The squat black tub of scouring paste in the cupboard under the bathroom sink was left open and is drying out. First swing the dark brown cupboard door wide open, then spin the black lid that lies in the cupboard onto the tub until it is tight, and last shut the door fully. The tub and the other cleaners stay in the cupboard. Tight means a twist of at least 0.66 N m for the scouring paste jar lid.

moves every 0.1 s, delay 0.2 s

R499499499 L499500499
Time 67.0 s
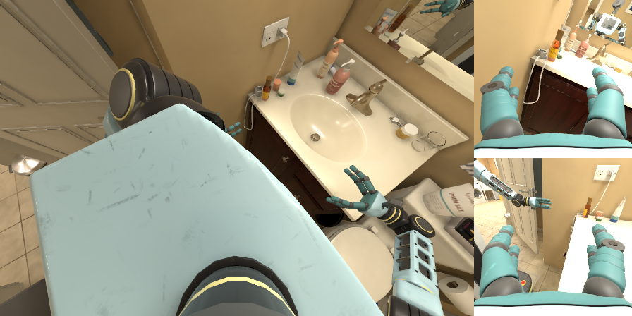C569 R591637277422507562561494579112t519434631i519566631m481566631r481434631e584597199 L489651349567507574572468438112t519566631i519434631m481434631r481566631e433595256

hold
Le493498505
L500500499t500497500i500504500m500504500r500496500e490496509
R496500499499503499500 L506504496500500502500t500488500i500512500m500512500r500488500e495499506
R492500497498506499500 L515511490500501505500t500488500i500512500m500512500r500488500
R487500494498510499500 L525518483500501507500t500489500i500511500m500511500r500489500
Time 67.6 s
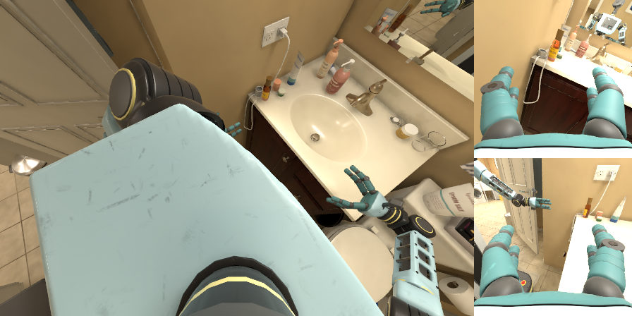C569 R591637277422507562562494579112t519434631i519566631m481566631r481434631e583598198 L489651348567507574572468438112t519564631i519436631m481436631r481564631e430594258

R484499492497512499500 L532523478500501509500t500489500i500511500m500511500r500489500
R481499491497514498500 L537527475500502511500t500489500i500511500m500511500r500489500
R480499491496515498500 L540530473500502513500t500489500i500511500m500511500r500489500
R479499492496516498500 L542530472500504513500t500489500i500511500m500511500r500489500e523511494
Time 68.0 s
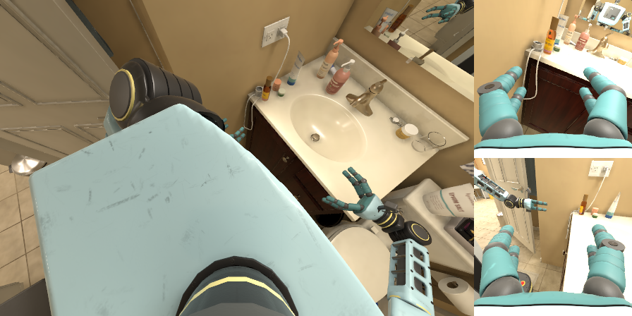C569 R587637276430511571571495571112t519434631i519566631m481566631r481434631e578603182 L499658343566513574574475438083t519549631i519449631m481449631r481550631e437597255

R479499492496516499500 L543529472500506513500t500489500i500511500m500511500r500489500e516511502
R478499492496516498500 L544527472499510512500t500489500i500511500m500511500r500489500e509511509
R478499492497516498500 L545526472498513512500t500495500i500510500m500510500r500490500e509511511
R478499492497516498500 L545525472497516512500t500496500i500505500m500505500r500495500e508511513
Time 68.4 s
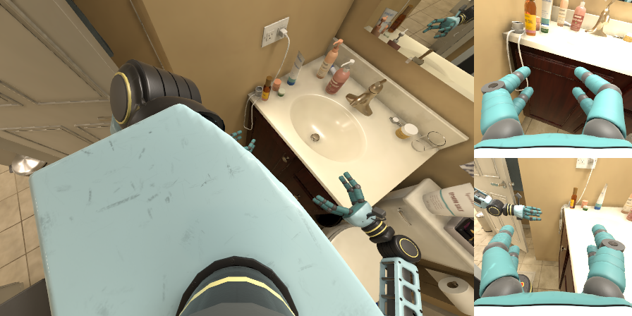C569 R580638273446517582583497556112t519434631i519566631m481566631r481434631e570603165 L514669333567523570574487434058t519536631i519462631m481462631r481538631e444602255

R478500492496516498500 L545523472497517513500t500497499i500503499m500503499r500497499e507511516
R479499493496515499500 L543522472497518512500t500491498i500510498m500510498r500490498e506512519
R480499494496514499500 L541520474497517511500t500499500i500501500m500501500r500499500e507512521
R483500494497513498500 L536517478497516510500
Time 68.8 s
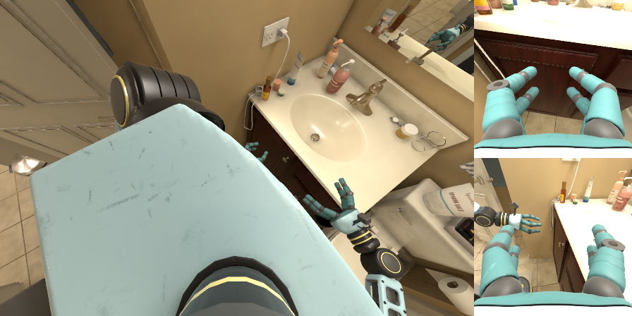C569 R573638270464523590592497538112t519434631i519566631m481566631r481434631e564601153 L531678323574536556562495422045t519530631i519469631m481469631r481531631e448606260

R485500495497511498500 L531515481497513508500
R490499497499507499500 L520510488498509506500i500498500m500498500r500502500
R494499499 L510505494
R498500500500501500500
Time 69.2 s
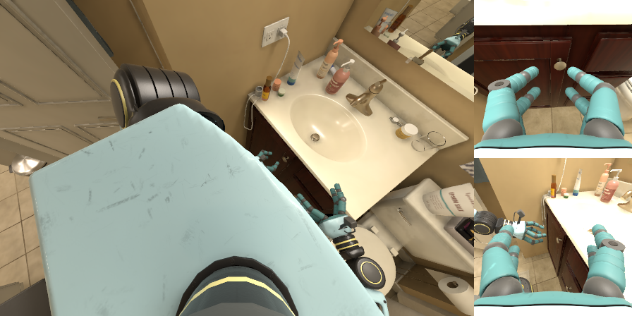C569 R568638268479527594597496523112t519434631i519566631m481566631r481434631e560598147 L545685315579546541547499412043t519529631i519470631m481470631r481530631e451609266

hold
hold
L508504505500501500500t500498500i500503500m500503500r500497500
L516510509500502500500t500494499i500508499m500508499r500492499
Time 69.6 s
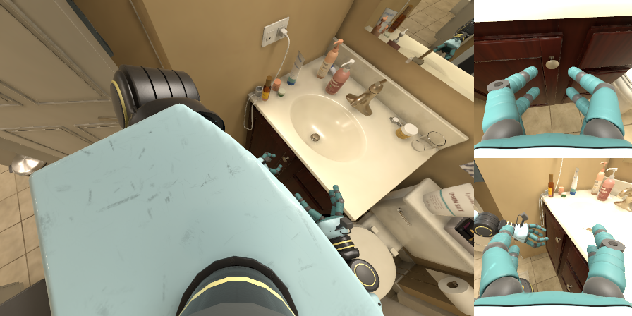C569 R567638268480527594598496521112t519434631i519566631m481566631r481434631e560598147 L546686314579548539545499411043t519530631i519470631m481470631r481530631e451610267

L525515513500502501500t500498500i500503500m500503500r500497500
L528518515500502501500t500492498i500511497m500511497r500489497
L528517514500502501500t500501500i500498500m500498500r500502500
L525516513500502501500
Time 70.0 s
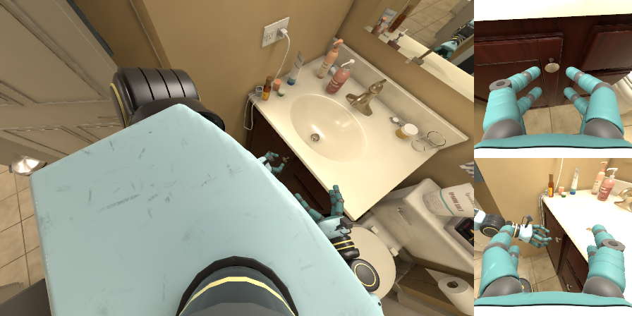C569 R567638268480527594598496522112t519434631i519566631m481566631r481434631e560598147 L552689317579548538543500410035t519526631i519474631m481474631r481526631e458613273

L520512510t500504501
L514508507
L508504503i500499501m500499501r500501501
hold
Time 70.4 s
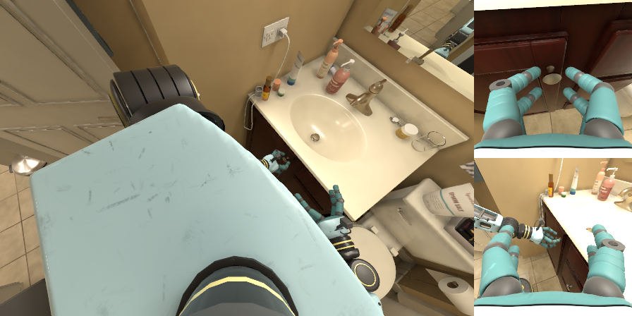C569 R567638268480527594598496522112t519434631i519566631m481566631r481434631e560598146 L561695321580548536541500409037t519527631i519473630m481473630r481527630e468616279

hold
hold
hold
hold
L498500500
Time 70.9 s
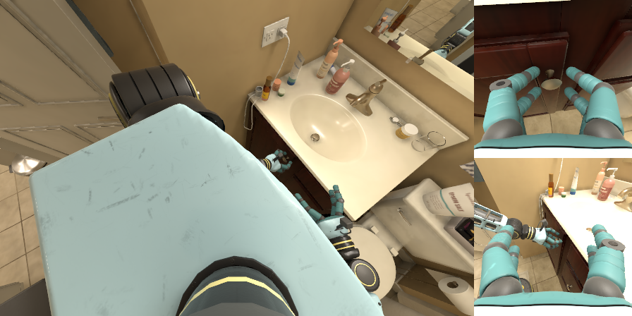C569 R567638268480527594598496522112t519434631i519566631m481566631r481434631e560598147 L562696322579549536541500409038t519527631i519473631m481473631r481527631e469616279

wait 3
Lt500495500i500506500m500506500r500494500
hold
Lt500495500
Lt500495500i500506500m500506500r500494500
Lt500495500i500506500m500506500r500494500
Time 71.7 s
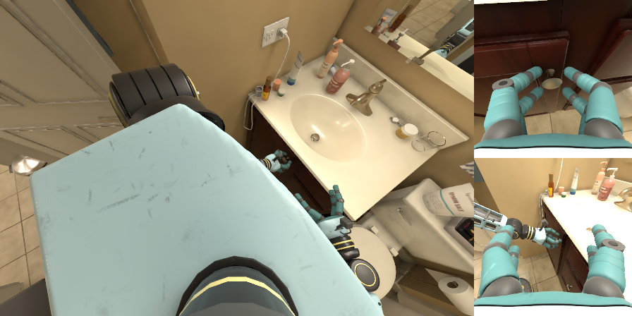C569 R567638268480527594598496522112t519434631i519566631m481566631r481434631e560598147 L562696322579549536541500409028t519522631i519478631m481478631r481522631e469616279

Lt500495500i500506500m500506500r500494500
Lt500495500i500506500m500506500r500494500
Lt500495500i500506500m500506500r500494500
Lt500495500i500506500m500506500r500494500
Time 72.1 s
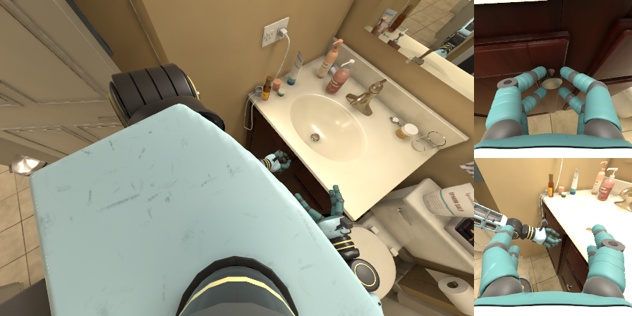C569 R567638268480527594598496522112t519434631i519566631m481566631r481434631e560598147 L562696322579549536541500409017t519517631i519484631m481484631r481516631e469616279

Lt500495500i500506500m500506500r500494500
Lt500495500i500506500m500506500r500494500
Lt500495500i500506500m500507499r500494500
Lt500495500i500506500m500507499r500495500
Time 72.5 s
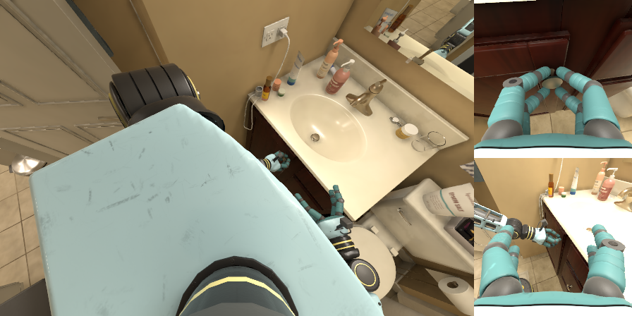C569 R567638268480527594598496522112t519434631i519566631m481566631r481434631e560598146 L562696322579549536541500409005t519511631i519490631m481488632r481510631e469616279

Lt500494500
Lt500492496i500513494m500514494r500488494
Lt500478487i500533478m500534478r500468479
Lt500468475i500545457m500546458r500456459
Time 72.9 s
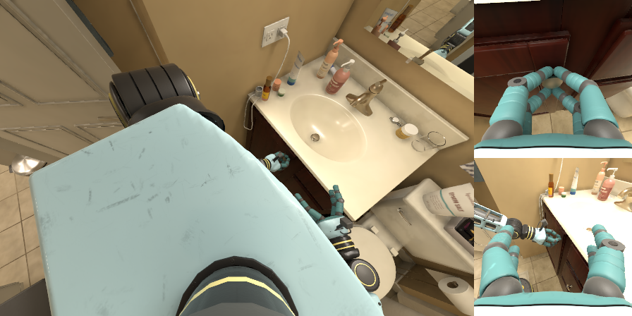C569 R567638268480527594598496522112t519434631i519566631m481566631r481434631e560598147 L562696322579549536541500409000t519507632i519493632m481492632r481505631e469616279

Lt499467474i500546453m500547453r500456455
Lm500547453
Lt499469476
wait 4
L498499499
L495499497501501499500
L491499495501502499500
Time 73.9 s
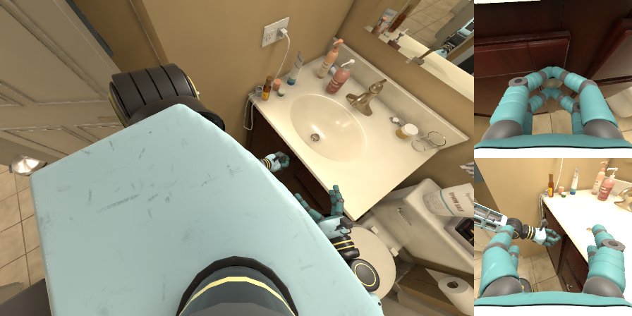C569 R567638268480527594598496522112t519434631i519566631m481566631r481434631e560598146 L562696322579549536541500409000t519504629i519495631m481493631r481502630e469616279

L485499492
L476500489500503500500
L469499486500504499500
L462499485500506499500
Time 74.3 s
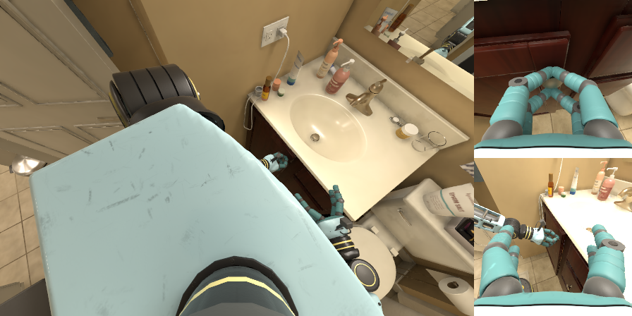C569 R567638268480527594598496522112t519434631i519566631m481566631r481434631e559597146 L558696320580549535539501408000t519504629i519495631m481493631r481502630e464615278

L455500484500507499500t499473481i500542462m500544462r500461464
L449500485500508499500t499477485i500537470m500539470r500466472
L444500486499508499500t499475484i500539468m500540468r500465470e458485507
L443500489499508499500t499473481i500542462m500544462r500461465e460483509
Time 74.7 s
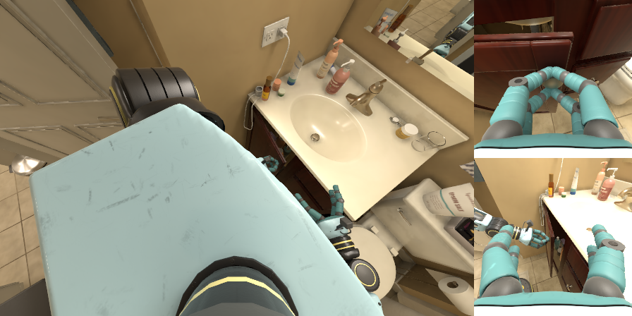C569 R567638268480527594598496522112t519434631i519566631m481566631r481434631e560598146 L543696314583549528532501405000t519504629i519495631m481493632r481502630e450612280

L442500492500508499500t499470478i500544456m500546456r500459459
L443500496500508499500t499469476i500545453m500547453r500458456
L442500499500509499500
L443500503500509499500
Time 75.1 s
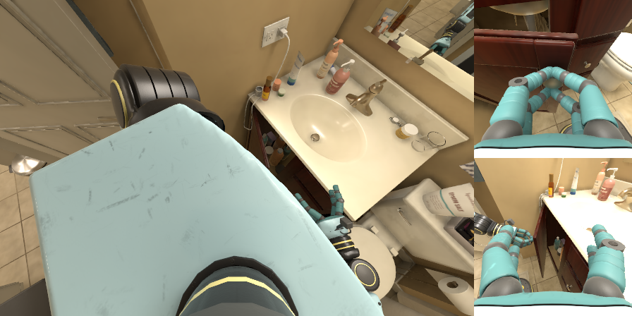C569 R567638268480527594598496522112t519434631i519566631m481566631r481434631e560598146 L523696311585549519522500402000t519504629i519495631m481493632r481501630e436606284

L443500506501509499500
L446500508501508500500
L450500510501507500500
L459500510500506500500
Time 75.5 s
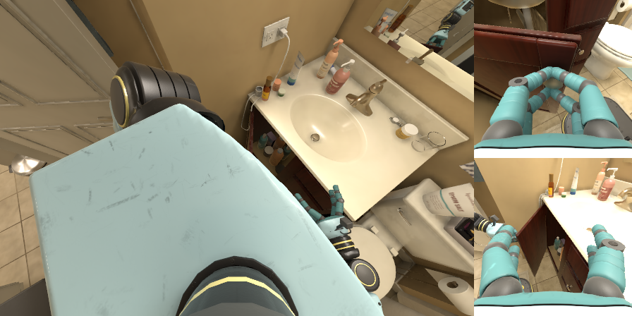C569 R567638268480527594598496522112t519434631i519566631m481566631r481434631e560598146 L503696312587549510511501401000t519504629i519495631m481493632r481501629e428600291

L470500508500504499500
L481500505500503499500
hold
Lm500548452
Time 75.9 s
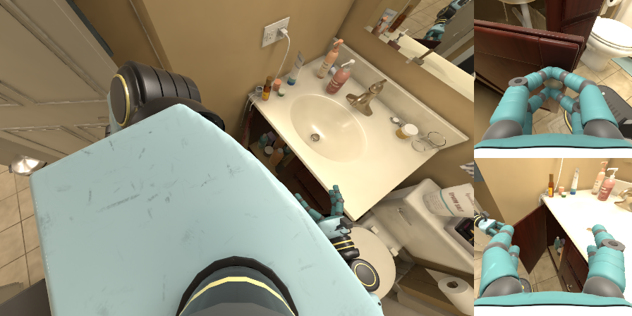C569 R567638268480527594598496522112t519434631i519566631m481566631r481434631e560598146 L491696315587549504504501400000t519504629i519495631m481493632r481501629e425597295

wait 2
Lt500473480i500542459m500544459r500462463
Lt500490492i500523482m500526481r500482485
Lt500512501i500493498m500496497r500511500
Lt500520502i500481500m500484499r500523502
Li500479501r500524503
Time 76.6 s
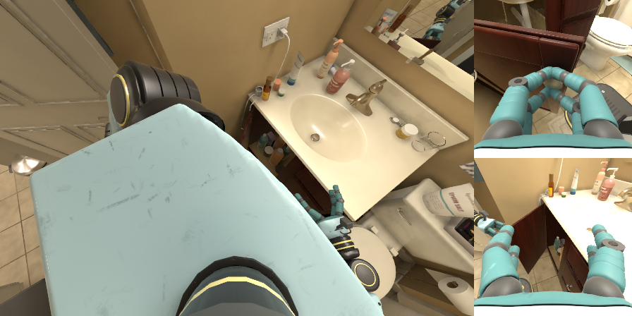C569 R567638268480527594598496522112t519434631i519566631m481566631r481434631e560598146 L490696315587549503503501400000t519505629i519495631m481492631r481501629e425597296

L500499499i500479501r500526504
Li500489500r500515502
Li500497500r500504500
Li500502500r500499500
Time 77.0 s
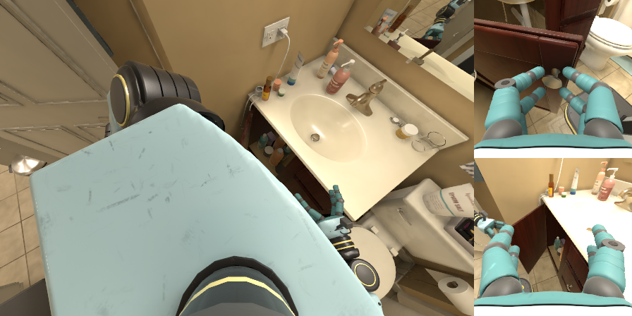C569 R567638268480527594598496522112t519434631i519566631m481566631r481434631e560598147 L490696315587548504504501400032t519523631i519475631m481478631r481524631e426597296

Lr500497500
hold
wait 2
Le500498507
Le500497513
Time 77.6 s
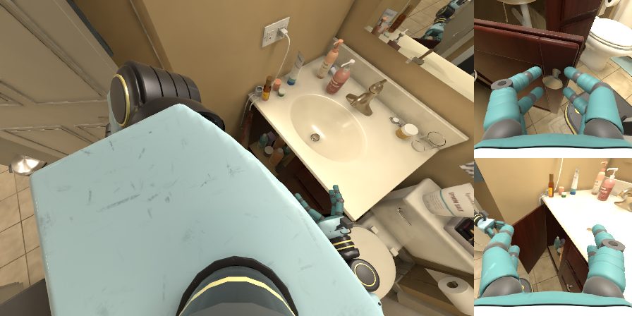C569 R567638268480527594598496522112t519434631i519566631m481566631r481434631e560598146 L490696315588548504504501400032t519524631i519475631m481476631r481524631e426597296

L499500500e500496517
L493499500500497501500e497495509
L486497499500494501500e493493499
L480498492499491501500
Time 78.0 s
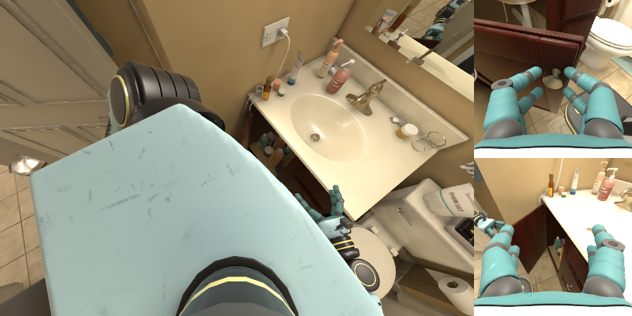C569 R567638268480527594598496522112t519434631i519566631m481566631r481434631e560598146 L490696315587549505505501400032t519524631i519476631m481476631r481524631e425596300

L479500483498490500500
L484505469498489500500
L492509458498488500500
L506513452498486501500
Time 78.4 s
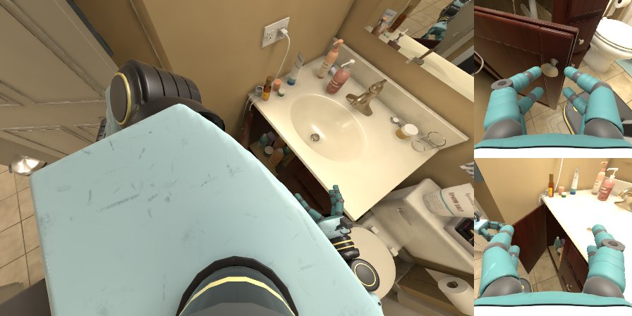C569 R567638268480527594598496522112t519434631i519566631m481566631r481434631e560598146 L483696310586549514517499401032t519524631i519476631m481476631r481524631e423594293

L520515452498483502500
L533515460498480504500
L542514470497479506500
L545511485498481506500
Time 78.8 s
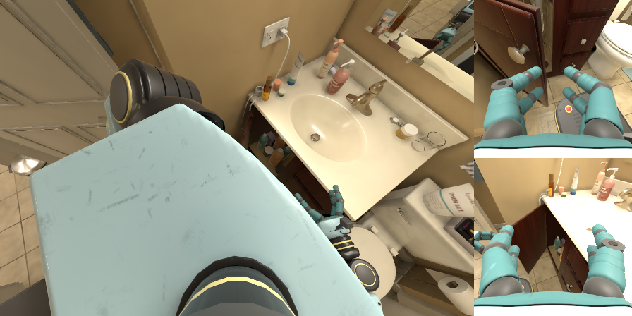C569 R567638268480527594598496522112t519434631i519566631m481566631r481434631e560598147 L488701294581551530536497407032t519524631i519476631m481476631r481524631e428598276

L544508499498484504500
L542506510499486503500
L540505516499488502500
L539504519499489501500
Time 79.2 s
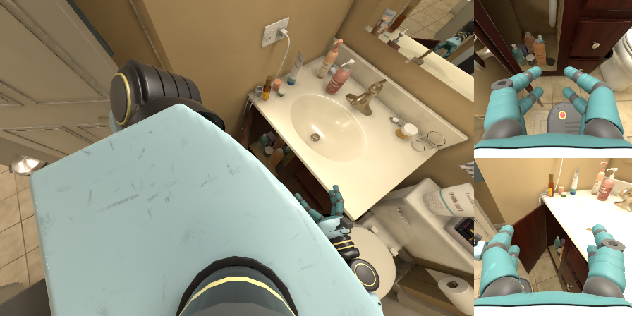C569 R567638268480527594598496522112t519434631i519566631m481566631r481434631e560598147 L504705293569556545556498417032t519524631i519476631m481476631r481524631e439603263

L537503519500490501500
L521502515500492501500
L502501510
L488500508499498500500
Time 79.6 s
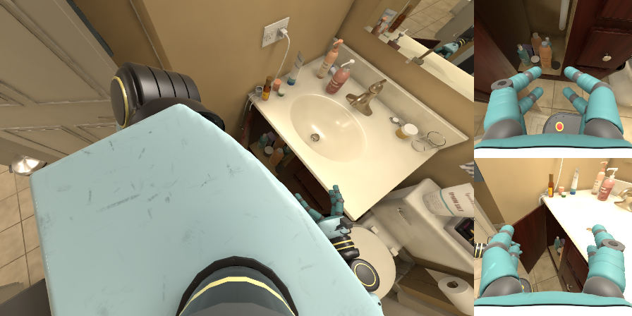C569 R567638268480527594598496522112t519434631i519566631m481566631r481434631e560598147 L516706299562557553566498425032t519524631i519476631m481476631r481524631e449606259

L483500508499498500500
L479500511498497500500
L475500513498495501500
L469500518497494501500
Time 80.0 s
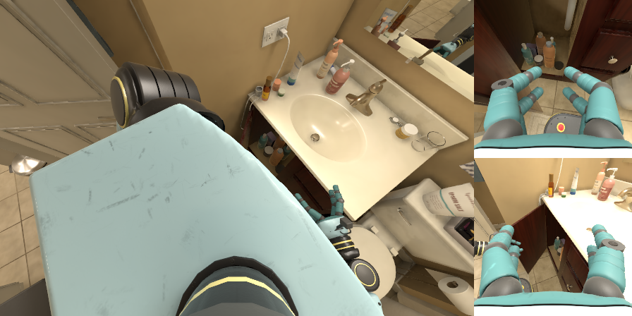C569 R567638268480527594598496522112t519434631i519566631m481566631r481434631e560598147 L511706302561558554568498427032t519524631i519476631m481476631r481524631e447605260

L464500523496493501500
L462500527496493501500
L462500529496493501500
L464499531498496500500
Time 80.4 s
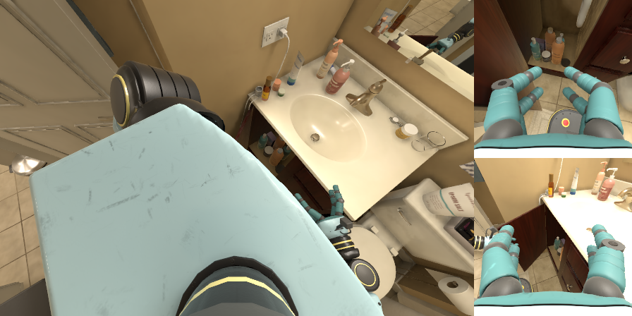C569 R567638268480527594598496522112t519434631i519566631m481566631r481434631e560598147 L499706309555562556574495433032t519524631i519476631m481476631r481524631e440603262

L463500531500499499500
L464499531503502498500
L465499531504504498500
L469499529504505498500
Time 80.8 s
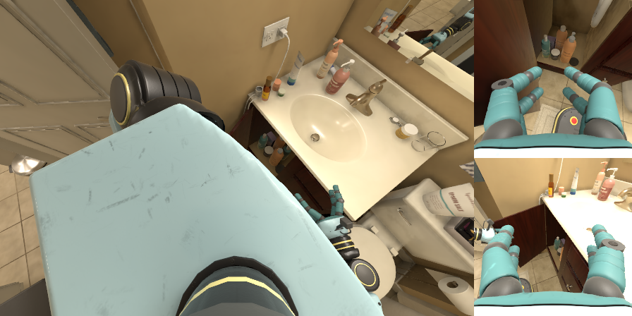C569 R567638268480527594598496522112t519434631i519566631m481566631r481434631e560598147 L486706320554562557575494434032t519524631i519476631m481476631r481524631e433602270

L474499527503504498500
L480499522503503499500
L485499517502502499500
L489499512502502500500
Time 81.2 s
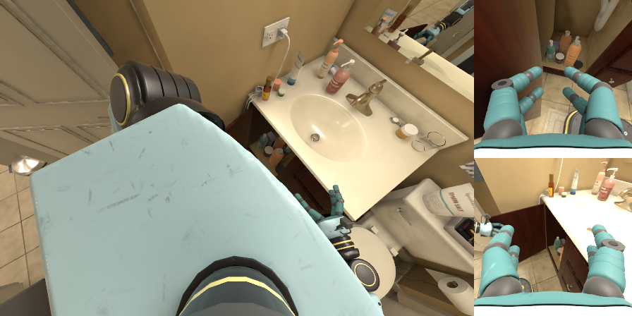C569 R567638268480527594598496522112t519434631i519566631m481566631r481434631e560598146 L476706329559558557572495430032t519524631i519476631m481476631r481524631e430601281

L494498509501502500500
L505491504502504500500
L517480499504507499500
L529468494507511499500
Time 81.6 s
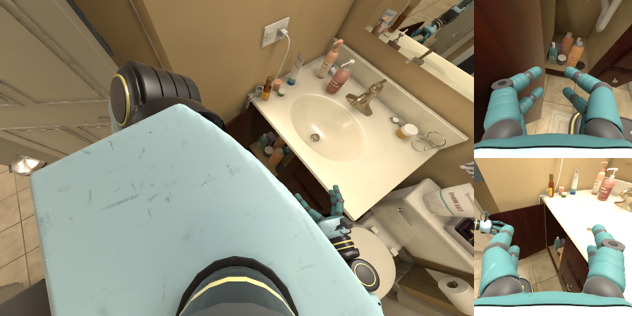C569 R567638268480527594598496522112t519434631i519566631m481566631r481434631e560598146 L474704333561556556569496428032t519524631i519476631m481476631r481524631e428600284

L536460492508514499500
L542454491509516498500
L545451490510517498500
L547449490510518498500
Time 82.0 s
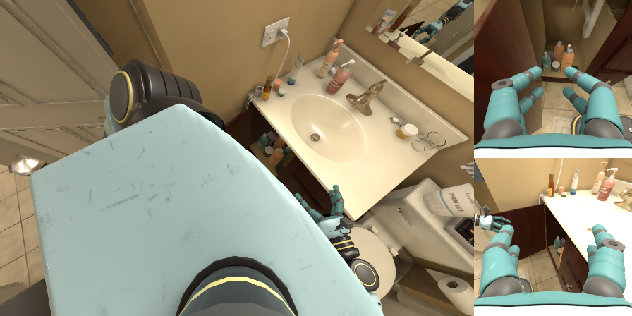C569 R567638268480527594598496522112t519434631i519566631m481566631r481434631e560598147 L486691331569551550557503418032t519524631i519476631m481476631r481524631e422594282

L548448490510518498500
L548448491510517498500
L547448492509516497500
L547447494506511497500
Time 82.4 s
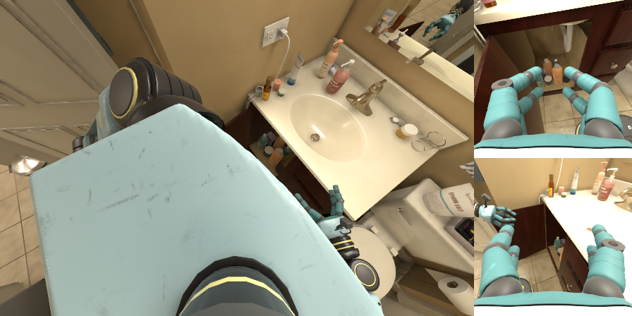C569 R567638268480527594598496522112t519434631i519566631m481566631r481434631e560598147 L503673327580545540539513409032t519524631i519476631m481476631r481524631e417588282

L547447497502506498500
L546446501497498498500
L545446504493492498500
L543447507490487498500
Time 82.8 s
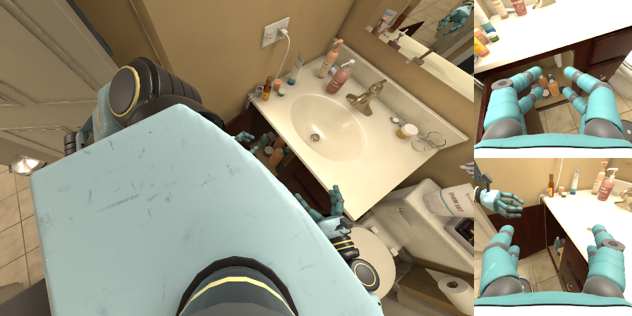C569 R567638268480527594598496522112t519434631i519566631m481566631r481434631e560598146 L520654326584542535531515406032t519524631i519476631m481476631r481524631e417587281

L541449508488485499500
L535455509488486499500
L529463507490487499500
L518476505493492499500
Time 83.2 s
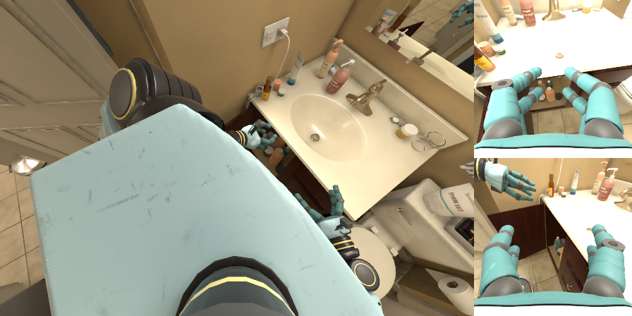C569 R567638268480527594598496522112t519434631i519566631m481566631r481434631e560598147 L535636329578546543547502412032t519524631i519476631m481476631r481524631e430596264

L509488503497496499500
hold
hold
hold
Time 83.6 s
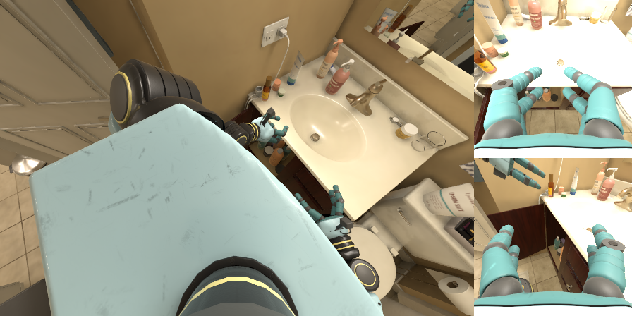C569 R567638268480527594598496522112t519434631i519566631m481566631r481434631e560598147 L539630331575548546553497415032t519524631i519476631m481476631r481524631e438600258

hold
R500501500 L499502500e497501502
R499504500e502503499 L499505500e498505502
R499508500e502508499 L499509500e498509502
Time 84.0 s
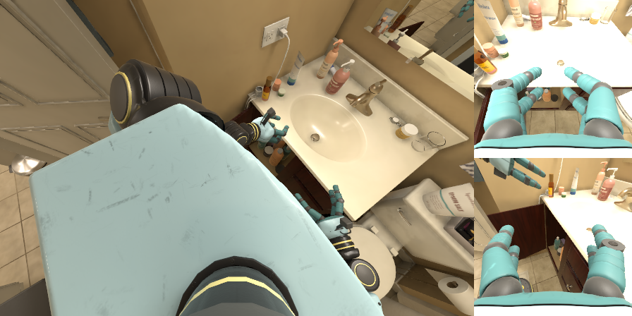C569 R567638268480527594598496522112t519434631i519566631m481566631r481434631e560598147 L539630331575548546553497415032t519524631i519476631m481476631r481524631e438600258

R499513500e502513499 L499513500e499514500
R500517500e501517500 L499517500e500518500
R500521500e500521500 L500521500e500522500
R500525500e499524500 L500525500e500524500
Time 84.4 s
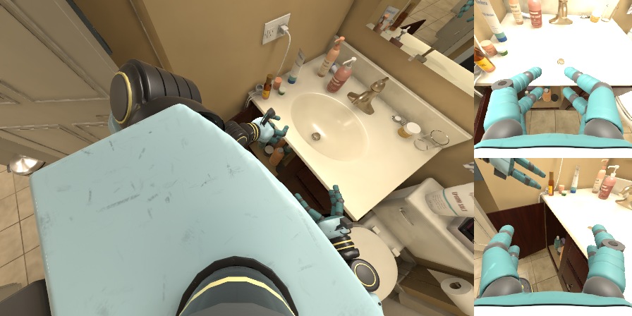C569 R567638268480527594598496522112t519434631i519566631m481566631r481434631e561597147 L539630331575548546553497415032t519524631i519476631m481476631r481524631e438600258

R499529500e497527501 L500529500e500525500
R499530500e497528502 L499530500e500525500
R499528500e498527501 L499529500e500525500
R500526500e500525500 L499526500e500525500
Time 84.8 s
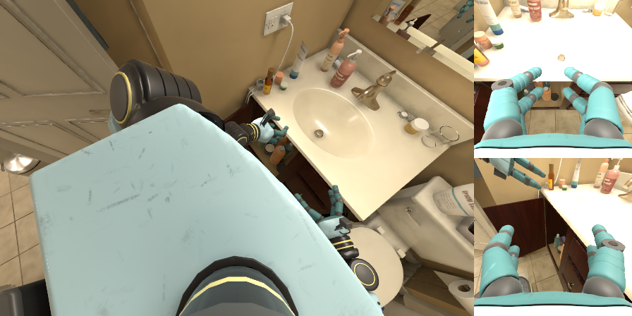C569 R567639268480527594598496522112t519434631i519566631m481566631r481434631e560598147 L539631331575548546553497415032t519524631i519476631m481476631r481524631e438600259

R500524500e501524500 L499524500e500525500
R500524500e500525500 L500524500e500525500
R499525500e500525500 L500525500e500525500
R499526500e499525500 L500526500e500525500
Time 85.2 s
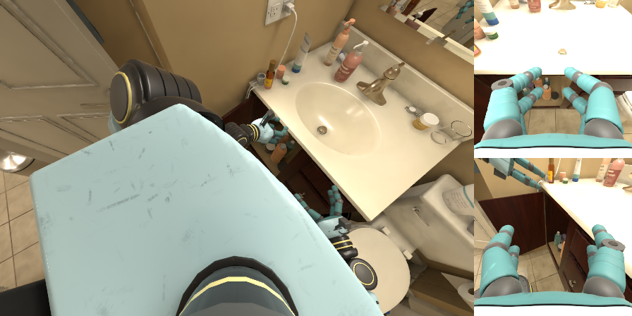C569 R567639268480527594598496522112t519434631i519566631m481566631r481434631e560598147 L539632331575548546553497415032t519524631i519476631m481476631r481524631e438600259

R499524500e500525500 L499524500e500525500
R500525500e500525500 L499525500e500525500
R500524500e501525500 L499524500e500525500
R500524500e501524500 L499524500e500525500
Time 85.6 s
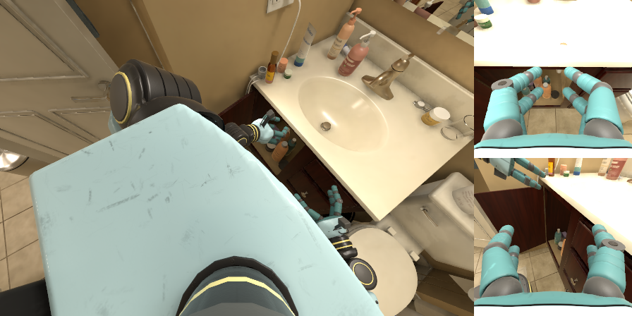C569 R567639268480527594598496522112t519434631i519566631m481566631r481434631e559598147 L539632331575548546553497415032t519524631i519476631m481476631r481524631e438600259

R499525500e500525500 L500525500e500525500
R499525500e500525500 L500525500e500525500
R499524500e500525500 L500524500e500525500
R500523500e501524500 L499523500e500525500
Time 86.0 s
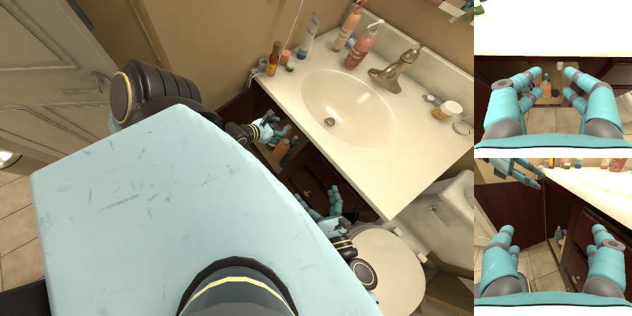C569 R567639268480527594598496522112t519434631i519566631m481566631r481434631e559598147 L539632331575548546553497415032t519524631i519476631m481476631r481524631e438600259

R500525500e500525500 L499525500e500525500
R500525500e500525500 L499525500e500525500
R499524500e500525500 L500525500e500525500
R499524500e500525500 L500525500e500525500
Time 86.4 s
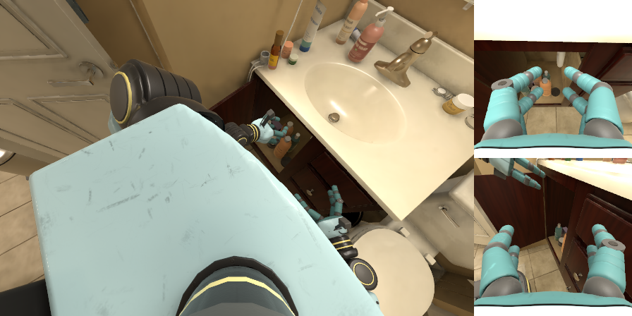C569 R567639268480527594598496522112t519434631i519566631m481566631r481434631e560598147 L539632331575548546553497415032t519524631i519476631m481476631r481524631e438600259

R500524500e501525500 L500524500e500525500
R500525500e500525500 L499524500e500525500
R500525500e500525500 L499525500e500525500
R499525500e500525500 L499526500e500525500
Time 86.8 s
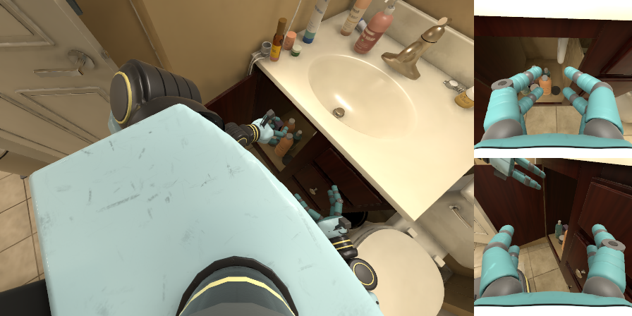C569 R567639268480527594598496522112t519434631i519566631m481566631r481434631e560598147 L539631331575548546553497415032t519524631i519476631m481476631r481524631e438600259

R499525500e500525500 L500525500e500525500
R500524500e501524500 L500524500e500525500
R500524500e500525500 L500524500e500525500
R500524500e500525500 L499524500e500525500
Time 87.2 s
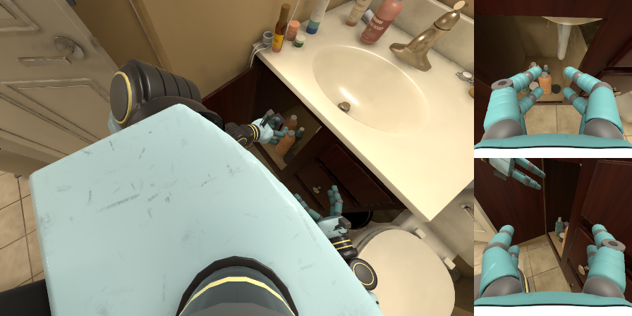C569 R567639268480527594598496522112t519434631i519566631m481566631r481434631e560598147 L539632331575548546553497415032t519524631i519476631m481476631r481524631e438600259

R499525500e500525500 L499525501e500525500
R499525500e500525500 L499525501e500525500
R500525500e500525500 L500525500e500525500
R500524500e501525500 L500524500e500525500
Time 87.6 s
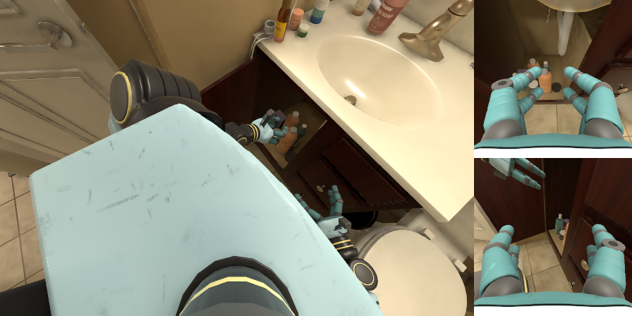C569 R567639268480527594598496522112t519434631i519566631m481566631r481434631e560598147 L539632331575548546553497415032t519524631i519476631m481476631r481524631e438600259

R500522500e502523499 L500521500e500525500
R499518500e504521498 L500518500e500524499
R499513500e503516498 L500514500e500519499
R499509500e502511499 L499510500e500512499
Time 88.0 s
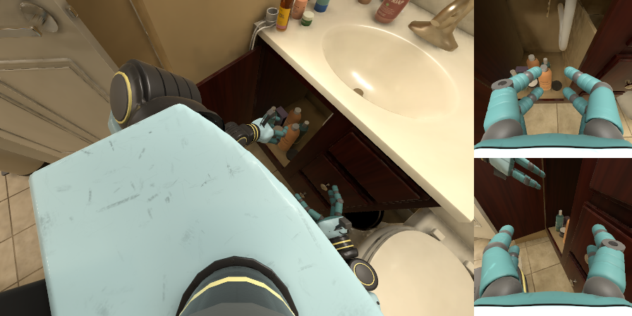C569 R567638268480527594598496522112t519434631i519566631m481566631r481434631e560598147 L539630331575548546553497415032t519524631i519476631m481476631r481524631e438600259

Le500505500
hold
hold
R500501500
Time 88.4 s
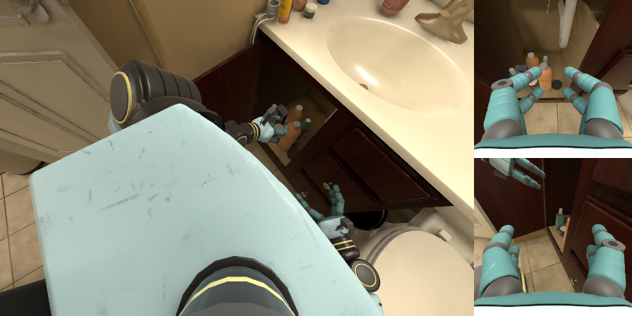C569 R567637268480527594598496522112t519434631i519566631m481566631r481434631e561597146 L539630331575548546553497415032t519524631i519476631m481476631r481524631e438600258

R500502500 L500502500
R500505500e500505500 L500505500e500505500
R500509500e500509500 L500509500e500510500
R500514500e500514500 L500514500e500514500
R500517500e500518500 L500517500e500518500
R499521500e500522500 L500522500e500522500
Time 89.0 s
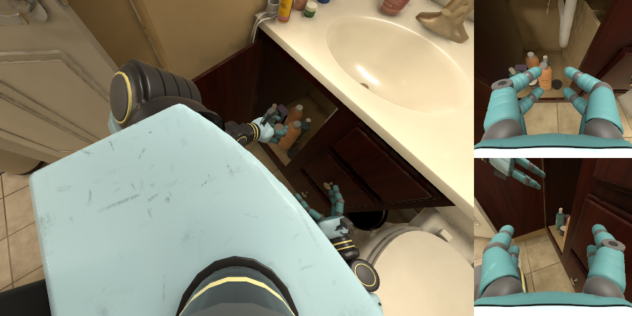C569 R567638268480527594598496522112t519434631i519566631m481566631r481434631e561598146 L539630331575548546553497415032t519524631i519476631m481476631r481524631e438601259

R499525500e499525500 L499525500e500525500
R499529500e498528501 L499529500e500526500
R500531500e497529502 L499531500e500526500
R500530500e498528502 L500530500e500526501
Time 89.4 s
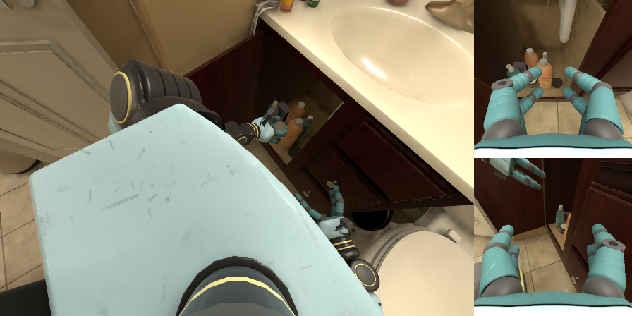C569 R567638268480527594598496522112t519434631i519566631m481566631r481434631e560599147 L539630331575548546553497415032t519524631i519476631m481476631r481524631e438601259

R500527500e499526501 L500527500e500525501
R500525500e500525500 L500525500e500525500
R500525500e500525500 L500525500e500525500
R500525500e500525500 L499525500e500525500
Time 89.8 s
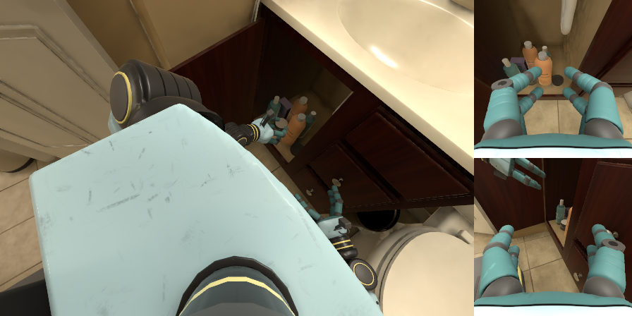C569 R567639268480527594598496522112t519434631i519566631m481566631r481434631e559599147 L539632331575548546553497415032t519524631i519476631m481476631r481524631e438601259

R500524500e501525500 L499524500e500525500
R500525500e501525500 L499525500e500525500
R500526500e500526500 L500526500e500526500
R499525500e500526500 L500526500e501526500
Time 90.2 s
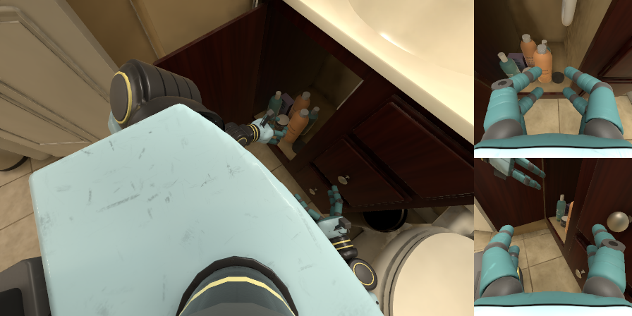C569 R567639268480527594598496522112t519434631i519566631m481566631r481434631e560599147 L539631331575548546553497415032t519524631i519476631m481476631r481524631e438601259

R499526500e500526500 L500526500e500526500
R500525500e501525500 L500525500e500526500
R500526500e500526501 L500526500e500526500
R500525500e500526500 L500525500e500526500
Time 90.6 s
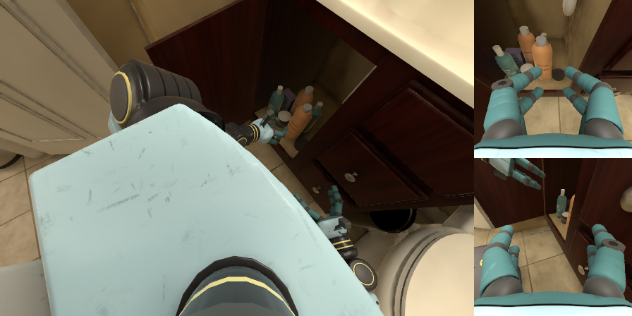C569 R567639268480527594598496522112t519434631i519566631m481566631r481434631e560599147 L539632331575548546553497415032t519524631i519476631m481476631r481524631e438601259

R500526500e499526500 L500526500e500526500
R500525500e500525500 L499525500e500525500
R500524500e501525500 L499524500e500525500
R499525500e501525500 L499525500e500525500
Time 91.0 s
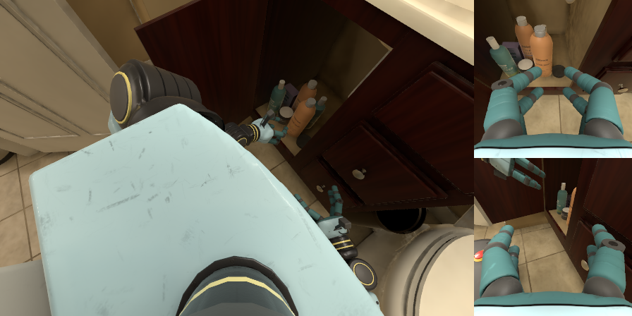C569 R567639268480527594598496522112t519434631i519566631m481566631r481434631e559599147 L539632331575548546553497415032t519524631i519476631m481476631r481524631e438601259

R499524500e501525500 L500525500e500526500
R500525500e500526500 L500525500e501526500
R500525500e500526500 L500525500e501526500
R500526500e500526500 L500525500e500526500
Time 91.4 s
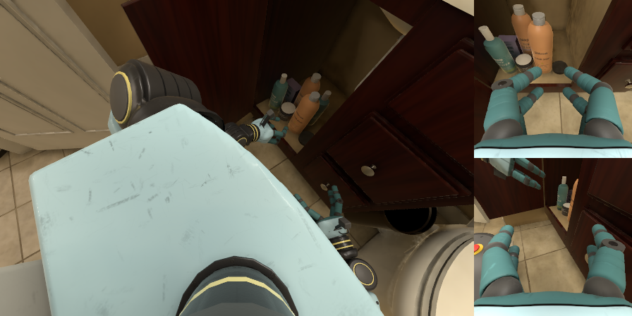C569 R567639268480527594598496522112t519434631i519566631m481566631r481434631e560599147 L539632331575548546553497415032t519524631i519476631m481476631r481524631e438601259

R500527500e500526501 L500527500e500526500
R500526500e500526500 L500526500e500526500
R500525500e500526500 L500526500e500526500
R500525500e500526500 L500525500e500526500
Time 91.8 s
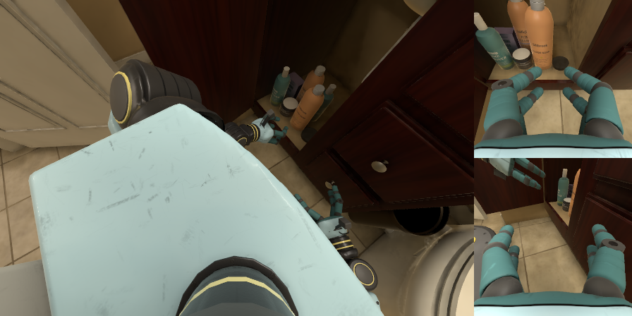C569 R567639268480527594598496522112t519434631i519566631m481566631r481434631e560599147 L539632331575548546553497415032t519524631i519476631m481476631r481524631e438601259

R500525500e500526500 L500526500e500526500
R499526500e500526500 L499526500e500526500
R499526500e501526500 L499526500e500526500
R500525500e501525500 L500524500e500526500
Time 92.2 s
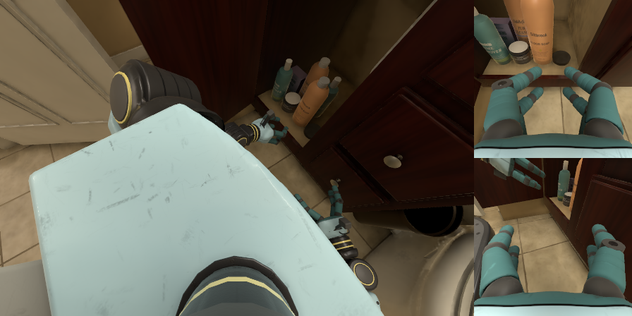C569 R567639268480527594598496522112t519434631i519566631m481566631r481434631e560599147 L539632331575548546553497415032t519524631i519476631m481476631r481524631e438601259

R500522500e502524499 L500522500e500525500
R500518500e504521498 L500518500e500524500
R500514500e503517499 L500515500e500519499
R500510500e502511500 L500510500e501513500
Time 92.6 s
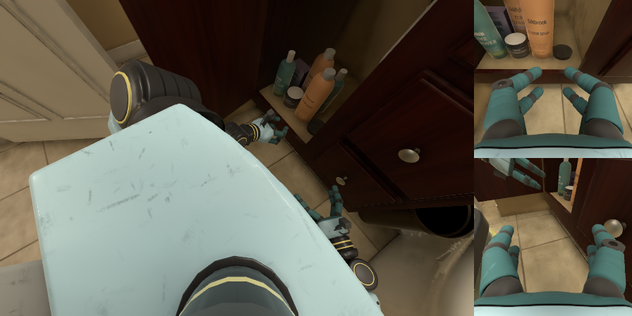C569 R567638268480527594598496522112t519434631i519566631m481566631r481434631e560599147 L539631331575548546553497415032t519524631i519476631m481476631r481524631e438601259

L500506500
hold
hold
hold
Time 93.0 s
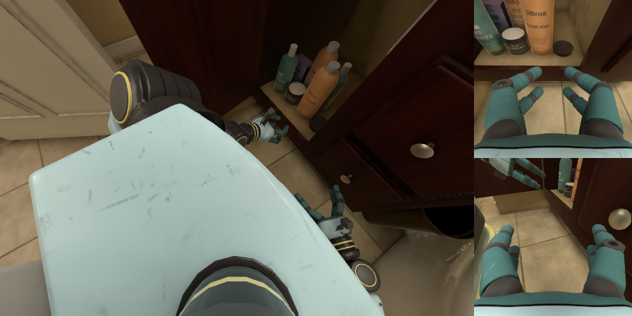C569 R567637268480527594598496522112t519434631i519566631m481566631r481434631e561597146 L539630331575548546553497415032t519524631i519476631m481476631r481524631e438600258

L504501512500497500500t500496500i500505500m500504500r500495500
L509501525500495501500
L514501538500492501500t500496500m500504500r500495500
L517501545500491501500t500496500i500505500m500504500r500495500
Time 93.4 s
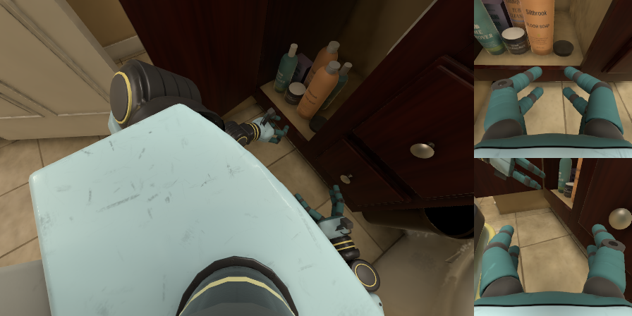C569 R567637268480527594598496522112t519434631i519566631m481566631r481434631e561597146 L540630333574548547555497416028t519522631i519478631m481477631r481523631e441603259

L519501551501491501500t500496500i500504500m500504500r500495500
L519501556501492501500t500496500i500504500m500504500r500495500
L518501559501494500500t500496500i500504500m500504500r500495500
L517502559501497500500t500496500i500504500m500504500r500495500e527515550
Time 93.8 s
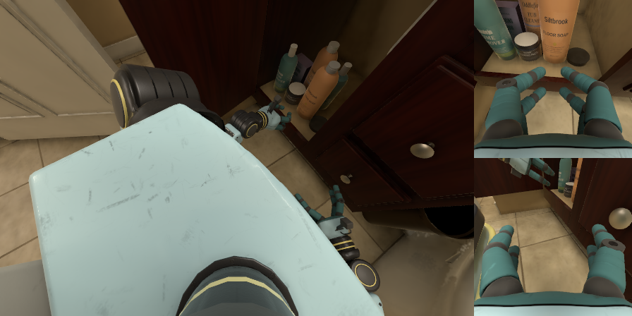C569 R567637268480527594598496522112t519434631i519566631m481566631r481434631e561597146 L546631350569549554563498422018t519517631i519483631m481482631r481517631e456612268

L516502557502499500500t500496500i500504500m500504500r500495500e519510554
L514501554502501500500t500496500i500504500m500504500r500496500e514505553
L512500548502502499500t500496500i500504500m500504500
L509500540t500497499i500505498m500504498r500495498
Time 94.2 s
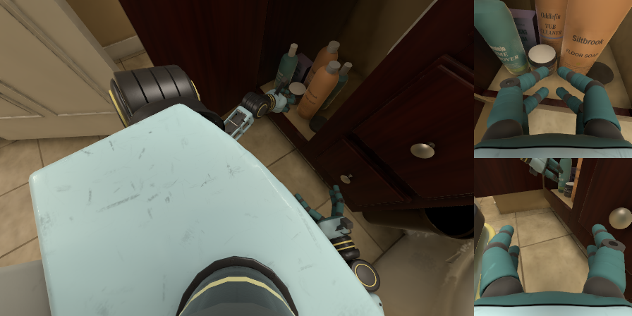C569 R567637268480528594598496522112t519434631i519566631m481566631r481434631e561597146 L552631370567548557565499424009t519513631i519487631m481486631r481512631e464616286

L505500525t500491496i500515494m500515494r500484493
L502500512t500498499i500504498m500504498r500495498
Lt500493498i500510496m500510496r500490496
Lt499500500i500501500m500501500r500499500
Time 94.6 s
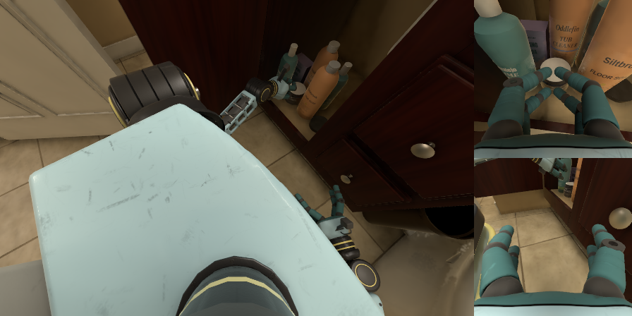C569 R567637268480528594598496522112t519434631i519566631m481566631r481434631e561597146 L555632383568547556564500423000t519507629i519495629m481493629r481505629e466615296

Lt500503502i500496502m500496502r500504502
Lt500503502m500498502
hold
L500499499
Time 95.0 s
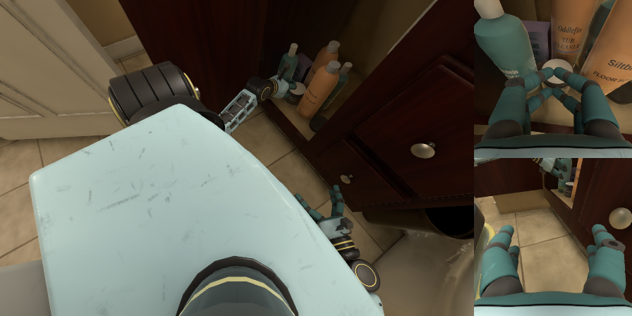C569 R567637268480527594598496522112t519434631i519566631m481566631r481434631e561597146 L555632383568547557564500423001t519510631i519492630m481490630r481507631e467615296

L501499499
R500500500 Lr500501500
hold
hold
L509503505502500497500
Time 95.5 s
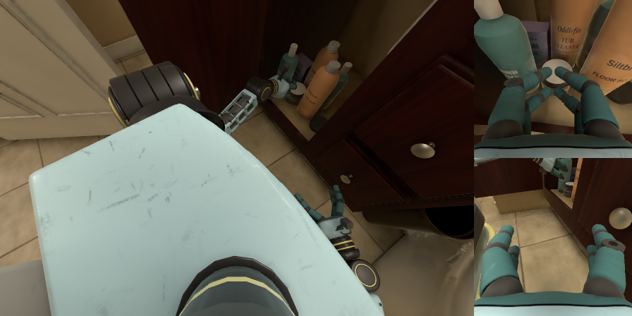C569 R567637268480527594598496522112t519434631i519566631m481566631r481434631e561597146 L555632383568547557564500423003t519510632i519491631m481490631r481509631e467615296

L519507512505499494500
L529509519507498492500
L534510522507497492500
L535508523506498493500
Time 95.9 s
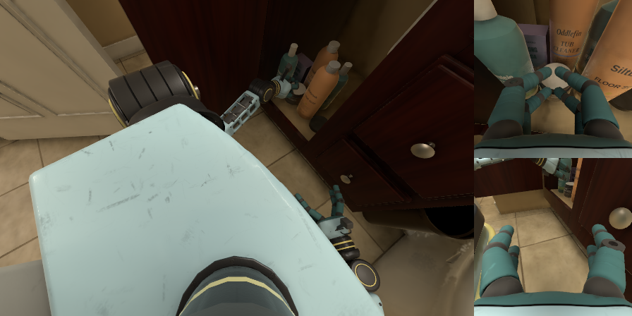C569 R567637268480527594598496522112t519434631i519566631m481566631r481434631e561597146 L561634387570540559565500424003t519510632i519491631m481490631r481509631e471615298

L534506522504498495500
L529504520
L524503516501500499500
L517502512
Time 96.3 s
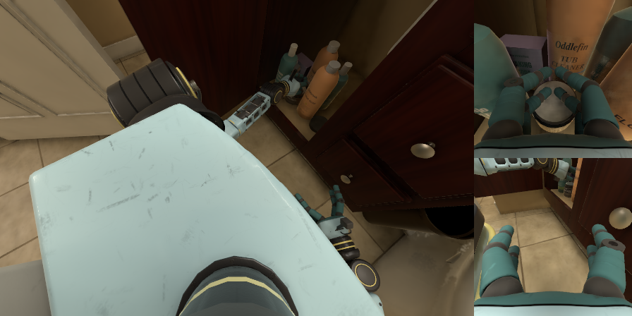C569 R567637268480528594598496522112t519434631i519566631m481566631r481434631e561597146 L573636395571532563567500425003t519510632i519491631m481490631r481509631e482613305

L511503508
L506507504
L502510501
L498509498500500500500
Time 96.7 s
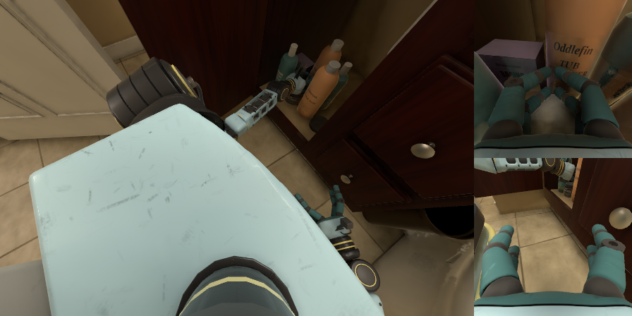C569 R567637268480527594598496522112t519434631i519566631m481566631r481434631e561597146 L578638399571531563566500425002t519509631i519491631m481490631r481509631e486611309

L494508496
L487508491t499501499
L480508486
L474507482497500503500
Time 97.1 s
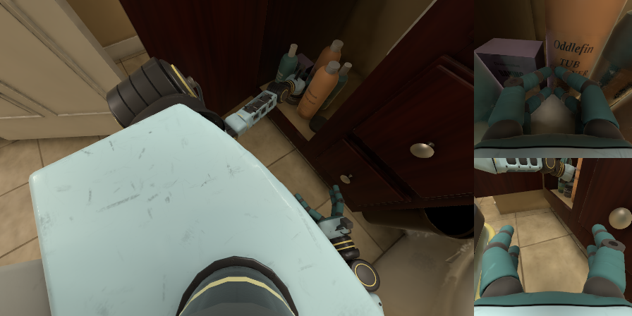C569 R567637268480527594598496522112t519434631i519566631m481566631r481434631e561597147 L577638398571530563566500425002t519509631i519491631m481491631r481510631e485611309

L472507481495500505500
L473507482494500507500t501500500e479507482
L477506485494500507500m500499500
L483500489494500506500
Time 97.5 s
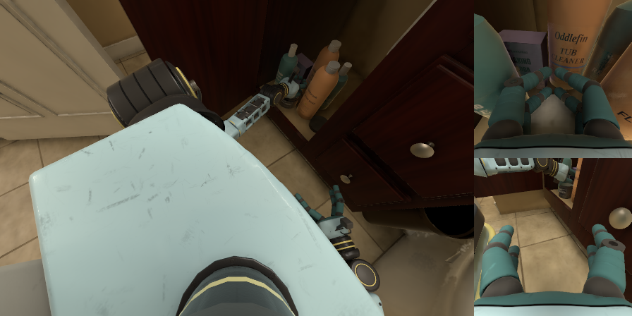C569 R567637268480527594598496522112t519434631i519566631m481566631r481434631e561597147 L568638392570535562566500425003t518510630i519491631m481491631r481510631e478614302

L489494492495501505500
L493488489496502506500
L494483483497504506500
L494485472497506507500t500500501
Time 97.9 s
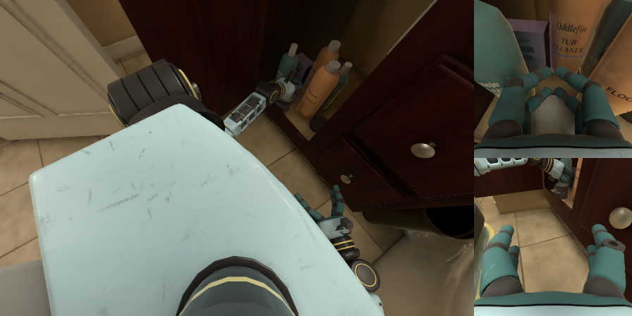C569 R567637268480527594598496522112t519434631i519566631m481566631r481434631e561597146 L564636388568544559565500424003t519510630i519491631m481490631r481510631e475615299

L495490461496509507500
R499500500 L495496451496511508500
L496500446497513509500
L503504447498514510500
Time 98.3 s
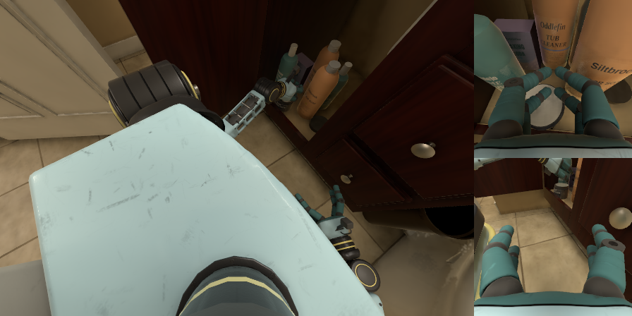C569 R567637268480527594598496522112t519434631i519566631m481566631r481434631e561597146 L562633375569552550558502419003t519510631i519491631m481490631r481510631e470616295

L513506451499515510500
L526508459500516511500
L538508465501517511500e520498518
L546509472502518512500e530497524
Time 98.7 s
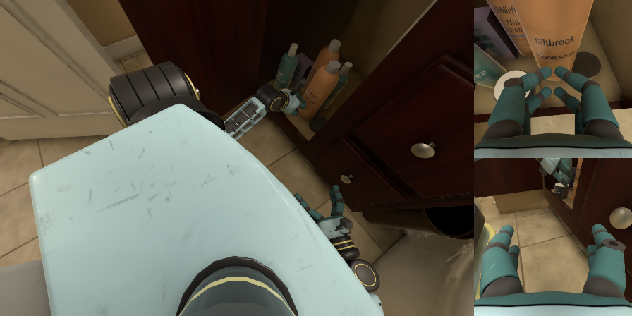C569 R567637268480527594598496522112t519434631i519566631m481566631r481434631e561597146 L566635357569562538542507410003t519510631i519491631m481490631r481510631e468616292

L548509476502518511500
L544508480502516510500
L537506483502513508500
L524503490501508505500
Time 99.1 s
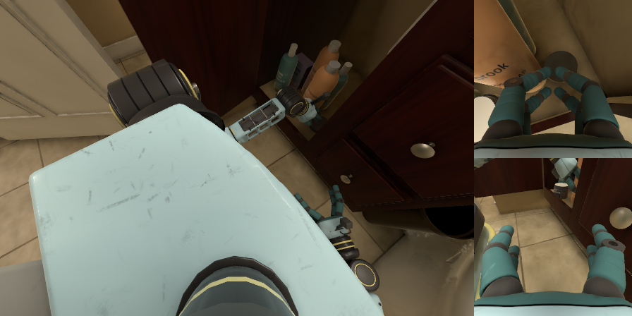C569 R567637268480527594598496522112t519434631i519566631m481566631r481434631e561597146 L582639348566570525521514403003t519510631i519491631m481490631r481510631e479614300

hold
hold
L500499500
hold
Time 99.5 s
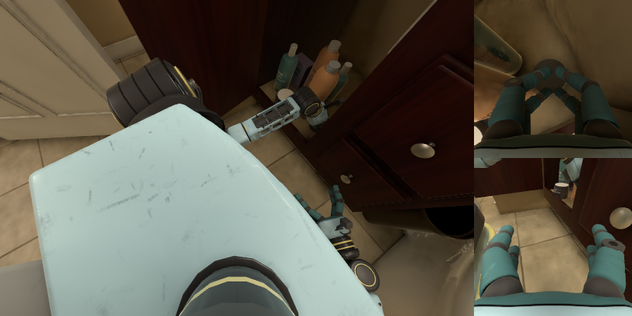C569 R567637268480527594598496522112t519434631i519566631m481566631r481434631e561597146 L588640346565573521514516402003t519510631i519491631m481490631r481510631e485613302

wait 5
L500502501500498495500t500504500i500495500m500496500r500504500
L500504502500496491500
L501508502499493486500r500504500
L501510502499492483500
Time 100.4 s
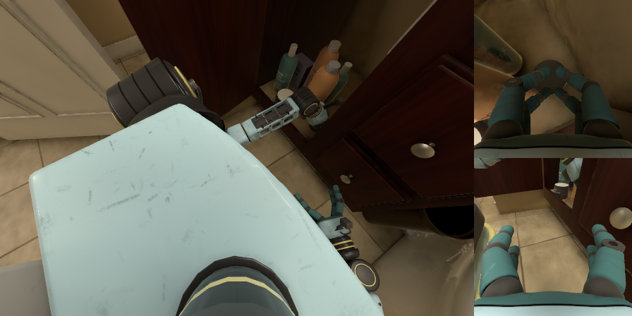C569 R567637268480527594598496522112t519434631i519566631m481566631r481434631e561597146 L588640346568570522516515403009t519513631i519488631m481488631r481512631e483614301

L501511502499491481500
L501511503499491480500
L501511503499491480500
L501511503499491481500
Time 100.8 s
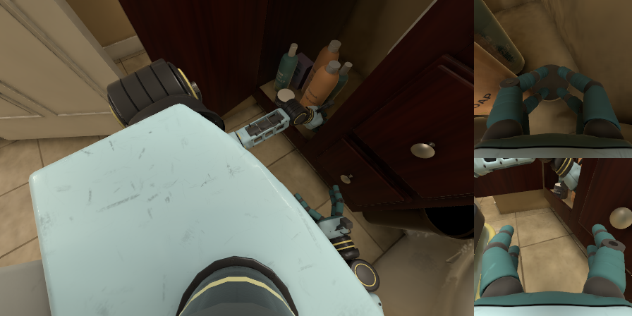C569 R567637268480527594598496522112t519434631i519566631m481566631r481434631e561597146 L590644347579554529529509405012t519514631i519486631m481486631r481514631e479615294

L501511502500492485500
L502511502500494488500
L502511502500496493500
L502510502
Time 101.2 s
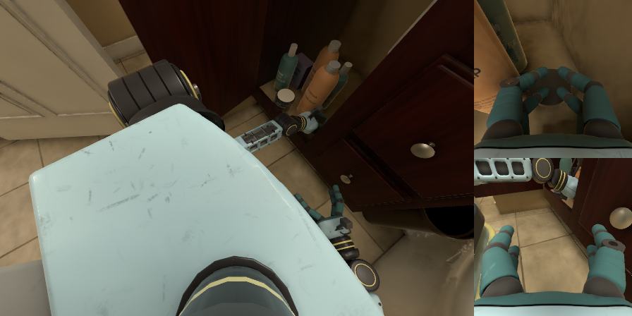C569 R567637268480527594598496522112t519434631i519566631m481566631r481434631e561597146 L590647348585538537539501408012t519514631i519486631m481486631r481514631e478616291

L502509501
L501507500
L499506498
L497506496499502501500
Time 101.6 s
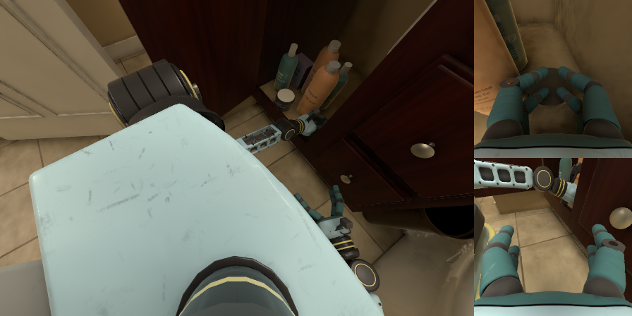C569 R567637268480527594598496522112t519434631i519566631m481566631r481434631e561597147 L591650349585535538541500409012t519514631i519486631m481486631r481514631e479616291

L494506495499504503500
L492506494498507506500
L492505493497511509500
L492505493497514511500
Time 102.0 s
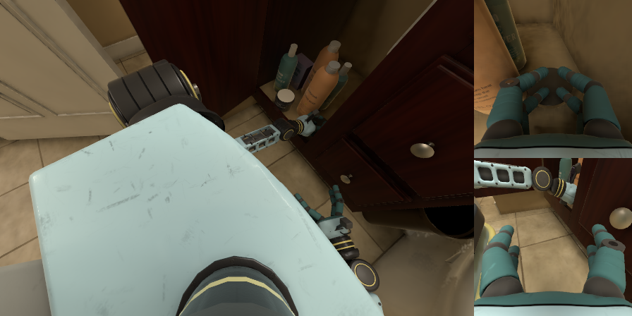C569 R567637268480527594598496522112t519434631i519566631m481566631r481434631e561597147 L590650348586537535538500407012t519514631i519486631m481486631r481513631e476616294

L492506493496515513500r500502501
L491506493496515514500m500499501e489490539
L490506494496512516500r500504502
L488507495495507517500
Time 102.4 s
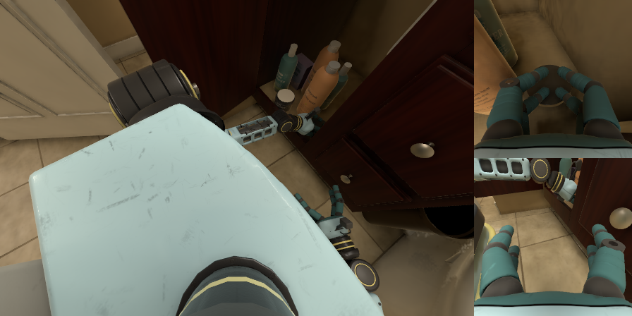C569 R567637268480527594598496522112t519434631i519566631m481566631r481434631e561597147 L588650345585549519522501402012t519514631i519486631m481487630r481512630e472614305

L486507496495502518500m500498501r500505502
L485508497495497519500r500505502
L485508498496495520500m500497502r500505502
L485508499496494520500m500496502r500505502
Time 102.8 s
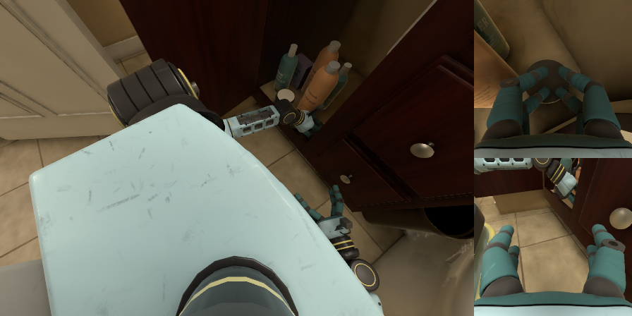C569 R567637268480527594598496522112t519434631i519566631m481566631r481434631e561597147 L584650344574566513517499402012t519514631i519486631m481488630r481512631e472612310

L486508499497494518500m500495502r500506502
L487508499497495515500m500494502
L491508499498496510500
L494508499m500493502r500506502
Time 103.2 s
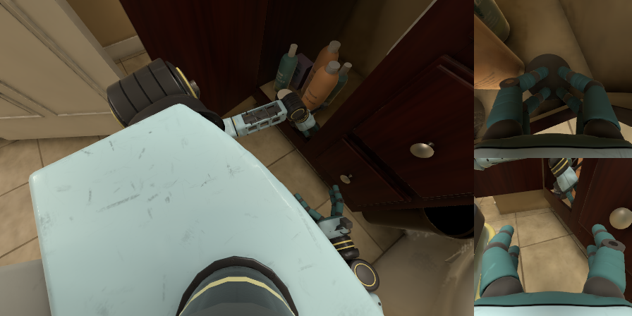C569 R567637268480527594598496522112t519434631i519566631m481566631r481434631e561597147 L579650344558580514524499403012t519514631i519486631m481489630r481513631e476612310

hold
Lm500493502r500506502
hold
L498507500t500506499i500494500m500486502r500513502
L497503501t500518500i500482500m500471501r500528501
L496498503t500529500i500471500m500455498r500544498
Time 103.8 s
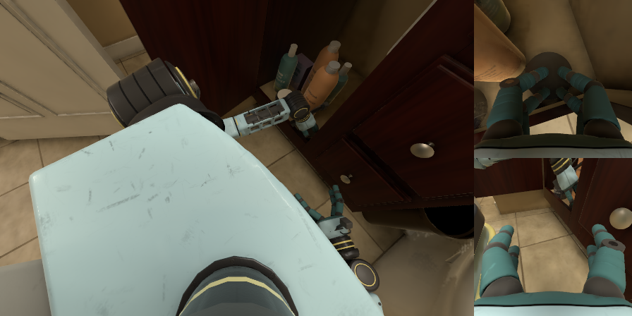C569 R567637268480527594598496522112t519434631i519566631m481566631r481434631e561597147 L578650344555582515526500404012t519514631i519486631m481487630r481513630e477612310

L497493504499497502500t500536500i500464500m500441492r500558492
L498489506498494503500t500530499i500469500m500443486r500543493
L498489507497491504500m500475495r500515499
L498492506496488505500i500489499m500503502r500499502
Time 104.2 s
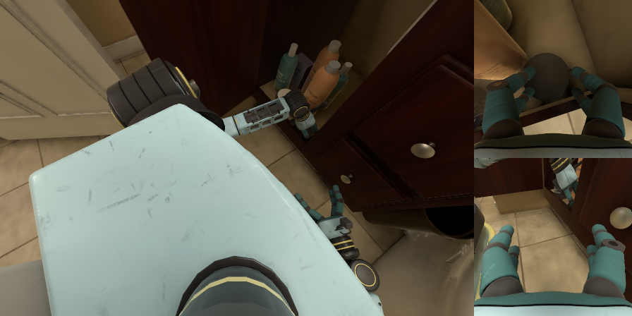C569 R567637268480527594598496522112t519434631i519566631m481566631r481434631e561597146 L577649344553583515528499404074t519546632i519456632m481443629r481557629e477612310

L498495507495485506500i500491499m500516508r500496503
L498497507495484507500i500492498m500515506r500495502
L499500506494485508500i500497499
L500500503495485508500
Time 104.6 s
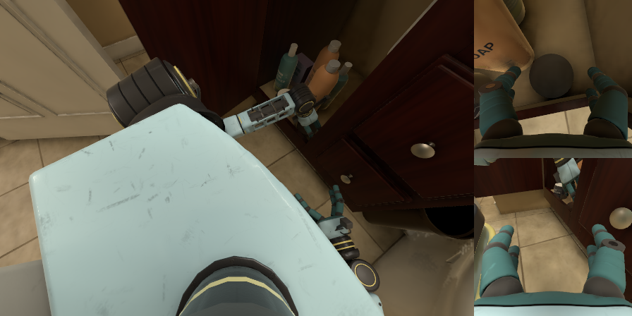C569 R567637268480527594598496522112t519434631i519566631m481566631r481434631e561597146 L576647347545587518542496410101t519559631i519442631m481434629r481562630e482611309

L503502500495487510500i500501500
L506503496495489511500r500499500
L508504493496492511500
L508503491497495510500
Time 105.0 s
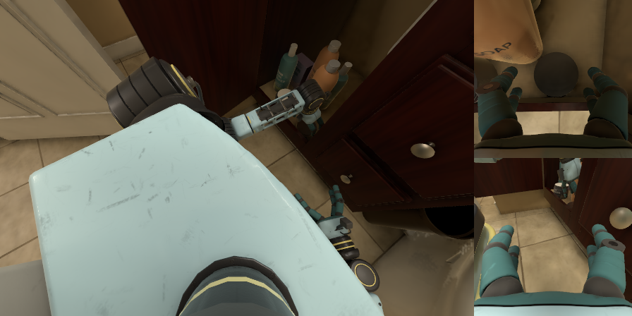C569 R567637268480527594598496522112t519434631i519566631m481566631r481434631e561597146 L576648348532593518558496419103t519559631i519440631m481440631r481560631e491610309

L505502494498497507500
hold
hold
hold
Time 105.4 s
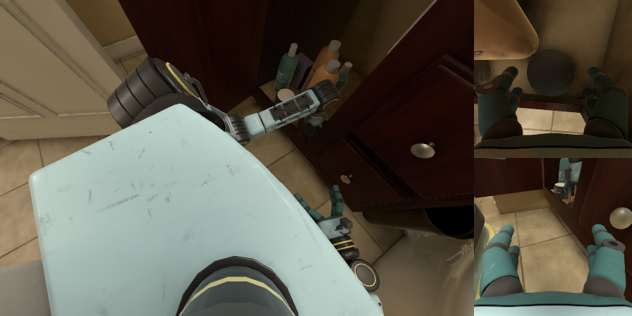C569 R567637268480527594598496522112t519434631i519566631m481566631r481434631e561597146 L578649346520597516564500423102t519559631i519440631m481440631r481559631e497607309

L502506502498499502500
L503511503496498505500
L503515503495497505500
L502515502496497504500
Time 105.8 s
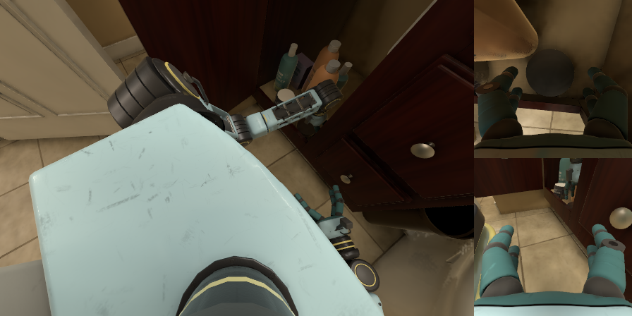C569 R567637268480527594598496522112t519434631i519566631m481566631r481434631e561597146 L579651346517598514565500424102t519559631i519440631m481440631r481559631e499606310

L501514501
L500511500
L500507500
hold
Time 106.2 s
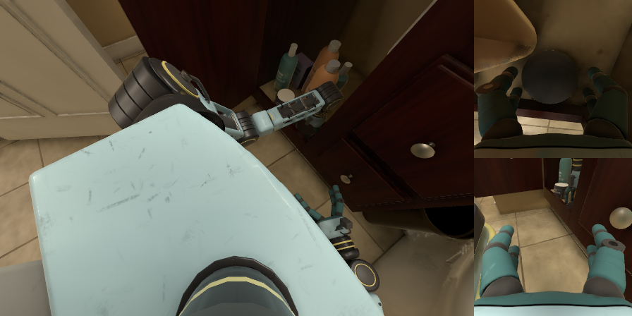C569 R567637268480527594598496522112t519434631i519566631m481566631r481434631e561597146 L579656347513599511567499425102t519559631i519440631m481440631r481559631e502605310

hold
Lm500501501
Lm500502501
Lt500493501i500507501m500508501r500493501
Lt500487500i500513500m500513500r500487500
Lt500487500i500513500
Lt500489500i500512500m500513500r500487500
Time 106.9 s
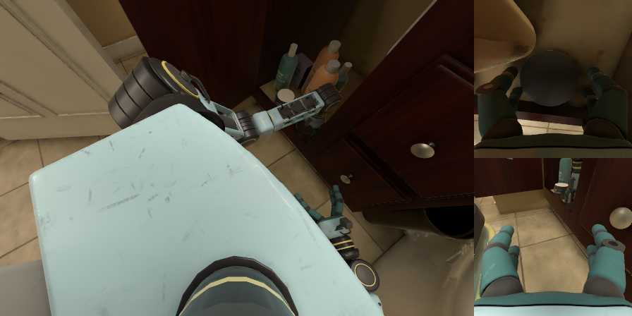C569 R567638268480527594598496522112t519434631i519566631m481566631r481434631e561597146 L580657347513599511567500425097t519556631i519443631m481441631r481558631e503604310

Lt500498500i500499500m500514500r500487500
Li500502501m500503501r500498501
Lt500483499i500527499m500524500r500476500
Lt500466495i500551489m500546492r500455491
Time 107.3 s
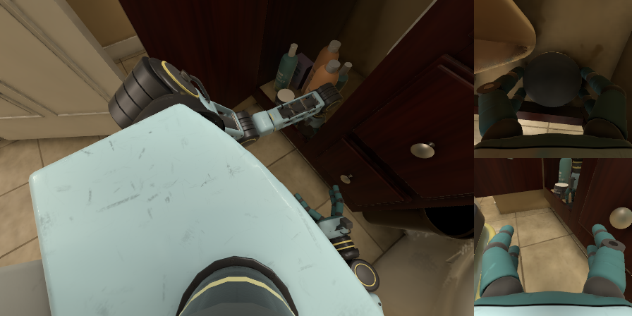C569 R567638268480527594598496522112t519434631i519566631m481566631r481434631e561597146 L580656347513599511567499425082t519548631i519450631m481451630r481548630e503604310

Lt500455488i500564476m500562479r500439478
Lr500441478
Lt499458489
hold
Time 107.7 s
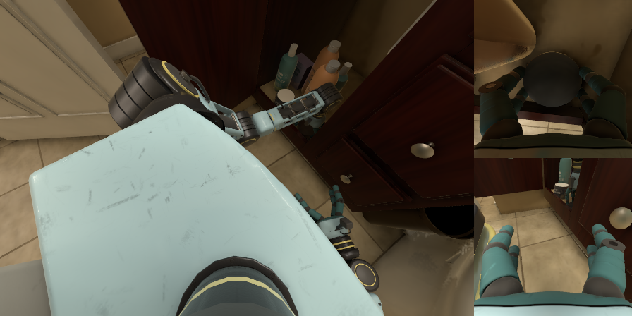C569 R567638268480527594598496522112t519434631i519566631m481566631r481434631e561597146 L580656347513599511567499425075t520544630i519452631m481453631r481544631e503604310

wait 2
L499501500
L499497500501501500500
L499490501501503500500
L496482500500508500500e494500507
L490476500500512500500e488501509
L481475498500518500500e480505510
L473475498500520500500
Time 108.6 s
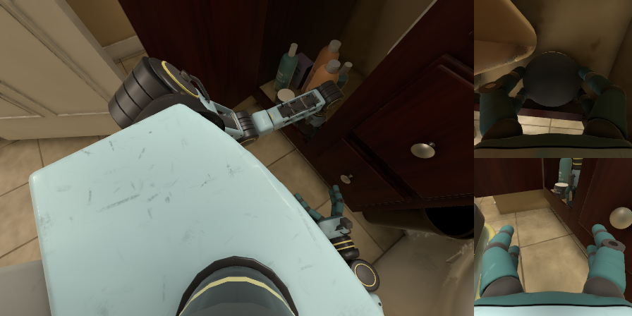C569 R567637268480527594598496522112t519434631i519566631m481566631r481434631e560597146 L579652347514599511562500422075t520544630i519452631m481453631r481544631e500605312

L466476499
L463478502499502500500
L461481506499484500500
L461483511499469501500
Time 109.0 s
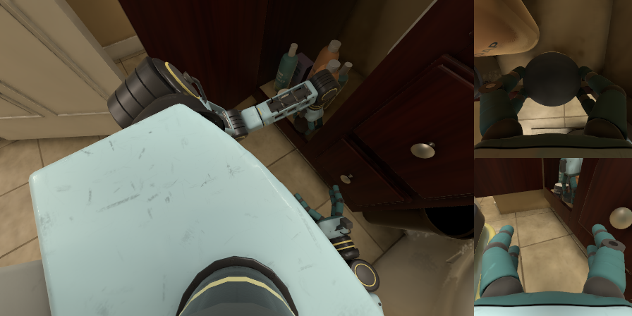C569 R567637268480527594598496522112t519434631i519566631m481566631r481434631e561597146 L569643346516598508546500411075t520544630i519452631m481453631r481544631e490608314

L465486514500459501500
L471488518500454501500
L480491522500452501500
L488494526500452501500e517496498
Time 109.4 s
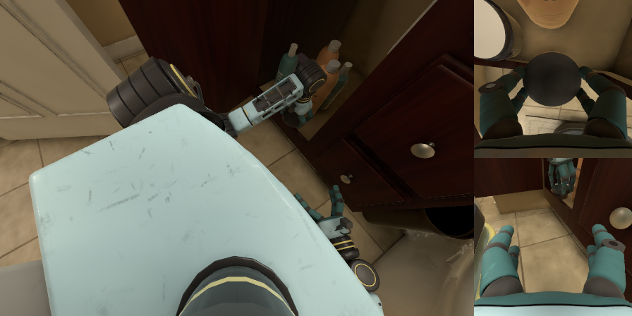C569 R567637268480527594598496522112t519434631i519566631m481566631r481434631e561597146 L556638350512598513575499434075t520544630i519452631m481453631r481544631e486610310

L496497529500453501500e523492502
L500498530500453501500e527489505
L502499531500453501500
L503499531501454500500
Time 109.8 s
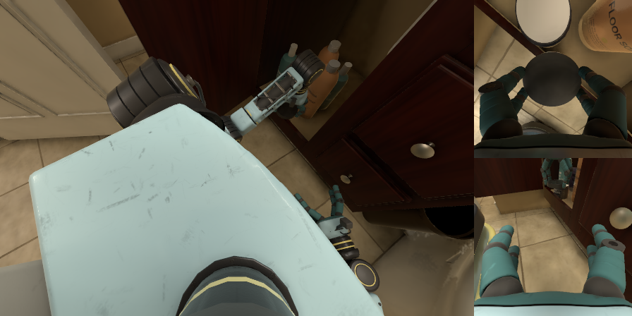C569 R567638268480527594598496522112t519434631i519566631m481566631r481434631e561597146 L552636359503599516599500486075t520544630i519452631m481453631r481544631e493608310

L503498527501460500500e534484499
L503498522501467500500e533484495
L502499513501479500500i501563476m501560479r501443479e524489494
hold
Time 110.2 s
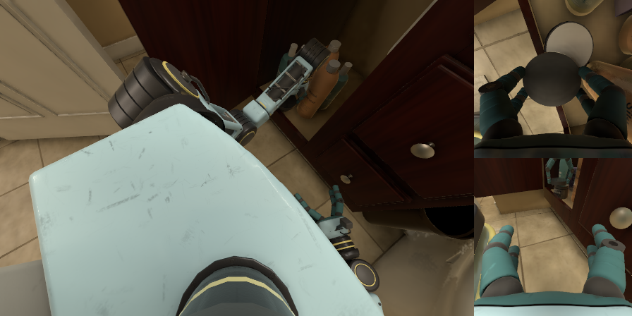C569 R567638268480527594598496522112t519434631i519566631m481566631r481434631e561597146 L553636370494599515592500538075t520544630i519453631m481453631r481544631e505603311

Li501563476m501560479r501443479
Li501563476m501560479r501443479
Li501563476m501560479r501443479
L500500501i501563476m501560479r501443479
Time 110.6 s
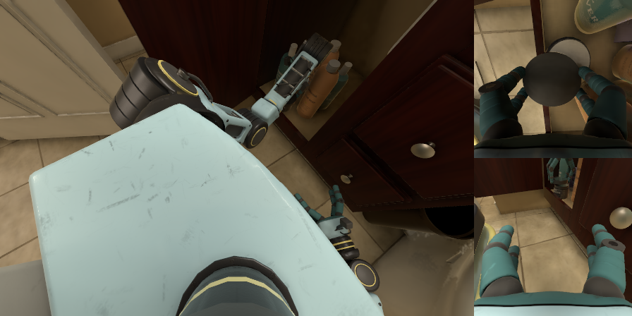C569 R567637268480527594598496522112t519434631i519566631m481566631r481434631e561597146 L553635372491599515586500550075t520544630i519453631m481453631r481544631e508601310

L502501507i501563476m501560479r501443479e506494503
L505503515i501563476m501560479r501443479e512489505
L507505520i501563476m501560479r501443479e516485508
L508507521i501563476m502560479r502443479e515484509
L506508516i501563476m502560479r502443479e510488508
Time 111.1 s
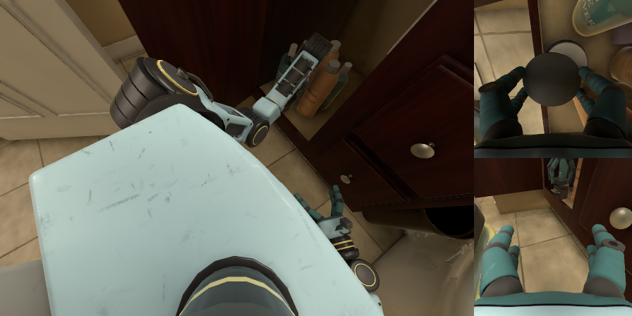C569 R567638268480527594598496522112t519434631i519566631m481566631r481434631e560597146 L554636376491599515586500550075t520544630i519453631m481453631r481544631e511598312

L504510509i502563476m502560479r502443479
L501510504i502563476m502560479r502443479
L501510501i502563476m502560479r502443479
L500509500i502563476m502560479r502443479
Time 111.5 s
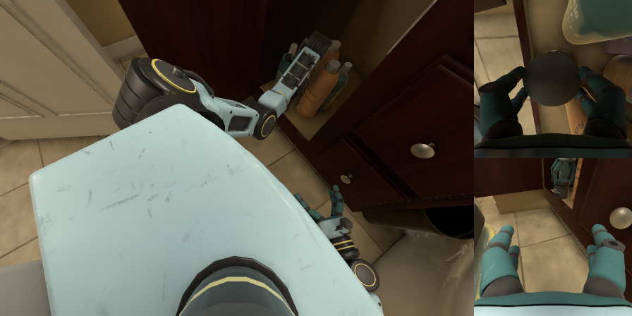C569 R567638268480527594598496522112t519434631i519566631m481566631r481434631e560597146 L556640381491599514586500550075t520544630i519453631m481453631r481544631e513595314

L500508499t498458490i502563476m502560479r502443479
Li502563476m502560479r502443479
L500504500i502563476m502560479r502443479
Li502563476m502560479r502443479
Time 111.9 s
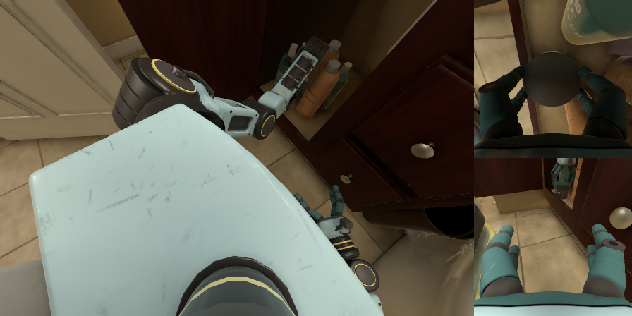C569 R567638268480527594598496522112t519434631i519566631m481566631r481434631e561597146 L556642381492599515586500550075t520544630i519452631m481453631r481544631e513596314

Li502562477m502560479r502443479
Li502562477m502560479r502443479
L499504499500502500500i502562477m502560479r502443479
L499504499500509500500i502562476m502560479r502443479
L499504499500518500500i502563476m502560479r502443479
L499505499500530501500i502563476m502560479r502443479
L498505498500540500500i502563476m502560479r502443479
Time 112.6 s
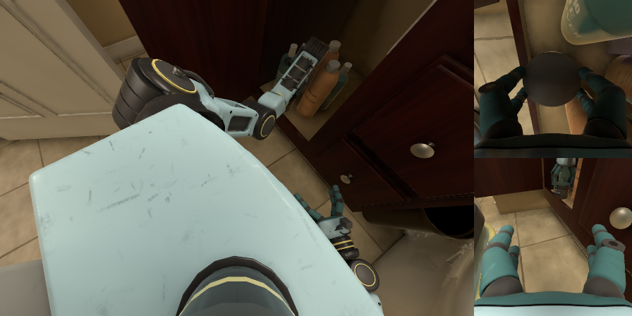C569 R567638268480527594598496522112t519434631i519566631m481566631r481434631e561597147 L556642381493599516589500545075t519544630i519452631m481453631r481544631e512596314

L497506498500549500500i502563476m502560479r502443479
L497507498500556500500i502563476m502560479r502443479
L496507499500561501500i502563476m502560479r502443479
L496508499500563501500i502563476m502560479r502443479
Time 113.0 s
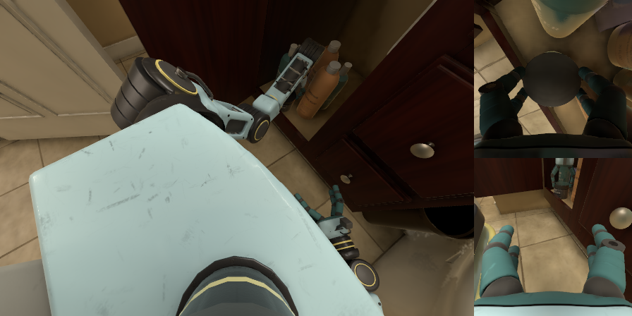C569 R567638268480527594598496522112t519434631i519566631m481566631r481434631e561597147 L556642381501598517600499497075t519544630i519453631m481453631r481544631e506601314

L496509499500563501500i502563476m502560479r502443479
L496510500500563500500i502563476m502560479r502443479e476502519
L496510500499563500500t499459489m500561478r500441477
L496511501499563501500
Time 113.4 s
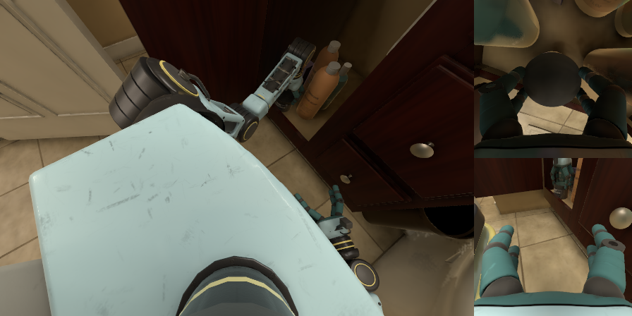C569 R567638268480527594598496522112t519434631i519566631m481566631r481434631e561597147 L556643381513598513570500429075t519544630i519452631m481453631r481544631e499603318

L495512501500563501500
L495512501500563501500
L494513500500562500500
L494514500500562501500
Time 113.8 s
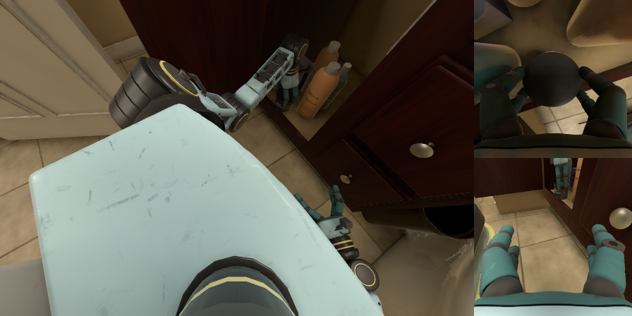C569 R567638268480527594598496522112t519434631i519566631m481566631r481434631e561597147 L555643382518598500501500400075t520544630i519452631m481453631r481544631e494599327

L494514499500562501500
L494515499500563501500
L494515499499563500500
L494514499499563500500
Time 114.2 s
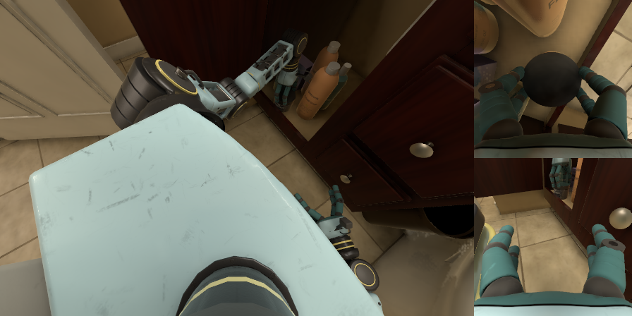C569 R567638269480527594598496522112t519434631i519566631m481566631r481434631e561597147 L555643382513599489432501427075t520544630i519452631m481453631r481543631e495592334

L495514498499561501500
L495514498500558501500
L495514498499551501500
L495514497499543501500
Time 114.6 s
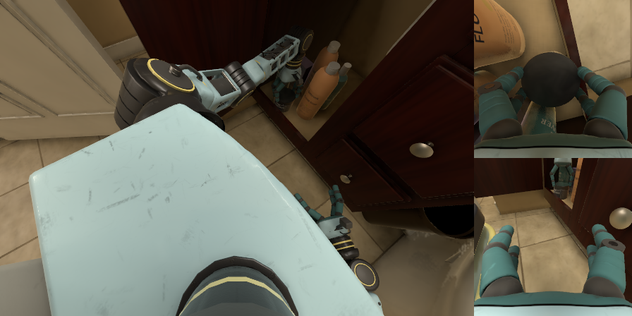C569 R567638269480527594598496522112t519434631i519566631m481566631r481434631e561597147 L554643382501599484400500494075t520542630i519450631m481451631r481542631e501584338

L495514497499536501500
L495514496499532501500
L495514496498530501500
L495514496498529502500
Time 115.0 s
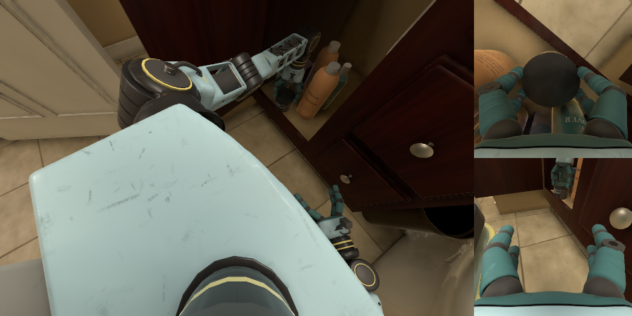C569 R567638268480527594598496522112t519434631i519566631m481566631r481434631e561597147 L555643383493599486410500544075t520542630i519451631m481451631r481542631e504581338

L495514496498529502500
L495514495499529502500
L494514496499529502500
L493514496499530502500
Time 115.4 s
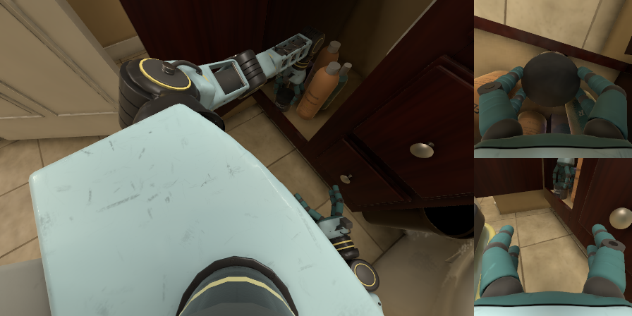C569 R567638268480527594598496522112t519434631i519566631m481566631r481434631e561597147 L555643382489599489431500572075t520542630i519451631m481451631r481542631e506580338

L492514497499530502500
L492514497499530502500
L492514498499530502500
R500500500 L492514498499529502500
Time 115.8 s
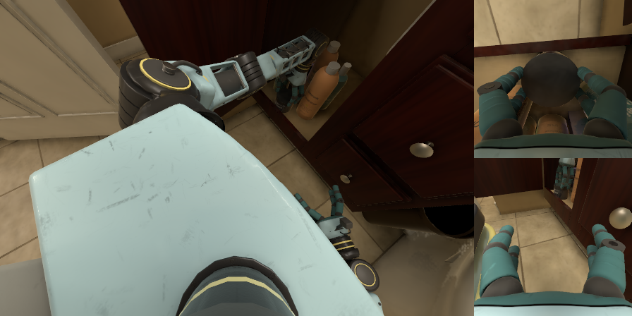C569 R567638269480527594598496522112t519434631i519566631m481566631r481434631e561597147 L556643382486599494460500592075t520542630i519451631m481451631r481542631e505581338

L491514498499523502500
L491514498500517502500
L491514498500513502500
L491514498499511503500
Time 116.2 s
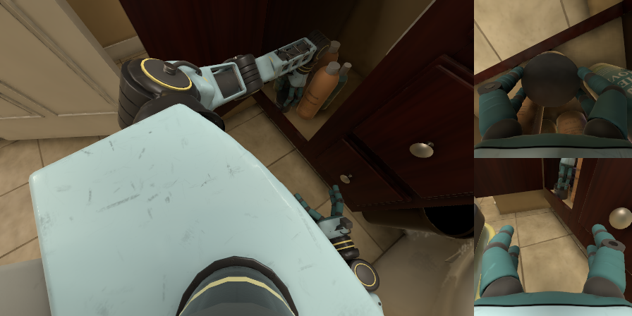C569 R567638268480527594598496522112t519434631i519566631m481566631r481434631e561597147 L556643382485599498489500599075t520542630i519451631m481451631r481542631e503582338

L491514498499510503500
R500500501 L491514497499511503500
L491514497500517502500
L491514497500523502500
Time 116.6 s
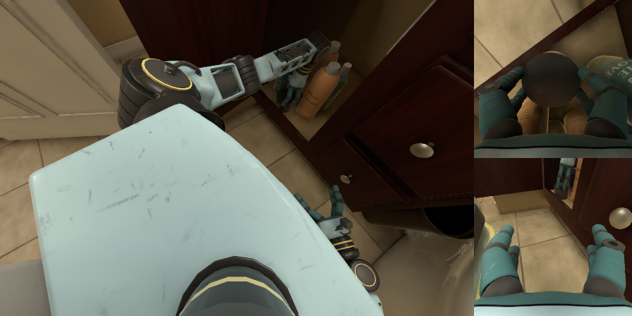C569 R567638268480527594598496522112t519434631i519566631m481566631r481434631e561597147 L556643382484599501502500600075t520543629i519451631m481451631r481543631e502582338

L491514498500521502500
L490514499500517503500
L490514499500513503500
L490514499500511503500
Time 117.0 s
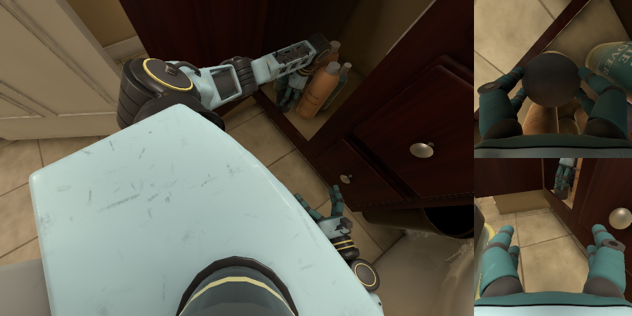C569 R567638269480527594598496522112t519434631i519566631m481566631r481434631e561597147 L556643381485599504524499597075t520543629i519452631m481452631r481543631e500584338

L490514499500511502500
L490514499500511502500
L490514499500511502500
L490514499500511503500
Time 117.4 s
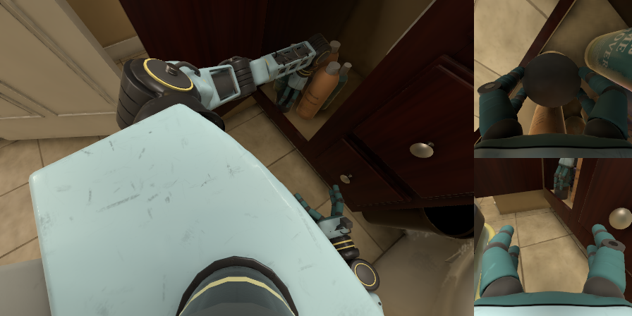C569 R567638269480527594598496522112t519434631i519566631m481566631r481434631e561597147 L557643381486599506535499594075t520543629i519452631m481452630r481544631e499584339

L490514499500512503500
L490514499500511502500
L490514499500511502500
L490514499500512502500
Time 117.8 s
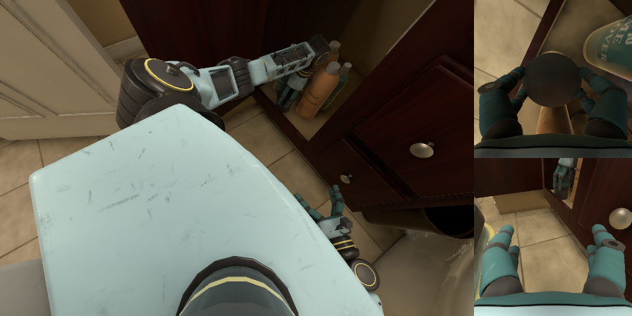C569 R567637269480527594598496522112t519434631i519566631m481566631r481434631e561597147 L556643381486599508546499589075t520544629i519453631m481453630r481544631e497585339

L490514499500517503500
L490514499500523503500
L490514499500522502500
L491514499500517502500
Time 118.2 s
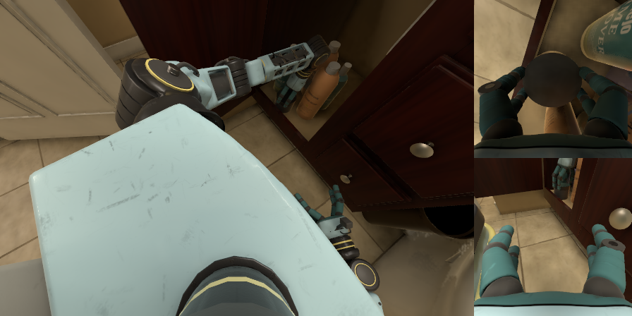C569 R567637269480527594598496522112t519434631i519566631m481566631r481434631e561597147 L556643381488599510560499580075t520545629i519454631m481454630r481545631e495585340

L491514499500513502500
L491514500500511502500
L491514500500511502500
L491514500500510502500
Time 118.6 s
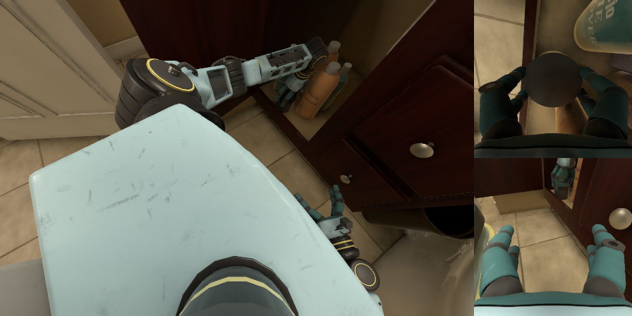C569 R567637269480527594598496522112t519434631i519566631m481566631r481434631e561597147 L556643381490599513574499567075t520545629i519454631m481454631r481546631e493585340

hold
hold
hold
L491515499500502502500
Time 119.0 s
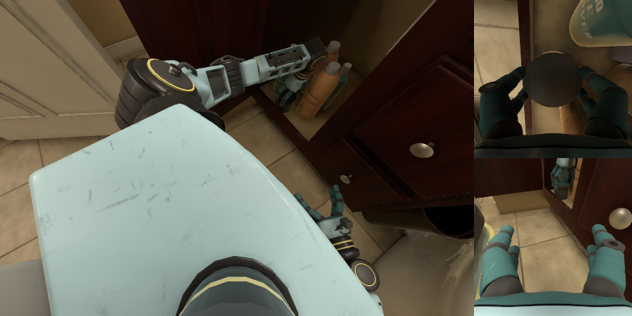C569 R567637269480527594598496522112t519434631i519566631m481566631r481434631e561597147 L556643381491599514580499560075t520546629i519454631m481455631r481546631e492585341

L491516499
L490517499500503502500
L490518498500504502500
L490518498500506502500
L490518499500508502500
L490518499500510502500
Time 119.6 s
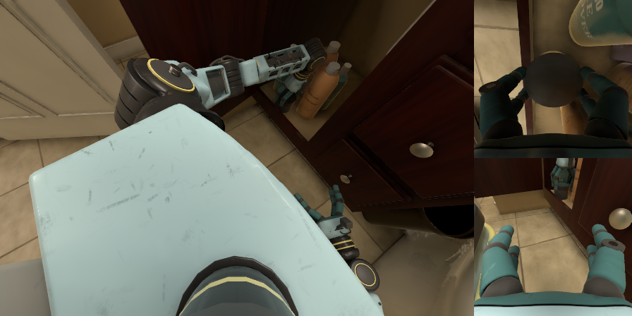C569 R567637269480527594598496522112t519434631i519566631m481566631r481434631e561597147 L556644380492599514581498559075t520547629i519456631m481456630r481547631e491586341

L490518499500510502500
hold
hold
hold
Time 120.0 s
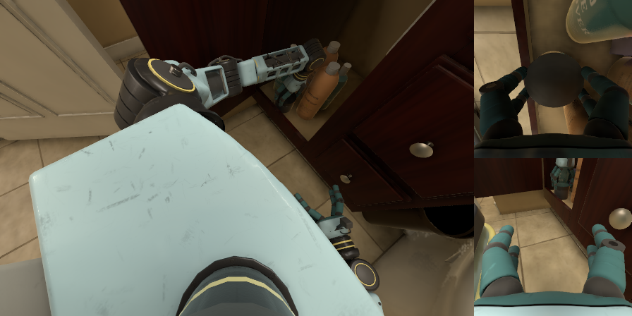C569 R567637269480527594598496522112t519434631i519566631m481566631r481434631e561597147 L556644380493599515586498552075t520548629i519456631m481457630r481548631e490586341

L494512500
L496507501
L498502501500500502500
R500500500 L500499502500497502500
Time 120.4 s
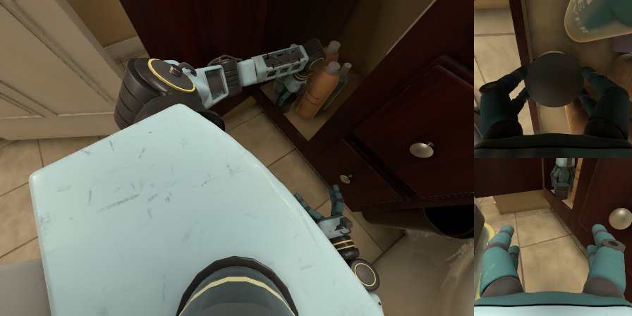C569 R567637269480527594598496522112t519434631i519566631m481566631r481434631e561597147 L556643380493599515586499551075t520547629i519456631m481457630r481548631e490585341

L500499502500489501500
L499499502501479501500
L500499502501465501500
L500499503500453501500
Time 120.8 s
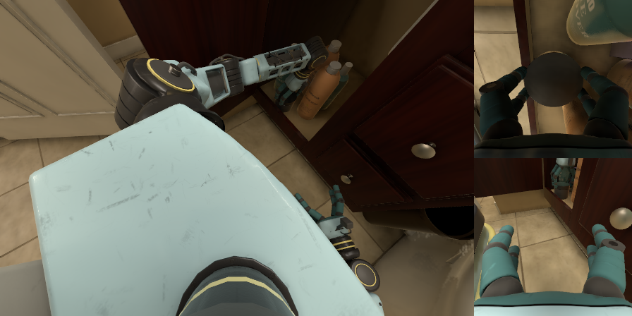C569 R567637268480527594598496522112t519434631i519566631m481566631r481434631e561597146 L556643380490599513579500561075t520547629i519455631m481456630r481547631e492585340

L501500503500445501500
L500500502500442501500
R499500500 L499500502501443501500
L499500502501448501500
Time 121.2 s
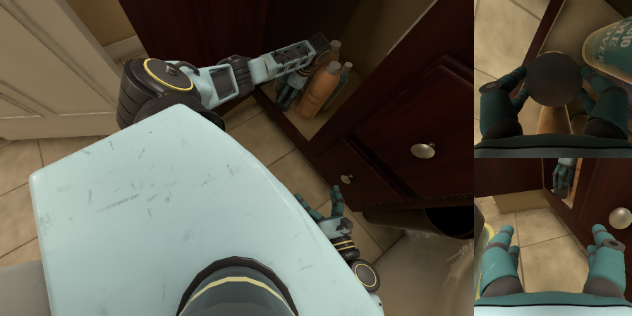C569 R567637268480527594598496521112t519434631i519566631m481566631r481434631e561597146 L556643381484599504528500596075t520546629i519455631m481455631r481546631e500583338

L499500501501458501500
L500500500500470501500
L499500500500483501500
hold
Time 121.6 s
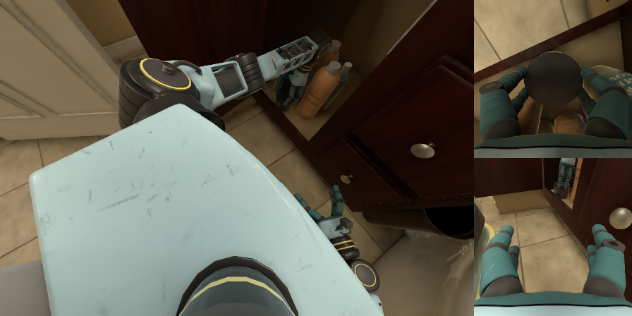C569 R567637268480527594598496522112t519434631i519566631m481566631r481434631e561597146 L556643381483599496473500596075t520546629i519455631m481455631r481546631e505580337

hold
hold
L498504499499500500500
R500500500 L497508499
L495511498498500500500
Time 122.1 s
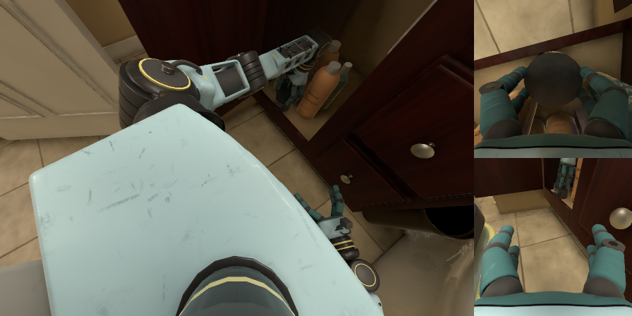C569 R567637268480527594598496522112t519434631i519566631m481566631r481434631e561597146 L556643382484598495467500594075t520546629i519455631m481455631r481546631e506579337

L494514497
L493516496
L492517496
L492517496497500501500
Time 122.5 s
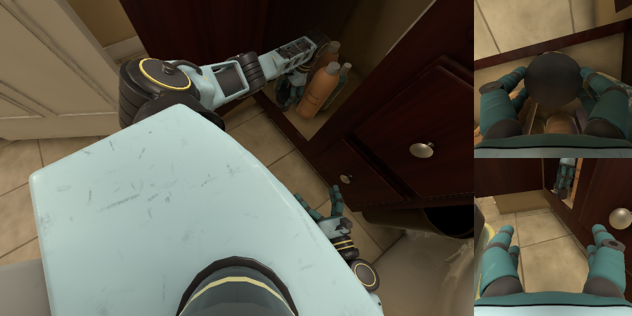C569 R567638269480527594598496522112t519434631i519566631m481566631r481434631e561597147 L556644382485599495467500594075t520546629i519455631m481455631r481546631e506580338

hold
hold
L491517495
L489517494
L489517494497504501500
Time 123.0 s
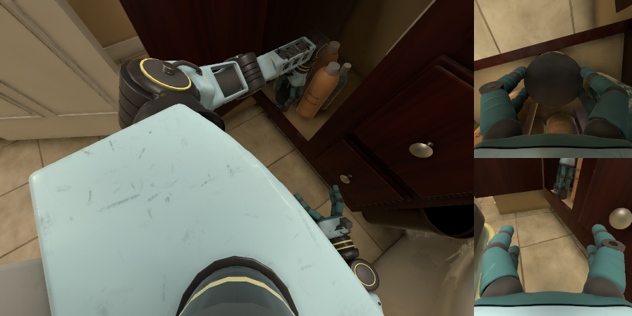C569 R567638269480527594598496522112t519434631i519566631m481566631r481434631e561597147 L556644382485599495467500594075t520546629i519455631m481455631r481546631e505581338

L489517494497508502500
L489517494497512502500
R500500500 L489517494497515502500
L488517495497517502500
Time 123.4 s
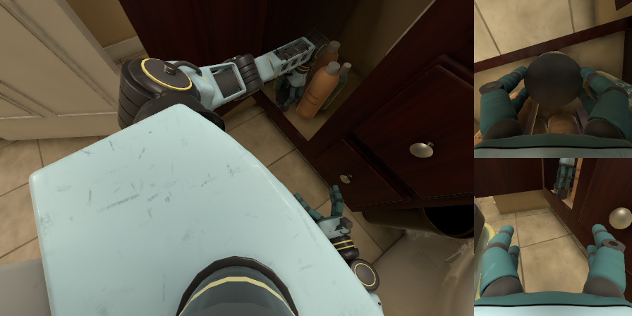C569 R567638269480527594598496522112t519434631i519566631m481566631r481434631e561597147 L556643382486599496472500596075t520546629i519455631m481455631r481547631e503582338

L487517496497517502500
L487517497497514502500
L487517497497511503500
L487517497498509503500
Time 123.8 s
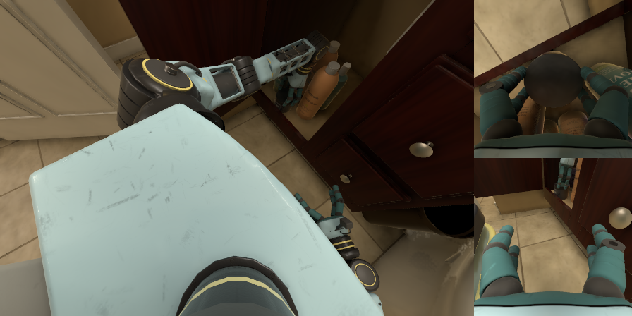C569 R567638269480527594598496522112t519434631i519566631m481566631r481434631e561597147 L556643381486599499490500600075t520546629i519455631m481455631r481547631e501583338

L487517497498508503500
R500500500 L501501500500500501500
hold
L500502500
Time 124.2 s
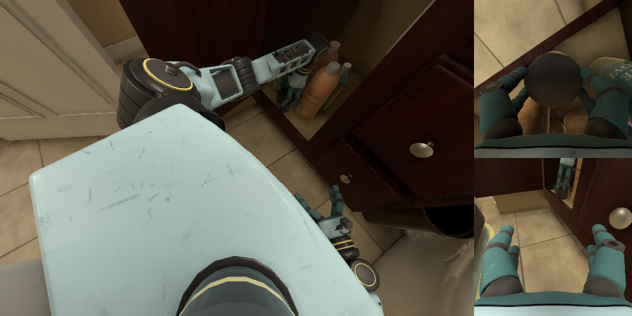C569 R567638269480527594598496522112t519434631i519566631m481566631r481434631e561597147 L556643381485599500497499600075t520546629i519455631m481455631r481547631e502583338

hold
L499502499
L500502499499501499500t499475498i500537494m500536494r500463494
L500500499t500498500i500504500m500503500r500496500
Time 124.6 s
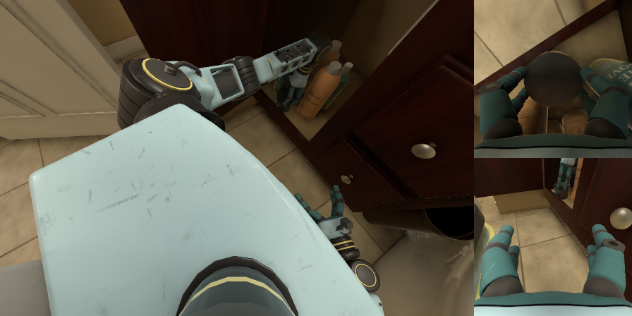C569 R567637268480527594598496522112t519434631i519566631m481566631r481434631e561597146 L556643380485599500495499600075t520546629i519455631m481455631r481546631e502583337

Lt500502500i500498500m500498500r500502500
Lt500504500i500496500m500496500r500504500
Lt500509500i500492500m500492500r500509500
R499500501 L498500499t499511501i500488500m500489500r500512500
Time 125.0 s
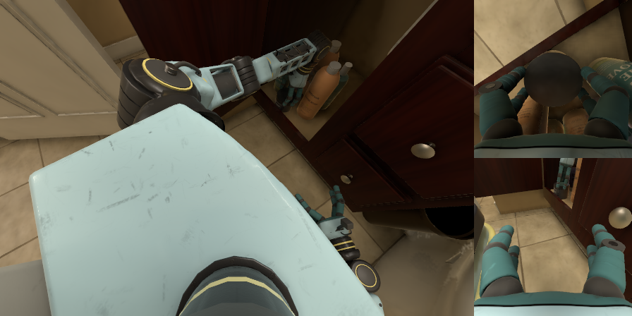C569 R567637268480527594598496521112t519434631i519566631m481566631r481434631e560597146 L556643380485599499495500600080t520548629i519452631m481453631r481549631e502583337

L498496499t498508501i500492500m500492500r500508500
L497489499t498502501i500497500m500496500r500502500
L497483499500497500500t499498501r500498500
L496478497501492499500
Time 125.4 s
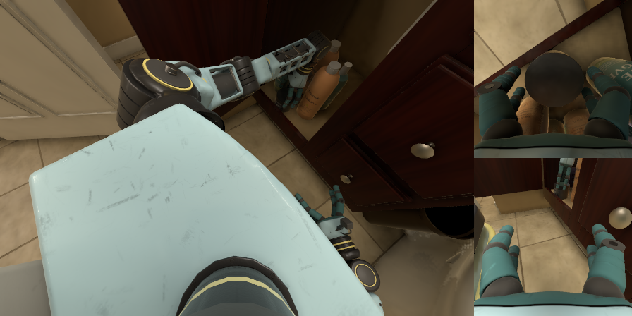C569 R567637268480527594598496522112t519434631i519566631m481566631r481434631e560597146 L556643380486599499495500600100t519559630i519443631m481444631r481559631e500583338

L496478494501483497500
L496481492501470495500m500501500
L495484490502459494500t500499500
L495488488502450493500
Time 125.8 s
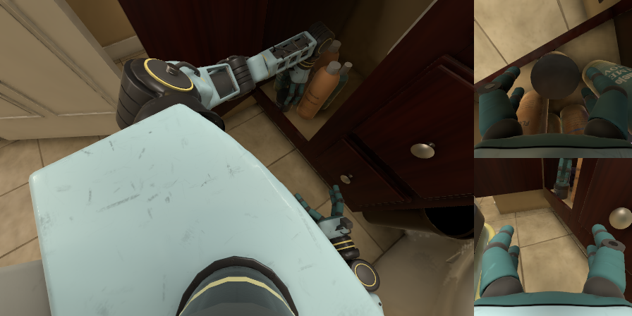C569 R567638268480527594598496522112t519434631i519566631m481566631r481434631e560597146 L555635379488599499482499598097t519557631i519444631m481443631r481556631e496585339

L494489487502446492500
L494490486502444491500
L494491486501444491500
L494492485499444490500
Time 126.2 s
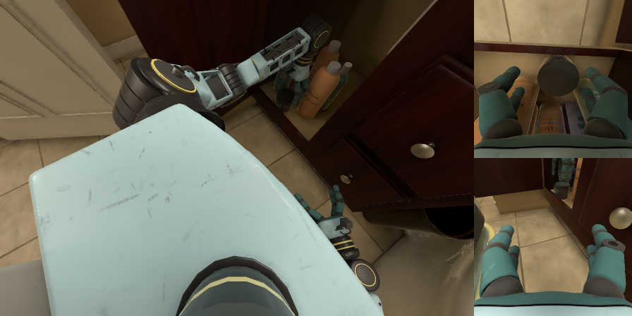C569 R567638268480527594598496522112t519434631i519566631m481566631r481434631e560597146 L553631374499600498429501570096t519556631i519444631m481444631r481556631e489592336

L494494485496444488500e490526474
L494496485494445487500
L494498485491446485500
L494498485490446484500
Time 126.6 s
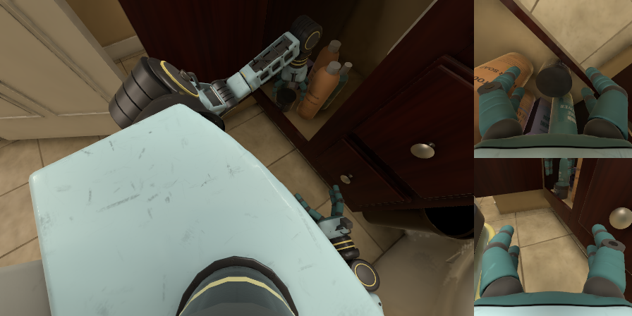C569 R567638268480527594598496522112t519434631i519566631m481566631r481434631e560597146 L552628369514599501401514508096t519556631i519444631m481444631r481556631e485601327

L493499484489447483500
L492500484487448483500
L490501483484450481500
L488502483481452478500e502517439
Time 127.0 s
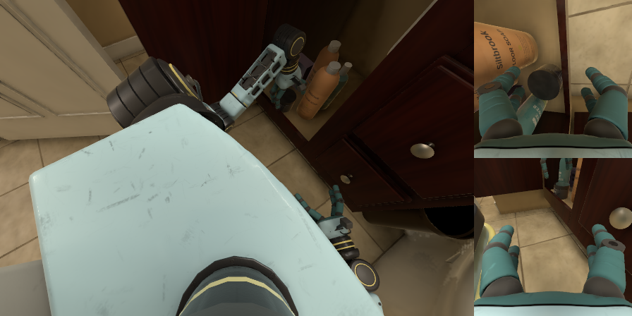C569 R567638268480527594598496522112t519434631i519566631m481566631r481434631e560597146 L550627364533594504423529444096t519556631i519444631m481444631r481556631e483610312

L485503482479454476500
L484505482478456475500e500507433
L484505482479459476500e486504442
L486504485481465478500e474502455
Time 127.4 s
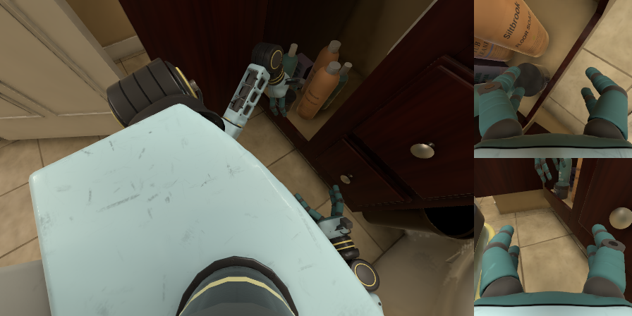C569 R567638268480527594598496522112t519434631i519566631m481566631r481434631e560597146 L546628358555583509478525406096t519556631i519444631m481444631r481556631e483615290

L490502488486474483500e472500469
L494501494492486490500e481499484
hold
hold
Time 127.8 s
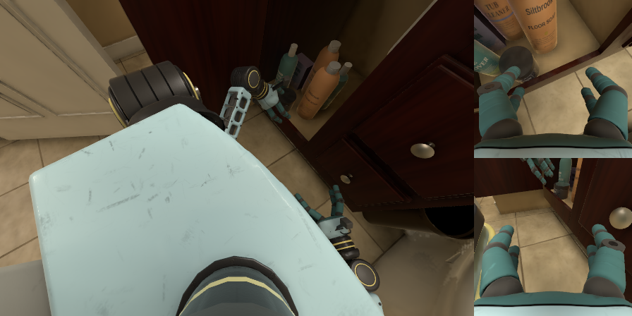C569 R567638268480527594598496522112t519434631i519566631m481566631r481434631e561597146 L542629353569570518522504402096t519556631i519444631m481444631r481556631e475615277

L500500500500500500500
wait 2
R500498500 L500498499
R500495500e500495500 L500495499e500496500
R500489499e500489500 L500489500e500489500
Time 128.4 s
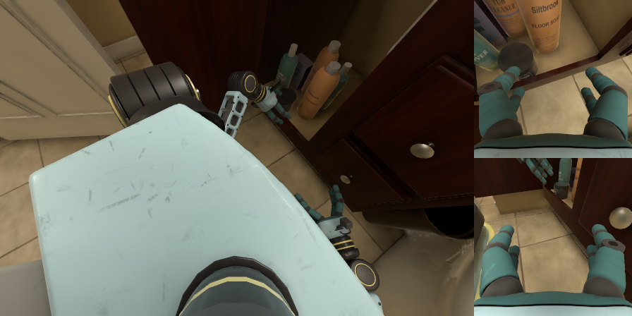C569 R567638268480527594598496522112t519434631i519566631m481566631r481434631e561597146 L542629353570569519524502403096t519556631i519444631m481444631r481556631e475615276

R499482499e499482500 L500482500e500482500
R499476500e500477500 L500476500e500477501
R500470500e503473499 L499470500e500475501
R500468500e504471499 L499469500e501475502
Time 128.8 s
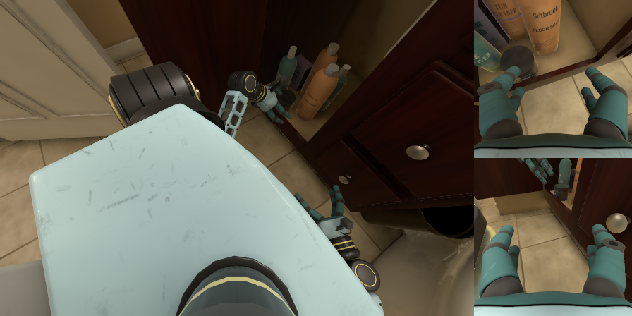C569 R567637268480527594598496522112t519434631i519566631m481566631r481434631e561596146 L542629352570569518524502403096t519556631i519444631m481444631r481556631e475614276

R500471500e502473499 L499471500e501475501
R500474500e500475500 L500473500e500475501
R500475500e500475500 L500474500e500475500
R499476500e499476500 L500476500e500475500
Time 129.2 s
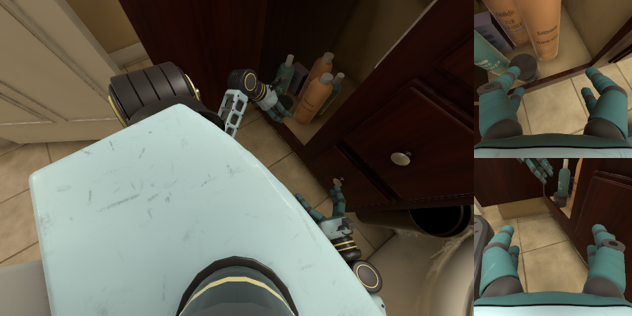C569 R567636268480528594598496522112t519434631i519566631m481566631r481434631e562595146 L542627352570569518524502403096t519556631i519444631m481444631r481556631e475614277

R499475500e499476500 L500476500e500475500
R499475500e500476500 L500475500e500475500
R500474500e500475500 L500474500e500475500
R500474500e500475500 L499474500e500475500
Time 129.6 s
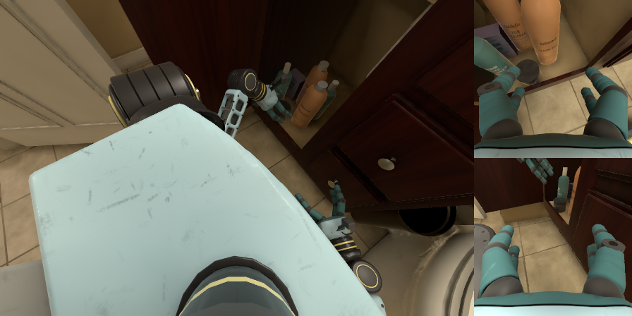C569 R567636268480527594598496522112t519434631i519566631m481566631r481434631e562595146 L542627353570569518524502403096t519556631i519444631m481444631r481556631e475614277

R500475500e500475500 L499475500e500475500
R499476500e499476501 L499476500e500475499
R500475500e500475500 L500475499e500475500
R500476500e499476500 L500476499e500475500
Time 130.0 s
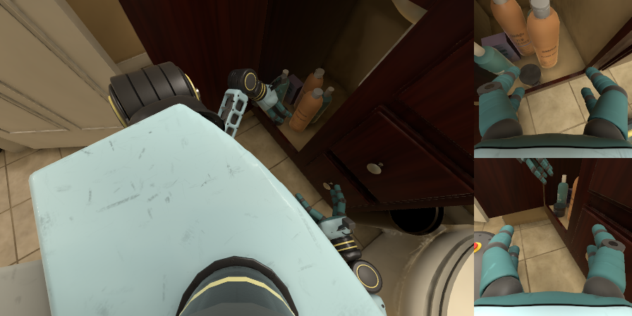C569 R567636268480527594598496522112t519434631i519566631m481566631r481434631e562595146 L542627353570569518524502403096t519556631i519444631m481444631r481556631e475614277

R500476500e499476500 L500476500e500475500
R499477500e498477501 L499477500e500475499
R499480500e497478502 L499480500e499475498
R499486500e497484502 L499486500e499481498
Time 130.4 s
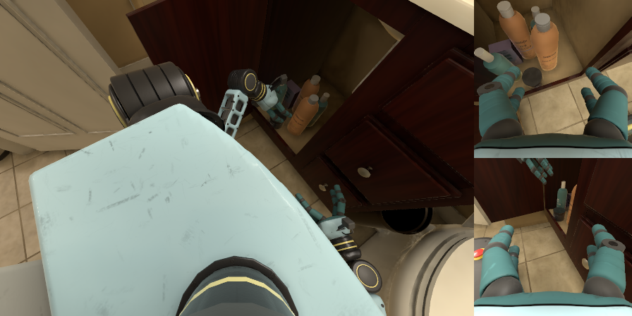C569 R567636268480527594598496522112t519434631i519566631m481566631r481434631e561595146 L542627352570569518524502403096t519556631i519444631m481444631r481556631e475614277

hold
hold
R500499499
hold
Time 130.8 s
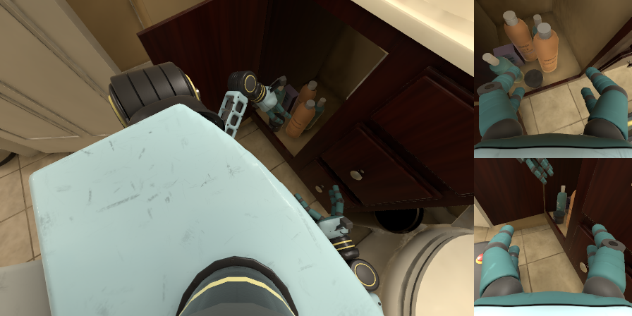C569 R567638268480527594598496522112t519434631i519566631m481566631r481434631e560597147 L542629353570569518524502403096t519556631i519444631m481444631r481556631e475616276

hold
hold
L489507493500501500500t500492500i500506500m500508500r500493500e479499496
L476516485500502501500t500487500i500511500m500513500r500488500e465496487
L462526476500503501500t500487500i500511500m500513500r500488500e452491476
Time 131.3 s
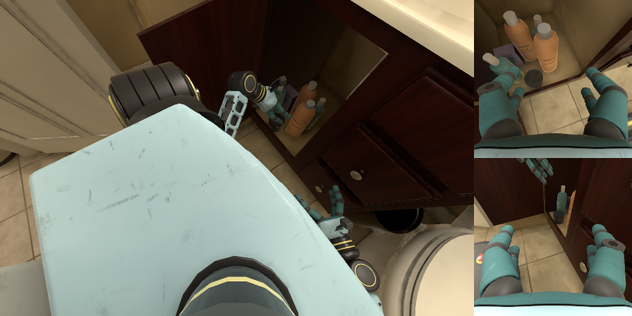C569 R567638268480527594598496522112t519434631i519566631m481566631r481434631e560597146 L541630352570569518524502403094t519555631i519444631m481445631r481555631e473615276

L455531472500504502500t500488500i500511500m500513500r500488500e446485471
L450535469499504502500t500487500i500511500m500513500r500488500e449480467
L448536468499505502500t500488500i500511500m500513500r500488500e449474469
L448537467499505501500t500488500i500511500m500512500r500488500e451469471
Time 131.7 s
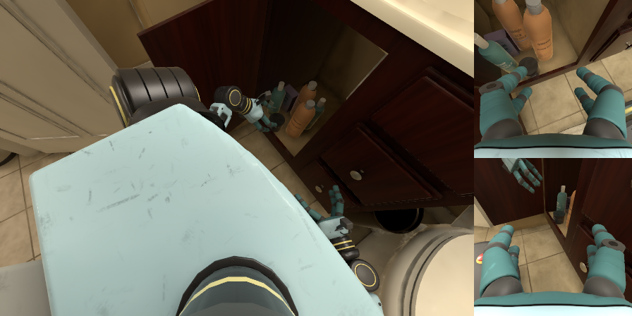C569 R567638268480527594598496522112t519434631i519566631m481566631r481434631e560597146 L527640342569571515519502402065t519538631i519457631m481460631r481541631e455611266

L447537467500505502500t500488500i500511500m500512500r500488500e458468473
L446535468t500488500i500512500m500512500r500488500
L444533470499502501500t500495500i500512500m500511500r500488500
L441528473498501499500t500495500i500513500m500505500r500494500
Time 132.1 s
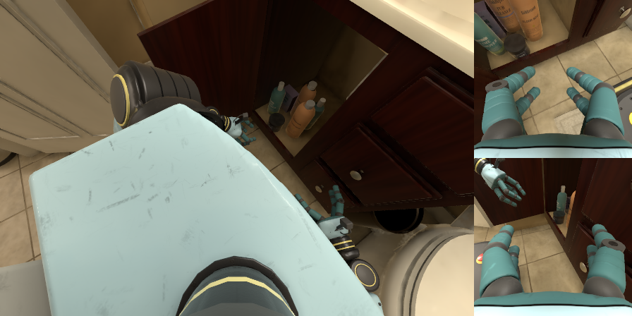C569 R567638268480527594598496522112t519434631i519566631m481566631r481434631e561597146 L508653330568572512514503401038t519524631i519469632m481474631r481528631e440600255

L437523476498499498500t500497500i500506500m500505500r500494500
L434519478498497497500t500499500m500501500r500498500e490477483
L433516480497495496500t500494498i500509497m500510497r500489497e493481487
L433515482497495496500t500499500i500502499m500501500r500498499e494486492
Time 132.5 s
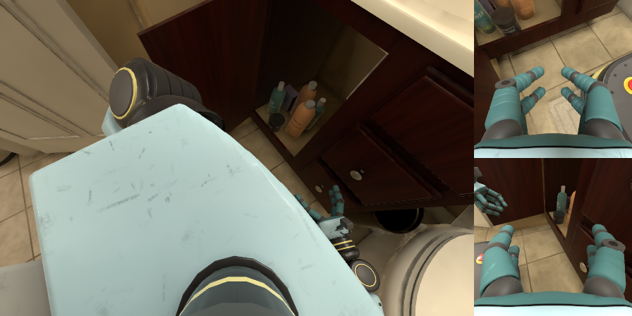C569 R567637268480527594598496522112t519434631i519566631m481566631r481434631e561597146 L486662321570571511515500401023t519519631i519479632m481481631r481520631e434590248

L433513485497495496500t500495498i500510497m500508497r500491497e496493497
L434512494499494497500t500502501i500498501m500497501r500502501e496500504
L437510504500494498500i500498501e492505513
L441508520501494500500
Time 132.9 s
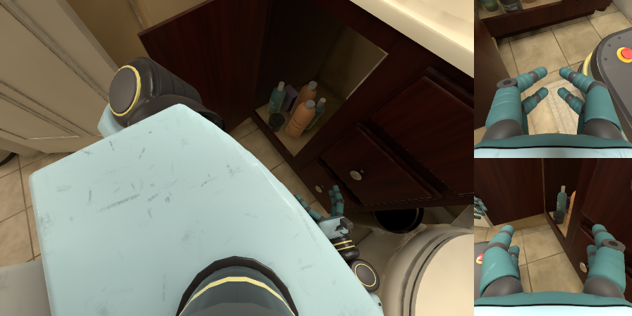C569 R567638268480527594598496522112t519434631i519566631m481566631r481434631e561597146 L462667316573567514522496402013t519516630i519486630m481486629r481514629e433587246

L447506533502494501500
L458504541503494502500
L472503544502495502500r500501500
L491502545
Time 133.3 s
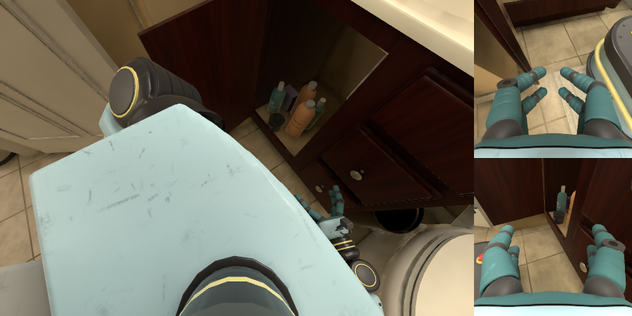C569 R568637268480527594598496522112t519434631i519566631m481566631r481434631e561597146 L442669325572566521529499404020t519518631i519482631m481482631r481517631e428590256

L507501544501498501500
L518500542
L523499538
L520499523
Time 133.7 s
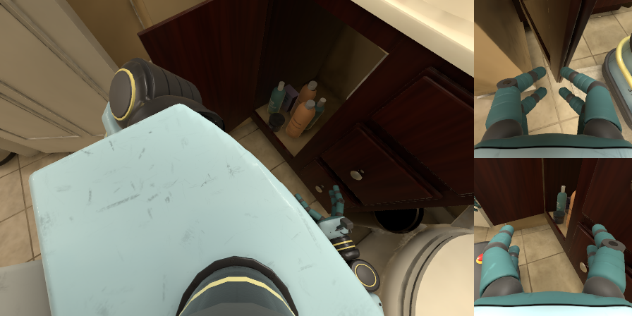C569 R568637268480527594598496522112t519434631i519566631m481566631r481434631e561597146 L441670340571567524532500405020t519518631i519482631m481482631r481518631e426594266

L515499506
L512499493500501500500
L513500487500502500500
L516500484500503500500
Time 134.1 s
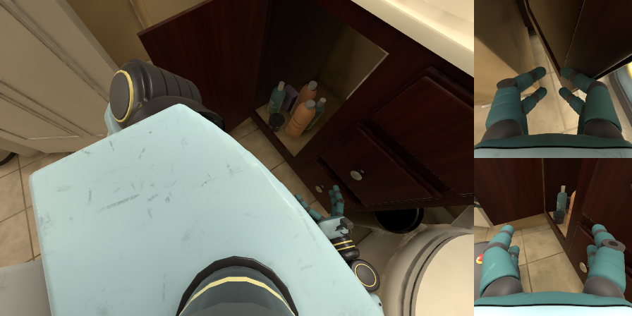C569 R567637268480527594598496522112t519434631i519566631m481566631r481434631e561597146 L447670345570567524532500405020t519518631i519482631m481482631r481518631e426595268

L519500481500503501500
L525499476500504501500
L531499472499505501500
L538499469499506501500
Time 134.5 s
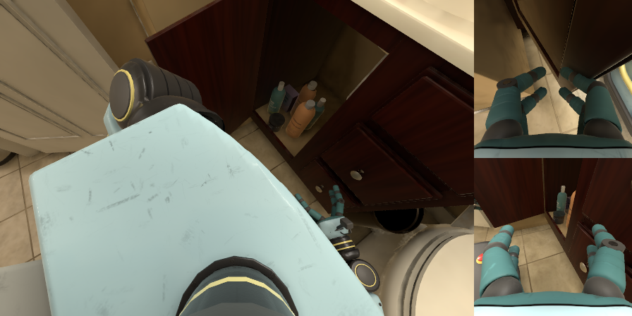C569 R567637268480527594598496522112t519434631i519566631m481566631r481434631e561597146 L454670338570568521528501404020t519518631i519482631m481482631r481518631e428594262

L543499468500507501500
L548498469500507501500
L550498472500508501500
L551496474500507501500e507495487
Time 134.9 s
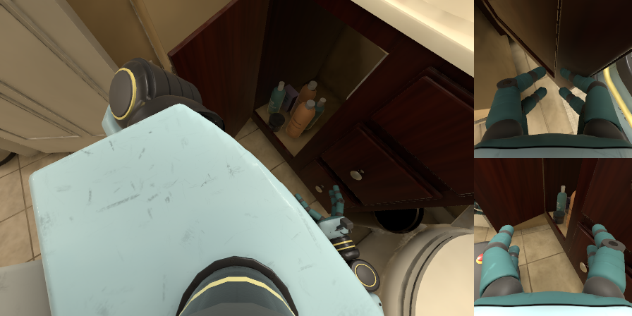C569 R567637268480527594598496522112t519434631i519566631m481566631r481434631e561597146 L469670327570569515521501402019t519518631i519482631m481482631r481518631e432592254

L552495476500507501500e504495490
L554493478500506500500e506498491
L555491480501505499500e510502492
L557490484501505499500e506504498
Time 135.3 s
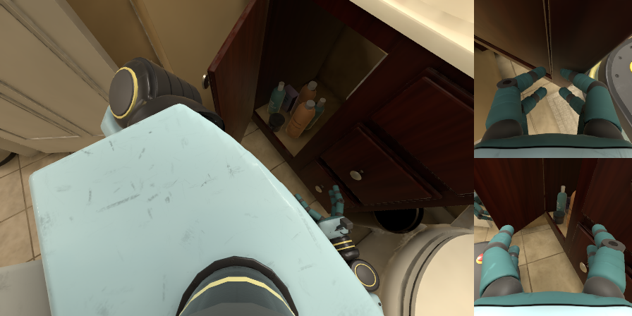C569 R567638268480527594598496522112t519434631i519566631m481566631r481434631e561597146 L488668318570570510512501401019t519518631i519482631m481482631r481518631e434591249

L558490487501504499500e504507505
L559491491500505499500
L558490494500504499500e510517512
L557490497500503499500e513520514
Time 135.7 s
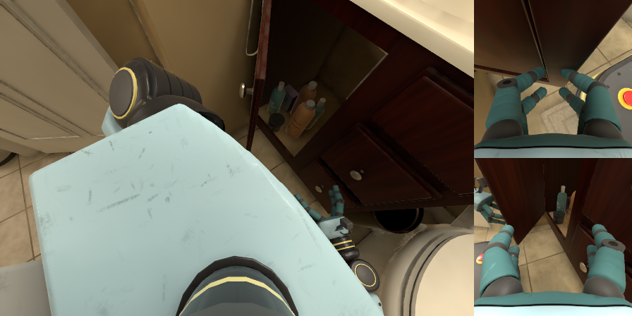C569 R567638268480527594598496522112t519434631i519566631m481566631r481434631e561597146 L509665314571570507507502400020t519518631i519482631m481482631r481518631e437593250

L555490501500500498500e513520517
L555489504500498497500e518521517
L553489507500497497500e521521518
L550489509500497497500e523521518
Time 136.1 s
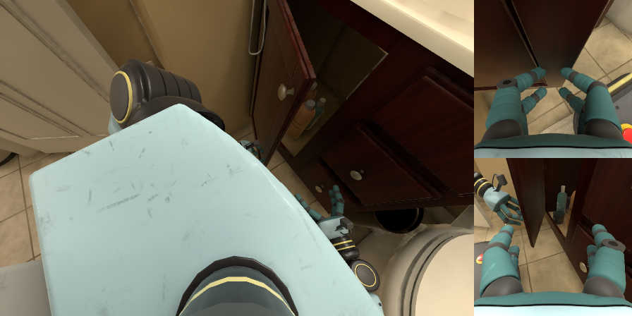C569 R567638268480527594598496522112t519434631i519566631m481566631r481434631e561597146 L529662314572569506506502400020t519518631i519482631m481482631r481518631e442601255

L546490510499496498500e526519515
L539492511499497498500
L534492511500497498500e523513513
L528494510500498498500e516511515
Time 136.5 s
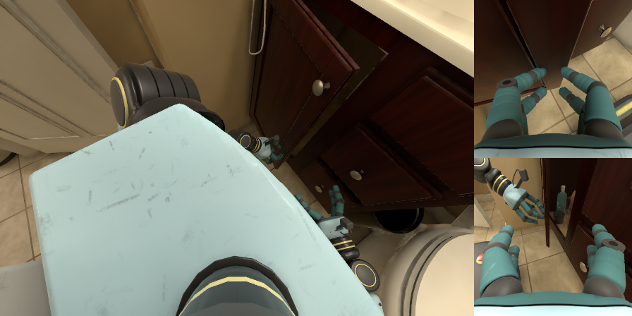C569 R567638268480527594598496522112t519434631i519566631m481566631r481434631e561597146 L546658317574567508510501401020t519518631i519482631m481482631r481518631e451608261

L525494510500498498500e514509514
L520496509500498499500e514507510
L517496508500498499500
L513496506
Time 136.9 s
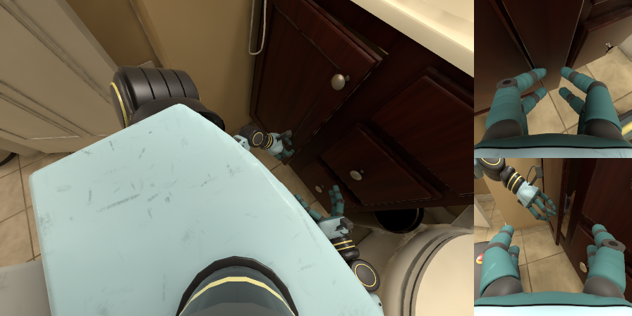C569 R567638268480527594598496522112t519434631i519566631m481566631r481434631e560597146 L556656321575565510512501401020t519518631i519482631m481482631r481518631e457611266

L511496506500499499500
L509498505
L508498504500499499500
L505499503
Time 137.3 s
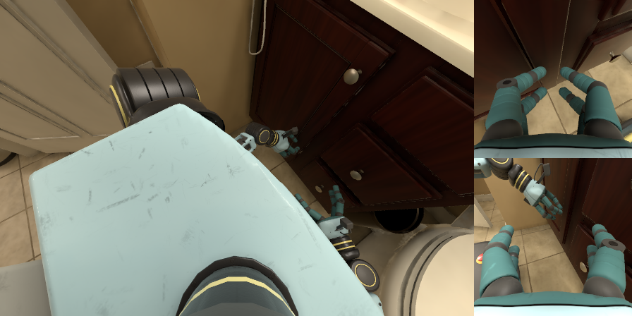C569 R567638268480527594598496522112t519434631i519566631m481566631r481434631e560597146 L560655323575565511514501401020t519518631i519482631m481482631r481518631e461613268

L504499502
hold
L501499501
hold
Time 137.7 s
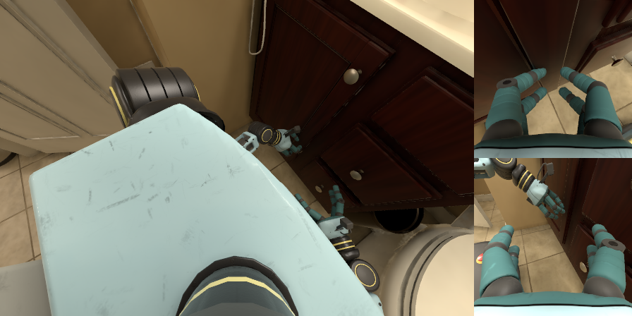C569 R567638268480527594598496522112t519434631i519566631m481566631r481434631e560597146 L562655324576564511515501401019t519518631i519483631m481482631r481518631e463613268

hold
L491496494t500512500i500484500m500487500r500512500
L482492488t500515500i500478500m500485500r500515500
L472489482i500483500
L468487479i500493500
L468487480
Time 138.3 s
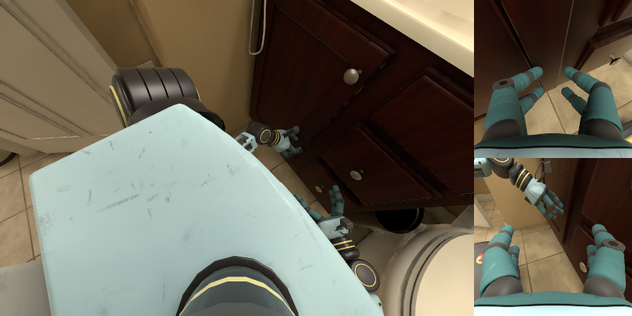C569 R567638268480527594598496522112t519434631i519566631m481566631r481434631e560597146 L558653322576564512515501401043t519529631i519469631m481472631r481528631e458611264

L472489482i500501500e470484487
L482493488i500501500e478489495
Li500501500
hold
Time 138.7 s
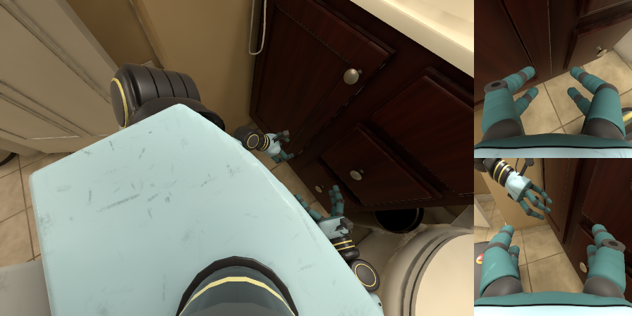C569 R567638268480527594598496522112t519434631i519566631m481566631r481434631e561597146 L547649315576564512515501401051t519533631i519466631m481467631r481533631e447605259

hold
hold
hold
hold
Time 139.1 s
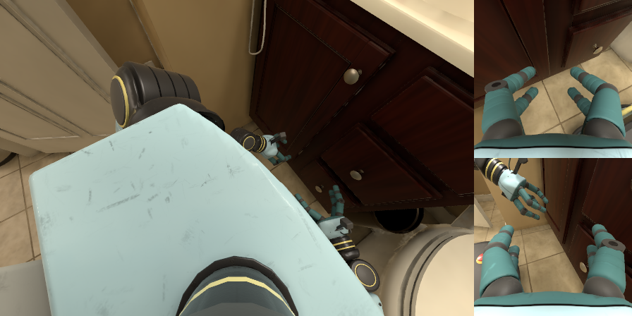C569 R567638268480527594598496522112t519434631i519566631m481566631r481434631e561597146 L546648314576564512515501401050t519533631i519466631m481467631r481533631e447605259

hold
hold
hold
hold
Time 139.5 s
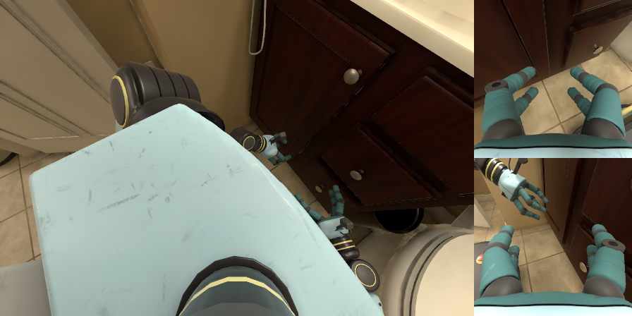C569 R567638268480527594598496522112t519434631i519566631m481566631r481434631e561597146 L546649314576564511514501401050t519533631i519467631m481467631r481533631e447605259

hold
hold
hold
hold
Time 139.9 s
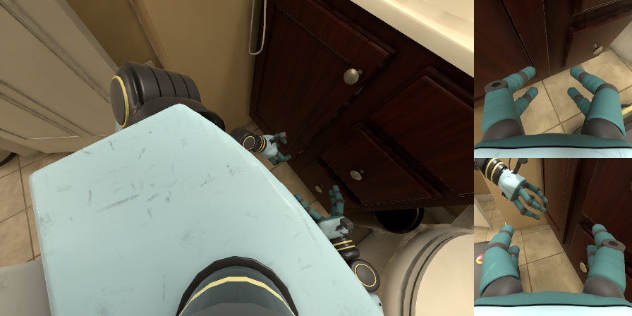C569 R567638268480527594598496522112t519434631i519566631m481566631r481434631e561597146 L546649314576564511514501401050t519533631i519467631m481467631r481533631e447605259

done
